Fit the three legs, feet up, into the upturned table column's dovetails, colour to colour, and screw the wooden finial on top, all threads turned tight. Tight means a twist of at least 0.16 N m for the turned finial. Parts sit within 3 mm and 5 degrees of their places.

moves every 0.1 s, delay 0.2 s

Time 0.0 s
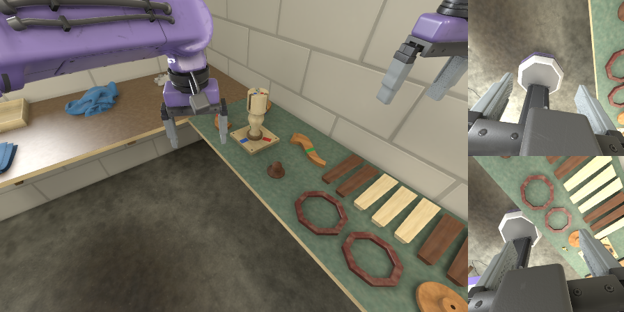C544 R584546339500600500599500513094e612529270 L482572337500600500599500513094e441512264

hold
B502500501
B507500504
B515500508
B524500513
B532501517
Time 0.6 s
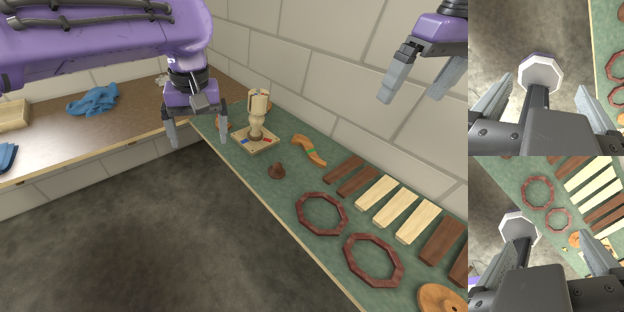C544 R584546340500600500599500513094e612529270 L482571338500600500599500513094e441512264

B539501522
L498501502 B546501525
R498500501 B553501527
B559502531
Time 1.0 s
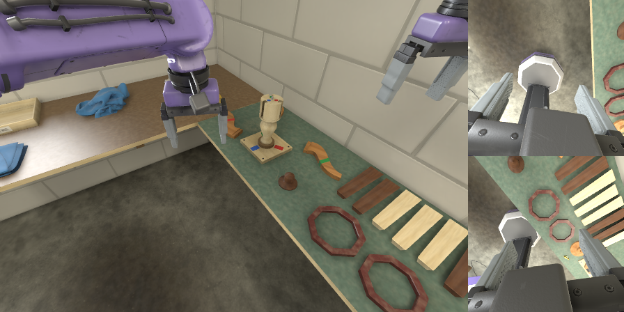C544 R584546339500600500599500513094e612529270 L482572338500600500599500513094e441512264

B563502534
B568502536
B572502537
B575503540
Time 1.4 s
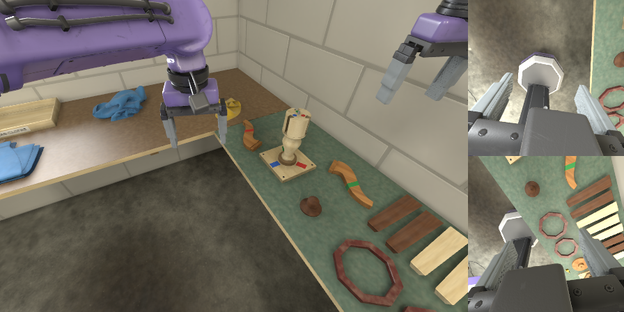C544 R584546340500600500599500513094e612529270 L482572337500600500599500513094e441512264

B577503541
B579503541
B579503541
B578503542
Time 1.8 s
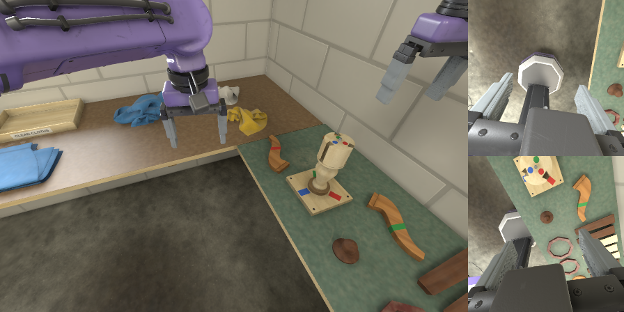C544 R584546340500600500599500513094e612529270 L482572337500600500599500513094e441512264

B577503541
R499499499 B575503539
B572503538
B568503536
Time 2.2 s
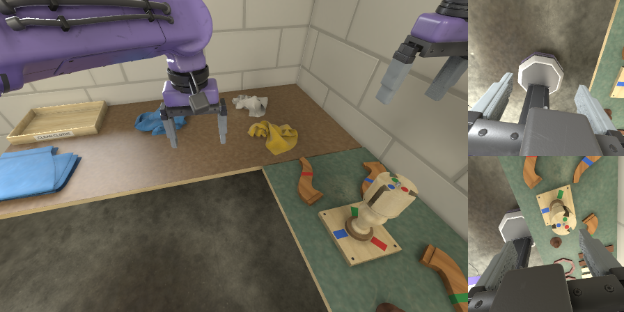C544 R584546340500600500599500513094e612529270 L482572337500600500599500513094e441512264

B564502533
B559502530
B553502526
B546501524
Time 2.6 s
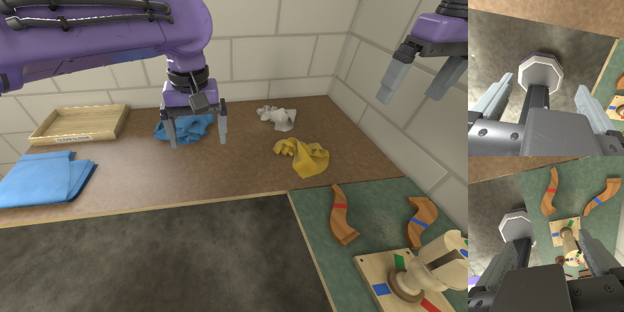C544 R584546340500600500599500513094e612529270 L482572337500600500599500513094e441512263

R500499498 B539501519
B531501516
R502499496 L502499497 B524501514
R501499497 L501499498 B515501508
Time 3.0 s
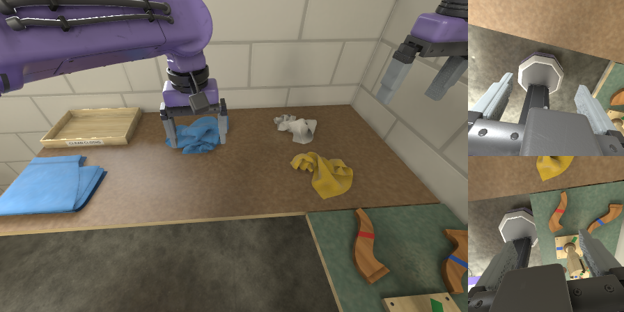C544 R584546340500600500599500513094e612529270 L482572337500600500599500513094e441512263

B508501503
B502501499
B500501493
B499501486
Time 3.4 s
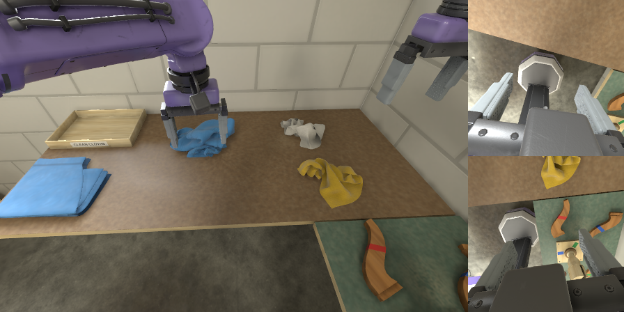C544 R584546339500600500599500513094e612529270 L482572337500600500599500513094e441512264

B500501478
R501500500 B500501470
L501500500 B500501462
B500501455
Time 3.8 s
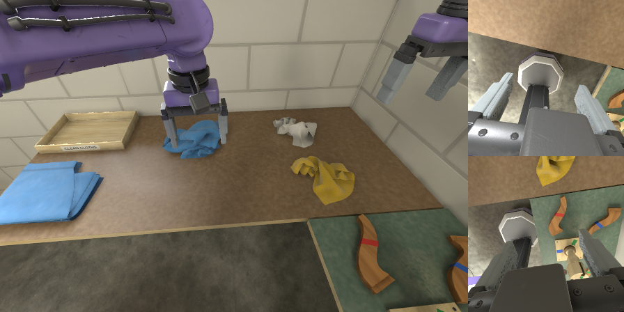C544 R584546339500600500599500513094e612529270 L482572338500600500599500513094e442512264

L502499499 B500501449
B500501442
R500500500 B500501436
R501500499 B501501431
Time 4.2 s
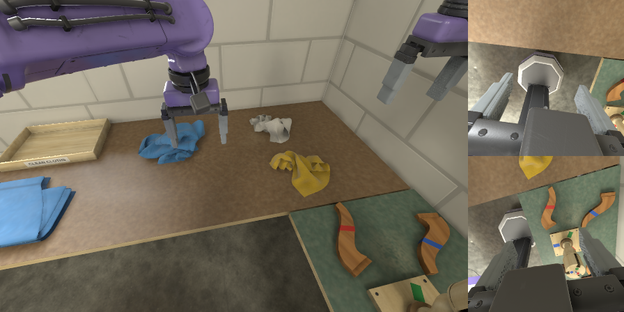C544 R584546339500600500599500513094e612529270 L482572338500600500599500513094e442512264

B501501427
B500501422
L501500499 B500501418
B501501415
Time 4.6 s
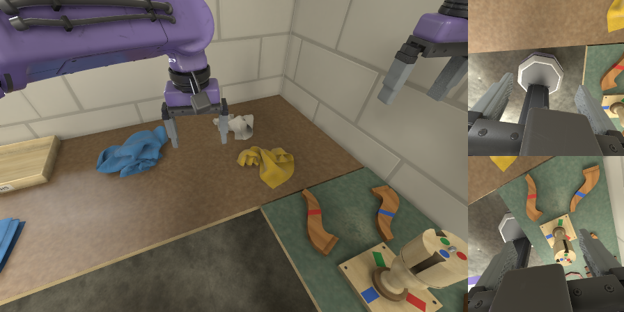C544 R584546339500600500599500513094e612529269 L482572338500600500599500513094e442512264

B501501412
R500500500 B501501409
B501501408
B501501408
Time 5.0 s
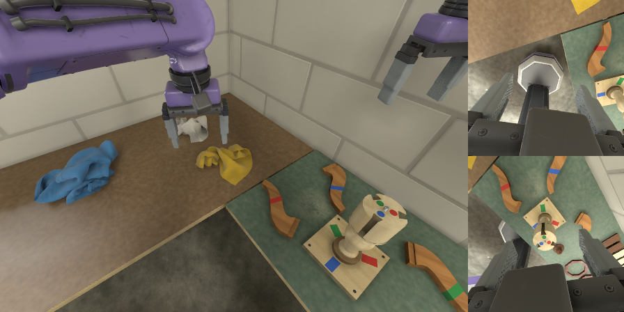C544 R584546339500600500599500513094e613529269 L482572337500600500599500513094e442512264

B501501407
B501501407
B501501408
B501501410
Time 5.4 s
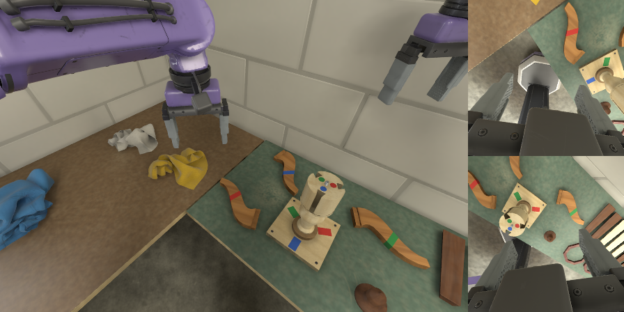C544 R584546339500600500599500513094e611529273 L482572337500600500599500513094e440512262

B501501413
B501501416
B501501418
B501501423
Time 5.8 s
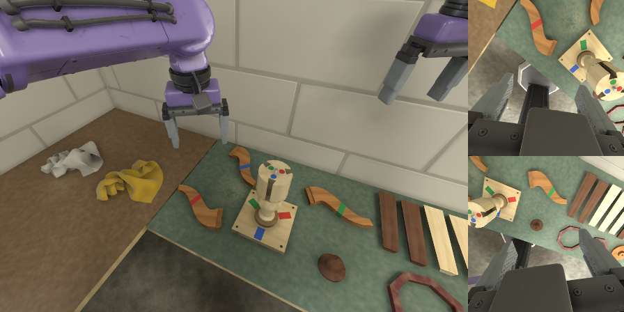C544 R584546339500600500599500513094e612529270 L482572337500600500599500513094e442512264

B501501428
L499500500 B501501433
B501501438
B502502444
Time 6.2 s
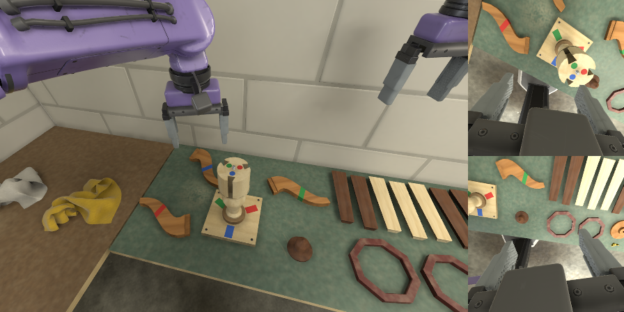C544 R584546339500600500599500513094e611530272 L482572337500600500599500513094e441512263

R499500500 B502502450
R498500501 L499500500 B501502457
B501502463
L499499499 B501502472
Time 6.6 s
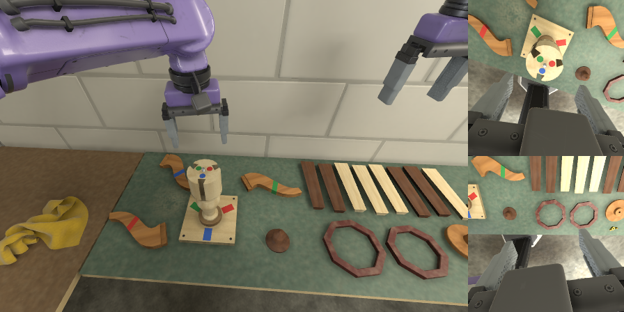C544 R584546339500600500599500513094e612530270 L482572337500600500599500513094e442512264

B501502479
B501502485
R498499501 L498500500
hold
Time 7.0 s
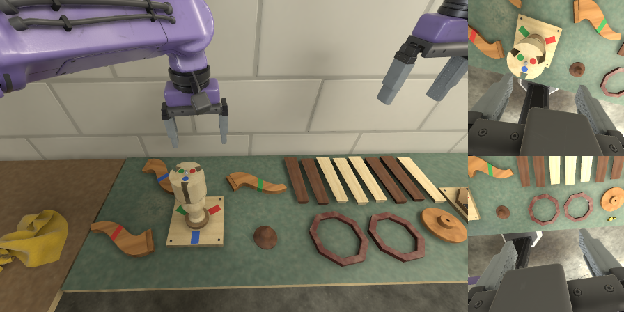C544 R584546339500600500599500513094e612530270 L482572337500600500599500513094e442512264

hold
hold
hold
hold
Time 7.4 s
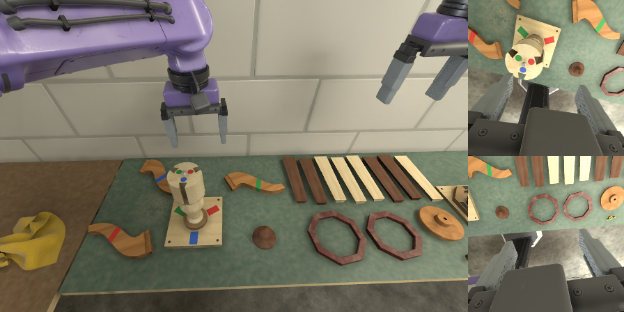C544 R584546339500600500599500513094e612529270 L482572337500600500599500513094e442512264

L493500504500499500476 B500500500
L484502510500497500500
L469505520500494500500
L457509529500491500500
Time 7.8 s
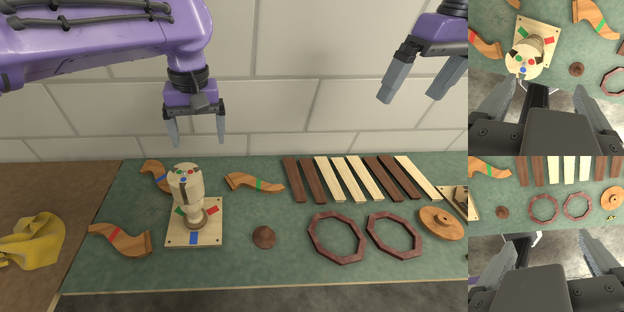C544 R584546340500600500599500513094e612529270 L480572338500600500599500514070e441512264

L448516535500489500500
L444523538500488500500
L445532537500487500500
L448538535501487500500
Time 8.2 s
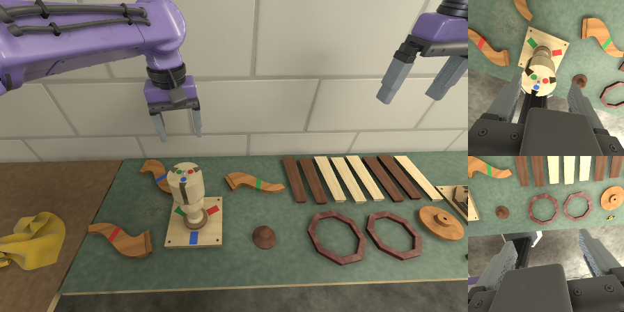C544 R584546339500600500599500513094e612529270 L466576348500600500597500525070e436516270

L452546532501487500500
L457552529501488501500
L462558525500488501500
L467562522500487501500e489530524
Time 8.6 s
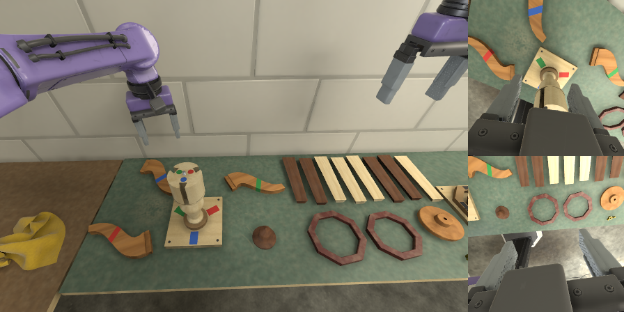C544 R584546340500600500599500513094e612529270 L449590359500600500592500539070e432523278

L473567518501487500500
L477569515501487500500
L482570512501488500500
L487567509501489500500
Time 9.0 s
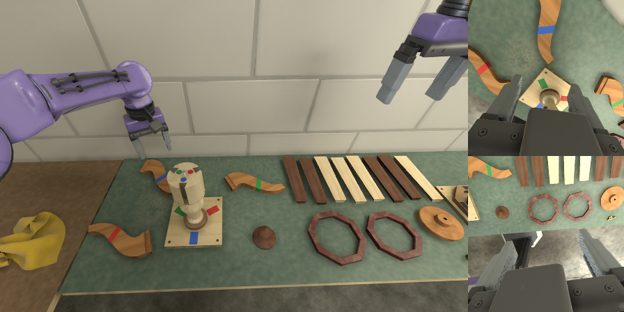C544 R584546339500600500599500513094e612529270 L440610365500600499586500551070e429533285

L492555506501491500500
L496541504501493500500
L498523502
hold
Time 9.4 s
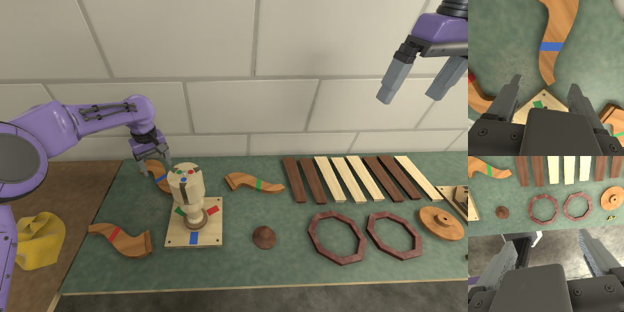C544 R584546339500600500599500513094e612529270 L436630368500600500580500560070e429542291

hold
L500500500
hold
hold
L500507500
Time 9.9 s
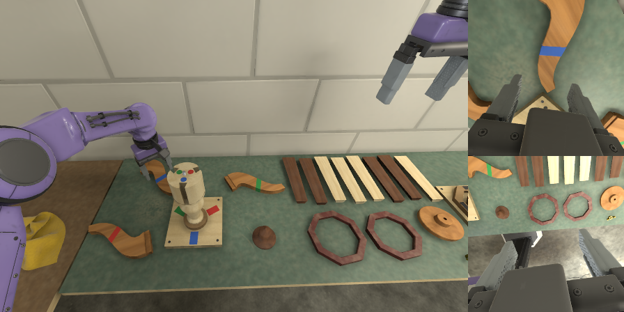C544 R584546339500600500599500513094e612529270 L436632368500600500579500562070e429544291

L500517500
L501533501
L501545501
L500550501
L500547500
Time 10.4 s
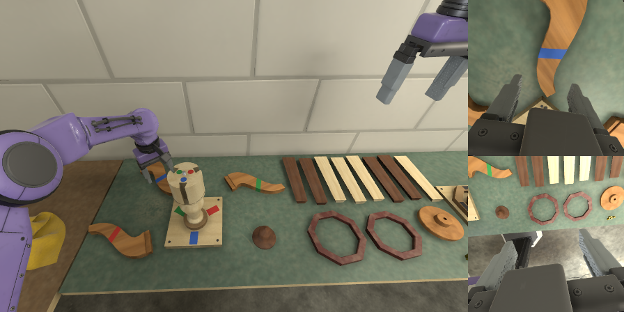C544 R584546340500600500599500513094e612529270 L436640369500600500579500562070e429548294

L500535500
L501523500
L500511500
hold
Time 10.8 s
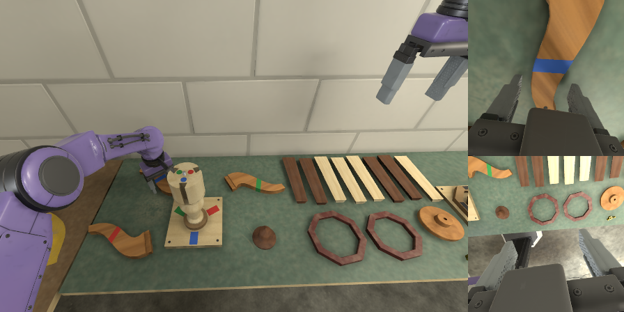C544 R584546339500600500599500513094e612529270 L436653369500600500579500562070e430556296

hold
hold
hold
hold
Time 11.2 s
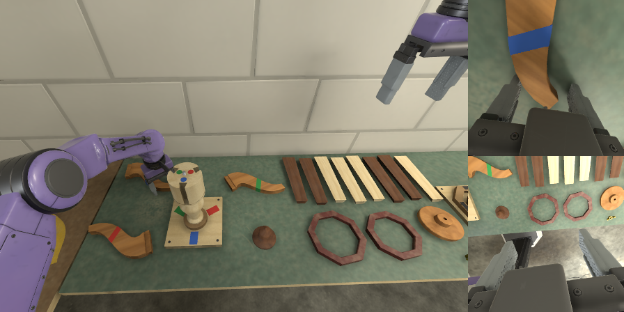C544 R584546340500600500599500513094e612529270 L436655369500600500579500562070e430557296

L500494500
L500487500
L500473500
L500461500
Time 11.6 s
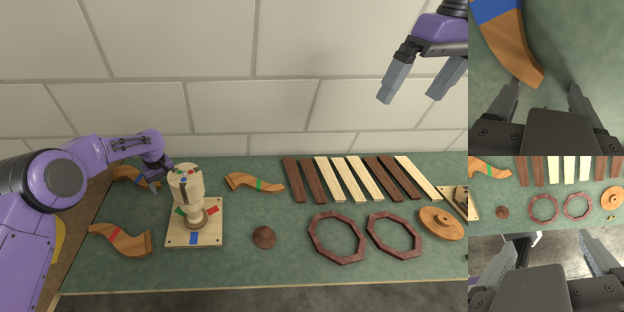C544 R584546339500600500599500513094e612529270 L436653369500600500579500562070e430556296

L500452500e495473490
L500450499
L500459500
L500470500
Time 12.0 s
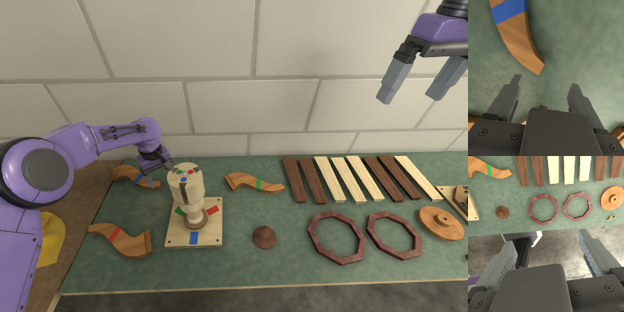C544 R584546340500600500599500513094e612529270 L436640369500600501579500562070e429548293

L500484500
hold
hold
hold
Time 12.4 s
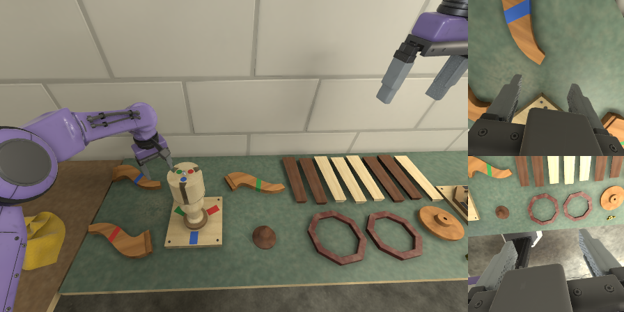C544 R584546340500600500599500513094e612529270 L436632369500600500579500562070e429544291

L496501500500498500500
L492503501500495500500
L484506502500490500500
L477509503500485500500
L471512504500481500500
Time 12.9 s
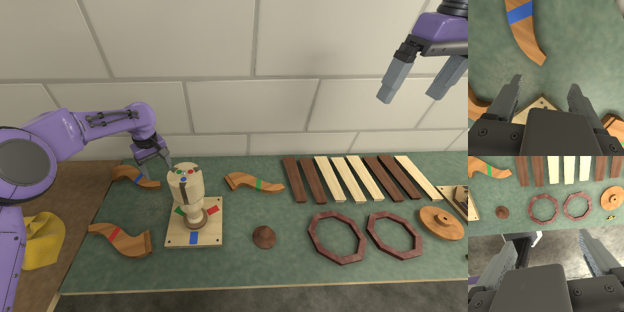C544 R584546340500600500599500513094e612529270 L434632369500600500576500565070e428545292

L467513505500479500500
L467515505500478500500
L468519505500479500500
L475526504500483500500
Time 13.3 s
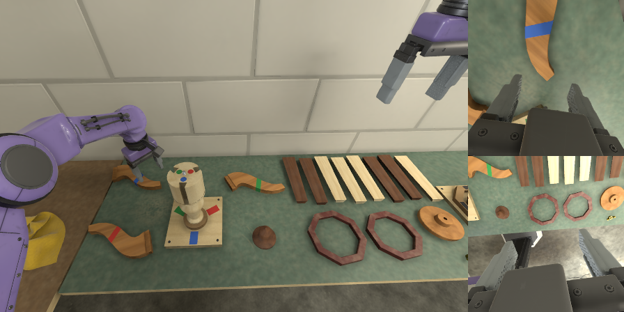C544 R584546339500600500599500513094e612529270 L424636370500600500560500580070e425549293

L482534503500488500500
L490538502
L495537501
L499528500
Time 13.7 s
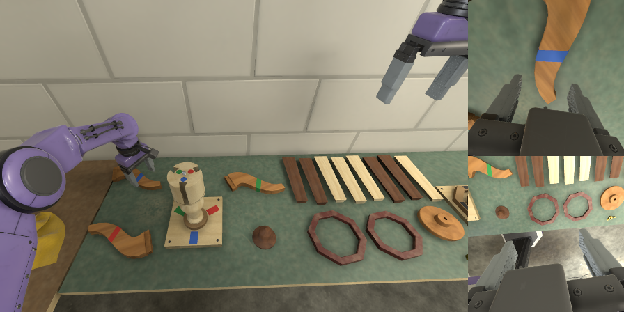C544 R584546340500600500599500513094e612529270 L417646371500600500546500589070e424557295

L500519500
hold
L500504500
hold
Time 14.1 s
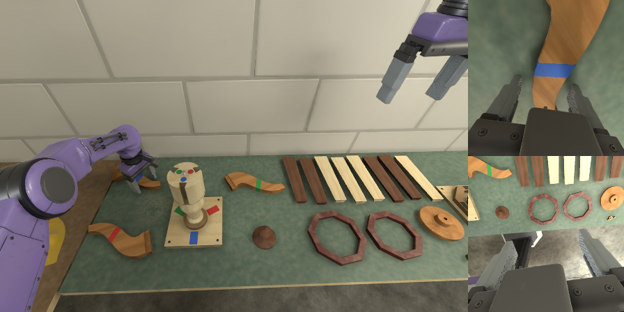C544 R584546339500600500599500513094e612529270 L417654371500600500546500589070e424563296

hold
hold
hold
R499500500500500500460 L500500500500500500460
R498501501500499500460 L500500500500500500460
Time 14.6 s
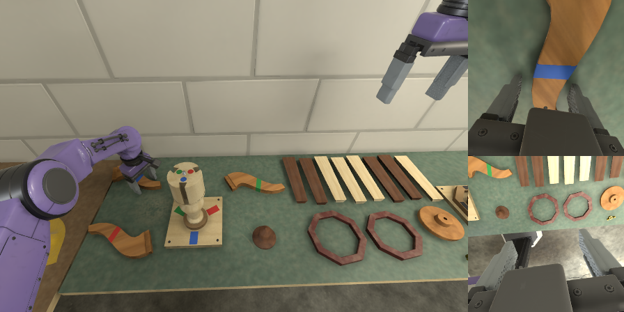C544 R584546340500600500599500513094e612529270 L417654371500600500546500589070e424563296

R497502503500498501462 L500500500500500500460
R496504504 L500500500500500500490
R494505506500497502500 L500500500500500500490
R492507507500497503500 L500499500500500500490
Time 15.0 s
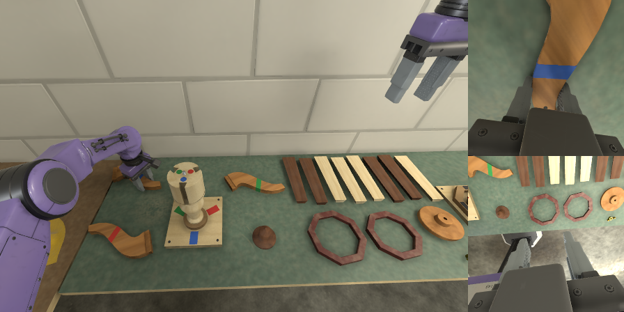C544 R583547340499600500599501515051e612529271 L417654372500600500546500589038e424563296

R490508509501495503500 L500494500
R489509510501495504500 L500486500
R487510511501493504500 L501471499500499499500
R486512511501493505500 L502457498500497498500
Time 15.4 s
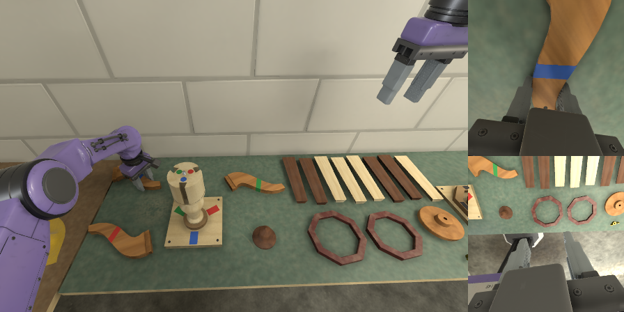C544 R580549343496600500598503519051e612531273 L417653371500600500546500589038e424562296

R485513511501493505500 L504444495500494495500
R484513511501493505500 L506437492499490492500
R484513510501493504500 L508433489499486488500
R483514510501492504500 L511432487499483486500e482460477
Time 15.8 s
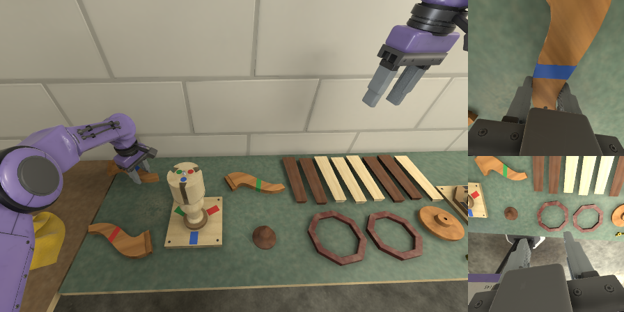C544 R575553347491600501596508527051e612534277 L418638370504600500541498591038e422551293

R483514509501492505500 L512431485499481484500
R482514508501492505500 L515431485498481484500
R482514507501493505500 L518431484498481484500
R482514506501493505500 L520432485498481484500
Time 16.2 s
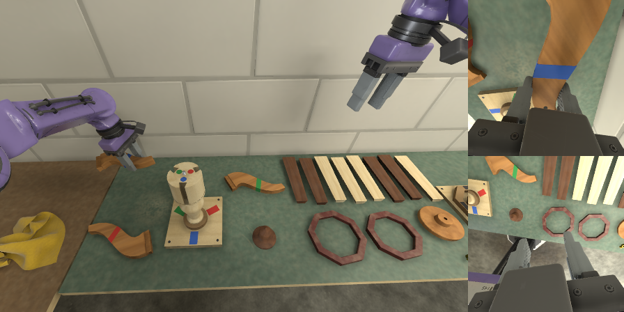C544 R570558350486599500593513535051e612537280 L422616366520598502521494598038e417538285

R483515505501493505500 L523433485498481484500
R483515504501492505500 L525433484498481484500
R482515502501492505500 L528434484498481484500
R482515501501493505500 L531435484499481484500
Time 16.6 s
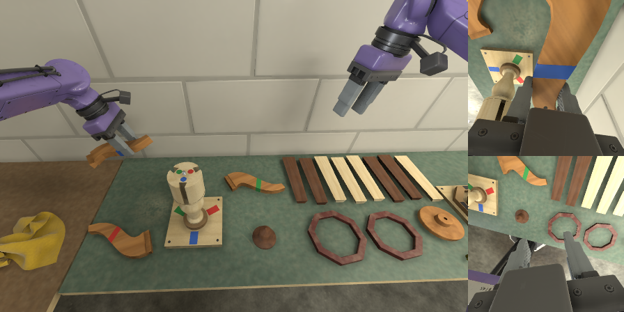C544 R564562352481598500589517543051e611540283 L428594361536593506499494600038e414527276

R482515500501493505500 L534438484499480484500
R482515499501493505500 L538440483499480484500
R482515498501492505500 L542443483498480483500
R482515496501492505500 L545445483499481483500
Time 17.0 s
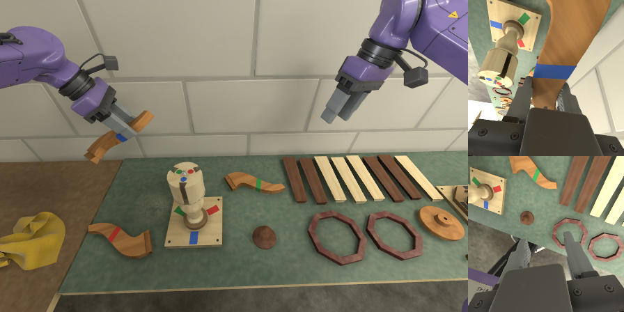C544 R558567352476597499584521550051e612542285 L439574356550586515476497597038e414518265

R482515495501493505500 L549449484499482484500
R482515494501493505500 L553454485499482484500
R482514493501493505500 L557460485498481484500
R483515492501492505500 L560467486499481484500
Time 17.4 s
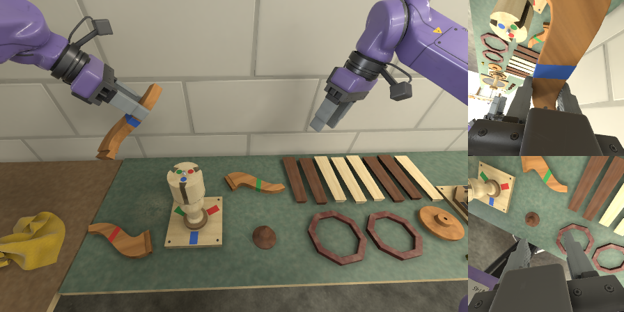C544 R552572351471596498578525557051e613545286 L454557351560576526456504590038e416511253

R483514491501492505500 L563475487499481484500e515486472
R484514490501492504500 L566483489499481485500e505491479
R484513489501493504500 L567493491499481484500e499496487
R484513489500493505500 L567501494499481484500e500498495
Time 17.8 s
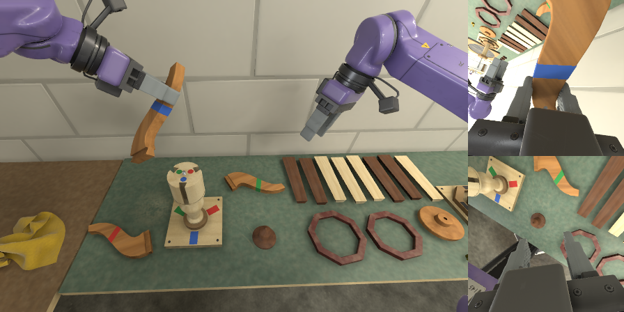C544 R547577348466594496571528564051e614548286 L474548347566565539440515578038e421506244

R484513488500493505500 L565512497499481484500e508498501
R484513488500493505500 L562520500499481484500
R486512487501493504500 L558530504499481484500
R487511488501493504500 L554538507499481484500
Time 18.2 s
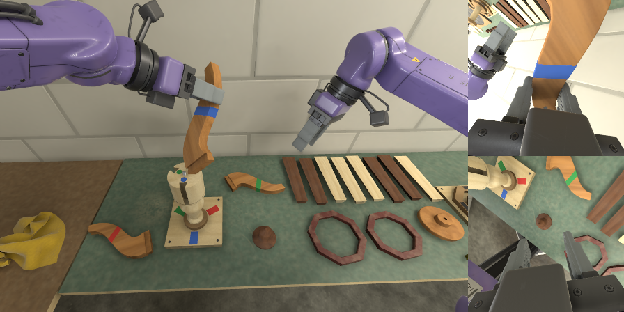C544 R542581344462592494564531570051e616551286 L496550346566554552428527564038e423505243

R488509489501494504500 L547545510499481485500
R489508490500495503500 L541551513499481485500
R491507492500496503500 L533553515499482485500e489540569
R493505493500497502500 L526552516499483485500
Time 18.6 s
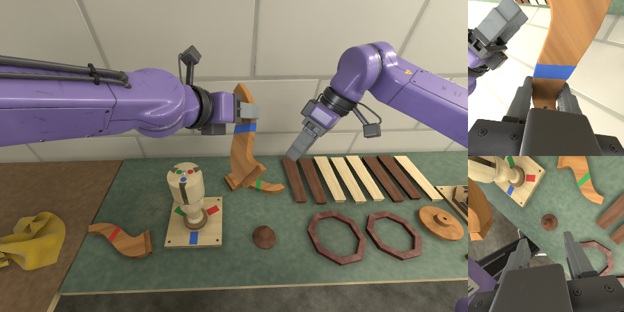C544 R538585341459591492558533574051e616553286 L512564349562543565422541547038e425509256

R496504496500497502500 L518543514499486488500
R497502496 L513532510500490491500
L507518506500494495500
hold
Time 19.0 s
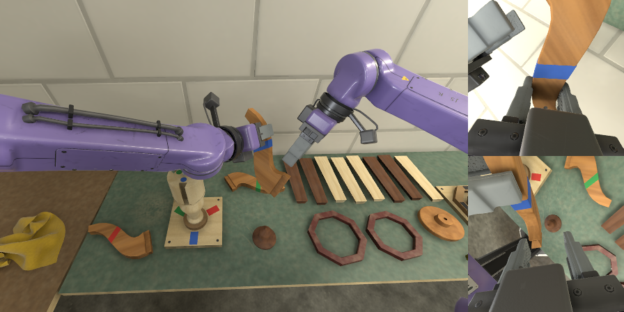C544 R536586339457590490555534576051e617554285 L520578353556536575422552533038e424522274

L500502501
hold
R500500500
hold
R499503500
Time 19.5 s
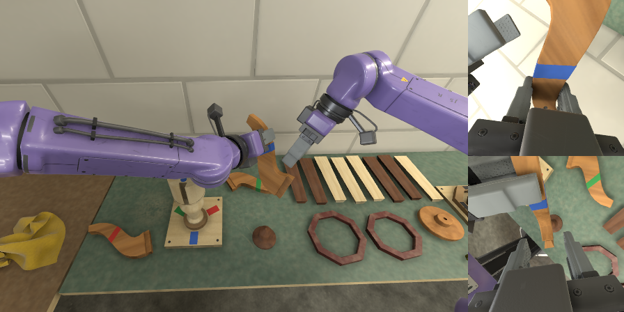C544 R536586338457590490554535576051e617554285 L520581354555535576422554531038e424524277

R495509499
R489521498501500500500
R482534497
R478543497501501500500
R477544496
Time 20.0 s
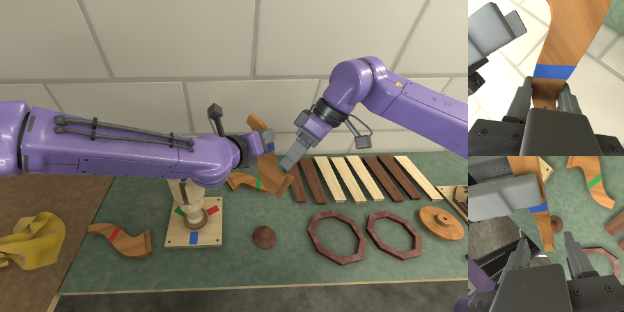C544 R533592338457590491554534577051e617555286 L520581354555535576422554531038e424524277

R481537497
R487526497
R493515498
hold
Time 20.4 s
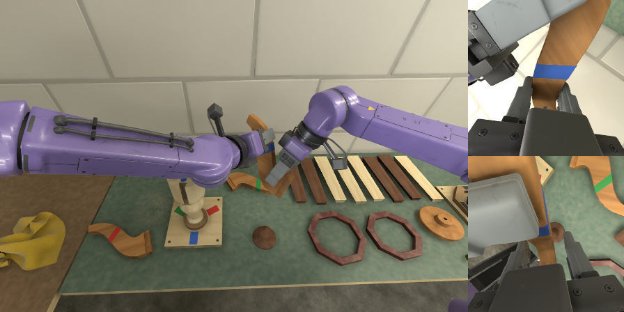C544 R526604337457590491555534576051e615558289 L520581354555535576422554531038e424524276

R499502499
hold
hold
R500500500500500501460
R500500500500500501460
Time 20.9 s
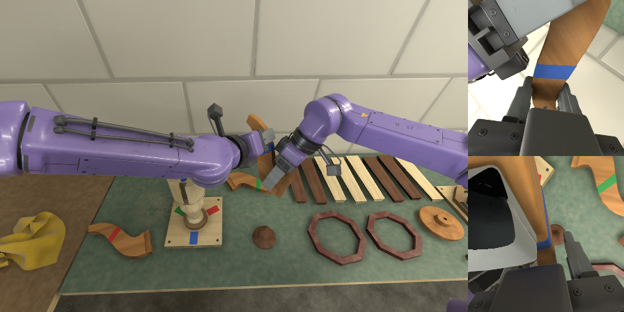C544 R526606337457590491555534576051e615559289 L520581354555535576422554531038e424524277

R500500500500500500460
R500500500500500500474
hold
hold
hold
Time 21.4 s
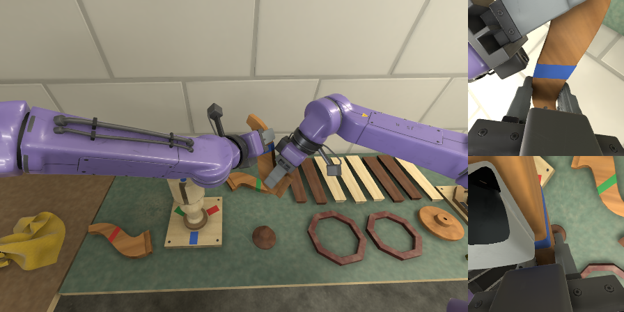C544 R526606337456590491555534576026e615559289 L520581354555535576422554531038e424524277

hold
L500500499500500499517
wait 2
L500500500500500500500
R500499500
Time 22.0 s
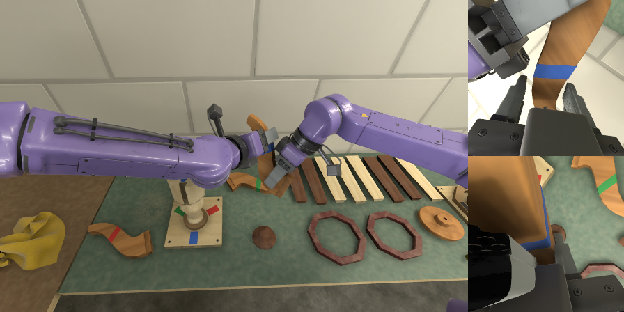C544 R526606337456590491555534576026e615559289 L520581354555534576422555531055e424524277

hold
L498498497
L493496491
R499498499501498500500 L485491481
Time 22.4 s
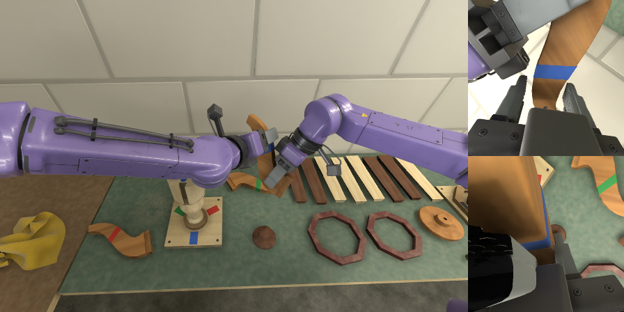C544 R526606337456590491555534576026e615559289 L520581354555534576422554531055e424524277

R499496496501496500500 L476487470499499500500
R498491492502491500500 L465485465497497500500e472479462
R498485487503485500500 L454487466493495500500e471477453
R496481483504480500500 L445493473489491500500e469481450
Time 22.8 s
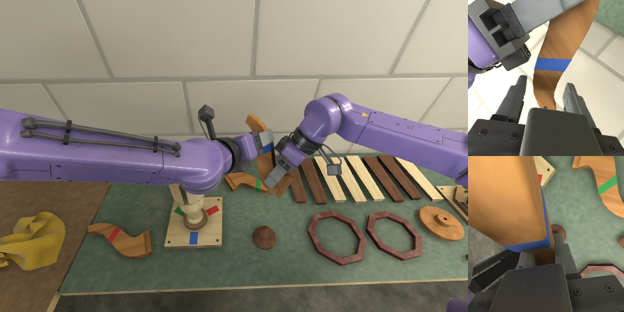C544 R526605336457590490552534579026e615559289 L514577347554535577422555530055e417520270

R494479481505477500500 L438499482485488501500e470486452
R492479480505476500500 L434505489482486501500e469494457
R489480480505475500500 L432508492481485501500e466503464
R487481480505475500500 L432511493480485500500e459515472
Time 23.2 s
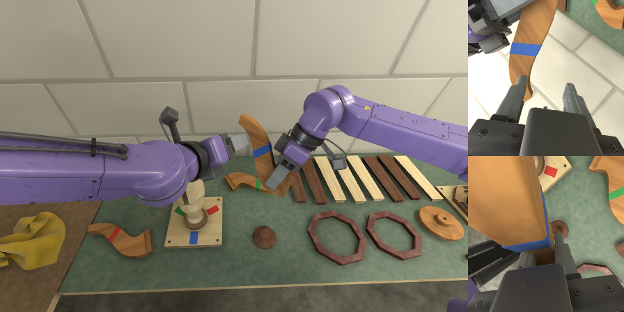C544 R524598330460590484529528591026e614556290 L493576339543548576419558510055e407516255

R485482480505475500500 L432513492480484500500e453527480
R483483481505475501500 L432515491480484501500e450537486
R482485482505475501500 L432517491480485501500e452543489
R481487483505475501500 L433519490479485501500e457543489
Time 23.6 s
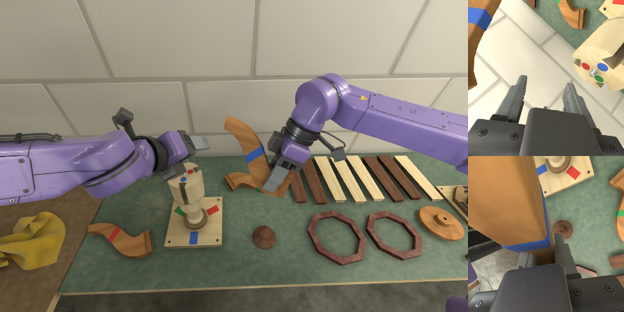C544 R520593324465591480505524597026e610552292 L474579337532561572419558487055e393522247

R479487483506475500500 L433521491479485501500e465539488
R478488484506476500500 L434524490479484501500
R477489485505476500500 L435525490480484501500e478529487
R476490486505476501500 L436528490480484501500e482527489
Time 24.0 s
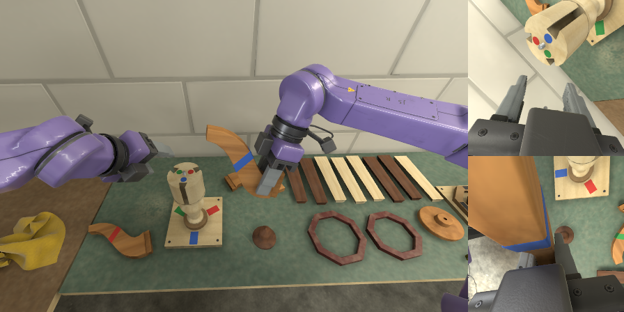C544 R513589318471593476478517596026e605548295 L452585334521576561423552462055e380535243

R476491488505475501500 L437530490480484501500e485525490
R475493489505475501500 L439535490480484501500
R475493490505475500500 L441537490480484501500
R474494490505475500500 L444541490480484501500
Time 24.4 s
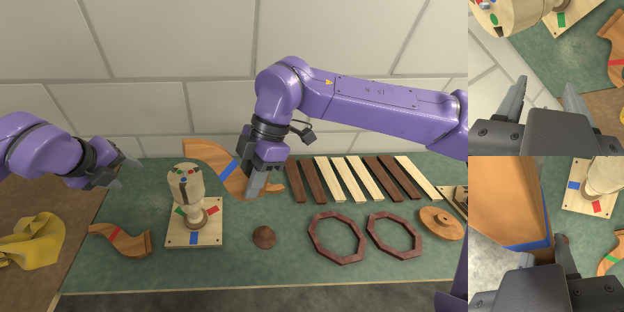C544 R506586314477594474452512587026e596544299 L432594331511588546431541440055e375544239

R473494491506476501500 L448544490480484501500
R473495493505476501500 L452549491480484501500
R472496494505476501500 L457552491480484501500
R472496496505475501500 L463554492481484501500
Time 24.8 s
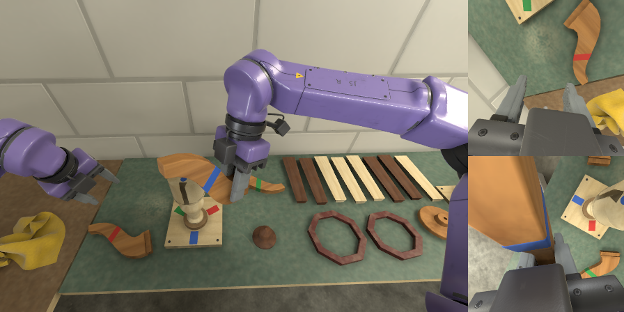C544 R496584311485596475428507569026e586540302 L413610327504597525445523419055e373547239

R472497497506475501500 L470555492481485501500
R472497499506475501500 L477549493484487501500
R472498500506476500500 L485539495488490501500
R472498502505476500500 L491525497493494501500
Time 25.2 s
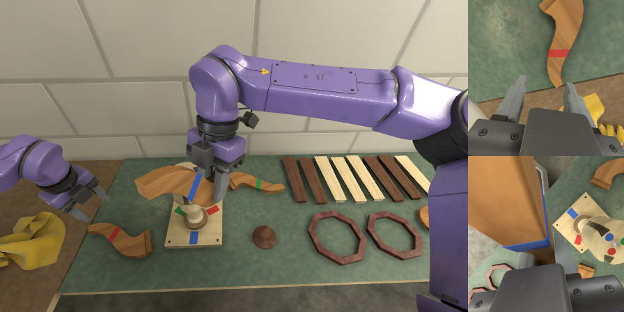C544 R488583310490597477413503549026e575537304 L404626325501600507458506410055e375548246

R472499504505475500500
R473499507505475501500 L498504499
R474500510506475501500
R477502513505478501500
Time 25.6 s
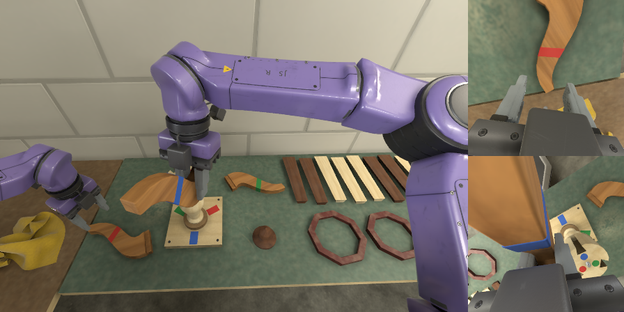C544 R479583311497598480403501523026e562535304 L402632324500600500463500407055e376549250

R481506513505481500500
R486509511503486500500
R492510507502491500500
R496508504
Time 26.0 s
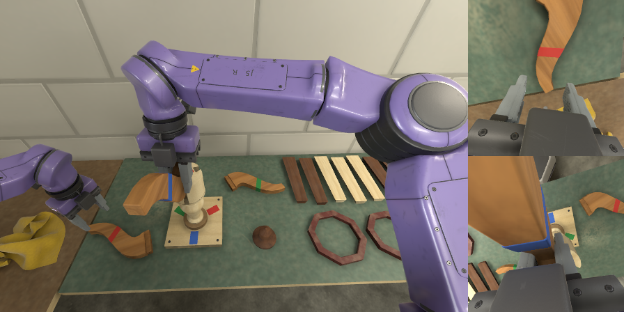C544 R472584315500599485400500500026e553535303 L402632324500600500463501407055e376549249

R499505501
hold
hold
hold
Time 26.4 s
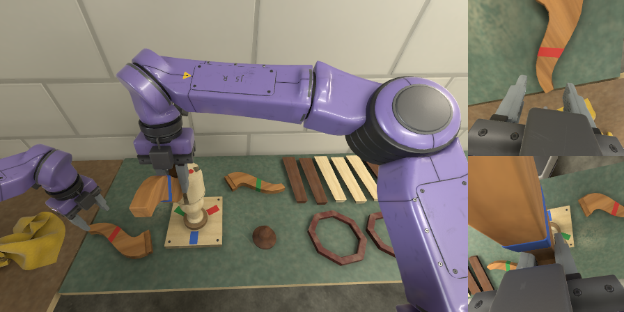C544 R471586316501599486400500497026e552536304 L402632324500600500463501407055e375549249

R501501501
R501503501
R501506501
R500509501
R500511501
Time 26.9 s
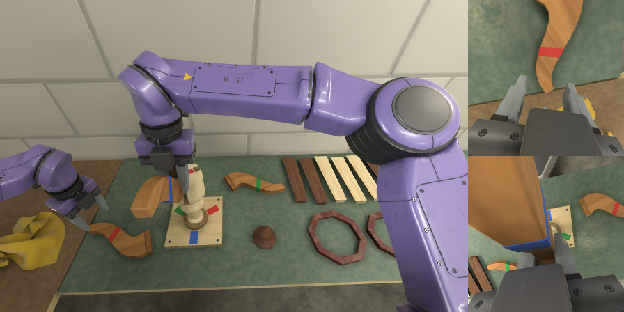C544 R471587316501599486400500497026e552536304 L402632324500600501463501407055e375549249

R500513501
R500516500
R500520500
R500525500
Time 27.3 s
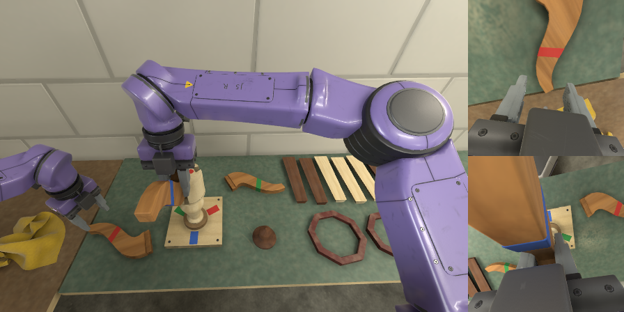C544 R471591317501599486400500497026e552538305 L402632324500600501463501407055e376549250

R500528500
R501529500
R501528500
R501524500
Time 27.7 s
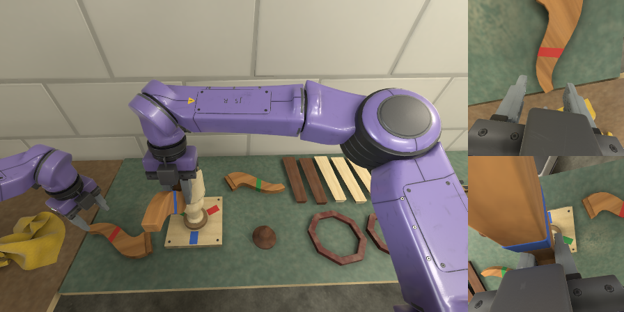C544 R471600317501599486400500497026e553542307 L402632324500600501463501407055e376549249

R500519500
R500513500
R500508500
hold
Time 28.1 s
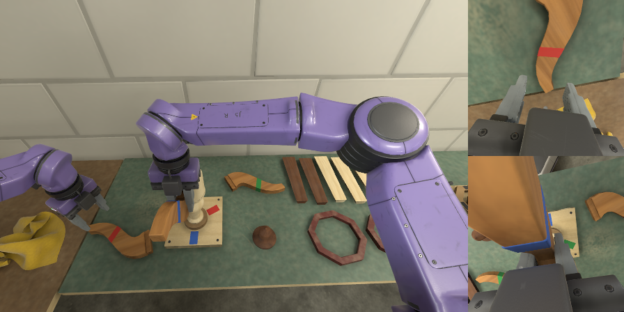C544 R471607317501599486400500497026e553545309 L402632324500600501463501407055e376549249

hold
R501503500
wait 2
R501503500499500500526 L500508501499500500514
L500517502
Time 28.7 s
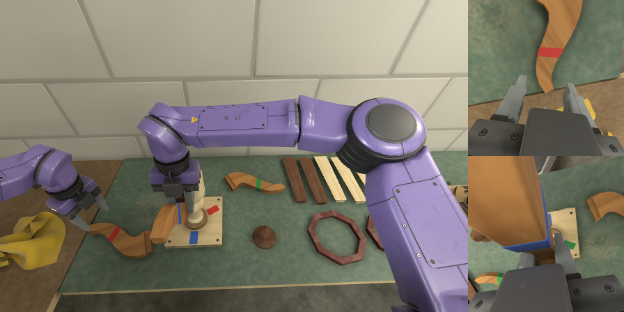C544 R471607317501599486400500497026e553545309 L402632324500600501463501407055e376549250

R500502500 L500533502
R500499500 L500544502500501500500
R499494500 L500549501
R500487501 L500546500
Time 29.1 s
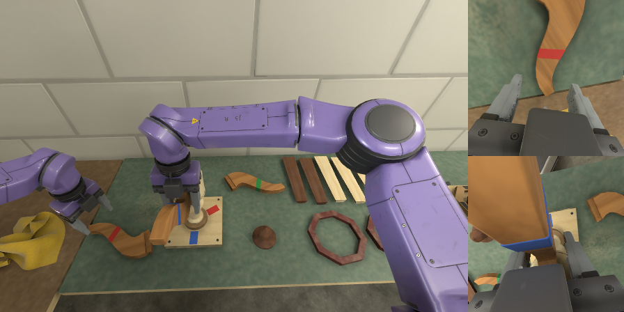C544 R471608317501599486400500497052e553546309 L402638325500600499463500407069e376551253

R500473504 L500534500
R500461506 L500522500
R500452506 L500511500
R500451506 L500504500500500500500
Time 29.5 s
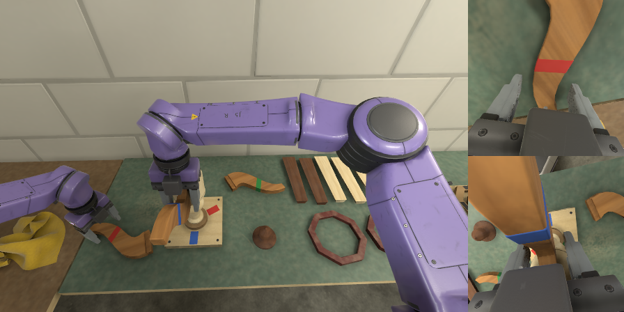C544 R471603317501599486400500497052e553543308 L402652325500600499462499408069e377556257

R500460505
R500471504 L500500500
R500484502
hold
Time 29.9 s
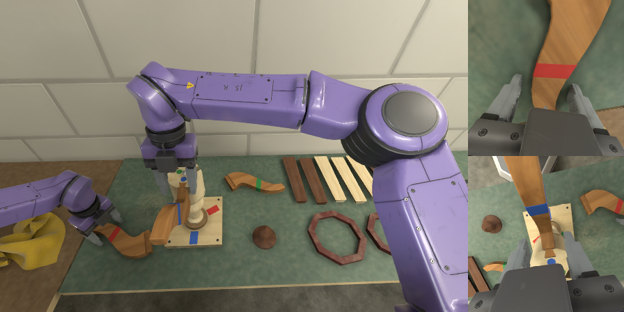C544 R471589320500599486400500497052e551537304 L402654325500600499462500408069e377556258

hold
hold
R500500500
hold
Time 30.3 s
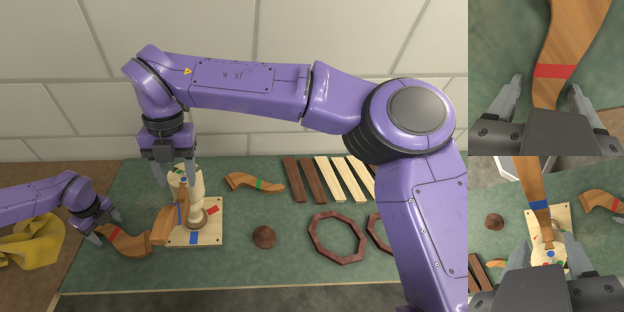C544 R471586320501599486400500497052e551536304 L402654325500600499462499408069e377556258

R500499500501498500500 L500500500500500500460
R500498500501496500500 L500500500500500500460
R500495500502491501500 L500500500500500500460
R500492501503485501500 L500500499500500500460
R500489501504480502500
R499487501505477502500
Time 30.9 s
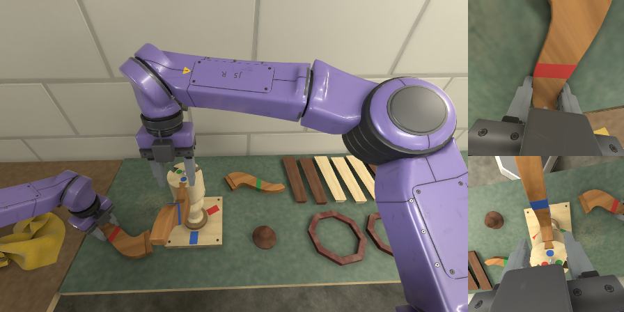C544 R471585320501599487400500491052e551535303 L402654325500600499462499408038e377556258

R499486501505476502500 L500496500
R499486501506476501500 L501490500
R499486501506475501500 L501478501
R499486501506475502500 L502466502501502499500
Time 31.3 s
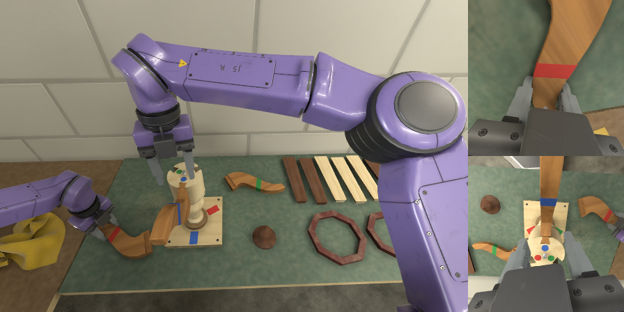C544 R470581320501600492406499467052e550532301 L402654325500600499462499408038e377556257

R498486500505475502500 L504459507503505497500
R498486500505476502500 L508459512505510495500
R498486501505476502500 L512464518508514492500
R497487501505476502500 L515468521509517490500
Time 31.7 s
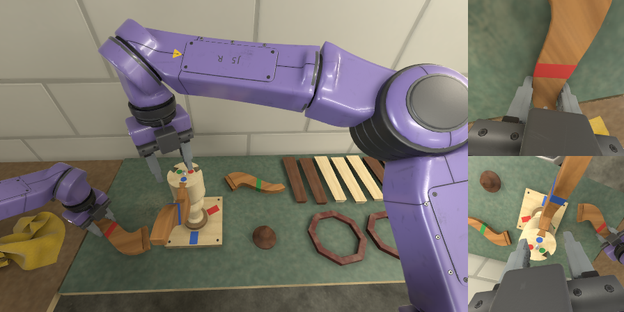C544 R470576321501600499419500442052e550530299 L402644326502600501459502409038e376553253

R497487501505475502500 L516471523511519489500
R496486500505475502500 L517471523511520489500
R497486500506475502500 L518471522512520488500
R496486500506475502500 L519471521512520488500
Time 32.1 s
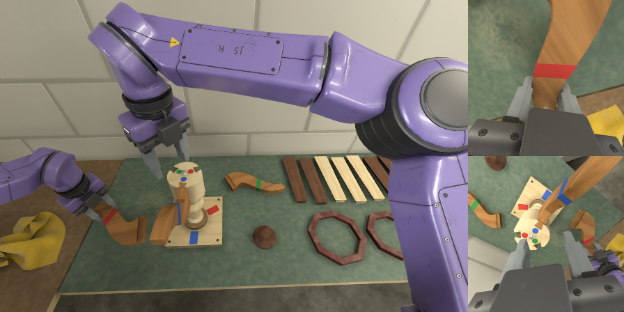C544 R469572321498600505438503422052e551528298 L407633333513599510444515419038e375553251

R496487500506476502500 L520470519511520488500
R495487500505476501500 L521470517511520489500
R495487499505476501500 L521469516511520489500
R495487499505475502500 L522469515511520488500
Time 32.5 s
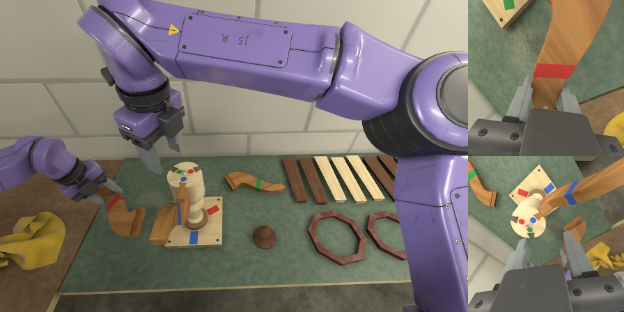C544 R468568321494599510461507408052e552526297 L413624339529594517430533436038e374554251

R494487499505475502500 L522469513511520488500
R494487499505475502500 L523468511511520488500
R493487499505475502500 L523468510512520489500
R492487498505476502500 L523468508512520488500
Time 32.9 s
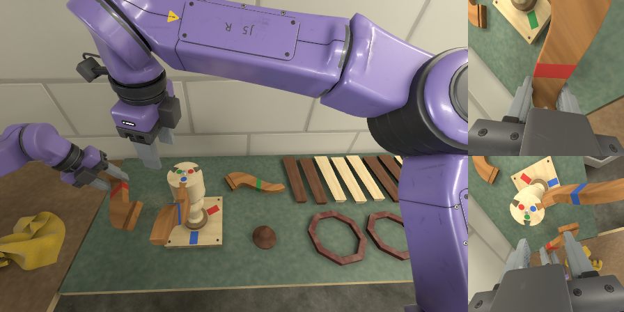C544 R466564321489598513488512401052e552526296 L420614344544587520423549458038e375555253

R492488498505476502500 L524468506511520488500
R491489498506476502500 L524468504511520488500
R490490497506475502500 L525467503511520488500
R489491497506475502500 L525467501511520488500
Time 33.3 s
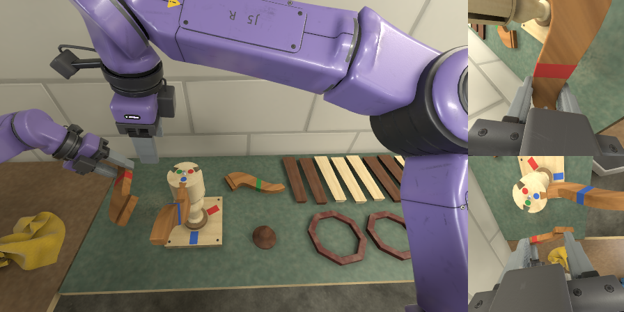C544 R463560320483597515515518403052e553525296 L428604347560578519424563483038e376555255

R488493497505475502500 L526467499511521489500
R487495496505475502500 L525468498511520489500
R487498496505476502500 L525468496511520489500
R487502496505476502500 L525469495511520488500
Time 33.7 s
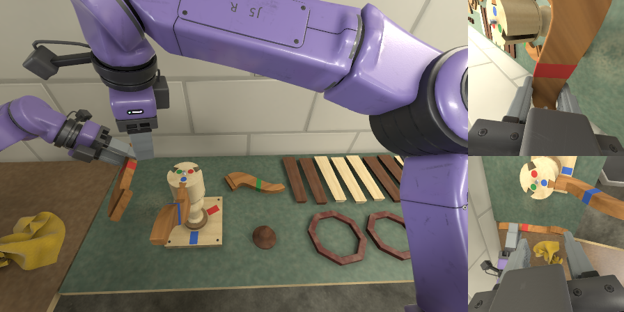C544 R459557319476596516544525414052e552526296 L437592347574566512433573511038e377556259

R487504496505476502500 L525468493511520488500
R488507496505475502500 L525469491511520488500
R490509496505475502500 L525469490511520488500
R492511496505475502500 L525470489511520488500
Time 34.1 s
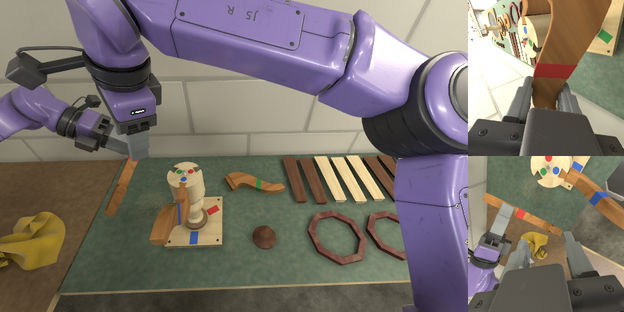C544 R455557318471595514562530428052e551528298 L444583346582557503445578532038e379556263

R493511497505475502500 L524471488511520488500
R494512497505475502500 L524472487511520489500
R495512498505476502500 L520476488509517490500
R496512498505477502500 L516481490507513493500
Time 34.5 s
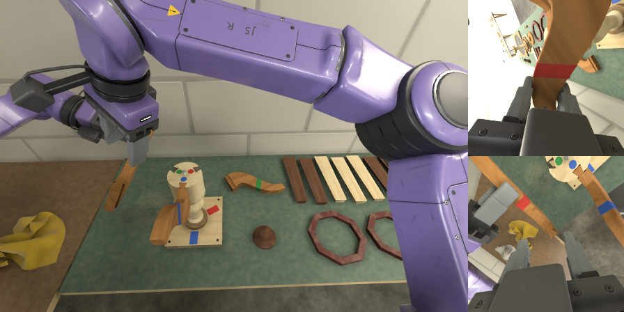C544 R452561317465593510579535450052e552531301 L452574342588546491465578552038e382556267

R497510498505480502500 L510487493504508495500
R498508498504484501500
R498505499503489501500 L502497498501502499500
hold
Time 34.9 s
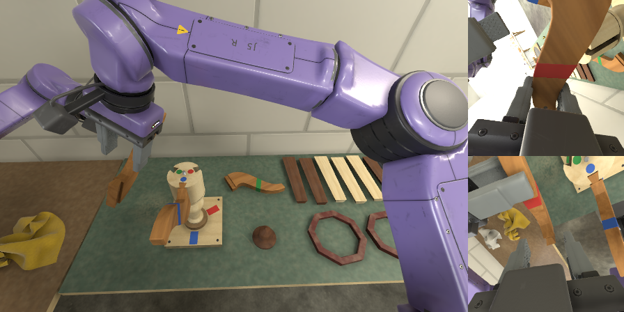C544 R451564316461592506588539473052e553534303 L457568339590540481480576562038e384556269

R500501500500498500500
hold
hold
hold
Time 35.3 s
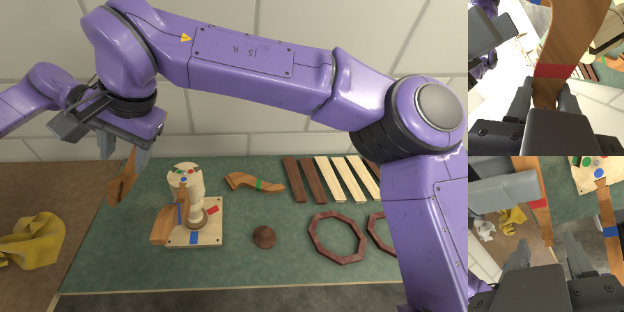C544 R451565316460592505590540480052e553535304 L457567339590539480481575563038e384555269

R497507500
R493515502500500499500 L500500500
R487530503
R482541505499500499500
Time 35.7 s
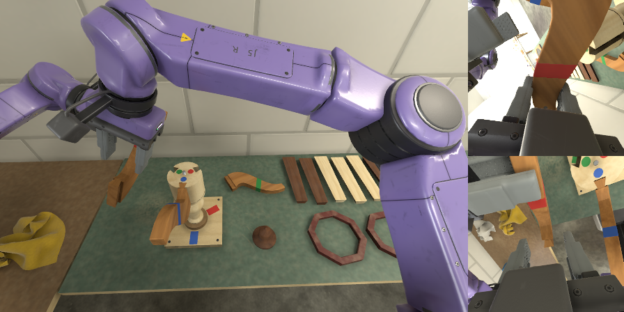C544 R450567316461592505590539480052e553536304 L457567339590540480481575563038e384555270

R481547504
R482544503
R487533502
R491522501
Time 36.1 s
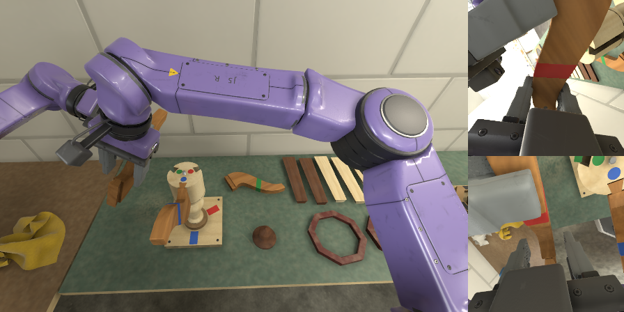C544 R444580318462592504590538480052e548542306 L457567339590540480481575563038e385556269

R496511500
hold
R500501500
hold
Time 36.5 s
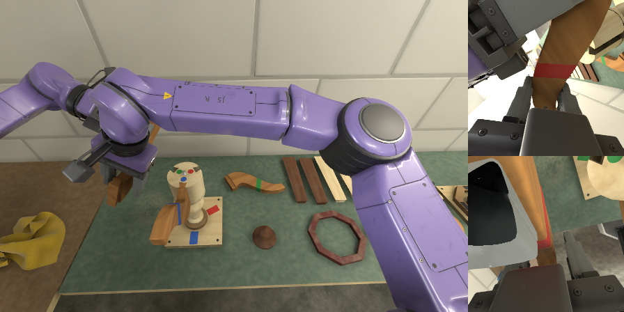C544 R442586318462592504590538480052e546544307 L457567339590540480481575563038e384556270

hold
R500500500500500500460
R500500500500500500460
R500500500500500500462
hold
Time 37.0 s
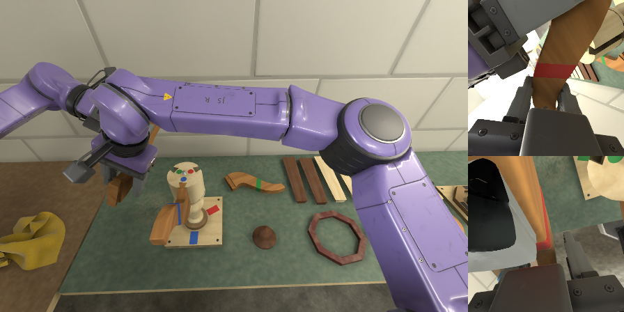C544 R442586318462592504590538480026e546545307 L457567339590539480481575563038e384556270

hold
hold
L500500500500500500518
hold
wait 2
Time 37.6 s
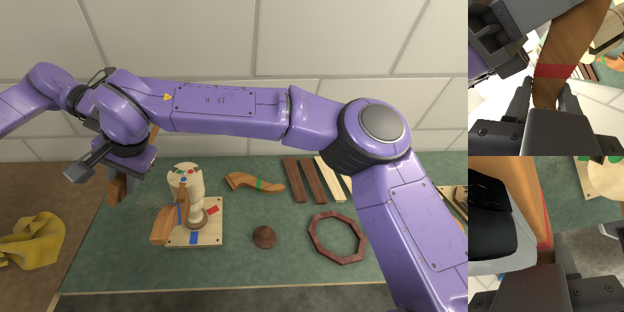C544 R442586318462592504590538480026e546545307 L457567339590539480481575563056e384556270

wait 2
L497498500
L490495502
R503497498500501499500 L477490504
R506493496500503498500 L461484507500500501500
R515486494500507496500 L451484505501500505500
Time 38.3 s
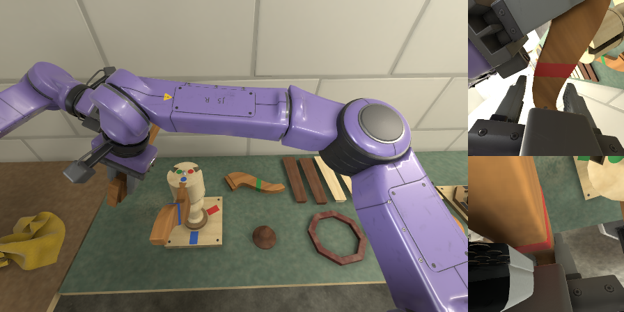C544 R442586318462592504590538480026e546545307 L455567339590540480481575563056e384555270

R525477492499512493500 L447490500502500510500
R537471492499517491500 L449499492503500516500
R546469495498519489500 L453507485504500520500
R552473502498521488500 L457512478505500523500
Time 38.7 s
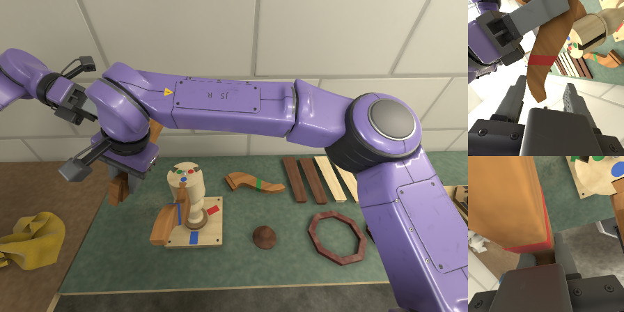C544 R447582316466594506590534472026e550539305 L440563341587545481476573564056e385552268

R555479510498521488500 L460515474506501525500
R555486519498522488500 L462517470506501526500
R554492526498522488500 L465517468505501526500
R551499533497522488500 L469517464505500526500
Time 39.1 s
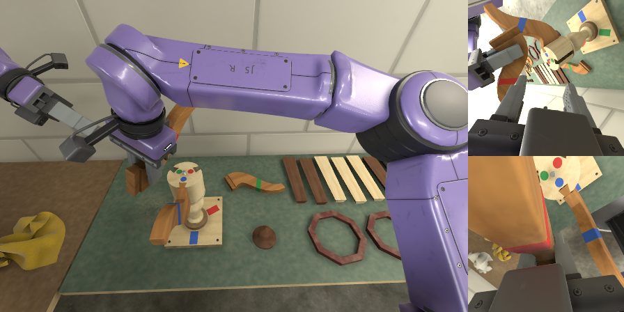C544 R463574318480597511584523451026e558531302 L426566334574566484459562568056e380549260

R546506538497522488500 L474516462505500526500
R538513542498521488500 L479516459506500526500
R529520545498521488500 L484516458505501526500
R519525543499519489500 L490515456505501526500
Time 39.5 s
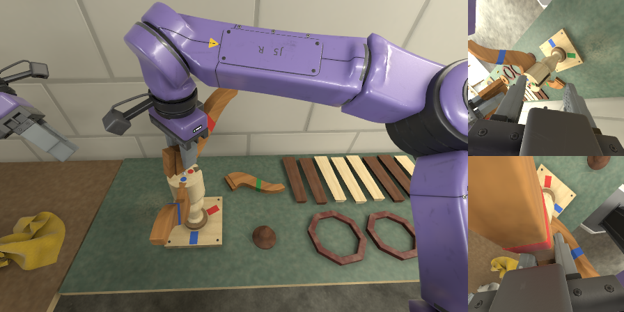C544 R479573328495599511572511431026e562529300 L416572323552585489444544571056e375549247

R511529537499517490500 L495514456505501526500
R505527527500512493500 L499513457505500525500
R502522516500507496500 L503512457505500524500
R501514507500503498500 L504509463505500521500
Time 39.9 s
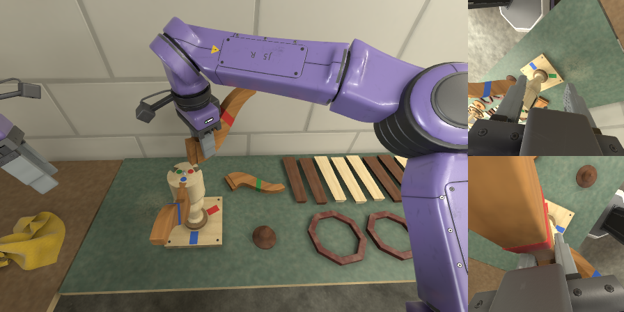C544 R485581341509599508557502418026e556532302 L413576309526596494435522573056e371552236

L505507470504500517500
L504504481502500512500
hold
hold
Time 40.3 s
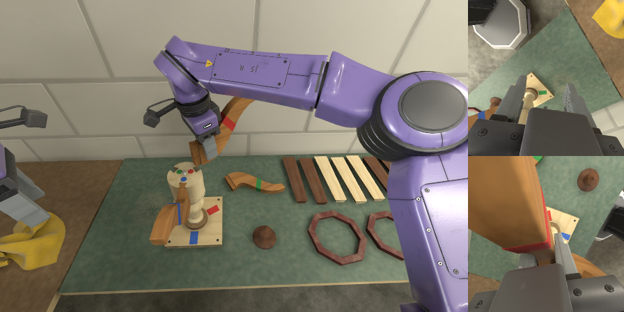C544 R485586344512599507553500415026e554534303 L414579297504600500432503573056e370555231

hold
hold
hold
hold
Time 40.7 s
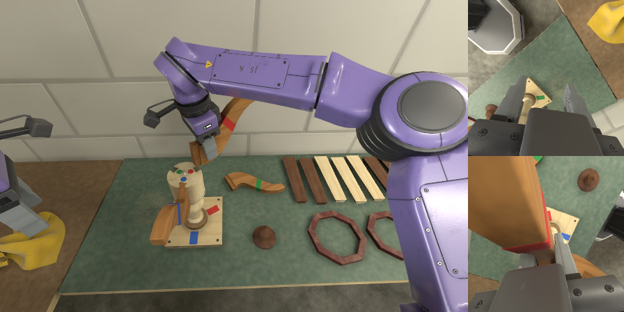C544 R485586344512599507553500415026e554534303 L414580296500600500432500573056e370554231

R499501499
R499503499
R498506498
R499509498
R499511499500501500500
R500513499
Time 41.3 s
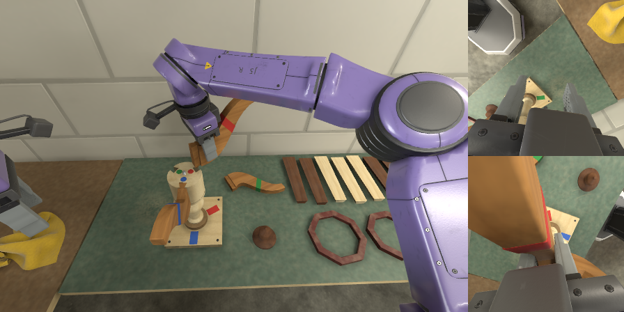C544 R485587344512599508553500415026e554534303 L414580296500600500432500573056e370554231

R500516500
R500521500
R500530499
R499539499
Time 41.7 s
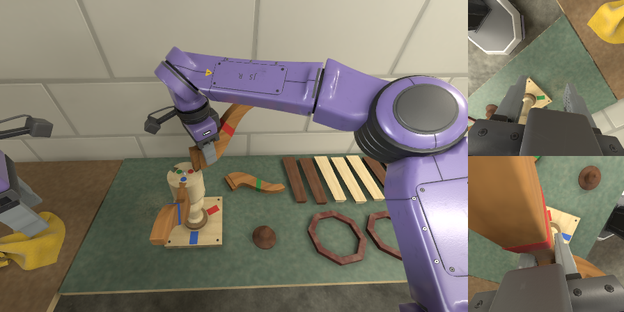C544 R485590344511599508553501415026e555536305 L414580296500600500432500573056e370554231

R498540499
R497538499 L498501501
R497534499
R498500501500500499500
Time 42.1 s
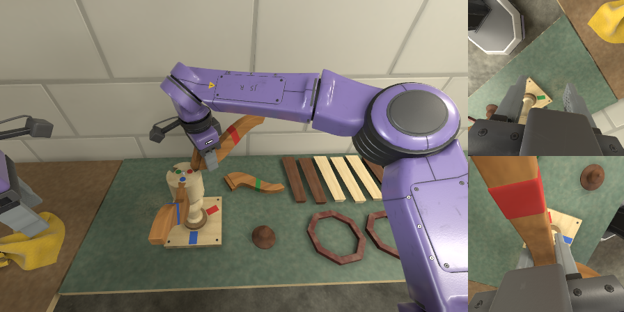C544 R485598344511599506552500415026e555539306 L414580296500600500432500573056e369554231

hold
R498500500500500500500
hold
R500501499 L500500500
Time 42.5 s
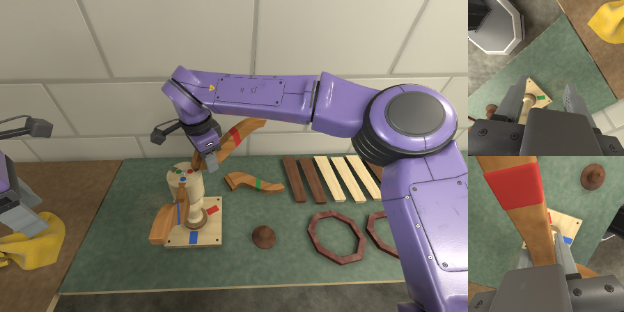C544 R485597344511599506552500415026e555539306 L414580296500600500432500573056e370554231

R501500499
R501499500500500499500
R501497500502500496500 L500500500
R502494501505500493500
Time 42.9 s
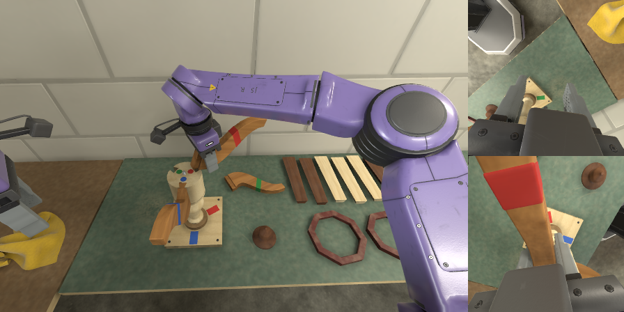C544 R485598344511599507552500415026e556539306 L414580296500600500432500573056e370554231

R503492501508500489500
R504491501510500484500 L500500500
R505491501512500481500
R505492501512500480500
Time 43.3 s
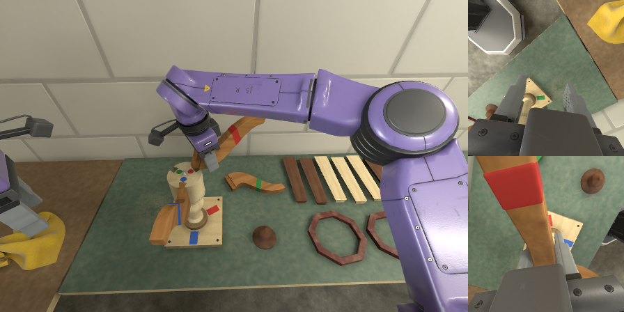C544 R486596344518598512552500415026e552536304 L414580296500600500432500573056e370554231

R504493501511500482500
R503495501509500486500
R501497501506500491500
hold
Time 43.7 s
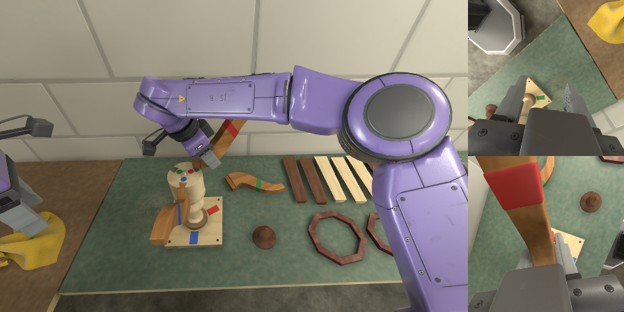C544 R487594345538589524553500415026e542532299 L414580296500600500432500573056e370554231

R500499500
hold
hold
L500500499
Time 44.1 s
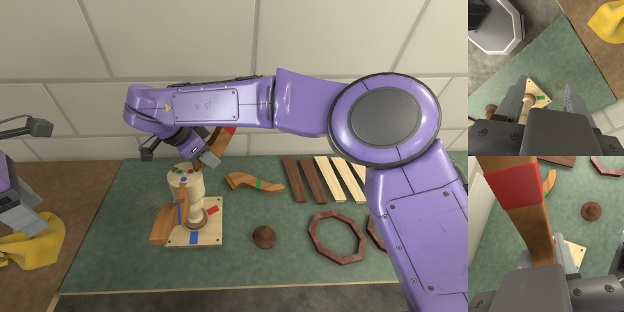C544 R487593345543586527552500415026e540531297 L414580296500600500432500573056e370554231

hold
R500501500
hold
R500502500
R500503500
R500505500
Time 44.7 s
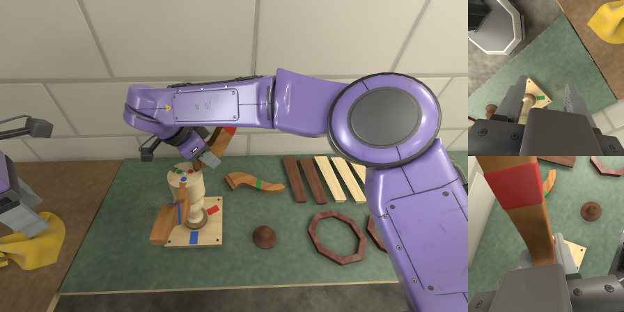C544 R487593345543586527552500415026e540532298 L414580296500600500432500573056e370554231

R501506500
R501506500
R501505500
R500504500
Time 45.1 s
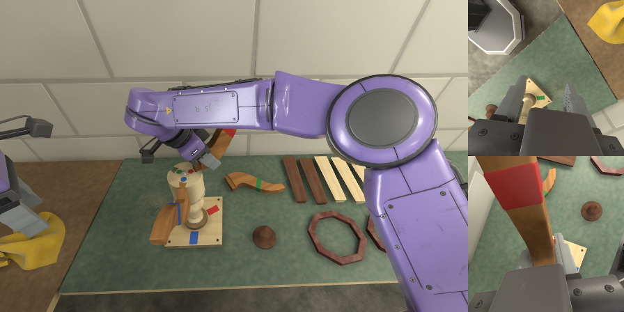C544 R488595345543586527552501415026e540532298 L414580296500600500432500573056e370554231

R500504500
hold
hold
hold
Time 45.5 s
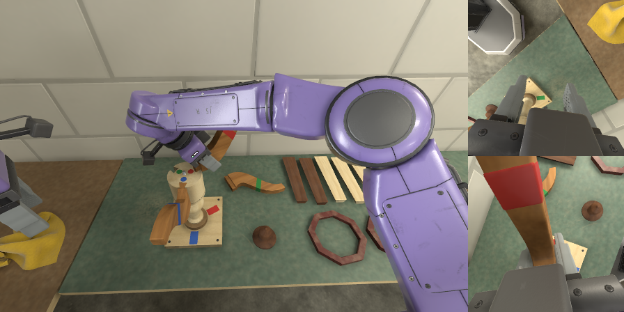C544 R487596345543586527552500415026e540533299 L414580296500600500432500573056e370554231

R501502500
R501504500
R501507500
R501511500
R501513500
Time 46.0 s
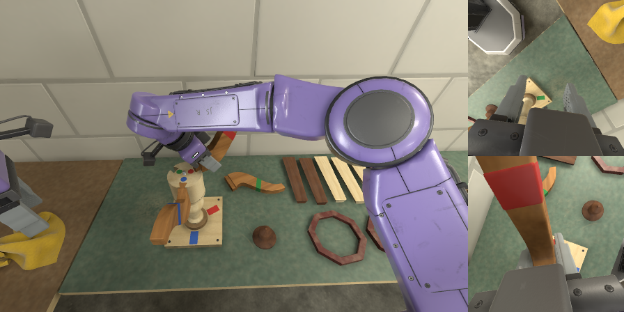C544 R487597345543586527552501415026e540533299 L414580296500600500432500573056e370554231

R501513500
R501511500
R501509500
hold
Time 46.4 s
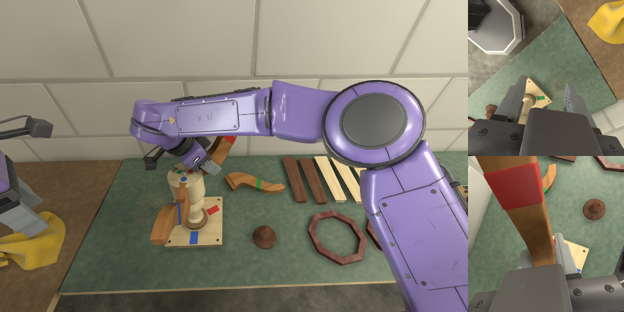C544 R487601345543586527553501415026e540535300 L414580296500600500432500573056e370554231

hold
hold
hold
R501501500500500500514
hold
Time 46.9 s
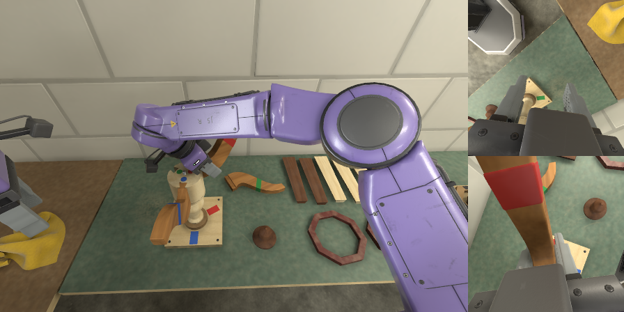C544 R487602345543586527552500415026e540536301 L414580296500600500432500573056e370554231

hold
hold
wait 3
R500499500499500502500
R499497499497500506500
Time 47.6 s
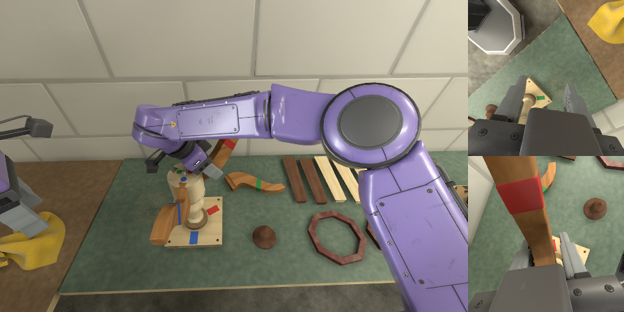C544 R488603345543586527552500415040e540536301 L414580296500600500432500573056e370554231

R497495498494500510500
R497493498492500514500
R496492498490499516500
R496491498489499517500
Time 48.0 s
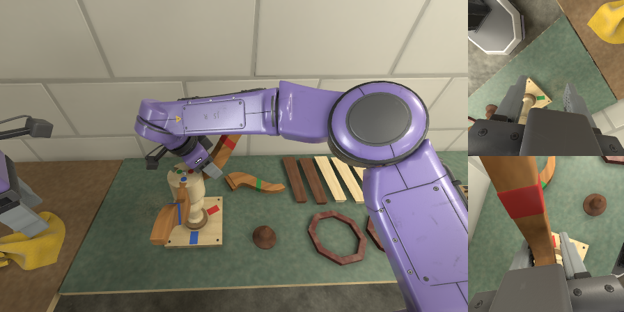C544 R487602344535591523553501415040e544536302 L414580296500600500432500573056e370554231

R496491498489499516500
R496492497491500514500
R497495498493500511500
R498496498496500507500
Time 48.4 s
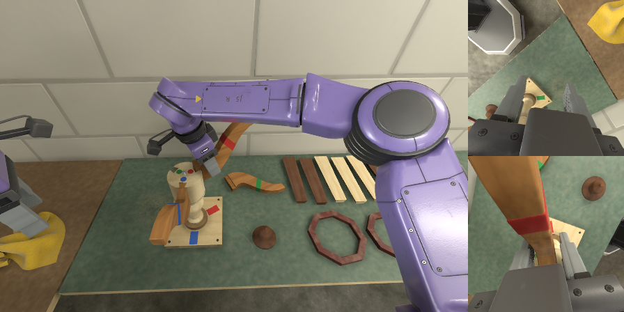C544 R485599344518598512553500415040e553538305 L414580296500600500432500573056e370554231

hold
hold
R500500500
hold
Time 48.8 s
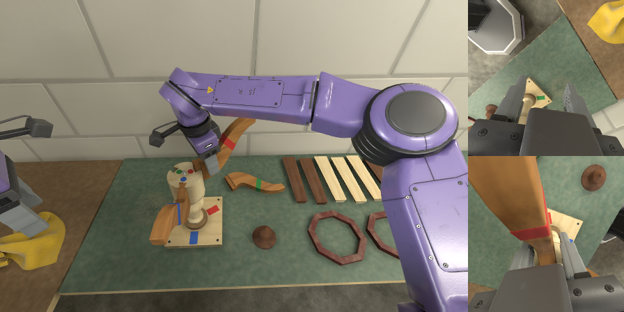C544 R485598343512599508553500415040e556539306 L414580296500600500432500573056e370554231

hold
hold
hold
hold
R501500500
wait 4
R500501500499500501460
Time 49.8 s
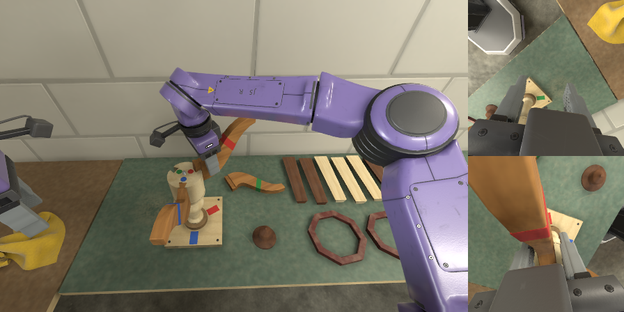C544 R485598343512599508553500415040e556539306 L414580296500600500432500573056e370554231

R500503500
R500505500
R500507500499500501500
R500508500
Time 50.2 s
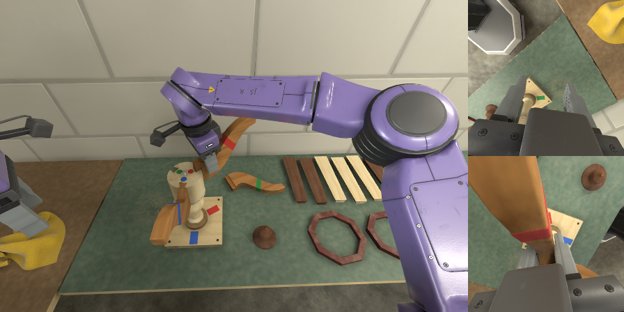C544 R485598344511599508553500415026e556539306 L414580296500600500432500573056e370554231

R500510500
R500510500499500501500
hold
hold
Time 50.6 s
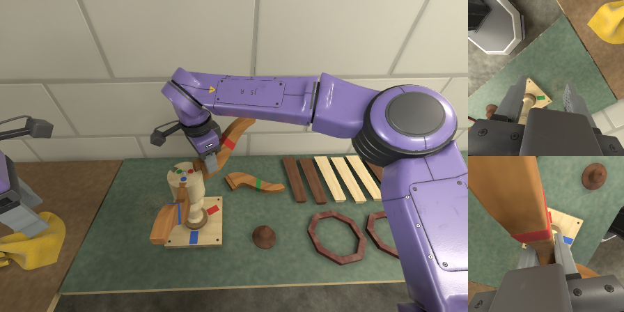C544 R485598344510599508553501415026e556540307 L414580296500600500432500573056e370554231

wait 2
R500511500499500499500
R500513499499501498500
R500516499
R500520499500501498500
R500522499
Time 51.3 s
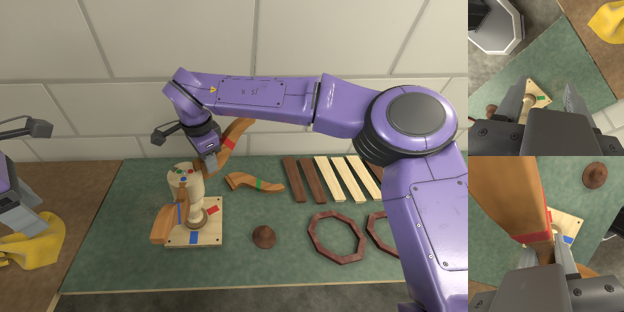C544 R485598344510599507553501415026e556540307 L414580296500600500432500573056e369554231

R500520500
R500512500
R501510500
R501512500
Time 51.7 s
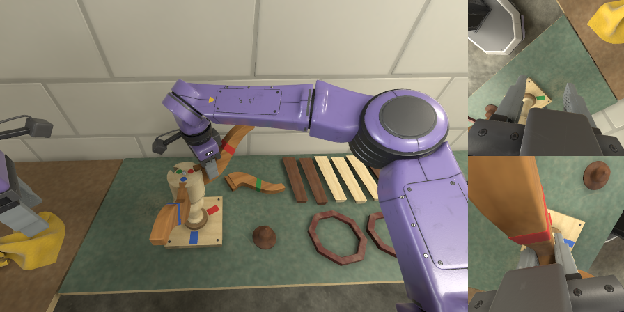C544 R485604343512599507553500415026e556542308 L414580296500600500432500573056e370554231

R501513500
R501510500 L501500501
hold
R501510500499500499500
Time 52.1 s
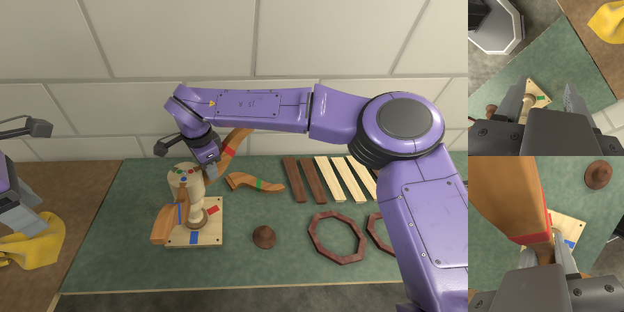C544 R485606344511599508553501415026e556543308 L414580296500600500432500573056e370554231

hold
hold
hold
R501510500499500499540
R501510500499500499540
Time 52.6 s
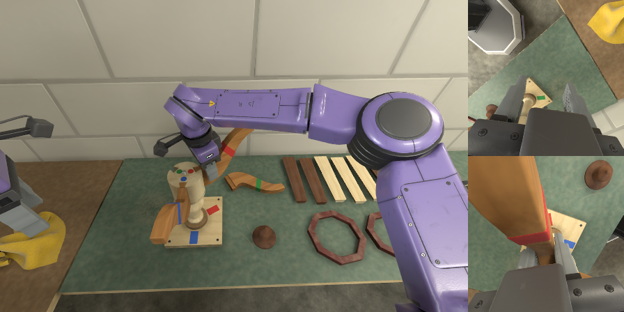C544 R485605344511599508553501415026e556543309 L414580296500600500432500573056e370554232

R500509500500500500540
R500501500500500500500
hold
hold
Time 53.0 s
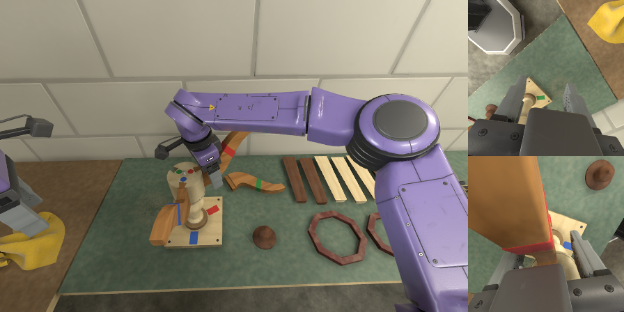C544 R485608343512599507553500415070e556544308 L414580296500600500432500573056e370554231

hold
hold
R500499500
R499492499
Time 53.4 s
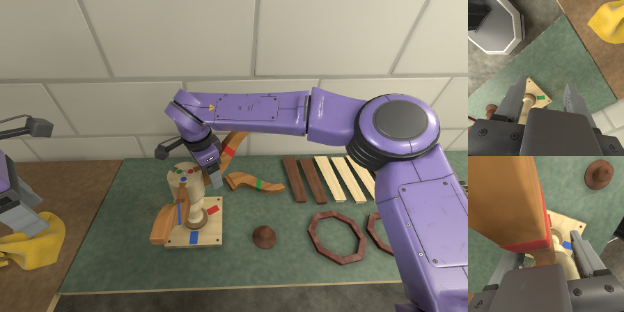C544 R485608343512599507553499415070e556544308 L414580296500600500432500573056e370554231

R498483498
R496466498
R495451497500501500500 L499500500
R497438498500504501500
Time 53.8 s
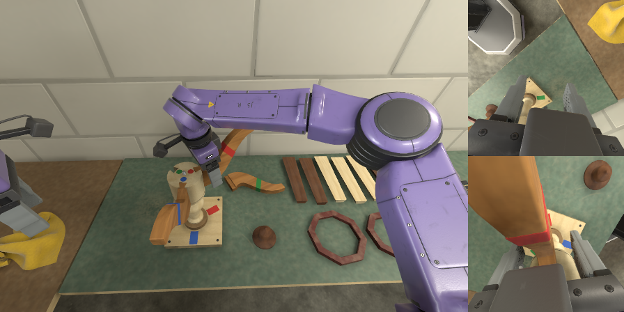C544 R484604343512599507553499415070e555542307 L414580296500600500432500573056e370554231

R500432499500508501500
R506430502500512502500
R512430505500515502500 L501500500
R519433509500517503500
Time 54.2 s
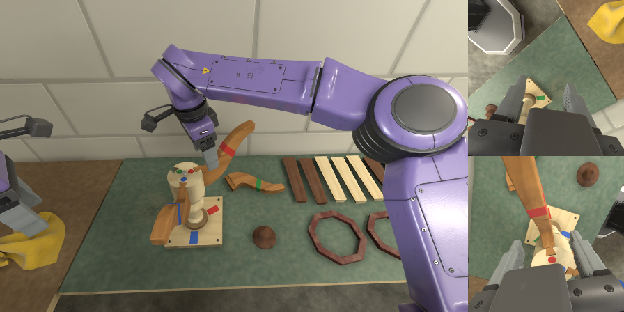C544 R484583343511599506547500412070e553533302 L414580296500600500432500573056e370554231

R526436512500518503500
R535444517500518503500
R543454521500518503500
R550471525499518503500
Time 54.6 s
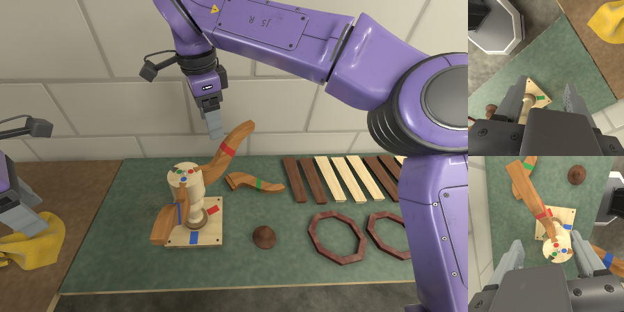C544 R491562346509599504529501404070e553526296 L414580296500600500432500573056e370554231

R554489527499518503500
R554512527499518503500
R551530526500518503500
R544546523500517503500
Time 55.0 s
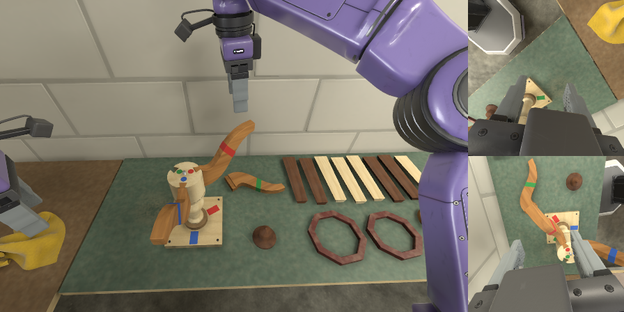C544 R508555355506600502509501400070e561525296 L414580296500600500432500573056e370554231

R538555519500517503500
R531562516500517503500
R527565513500518503500
R522567511500516502500
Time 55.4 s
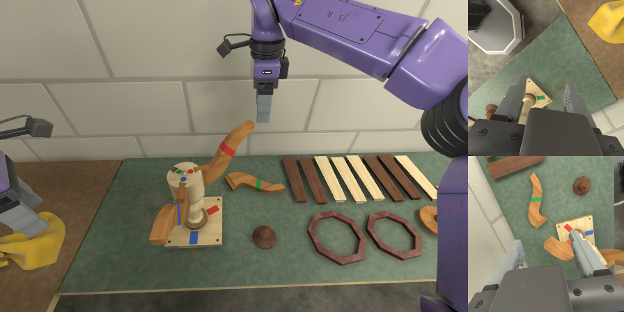C544 R521572361503600501489501401070e575532300 L414580296500600500432500573056e370554231

R519568510500513502500
R516569508500509501500
R514570507
R512571506
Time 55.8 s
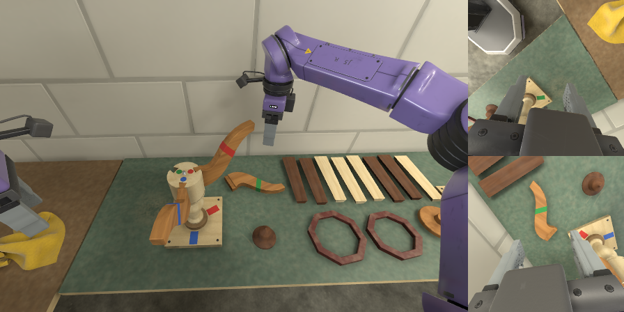C544 R528594365500600500473500404070e585542304 L414580296500600500432500573056e370554231

R510571505
R508569504
R506565503
R505553502
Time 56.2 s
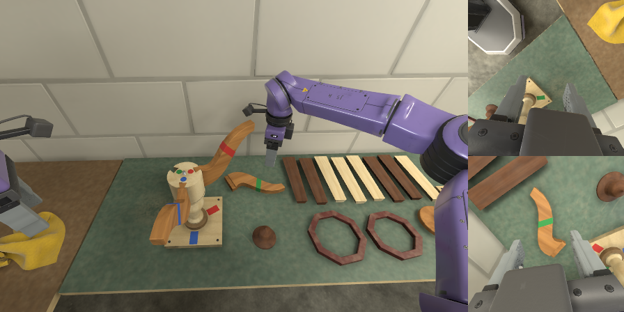C544 R531616367500600500472500404070e589552307 L414580296500600500432500573056e370554231

R503539501
R502521500
R501510500
hold
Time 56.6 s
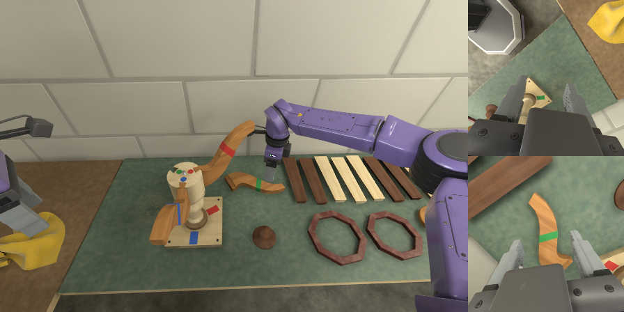C544 R532631367500600500472500404070e589559308 L414580296500600500432500573056e370554231

hold
hold
R500507500
R499516499
R499532498499501501500
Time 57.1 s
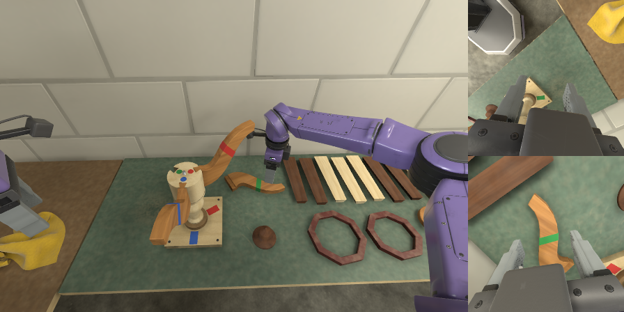C544 R533632367500600500472501404070e589559308 L414580296500600500432500573056e370554231

R498544498
R499549498
R499546499
R500534500
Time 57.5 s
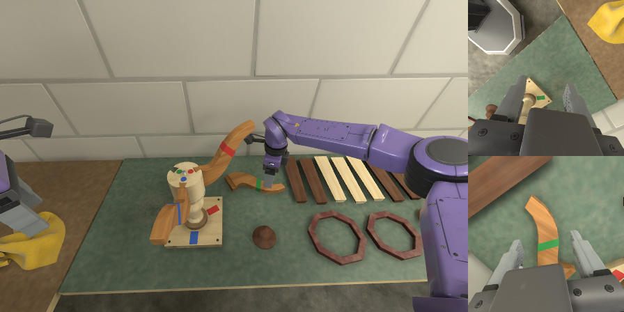C544 R532642367500600499471499404070e589565310 L414580296500600500432500573056e370554231

R500522500
R500511500
hold
hold
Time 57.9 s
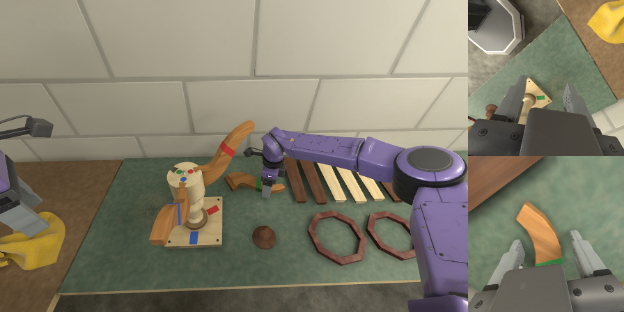C544 R532653367500600499471499404070e587570311 L414580296500600500432500573056e370554231

hold
R500500500500500500460 L500500501500500500496
R500500500500500500460 L500499502
R500500500500500500460 L501499503500499499500
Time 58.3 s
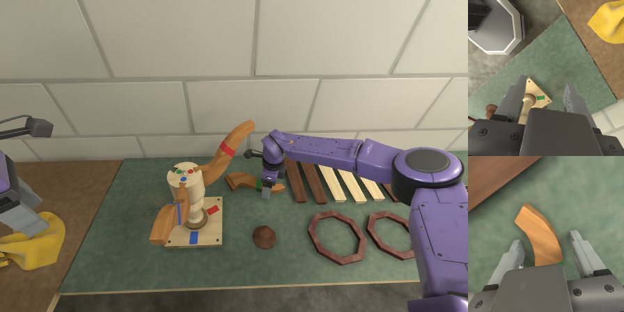C544 R532654367499600500471499404070e587570311 L414580296500600500432500573055e370554231

R500500500500500500460 L501498505500498498500
L502498507500497498500
R500499500 L502497510499496497500
R500493500 L503496512499496497500
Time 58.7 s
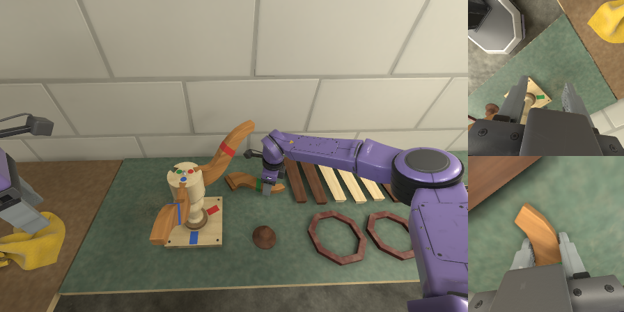C544 R532654367499600500471500404038e587570311 L414580297501600500431501572052e370553232

R500486500 L503495514499495496500
R500471499500501500500 L503495516499495496500
R500459498499503501500 L504494517500494495500
R499449495497507503500 L505493518500493495500
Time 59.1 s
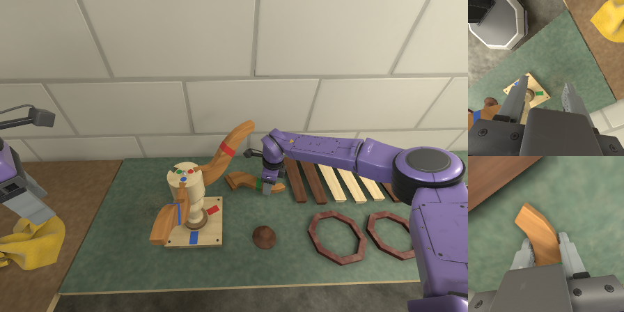C544 R532652367500600500471500404038e588568310 L415578301505600499428504569052e371551234

R499445493494512505500 L506493519500493495500
R499444490491516507500 L506493519499493495500
R499444489490518508500 L507493519499493495500
R498443488489520509500 L507493519499493494500
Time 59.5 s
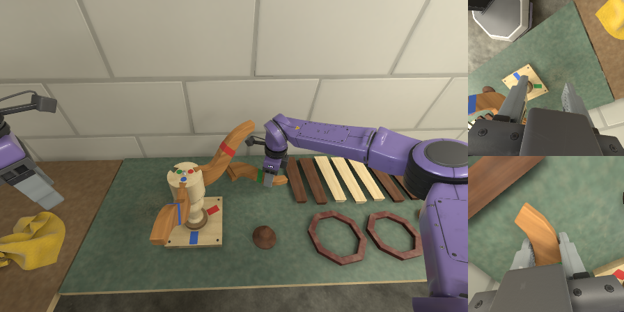C544 R532636366496600496463495407038e591561308 L417576307510599499423509563052e373548239

R497443488489520510500 L508493518500493495500
R496443487489521510500 L508493518499493495500
R495443487489520510500 L509492517499494495500
R495443487489521509500 L510492518499494494500
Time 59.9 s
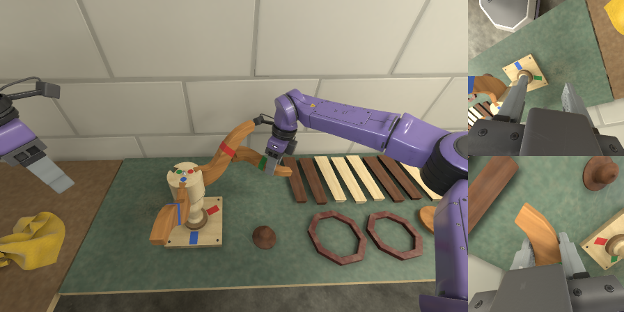C544 R531618362484598487445480419038e595556305 L419574313516599498419514557052e375546243

R494444487489520509500 L511492517500493494500
R493444486489520509500 L511492517500493495500
R492444485490520509500 L511492516500493495500
R491444485490520509500 L512492516499493495500
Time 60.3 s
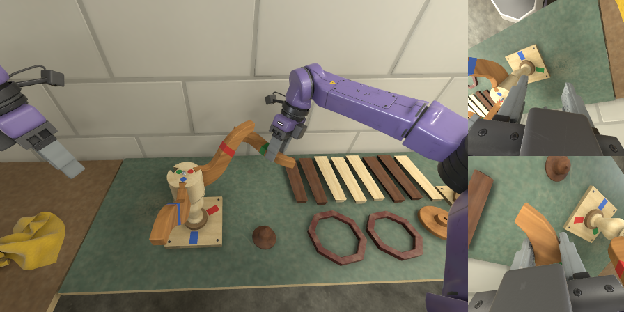C544 R529600358471594481431465437038e598552302 L422572319522597499416520551052e377544247

R490444484490521509500 L513493515499493495500
R489444484489521510500 L514492515499493494500
R488445484489521510500 L515492514499493494500
R487445483489520510500 L515492513500493494500
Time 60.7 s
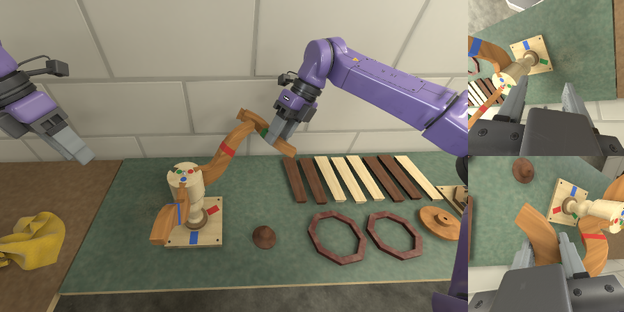C544 R527582353457588479423452458038e601549298 L426569324528596500414525544052e379542252

R486446483490520509500e508498493 L516492513500494495500
R484446482490520509500e507497493 L516492512500493495500
R483447481490520509500e506496493 L517492512499494495500
R481448480489520510500 L517492511499493495500
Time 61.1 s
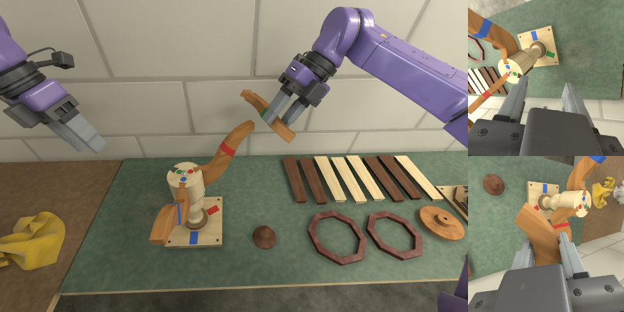C544 R522564347443580480422440483038e603547296 L431567329534594501412531537052e381542255

R479449479489520510500 L518492510499493495500
R476451478489520510500 L518491509499493495500
R474453478490520510500 L519491509499493494500
R471456476490521510500 L519492508499494494500
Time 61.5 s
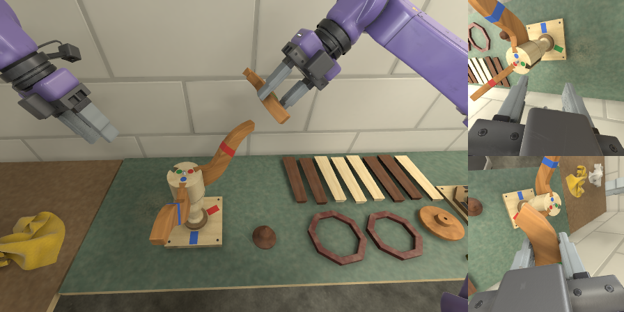C544 R516547341431571486427432508038e605545293 L436564332538592503412536530052e383541258

R469458475490521509500 L519493508499493494500
R465463474489520509500 L519492507500493495500
R461468473490519509500 L520492506500493495500
R455477471491516508500 L520492506500493495500
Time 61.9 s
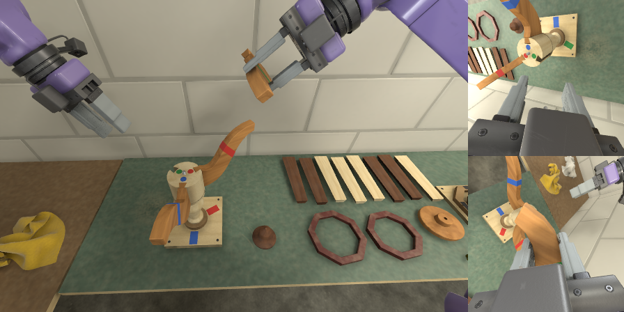C544 R507533333422563495439427532038e605542291 L443561335544590505412542523052e385541261

R450485470494513506500 L520493505499493494500
R445498470496509504500 L520493505499493494500
R443511471 L520493504499494494500
R443526476 L519493504499494495500
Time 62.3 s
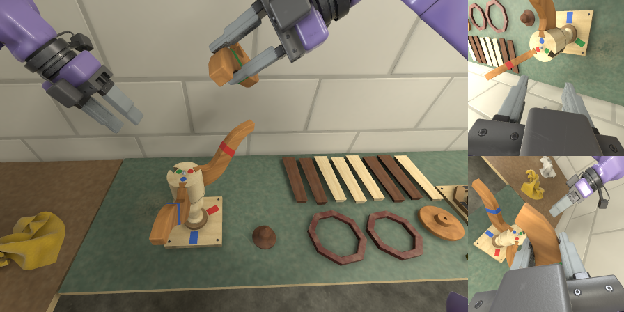C544 R492525324417556504452427548038e602537291 L449559337548587508413547516052e386541263

R446537481 L518494503499495495500
R451548488 L516495503499495496500
R457554493 L514496503500496497500
R463559499 L511496502500496497500
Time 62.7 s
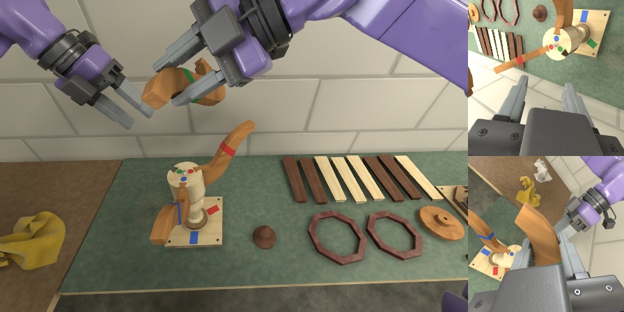C544 R474533317417555506455427551038e594535294 L455557338553584510415552509052e388541265

R469558503 L509497501
R477549505500500500500 L506497500500498498500
R485537505 L504498500
R492521503 L502499500500499499500
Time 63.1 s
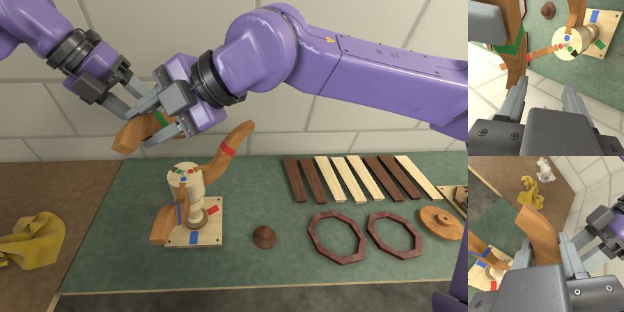C544 R462551316417555505455427551038e588537299 L459556339555583512416555506052e388540265

L502499500
hold
hold
hold
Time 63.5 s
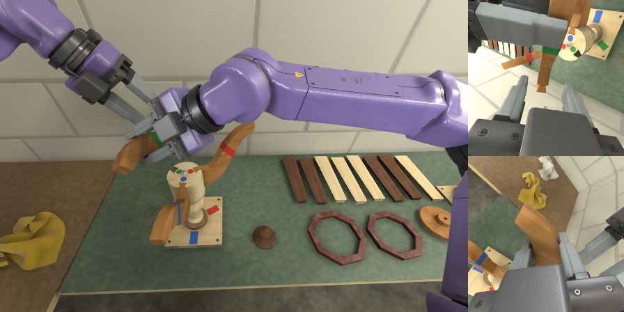C544 R459559317417555505455427551038e587538301 L460555339556582512417555505052e388541265

hold
L504506500
L509513501499501501500
L518527503498501501500
L525537505
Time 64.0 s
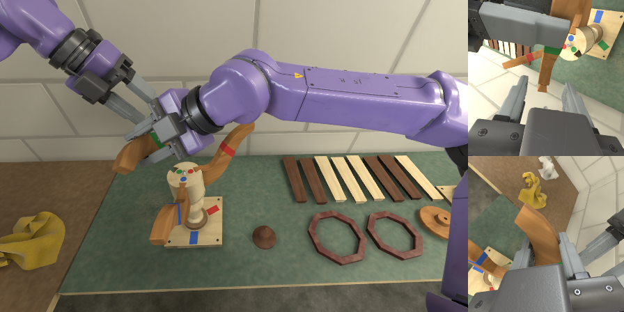C544 R459559317417555505455427551038e587538301 L460556339556582512417555505052e388541266

L528543505498501500500
L527540505
L520530503
L513519502
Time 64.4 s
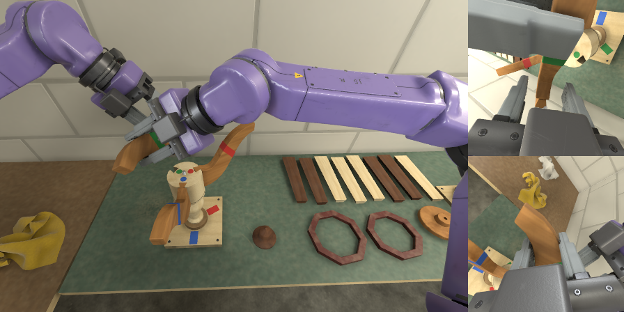C544 R459559317417555505455427551038e587538301 L468567341555583510416555505052e390544270

L507509500
hold
hold
L500500500
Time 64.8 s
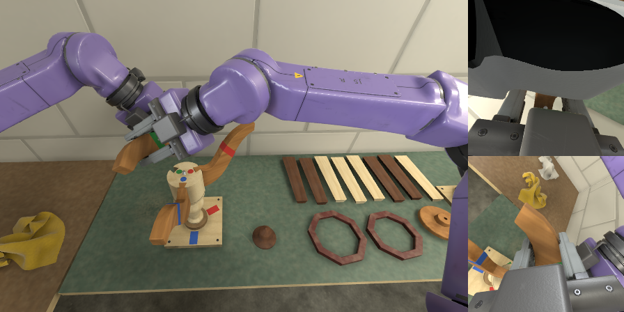C544 R459559317417555505455427551038e587538301 L472574341555583510417555505052e391546272

hold
hold
L500500500500500500460
L500500500500500500460
L500500499500500500468
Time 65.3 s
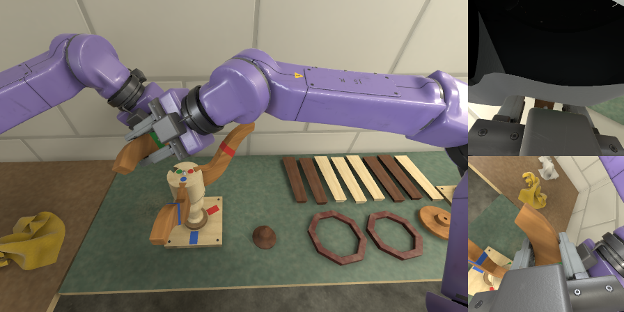C544 R459559317417555505455427551038e587538301 L472574341555583510417555505032e391546272

hold
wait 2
R500499500500500500517
hold
R500500500
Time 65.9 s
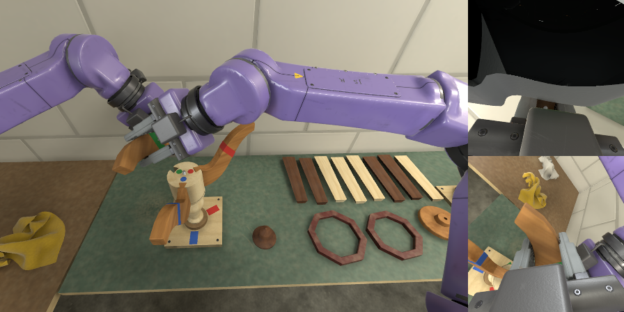C544 R459559317417555505455427551041e587538301 L472574341555583510417555505026e391546272

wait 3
R504498499
R511493499
R522486498 L500500500500501501500
R536479497501499500500 L500500500501504502500
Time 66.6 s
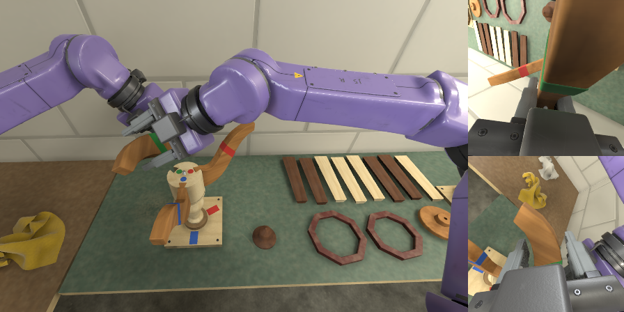C544 R459558317417555505455427551055e588538300 L472574341555583510417555505026e391546272

R543481493502496498500 L499501499502509503500
R544492489504492496500 L497501499503515504500
R538507485506487493500 L495503499504519506500
R531522483508483491500 L492503499505522507500
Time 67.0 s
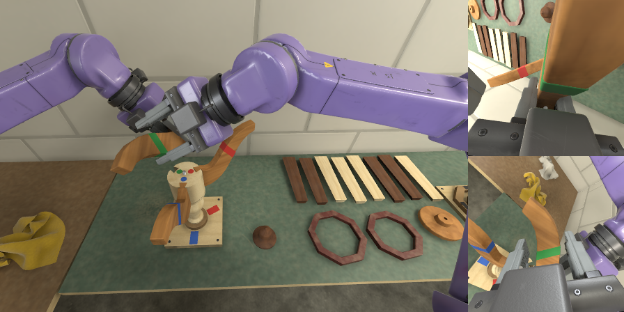C544 R470553315417556504453426549055e597540296 L472574341554584508416553510026e392545273

R526531482510480489500 L492504499505523508500
R525536482510479489500 L492503498505524507500
R525537484510479489500 L493503498505524507500
R526538485510479489500 L493504498505524507500
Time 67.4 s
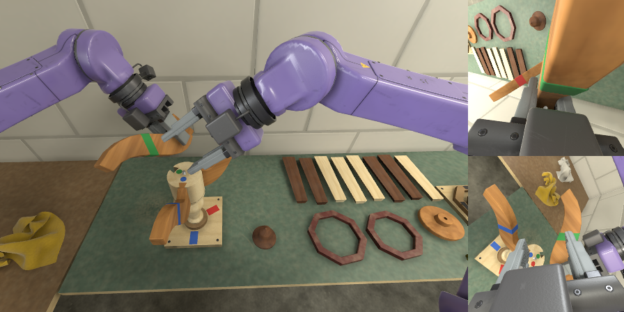C544 R480559310423563496439428532055e603545295 L470575341549587500418546533026e395544275

R526539488510479489500 L493504499506524508500
R526539490511479489500 L492504499506524508500
R526539492511479489500 L492504499506524508500
R526539494511479489500 L492503499505524508500
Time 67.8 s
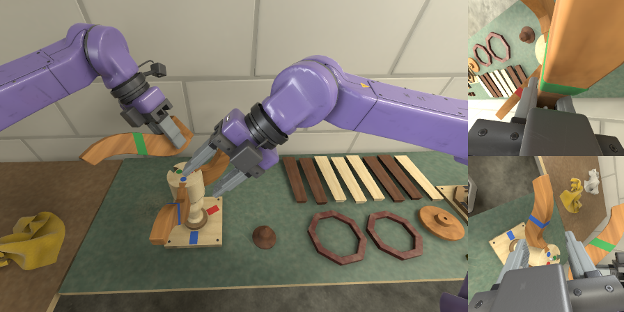C544 R489571306433573486426433509055e606548294 L467577340540591493427537557026e398542277

R526539496510479488500 L492503500505524508500
R526540499510479488500 L492503500505524508500
R526539501510479489500 L492503500505524507500
R526540503511479489500 L492503500505524507500
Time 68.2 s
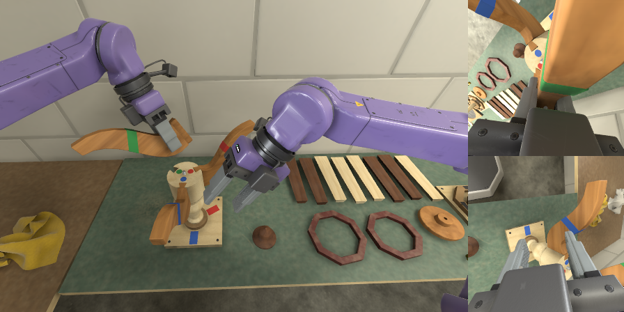C544 R497584304446582482419443483055e607550294 L465578340530595489442527577026e402539278

R525539505511479489500 L491503500505524507500
R525539508511480489500 L492503500506524508500
R525538511510480489500 L492503501506524508500
R524538513510480489500 L492503501506524508500
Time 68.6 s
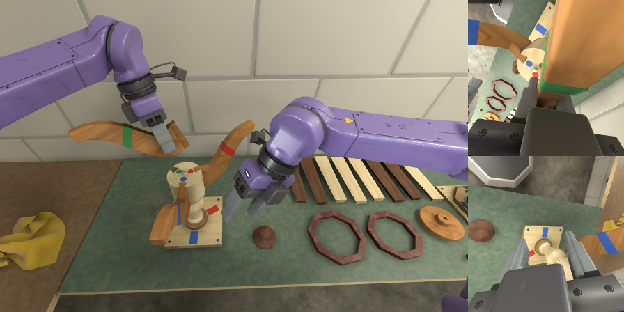C544 R505597305461590481421457457055e608551294 L462579340519597488463518591026e405537278

R524537514511479489500 L492503501505524508500
R523536516511479489500 L492503501505524508500
R523536518511479489500 L492503501505524508500
R522535520511479489500 L492503501505524508500
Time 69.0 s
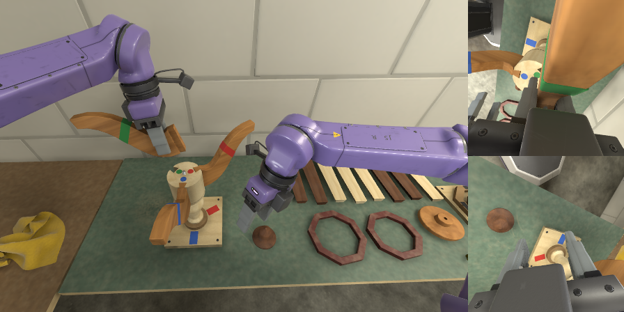C544 R513609309476596484429472436055e607551295 L460580341508599491488510599026e407535278

R522535522511480489500 L492503502505524507500
R521533523511480489500 L492502502506524507500
R518528520509483490500 L492502502506524507500
R513521516507487492500 L492503502506524508500
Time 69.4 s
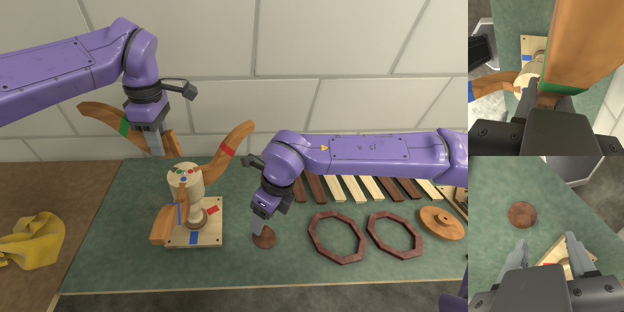C544 R520621316491599492443488418055e604551297 L457581341498600496515505599026e407533277

R508513510505492495500 L493506502505521507500
L495510502504517506500
L497513501502512504500
R501500500500499500500 L498514500501507502500
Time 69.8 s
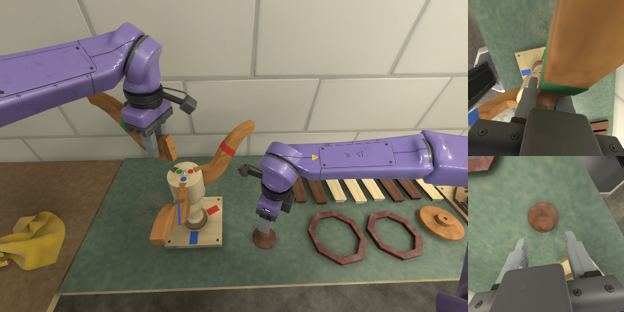C544 R525628321500600499455499411055e602551298 L455583342490599504539501592026e407532275

R500500500 L499511500
L499507500
hold
hold
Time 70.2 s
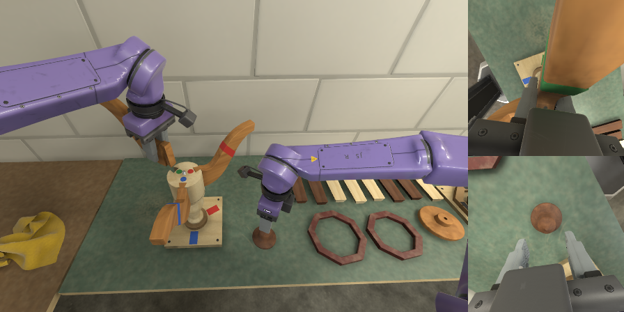C544 R525628321500600500457500410055e602551298 L454587342488599506547500588026e405533275

hold
L501500500
L501501500501500501500
L502502500
L502503499501500502500
L502503500501500502500
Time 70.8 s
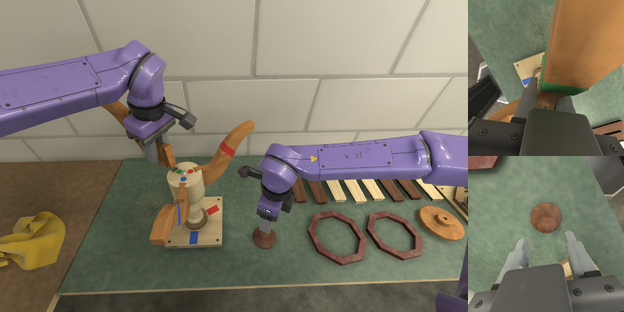C544 R525628321500600500457500410055e602551298 L454588342487599506547500588026e406533276

hold
L501501500
hold
hold
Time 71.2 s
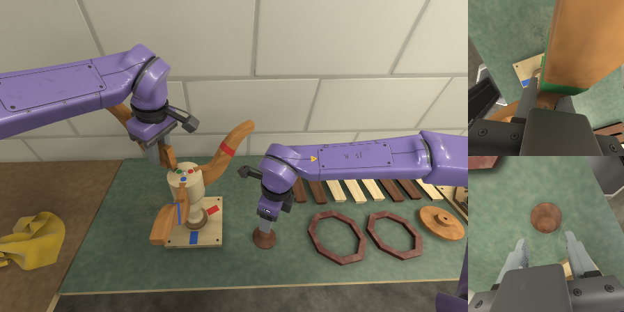C544 R525628321500600500457500410055e602551298 L454589342485599507547500588026e406533276

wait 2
L500500500
L500502500
L500504500
L500505500500500501500
L499506500
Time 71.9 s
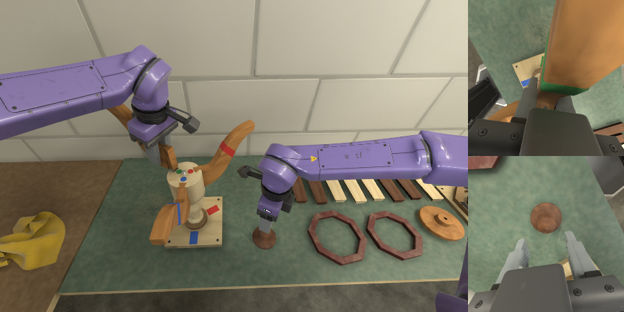C544 R525628321500600500457500410055e602551298 L455589342485599507547500588026e406533276

L500506499
L500506499
hold
L500502500
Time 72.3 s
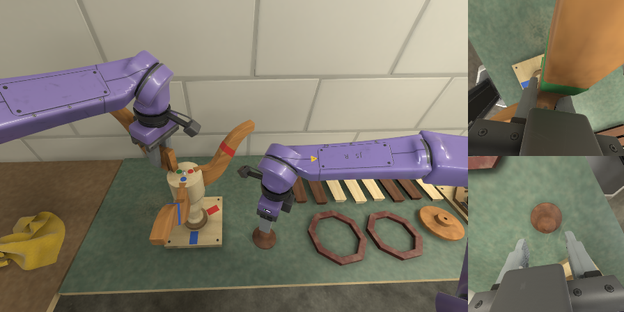C544 R525628321500600500457500410055e602551298 L454591342485599507547501588026e406534276

hold
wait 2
L500502500
L500504500
L500509500
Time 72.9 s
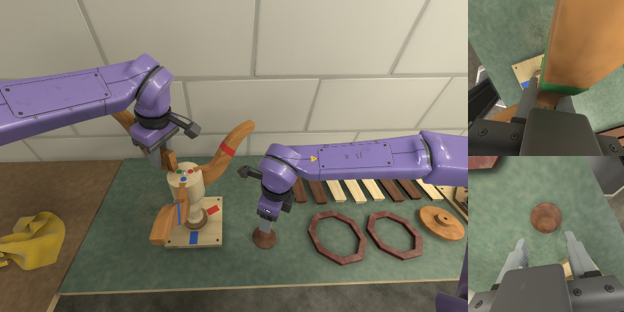C544 R525628321500600500457500410055e602551298 L454592342485599507547501588026e406534277

L500514500
L500519499
L500523499
L500525500
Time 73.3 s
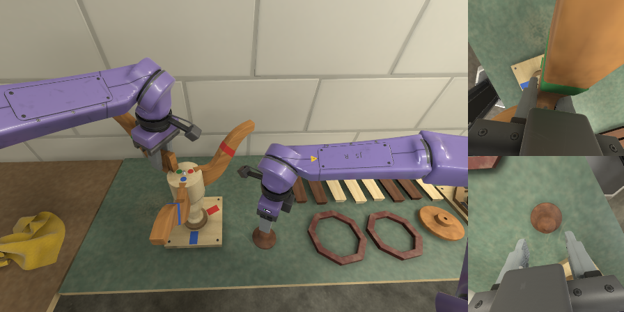C544 R525628321500600500457500410055e602551298 L454595342485599507547501588026e405536278

L500526500
L500523500
L500519500
L500513500
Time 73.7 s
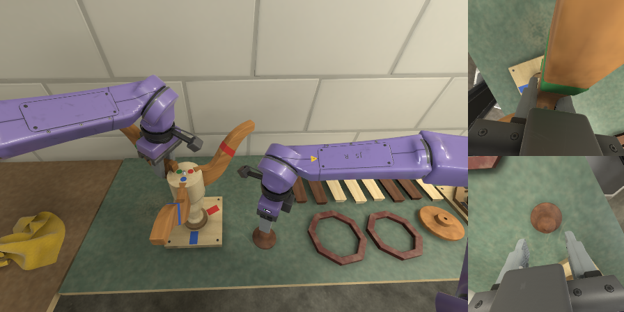C544 R525628321500600500457500410055e602551298 L454603342485599507547501588026e404539279

L500508500
L500504500
hold
hold
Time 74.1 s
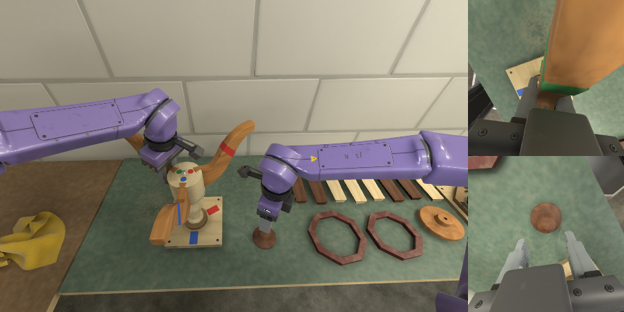C544 R525628321500600500457500410055e602551298 L454607342485599507547501588026e404541280

R500508500500500500506 L500503500500500500526
R500518500
R499534500 L500501500
R499546500
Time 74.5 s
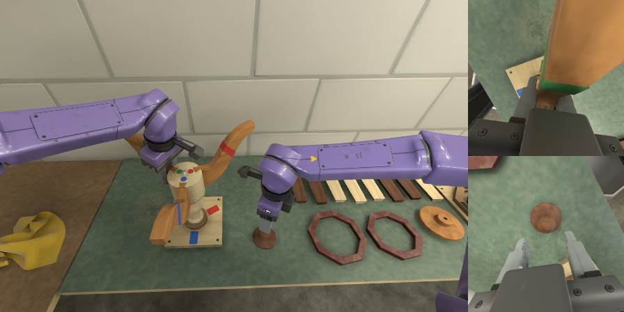C544 R525629321500600500456500410061e602551299 L454608342485599507547501588052e404541280

R499549499 L501493499
R500546499 L502487499
R500533500 L504473498
R500523499 L506462497
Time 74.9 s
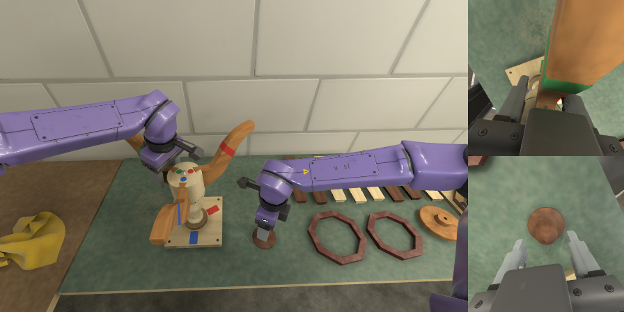C544 R524643321500600500457500410061e599557302 L455607342485599507547500588052e404540280

L507453496
R500505499 L508452495
L506460496
L505470497
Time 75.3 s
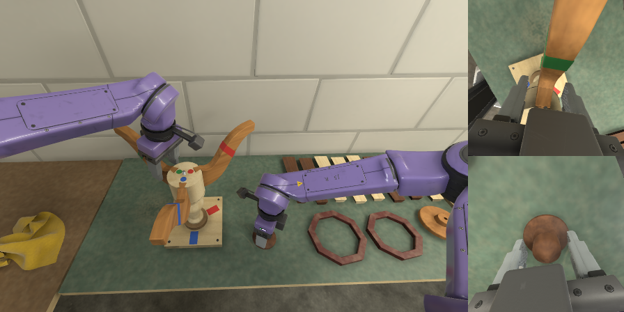C544 R524650321500600500457500410061e598560304 L456596341485599508547500588052e406535277

L503483499
hold
hold
hold
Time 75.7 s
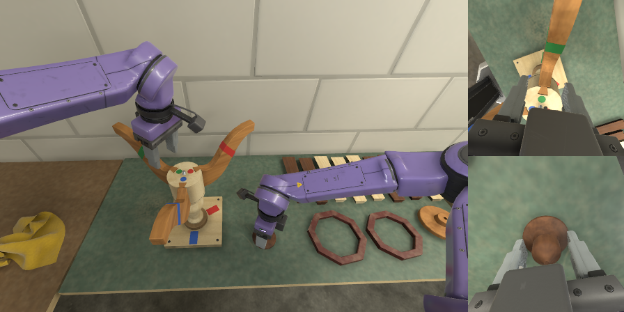C544 R524651321500600500457500410061e598560304 L458586341485599508547500588052e408531276

hold
R500500500500500500460 L495497495
R500500500500500500460 L488494489499500499500
R500500500500500500460 L477490477499500498500
R500500500500500500490 L466488466498500497500
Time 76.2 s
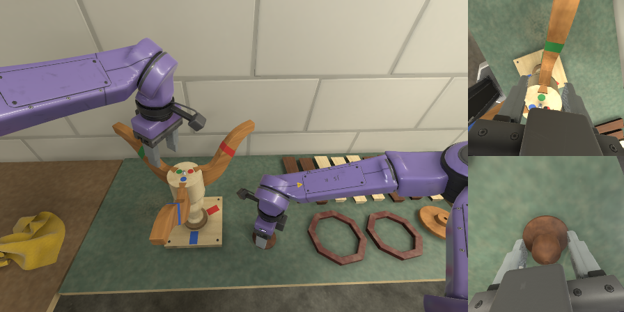C544 R524651321500600500457500410038e598560304 L457585340485599507547500588052e407531275

R500500500500500500490 L458488456498500496500
R500499500500500500490 L453490451497499495500
R500494500 L451493449497499495500
R499486500 L450494448497500495500
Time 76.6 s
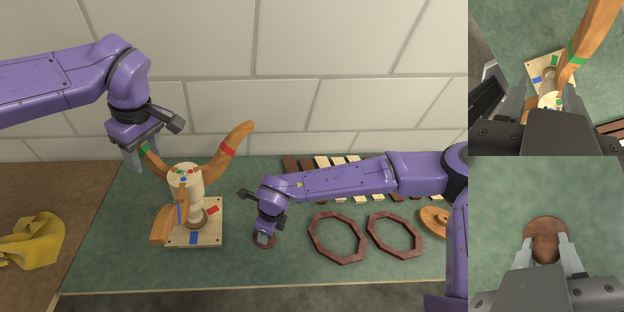C544 R525651321500600500457500410037e599560304 L447582329489599506547500588052e394531263

R499472500500499500500 L450496448497500496500
R499459500500497500500 L450497448497500496500
R498448500500492500500 L451499449497500496500e465538448
R496443501500487500500 L454499452497500496500e469545454
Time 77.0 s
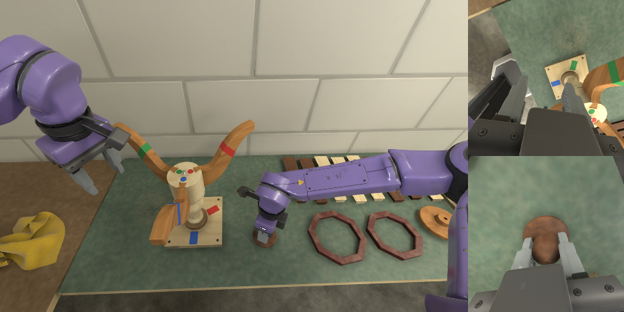C544 R524646321500600500457500410036e600557302 L431580313494600504547499588052e379538245

R494440501500482500500 L463500461497500496500e477542465
R491440502500479499500 L474500472e485533477
R489440503500477499500 L485501484
R487441503500476500500
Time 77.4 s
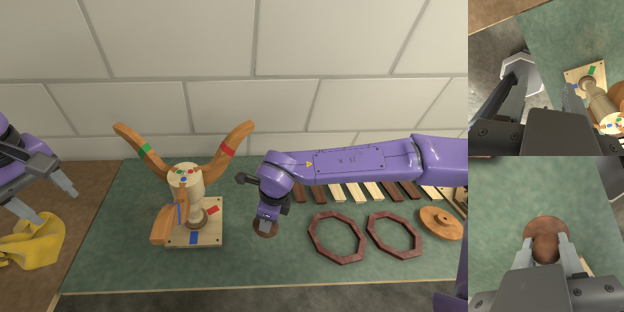C544 R523628322499600500470500404036e601549299 L417580299500600502547499588052e371552232

R485441504500476500500
R482442504500476500500
R478443505500476500500
R474445506499475500500
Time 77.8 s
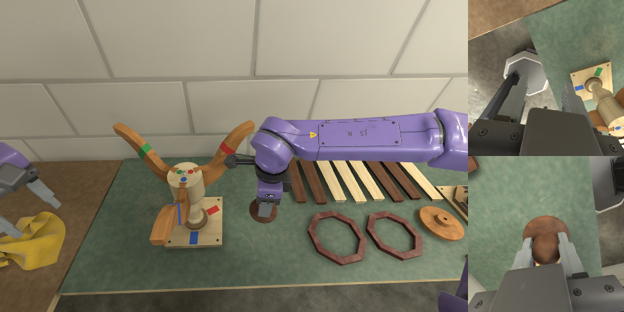C544 R519608323500600500497500400036e597540296 L414580296500600501547499588052e370554230

R470447507500475500500
R466450508500475500500
R462454509500476500500
R457458510500476500500
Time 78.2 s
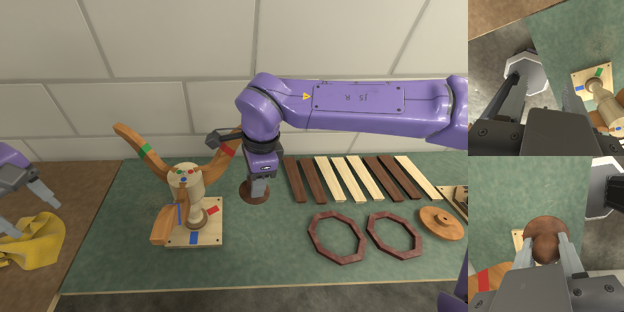C544 R509589325500600500527500404036e588532296 L414580296500600500547500588052e370554230

R453465512500476500500
R449472512500476500500
R446482513500476501500
R444492513500476501500
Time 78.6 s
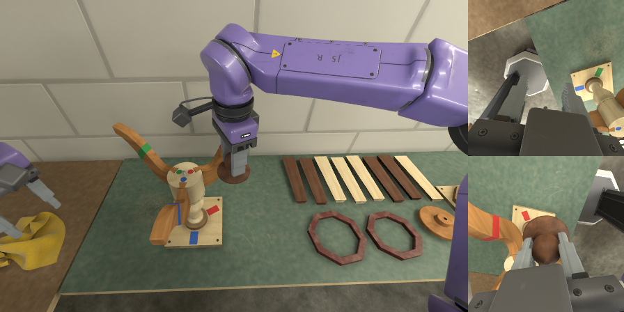C544 R497577328501600500549500413036e572527297 L414580296500600500547500588052e370554231

R446506513501476501500
R451517512501477501500
R462527510501481500500
R474531508501486500500
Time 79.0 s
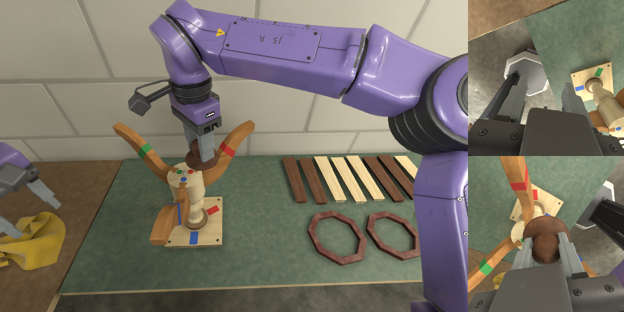C544 R479575332500600499571499429036e554529299 L414580296500600501547500588052e370554231

R486528505501491500500
R494521502500496501500
R499511501
hold
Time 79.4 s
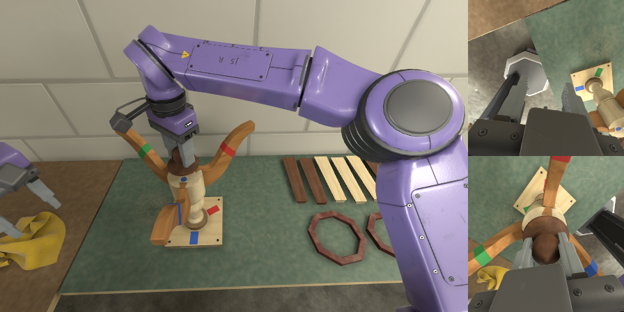C544 R470584334501600500581500441036e547534301 L414580296500600500547500588052e370554230

R501501500
hold
hold
hold
R500501500
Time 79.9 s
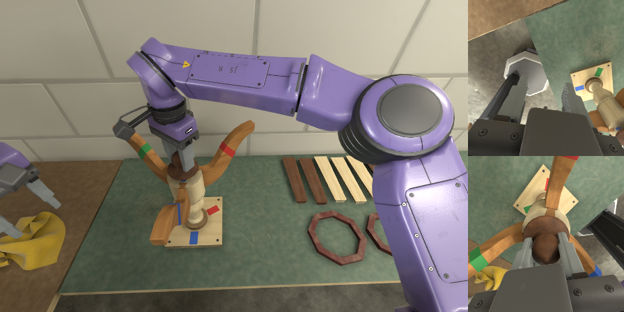C544 R470586334500600500581500442036e548534302 L414580296500600500547500588052e370554230

R500502500
R500504500
R500506500
R501507499
R501508499
R501508499
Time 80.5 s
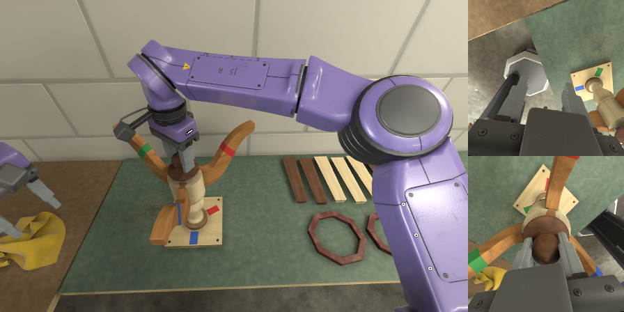C544 R470587334500600500581500442036e548535303 L414580296500600500547500588052e370554231

R500507500
R500506500
R500504500
hold
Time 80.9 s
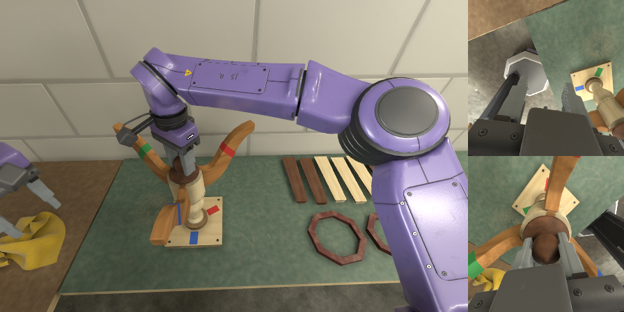C544 R470590334500600500581500442037e549536303 L414580296500600500547500588052e370554230

hold
hold
R500502500500503500500
R500501500500521500500
R500501500500542500500
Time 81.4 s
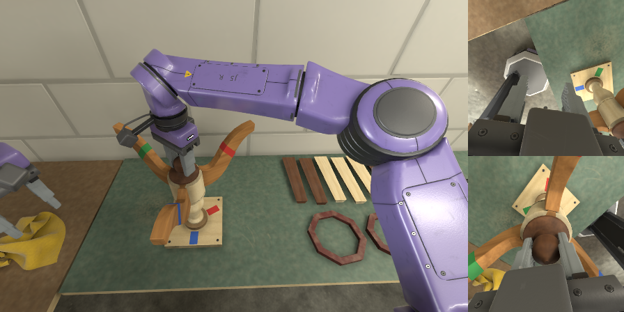C544 R470590334500600500581500441036e548536303 L414580296500600501547500588052e370554231

R500501500500559500500
R500501500500566500500
R500501500500569500500
R500501500500569500500
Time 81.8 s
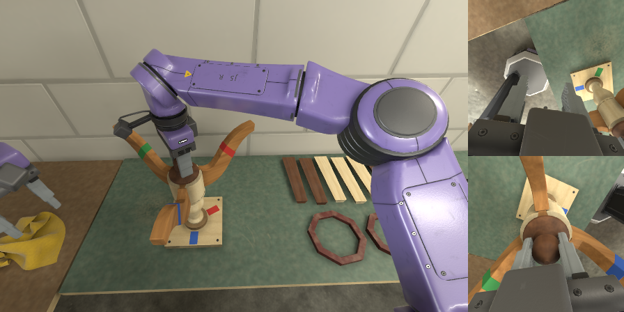C544 R470590334500600500532500405036e548536303 L414580296500600501547500588052e370554231

R500501500500569500500
R500501500500569500500
R500501500500569500500
R500501500500569500500
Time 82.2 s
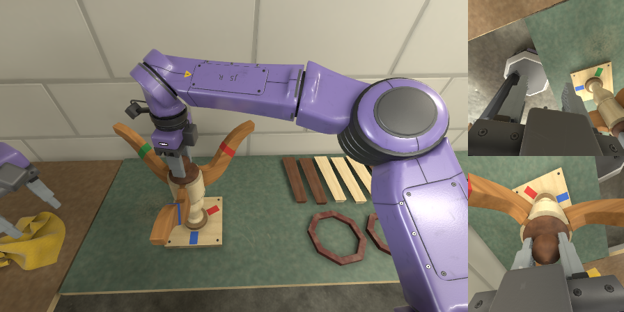C544 R470590334500600500466500406036e548536303 L414580296500600501547500588052e370554231

R500501500499569500500
R500501500499569500500
R500501500500569500500e499497497
R500501499500569500500
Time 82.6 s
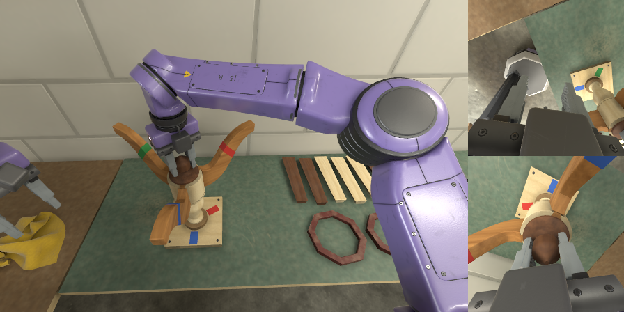C544 R470590334500600500410500456036e548536303 L414580296500600501547500588052e370554231

R500501499500569500500
R500501499500569500500
R500501500500569500500
R500501500500569500500
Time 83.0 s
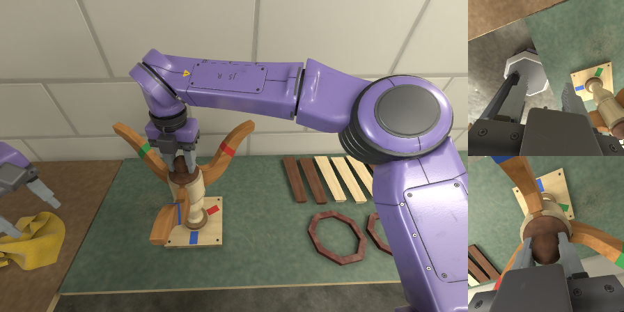C544 R470590334500600500405500531036e548534302 L414580296500600500547500588052e370554230

R500501500500569500500
R500501500500569500500
R500501500500568500500
R500501500500568500500
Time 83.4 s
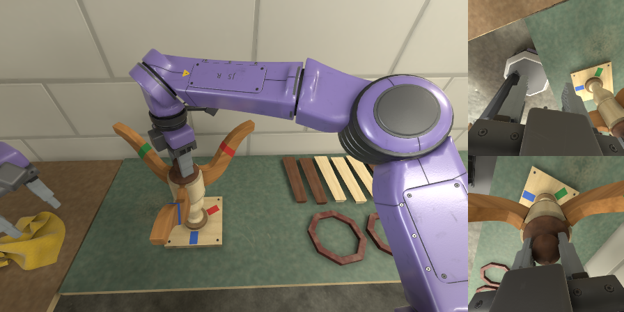C544 R470590334500600500453500588036e547534302 L414580296500600501547500588052e370554231

R500501500500568500500
R500501500500565500500e500496497
R500500500500548500500
hold
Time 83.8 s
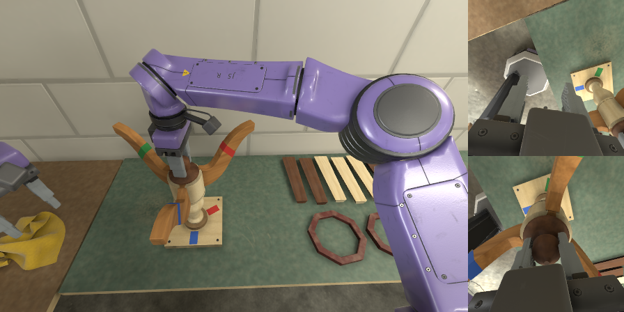C544 R470590334500600500527500596036e547534302 L414580296500600501547500588052e370554231

R500500500500510500500
hold
hold
hold
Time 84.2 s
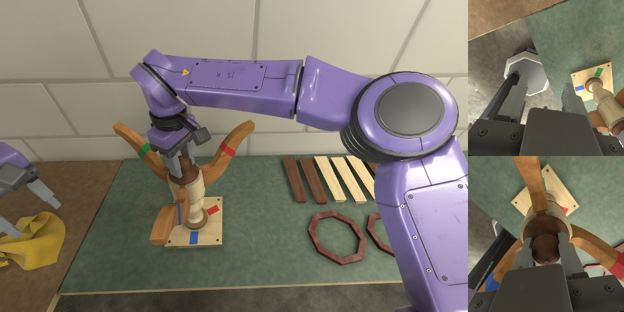C544 R470590334500600500549500587036e547533301 L414580296500600500547500588052e370554231

R500500500500500500513
R500500500500496500500
R500499500500478500500
R500499500500456500500
R500499500500439501500
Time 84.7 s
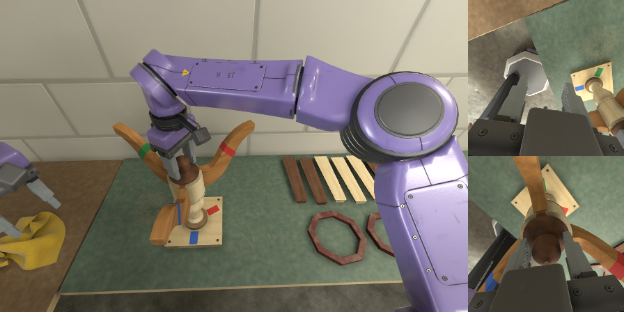C544 R470590334500600500544500590049e547533301 L414580296500600500547500588052e370554230

R501500500500431500500
R501500500500429500500
R500500500500428500500
R500500500500428500500
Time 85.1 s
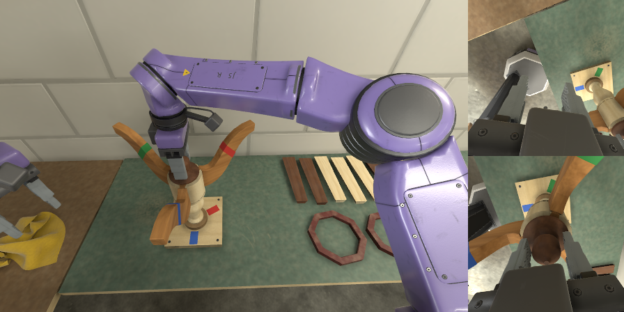C544 R470590334500600500475500597049e547534302 L414580296500600500547500588052e370554230

R500500500500428500500
R500500500500429500500
R500500500500429500500
R500500500500429501500
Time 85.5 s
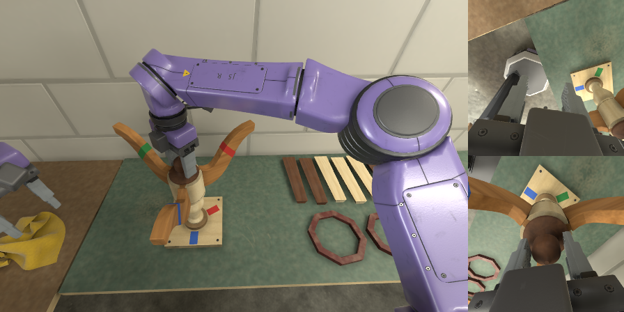C544 R470590334500600500413500549049e548535302 L414580296500600500547500588052e370554231

R500500500500428501500
R501500500500428500500
R501500500500428500500
R500500500500428500500
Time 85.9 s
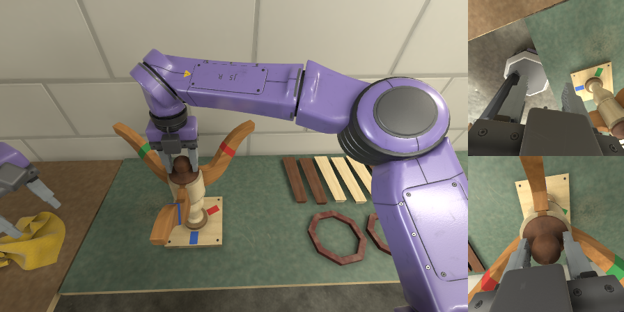C544 R470590334500600500404500472049e548535303 L414580296500600500547500588052e370554230

R500500500500428500500
R500500500500428500500
R500500500500429500500
R500500500500429500500
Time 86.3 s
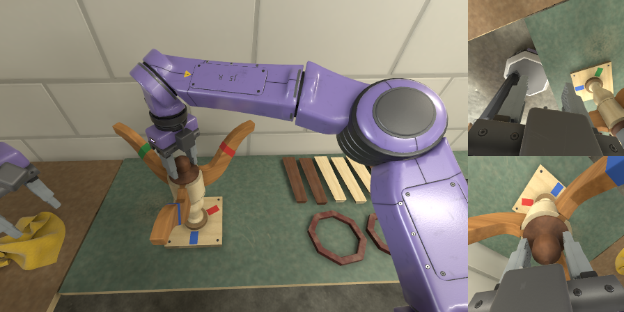C544 R470590334500600500453500412049e548536303 L414580296500600500547500588052e370554230

R500499500500428500500
R500500500500428500500
R500500500500428500500
R500500500500428500500
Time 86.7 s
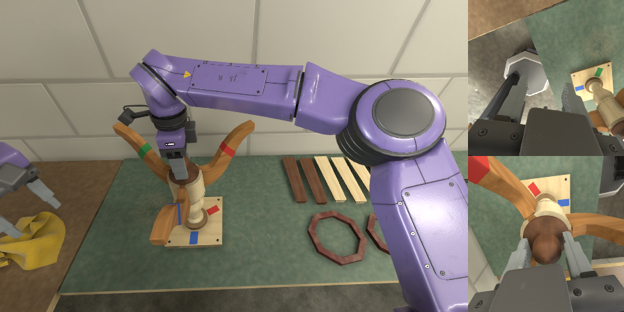C544 R470590334500600500531500405049e548536303 L414580296500600500547500588052e370554230

R500500500500428500500
R500500500500428500500
R501500499500429500500
R501500500500429500500
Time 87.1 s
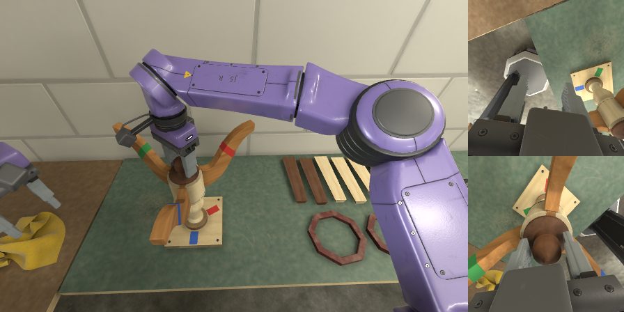C544 R470590334500600500590500456049e548537304 L414580296500600500547500588052e370554231

R501500500500432500500
R500500500500450500500
hold
hold
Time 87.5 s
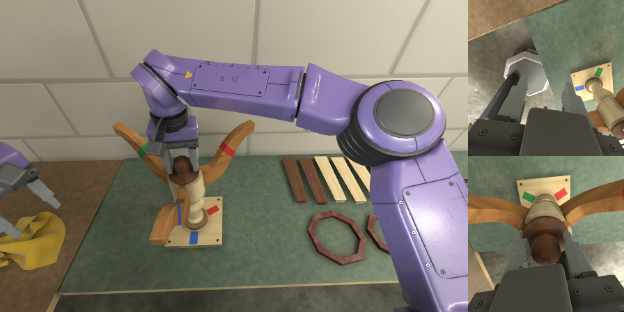C544 R470590334500600500596500529049e549537304 L414580296500600500547500588052e370554231

hold
hold
hold
R500500500500500500460
R500501500500503500460
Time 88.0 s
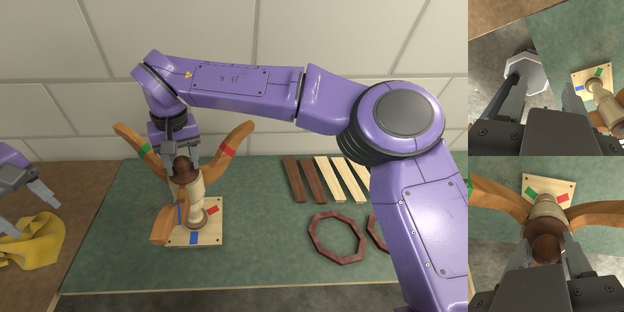C544 R470590334500600500593500537049e549537304 L414580296500600500547500588052e370554231

R500501500500522500463
R500501500500544500500e499497498
R500501500500562500500
R500501500500569500500
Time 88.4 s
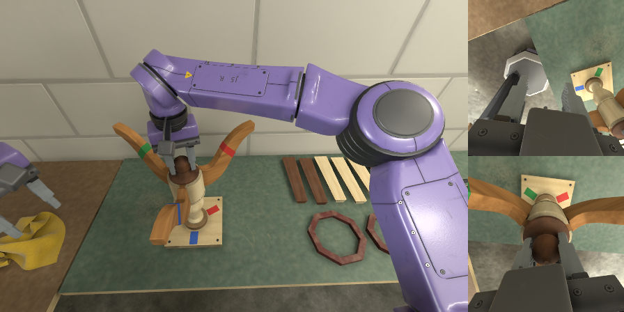C544 R470590334500600500599500511036e548537304 L414580296500600501547500588052e370554231

R500501500499571500500
R500501500499571500500
R500501500500572500500
R500500500500572500500
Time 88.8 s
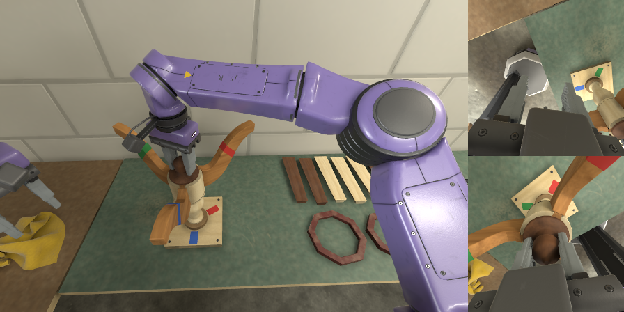C544 R470590334500600500584500445036e548536303 L414580296500600501547500588052e370554231

R500500500500572500500
R500500500500572500500
R500500500500572500500
R500500500500572500500
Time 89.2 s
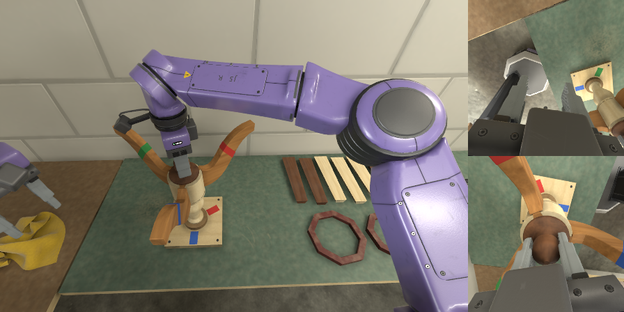C544 R470590334500600500519500402036e548536303 L414580296500600500547500588052e370554231

R500500500500572500500e500497498
R500500500500571500500
R500500500500571500500
R500500500500572500500
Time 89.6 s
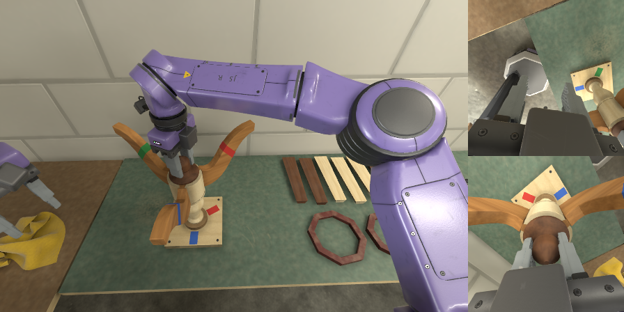C544 R470590334500600500443500418036e548536303 L414580296500600501547500588052e370554231

R500500500500572500500
R500500500500572500500
R500500500500572500500
R500500500500572500500
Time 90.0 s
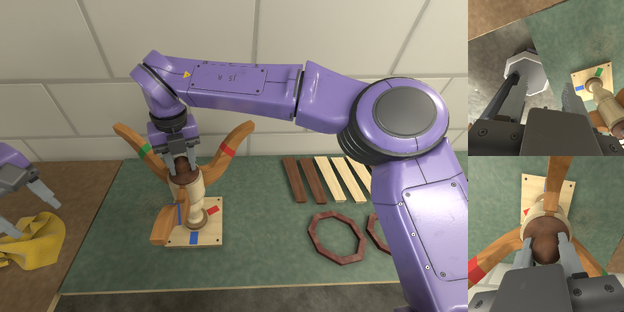C544 R470590334500600500401500484036e548535303 L414580296500600500547500588052e370554231

R500500500500572500500
R500500500500572500500
R500500500500571500500e499496497
R500500500500571500500
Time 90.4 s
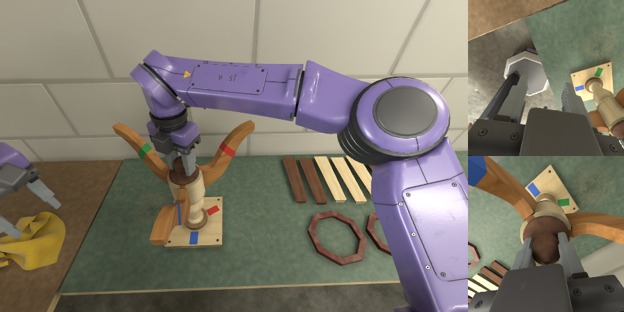C544 R470590334500600500420500560036e548535303 L414580296500600500547500588052e370554230

R500500500500571500500
R500500500500572500500
R500500500500572500500
R500500500500568500500
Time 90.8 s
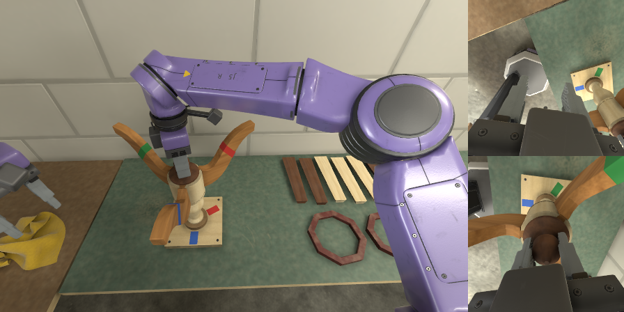C544 R470590334500600500487500599036e548534302 L414580296500600500547500588052e370554231

R500500500500550500500
hold
hold
hold
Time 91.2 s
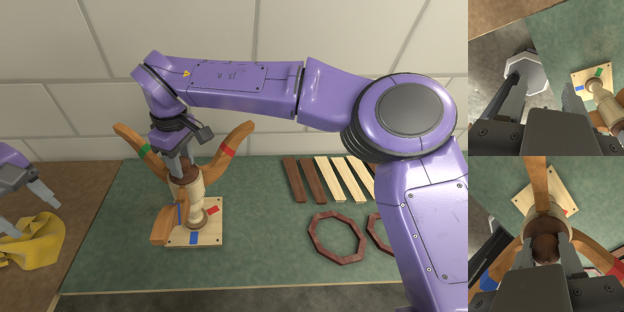C544 R470590334500600500547500588036e548534301 L414580296500600500547500588052e370554230

hold
hold
R500500500500500500514
hold
hold
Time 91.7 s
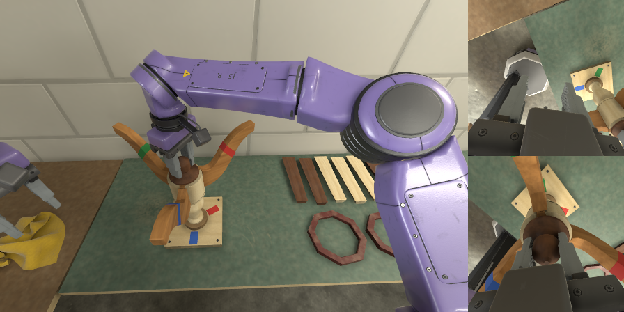C544 R470590334500600500548500588038e548534301 L414580296500600500547500588052e370554230

hold
R501500500500488500500
R501500500500467500500
R501500500500446500500
R500499500500434500500
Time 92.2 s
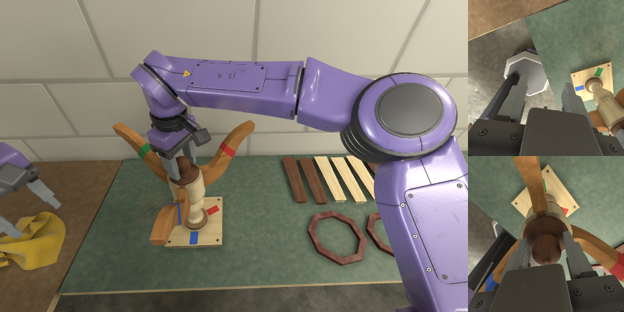C544 R470590334500600500544500590050e548534302 L414580296500600500547500588052e370554231

R500499500500430500500
R500499500500429500500
R500500500500429500500
R500500500500428500500
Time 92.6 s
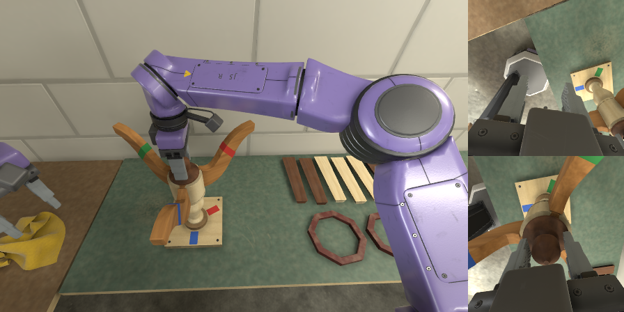C544 R470590334500600500475500597050e548535302 L414580296500600500547500588052e370554230

R500500500500428500500
R500500500501428500500
R500500500501428500500
R500500500500428500500
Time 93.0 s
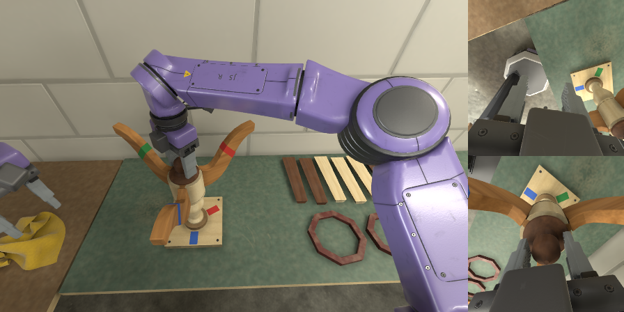C544 R470590334500600500413500549050e548535303 L414580296500600500547500588052e370554230

R500500500500428500500
R500500500500429500500
R501500500500429500500
R501500500500429500500
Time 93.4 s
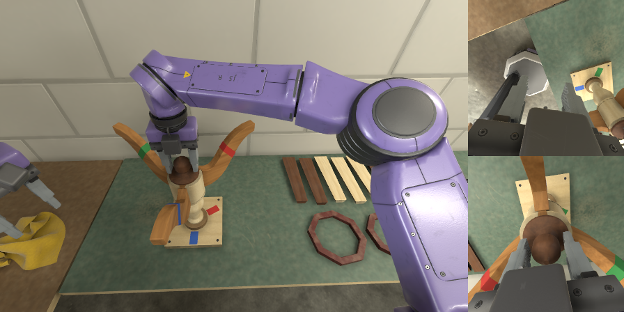C544 R470590334500600500404500472050e548536303 L414580296500600501547500588052e370554231

R501500500500428500500
R500500500500428500500
R500500500500428500500
R500500499500428500500
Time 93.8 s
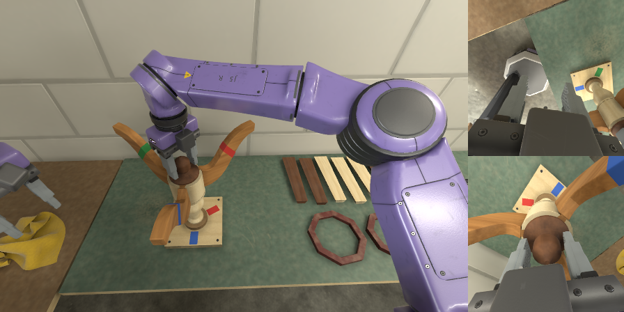C544 R470590334500600500453500412050e548536303 L414580296500600500547500588052e370554231

R500500499500428500500
R500500500500428500500
R500500500500428500500
R500500500500429500500
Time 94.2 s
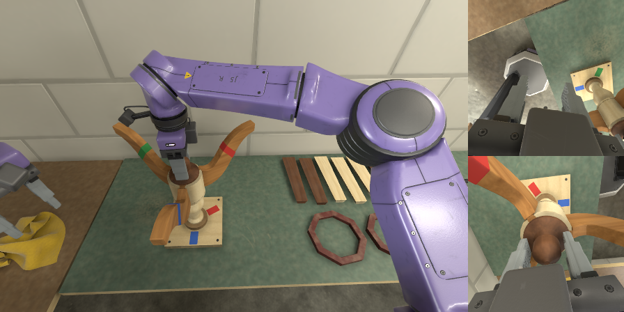C544 R470590334500600500531500405050e549537304 L414580296500600500547500588052e370554231

R500500500500429500500
R500500500500429500500
R500499500500428500500
R500499500500428500500
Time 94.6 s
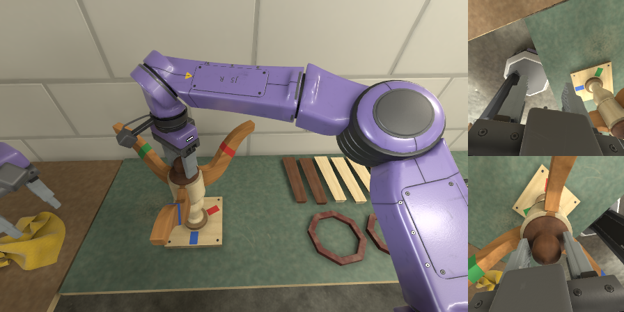C544 R470590334500600500590500455050e549537304 L414580296500600500547500588052e370554230

R500500500500440500500
R500500500500461499500
hold
hold
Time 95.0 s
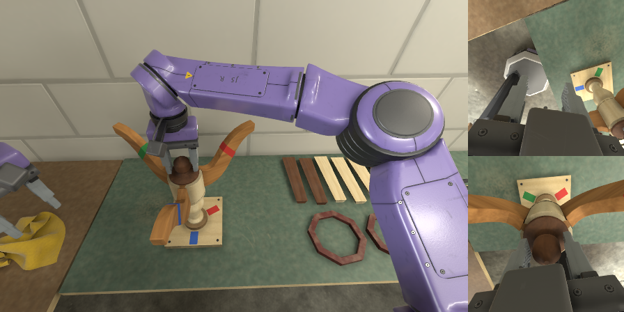C544 R470590334499600500596500528050e549537304 L414580296500600500547500588052e370554231

hold
hold
R501500500500500500460
R501501500500504500460
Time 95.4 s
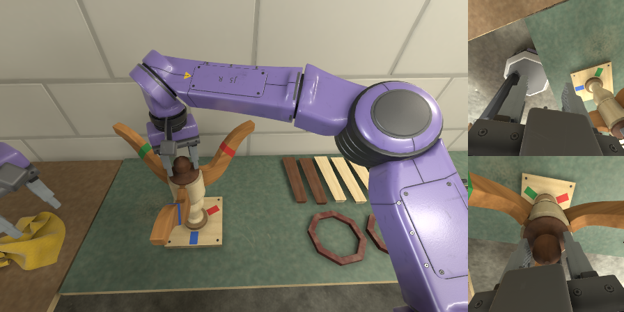C544 R470590334500600500593500537050e548537304 L414580296500600500547500588052e370554231

R501501500500522501463
R500501500500544500500e500498498
R500501500500562500500
R500501500500570500500
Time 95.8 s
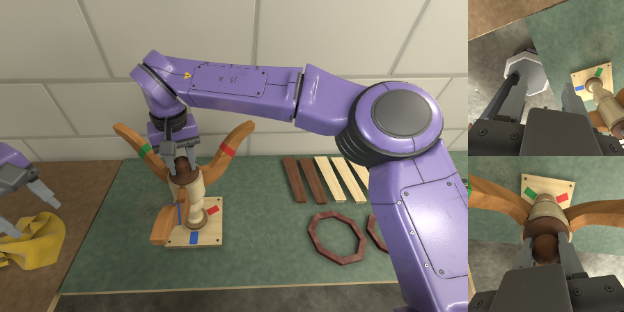C544 R470590334500600500596500527036e549537304 L414580296500600501547500588052e370554231

R500501500500571500500
R500501500500571500500
R500501500500571500500
R500501500500572500500
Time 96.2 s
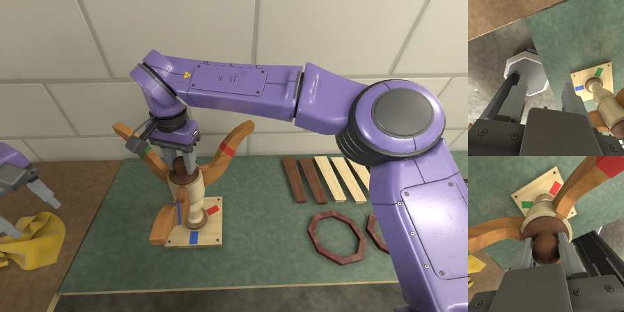C544 R470590334500600500584500445036e548536303 L414580296500600501547500588052e370554231

R500501500500572500500
R500501500500572500500
R500501500500572500500
R500501500500572500500e500497498
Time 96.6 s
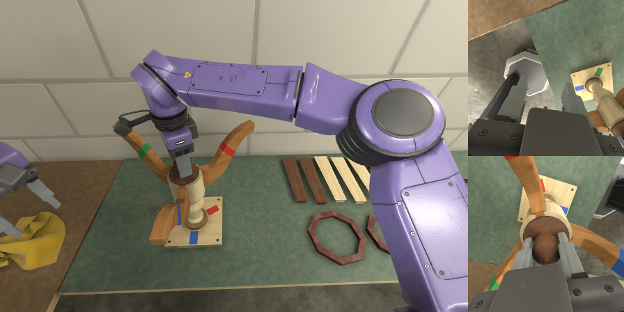C544 R470590334500600500529500404036e548536304 L414580296500600501547500588052e370554231

R500501500500572500500
R500500500500572500500
R500500501500572500500
R500500501500572500500
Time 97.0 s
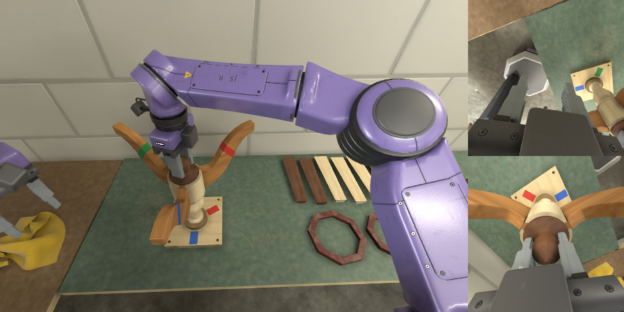C544 R470590334500600500451500413036e548536303 L414580296500600501547500588052e370554231

R500500501500572500500
R500500501500571500500
R500500501500571500500
R500500501500571500500
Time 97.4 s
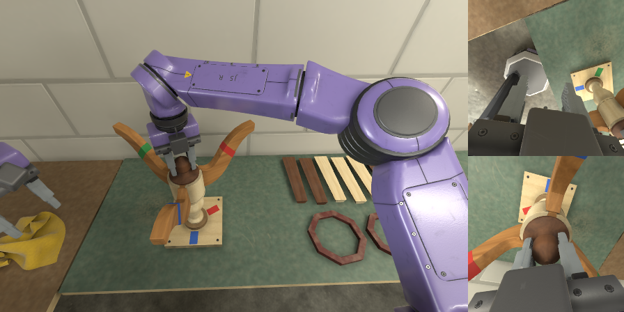C544 R470590334500600500403500475036e548535303 L414580296500600501547500588052e370554231

R500500501500572500500
R501500501500572500500 L501500501
R501500501500572500500
R501500501500572500500e499496497
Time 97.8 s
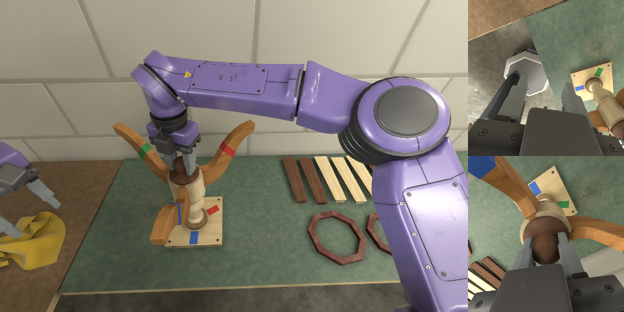C544 R470590334500600500414500551036e548535303 L414580296500600501547500588052e370554231

R501500501500572500500
R501500501500572500500
R501500501500572500500
R501500500500568500500
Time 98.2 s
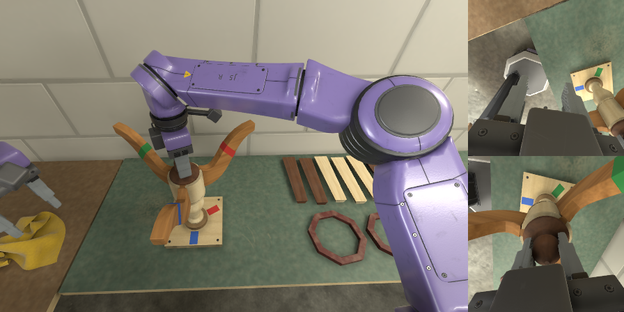C544 R470590334500600500477500597036e548534302 L415580296500600501547500588052e370554231

R501500500500550500500
hold
L500500499
hold
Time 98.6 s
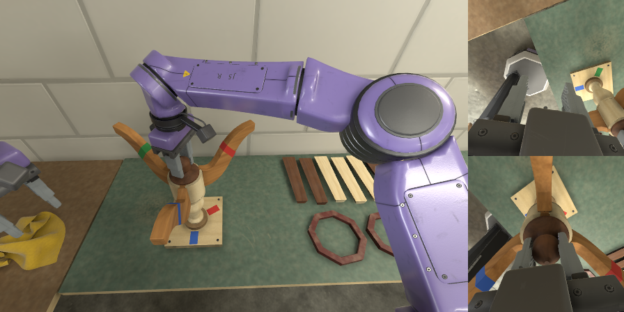C544 R470590334500600500545500590036e548534301 L415580296500600500547500588052e370554231

hold
hold
R501500500500500500514
hold
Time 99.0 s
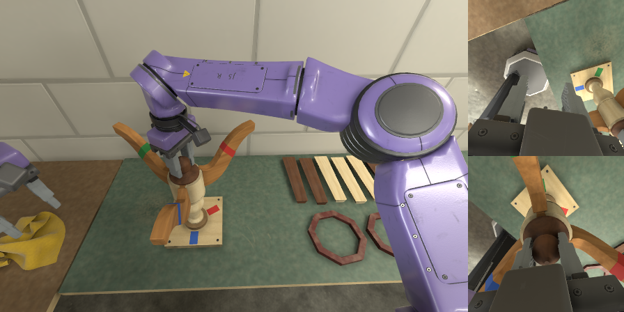C544 R470590334500600500548500587036e548534301 L414580296500600501547500588052e370554230

hold
hold
R499500500500488500500
R500500500500467500500
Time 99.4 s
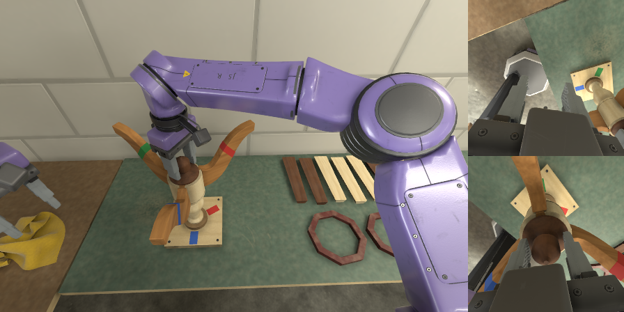C544 R470590334500600500548500587050e548534302 L414580296500600501547500588052e370554230

R500500500500446500500
R500500500500434500500
R500500500500430500500
R500499500500429500500
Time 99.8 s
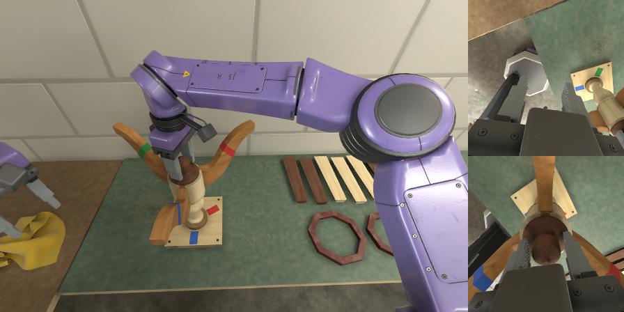C544 R470590334500600500514500599050e548534302 L414580296500600501547500588052e370554230

R500500500500428500500
R500500500500428500500
R500500500500428500500
R500500500500429500500
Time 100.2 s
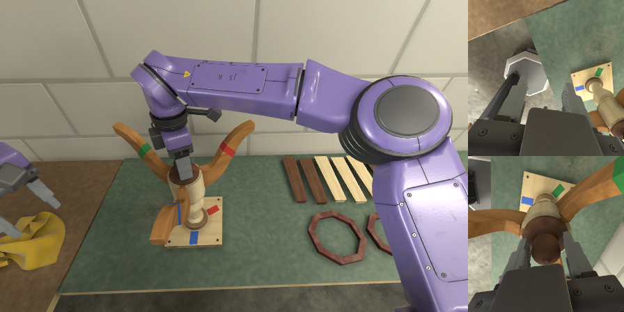C544 R470590334500600500439500579050e548535303 L414580296500600500547500588052e370554230

R500499500500429500500
R500500500500428500500
R501500500500428500500
R501500500500428500500
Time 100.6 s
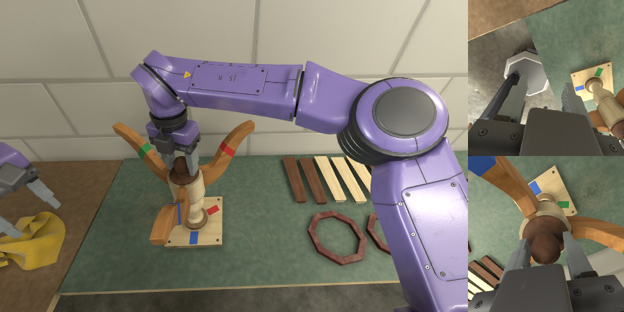C544 R470590334500600500401500512050e548536303 L414580296500600500547500588052e370554230

R501500500500428500500
R500500500500428500500
R500500500500428500500
R500500500500429500500
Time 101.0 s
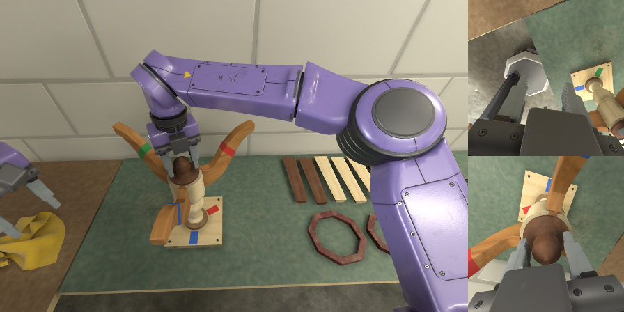C544 R470590334500600500422500437050e548536303 L414580296500600500547500588052e370554230

R500500500500429501500
R500500500500429501500
R500500500500428500500
R500500499500428500500
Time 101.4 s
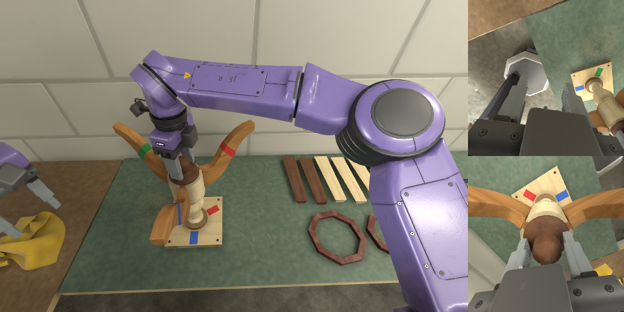C544 R470590334500600500491500400050e548537304 L414580296500600500547500588052e370554230

R500500499500428500500
R500499500500428500500
R500499500500428500500
R500500500500428500500
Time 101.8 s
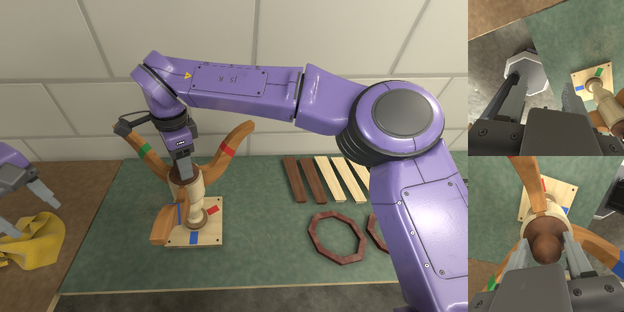C544 R470590334500600500565500424050e549537304 L414580296500600501547500588052e370554230

R500500500500428500500
R500500500500429500500
R501500500500441500500
R501500500500462500500
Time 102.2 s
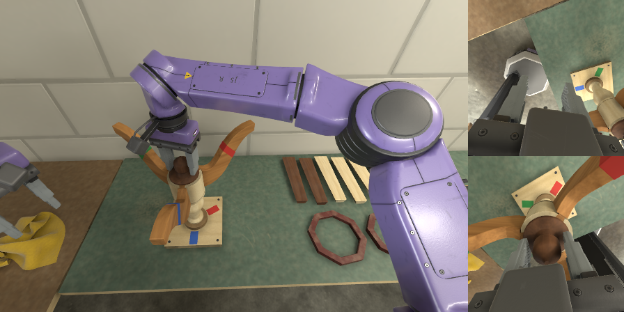C544 R470590334500600500600500494050e548537304 L414580296500600500547500588052e370554230

R501500500500482500500
hold
hold
hold
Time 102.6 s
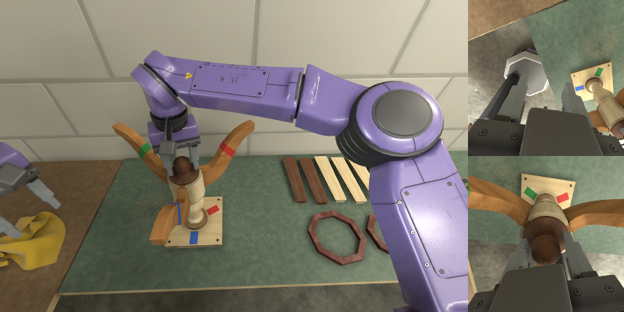C544 R470590334500600500593500537050e549537304 L414580296500600500547500588052e370554230

R500500500500500500460
R500501500500504500460
R500501500500522500463e499497498
R500501500500544500500
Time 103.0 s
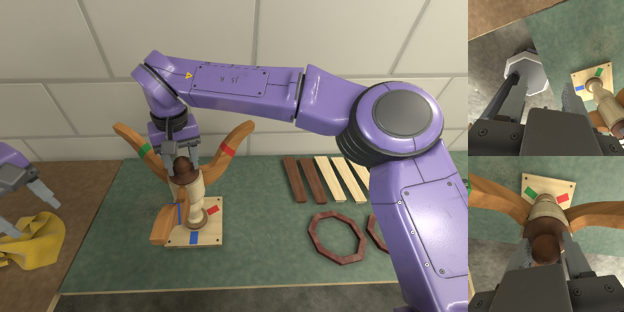C544 R470590334500600500593500537036e549537304 L414580296500600500547500588052e370554230

R500501500500562500500
R500501500500569500500
R500501500500571500500
R500501500500571500500
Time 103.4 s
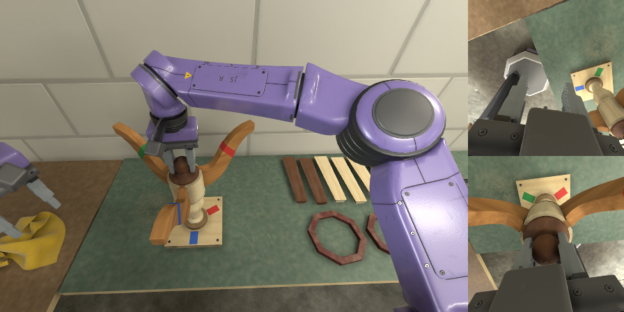C544 R470590334500600500600500491036e548536304 L414580296500600501547500588052e370554231

R500501500500572500500
R500501500500572500500
R500501500500572500500
R500501500500572500500
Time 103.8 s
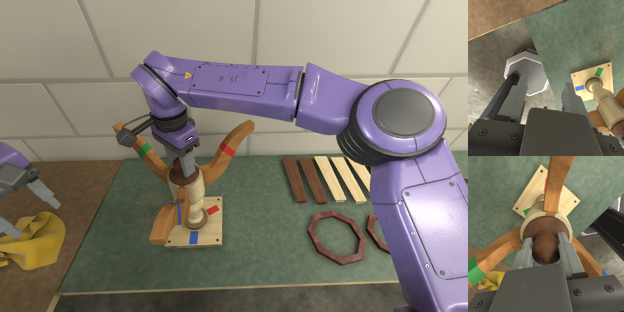C544 R470590334500600500564500423036e548536304 L414580296500600501547500588052e370554231

R500501500500572500500
R500500500500572500500
R499500500500572500500
R499500501500571500500e499497498
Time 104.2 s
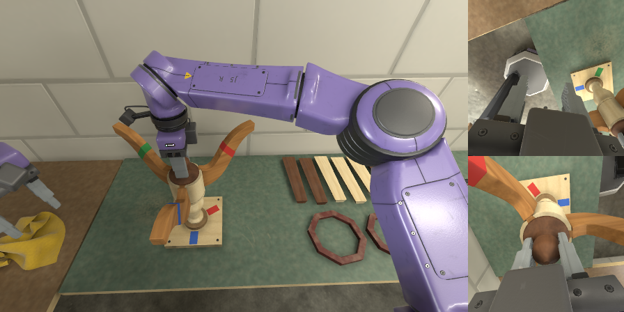C544 R470590334500600500489500401036e548536304 L414580296500600501547500588052e370554231

R500500501500571500500
R500500501500571500500
R500500501500572500500
R500500501500572500500 L500500501
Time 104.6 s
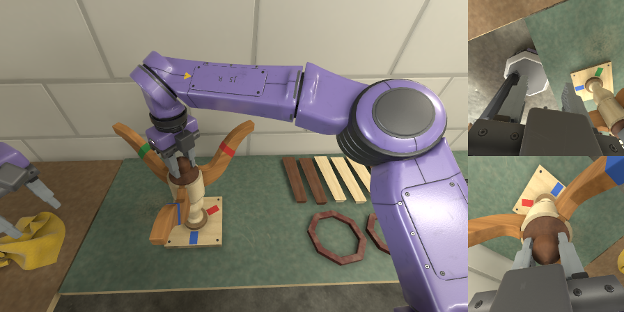C544 R470591334500600500421500438036e548536303 L414580296500600501547500588052e370554231

R500500501500572500500
R500500501500572500500
R500500501500572500500
R500500501500572500500
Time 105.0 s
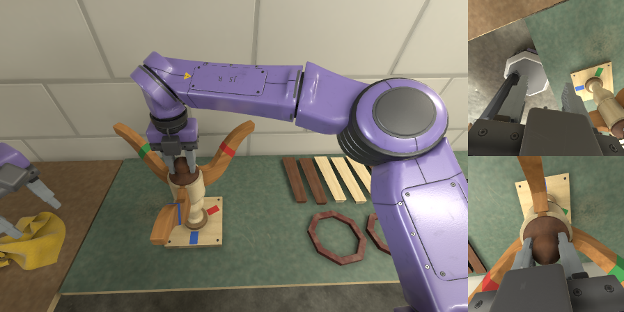C544 R470591334500600500401500514036e548536303 L414580296500600501547500588052e370554231

R501500501500572500500e499496497
R501500501500572500500
R501500501500572500500
R501500501500572500500
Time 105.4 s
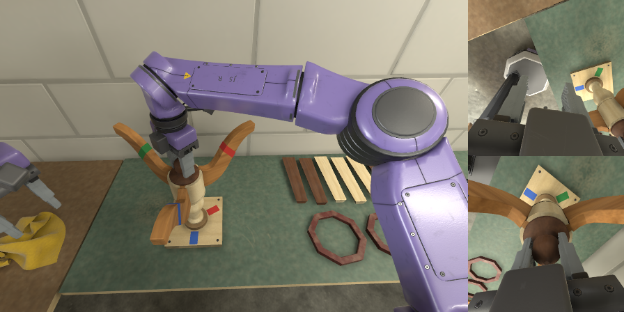C544 R470591334500600500441500581036e548535302 L414580296500600501547500588052e370554231

R501500501500572500500
R501500501500568500500
R501500501500550500500
hold
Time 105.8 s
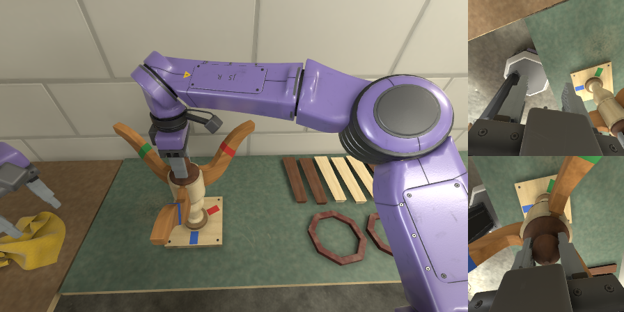C544 R470591334500600500517500599036e548534302 L414580296500600501547500588052e370554231

hold
hold
hold
hold
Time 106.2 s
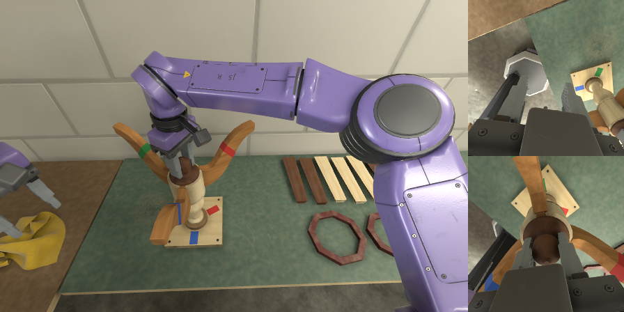C544 R470591334500600500549500587036e548534302 L414580296500600501547500588052e370554231

R501500500500500500514
hold
hold
hold
R499500500500488500500
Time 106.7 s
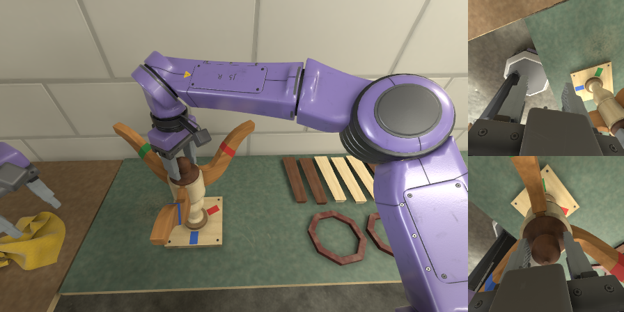C544 R470591334500600500549500587050e548534302 L414580296500600500547500588052e370554231

R499500500500467500500
R500500500500446500500
R500500500500434500500
R501499500500429500500
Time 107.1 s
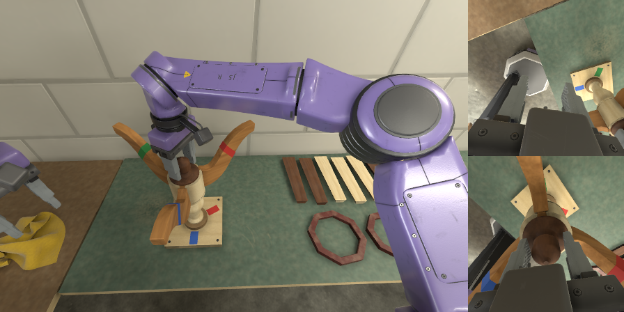C544 R470591334500600500532500595050e548534302 L414580296500600501547500588052e370554231

R500500500500428500500
R500500500500428500500
R500500500500428500500
R500500500501429500500
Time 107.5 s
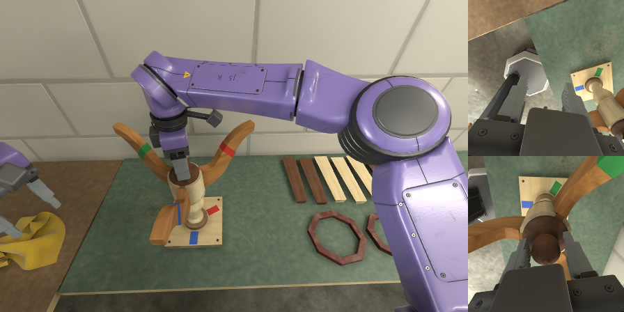C544 R470591334500600500447500585050e548535303 L414580296500600501547500588052e370554231

R500500500501429500500
R500500500500429500500
R500500500500428500500
R500500500500428500500
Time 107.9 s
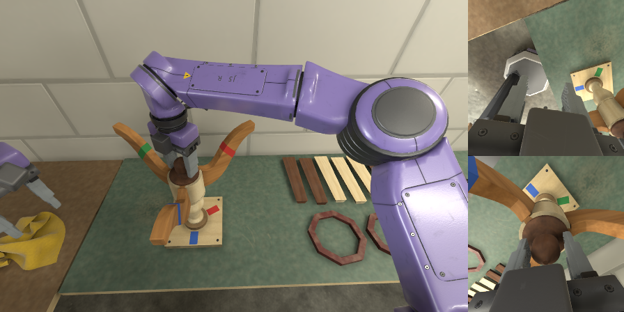C544 R470591334500600500405500532050e548536303 L414580296500600500547500588052e370554231

R501500500500428500500
R501500500500428500500
R501500500500428500500
R500500499500428500500
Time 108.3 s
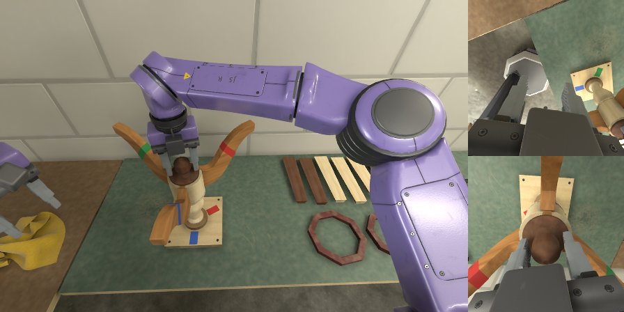C544 R470591334500600500411500454050e548536303 L414580296500600500547500588052e370554231

R500500499500428500500
R500500499500428500500
R500499500500429500500
R500499500500429500500
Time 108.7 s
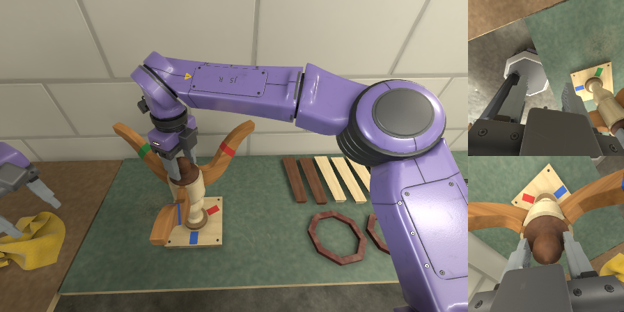C544 R470591334500600500472500404050e548537304 L414580296500600500547500588052e370554231

R500500500500429500500
R500500500500428500500
R500500500500428500500
R500500500500428500500
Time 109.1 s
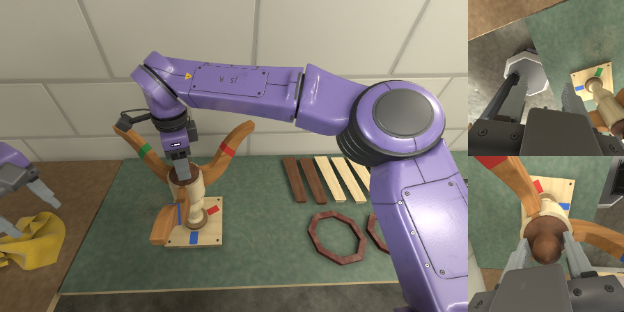C544 R470591334500600500549500413050e549537304 L414580296500600500547500588052e370554231

R500500500500428500500
R500500500500428500500
R500500500500428500500
R500500500500440500500
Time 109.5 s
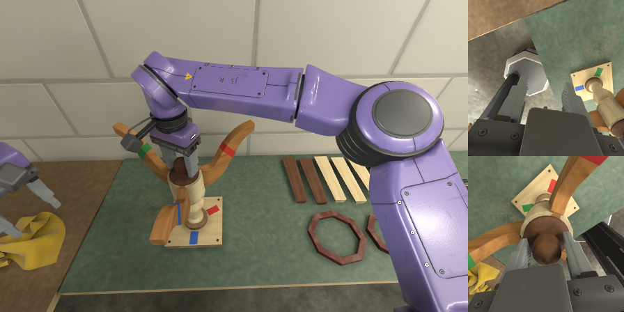C544 R470591334500600500597500474050e549537304 L414580296500600500547500588052e370554231

R501500500500462500500
hold
hold
hold
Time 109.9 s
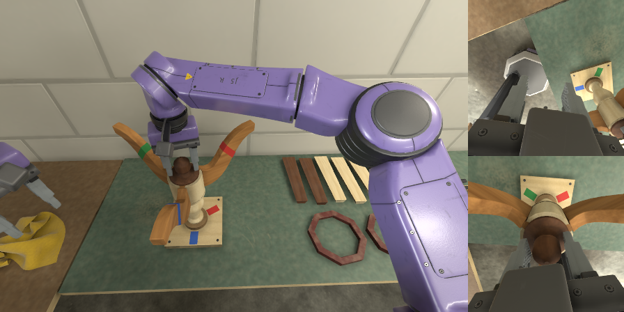C544 R470591334499600500594500535050e549537304 L414580296500600500547500588052e370554231

hold
R500500500500500500460
R500500500500503500460
R500501500500522500463
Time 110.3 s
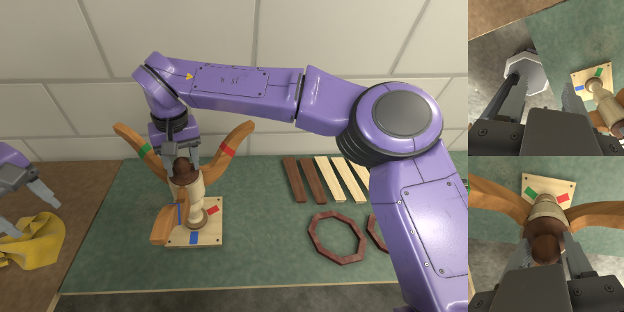C544 R470591334500600500593500537037e549537304 L414580296500600500547500588052e370554231

R500501500500544500500e498497498
R500501500500562499500
R500501500500570499500
R500500500500572500500
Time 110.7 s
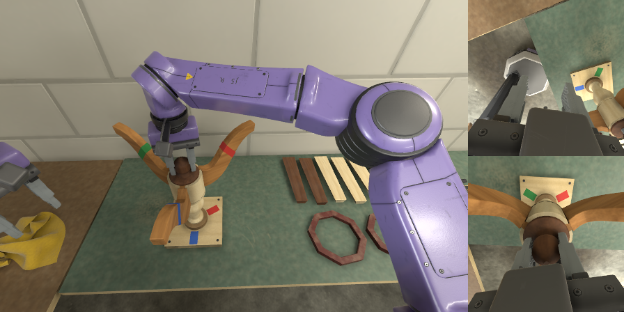C544 R470591334500600500599500511036e548537304 L414580296500600501547500588052e370554231

R500500500500572500500
R500500500500572500500
R500500500500572500500
R500500500500573500500
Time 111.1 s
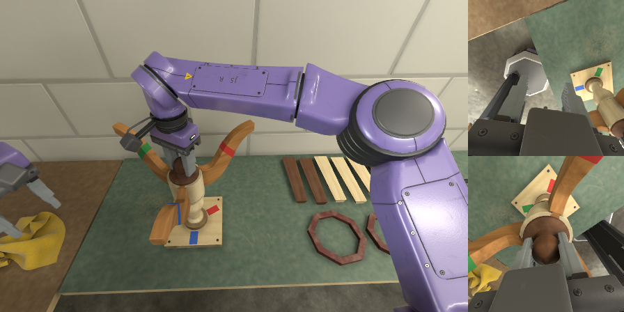C544 R470591334500600500577500436036e548536304 L414580296500600500547500588052e370554231

R500500500500573500500
R500500500499572500500
R500500500499572500500
R500500501500572500500
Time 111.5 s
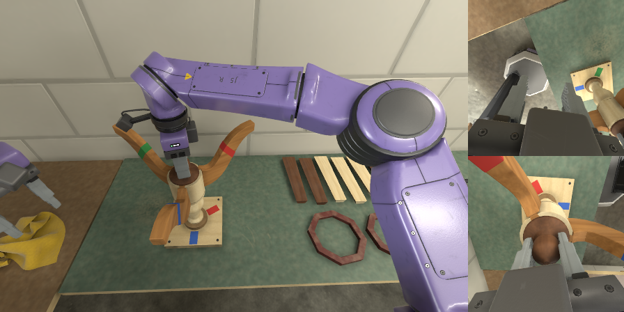C544 R470591334500600501507501400036e548536304 L414580296500600501547500588052e370554231

R500500501500573500500
R500500501500573500500e499497498
R500500501500573500500
R500500501500572500500
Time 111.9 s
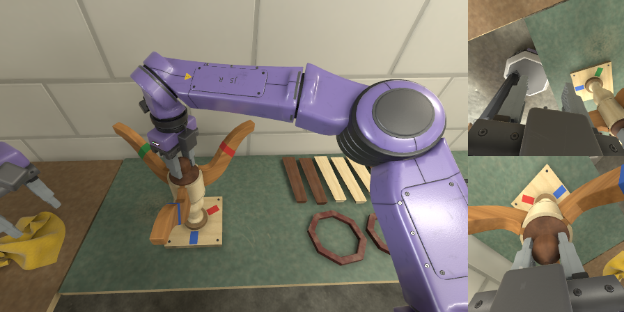C544 R470591334500600500433500426036e548536304 L414580296500600501547500588052e370554231

R500500501500572500500
R500500501500572500500
R500500501500571500500
R500500501500562500500
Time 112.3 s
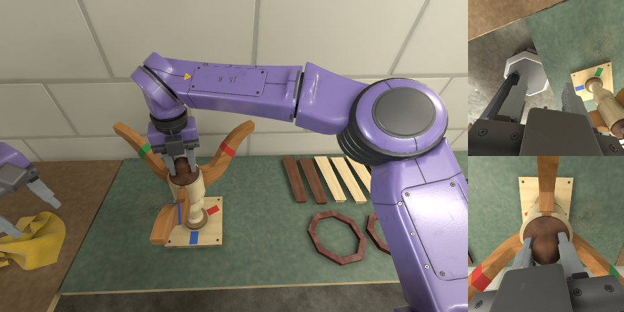C544 R470591334500600500400500497036e548536303 L414580296500600501547500588052e370554231

R501500501500550500500
R501500501500541500500
R500500501500537500500
R500500501500536500500
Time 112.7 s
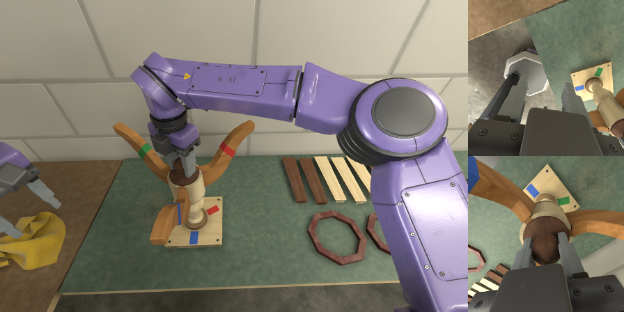C544 R470591334500600500423500564037e548536303 L414580296500600501547500588052e370554231

R500500500500537500500
R499500500500537500500e499497497
R499500500500538500500
R500500501500538500500
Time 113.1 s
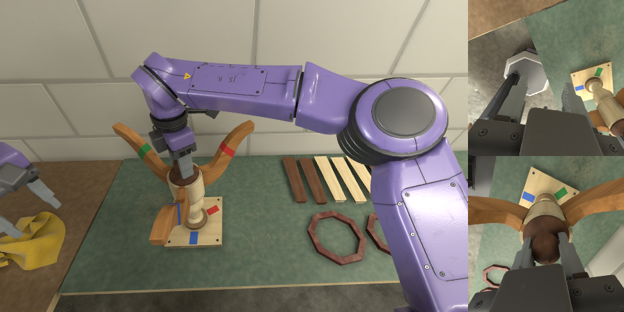C544 R470591334500600500448500586037e548535303 L414580296500600501547500588052e370554231

R500500501500535500500
R500500501500526500500
hold
hold
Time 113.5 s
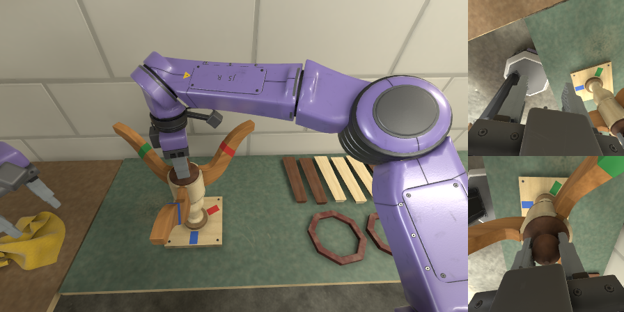C544 R470591334500600500485500599037e548534302 L414580296500600501547500588052e370554231

hold
hold
R500500501500501500540
R500500501500501500540
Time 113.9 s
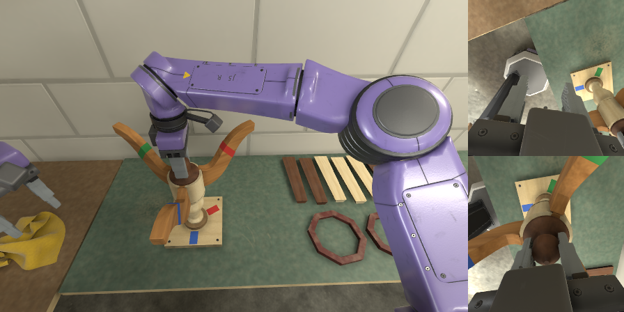C544 R470591334500600500493500600036e547534302 L414580296500600501547500588052e370554231

R500500501500501500540
R500500500500501500511
hold
hold
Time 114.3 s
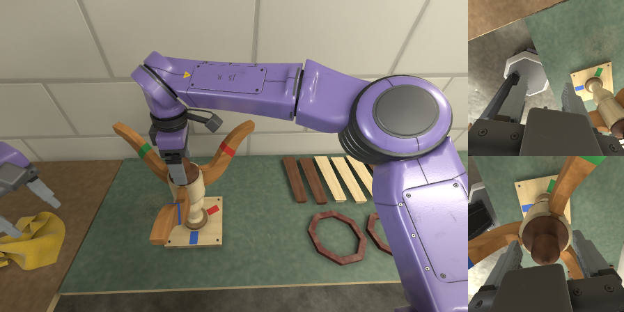C544 R470591334500600500494500600080e548535302 L414580296500600500547500588052e370554230

R500498499
R500492500
R500482500
R500465500
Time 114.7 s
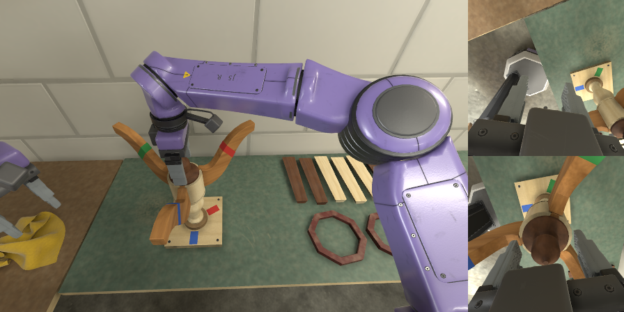C544 R470590334500600500494500600080e548534302 L414580296500600500547500588052e370554230

R500449500
R500438499
R500435499
R500445499
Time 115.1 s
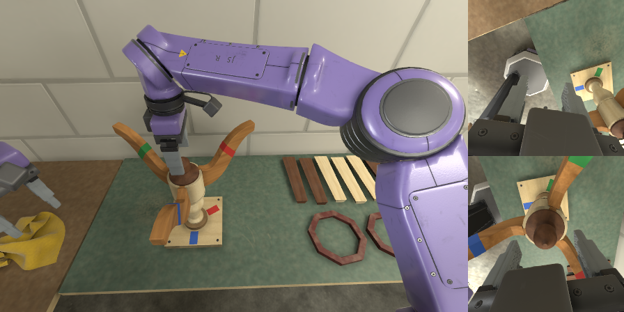C544 R470577334500600500494500600080e545530298 L414580296500600500547500588052e370554231

R500460499
R500478500
hold
hold
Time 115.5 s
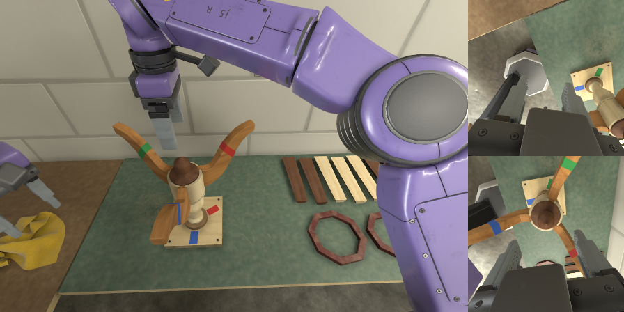C544 R470561334500600500494500600080e541526293 L414580296500600500547500588052e370554231

hold
hold
hold
hold
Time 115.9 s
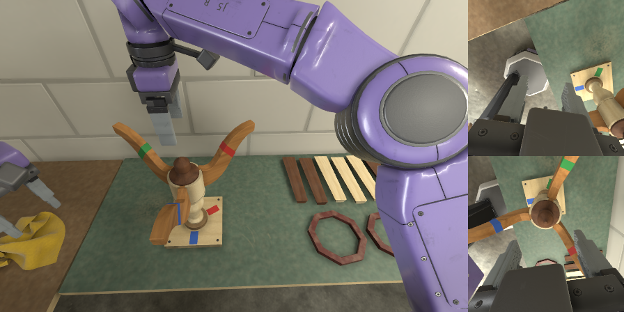C544 R470561334500600500494500600080e540526292 L414580296500600500547500588052e370554231

hold
hold
hold
hold
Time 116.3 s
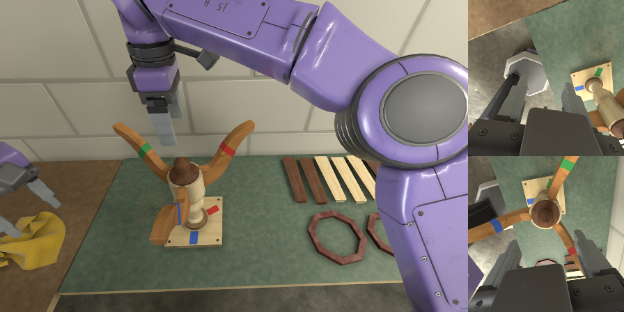C544 R470561334500600500494500600080e540526292 L414580296500600500547500588052e370554231

hold
hold
hold
hold
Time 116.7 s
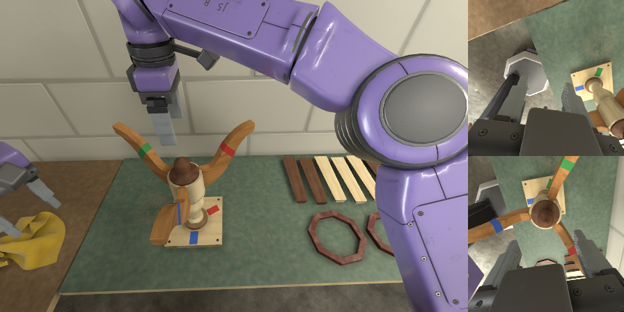C544 R470561334500600500494500600080e540526292 L414580296500600500547500588052e370554231

done
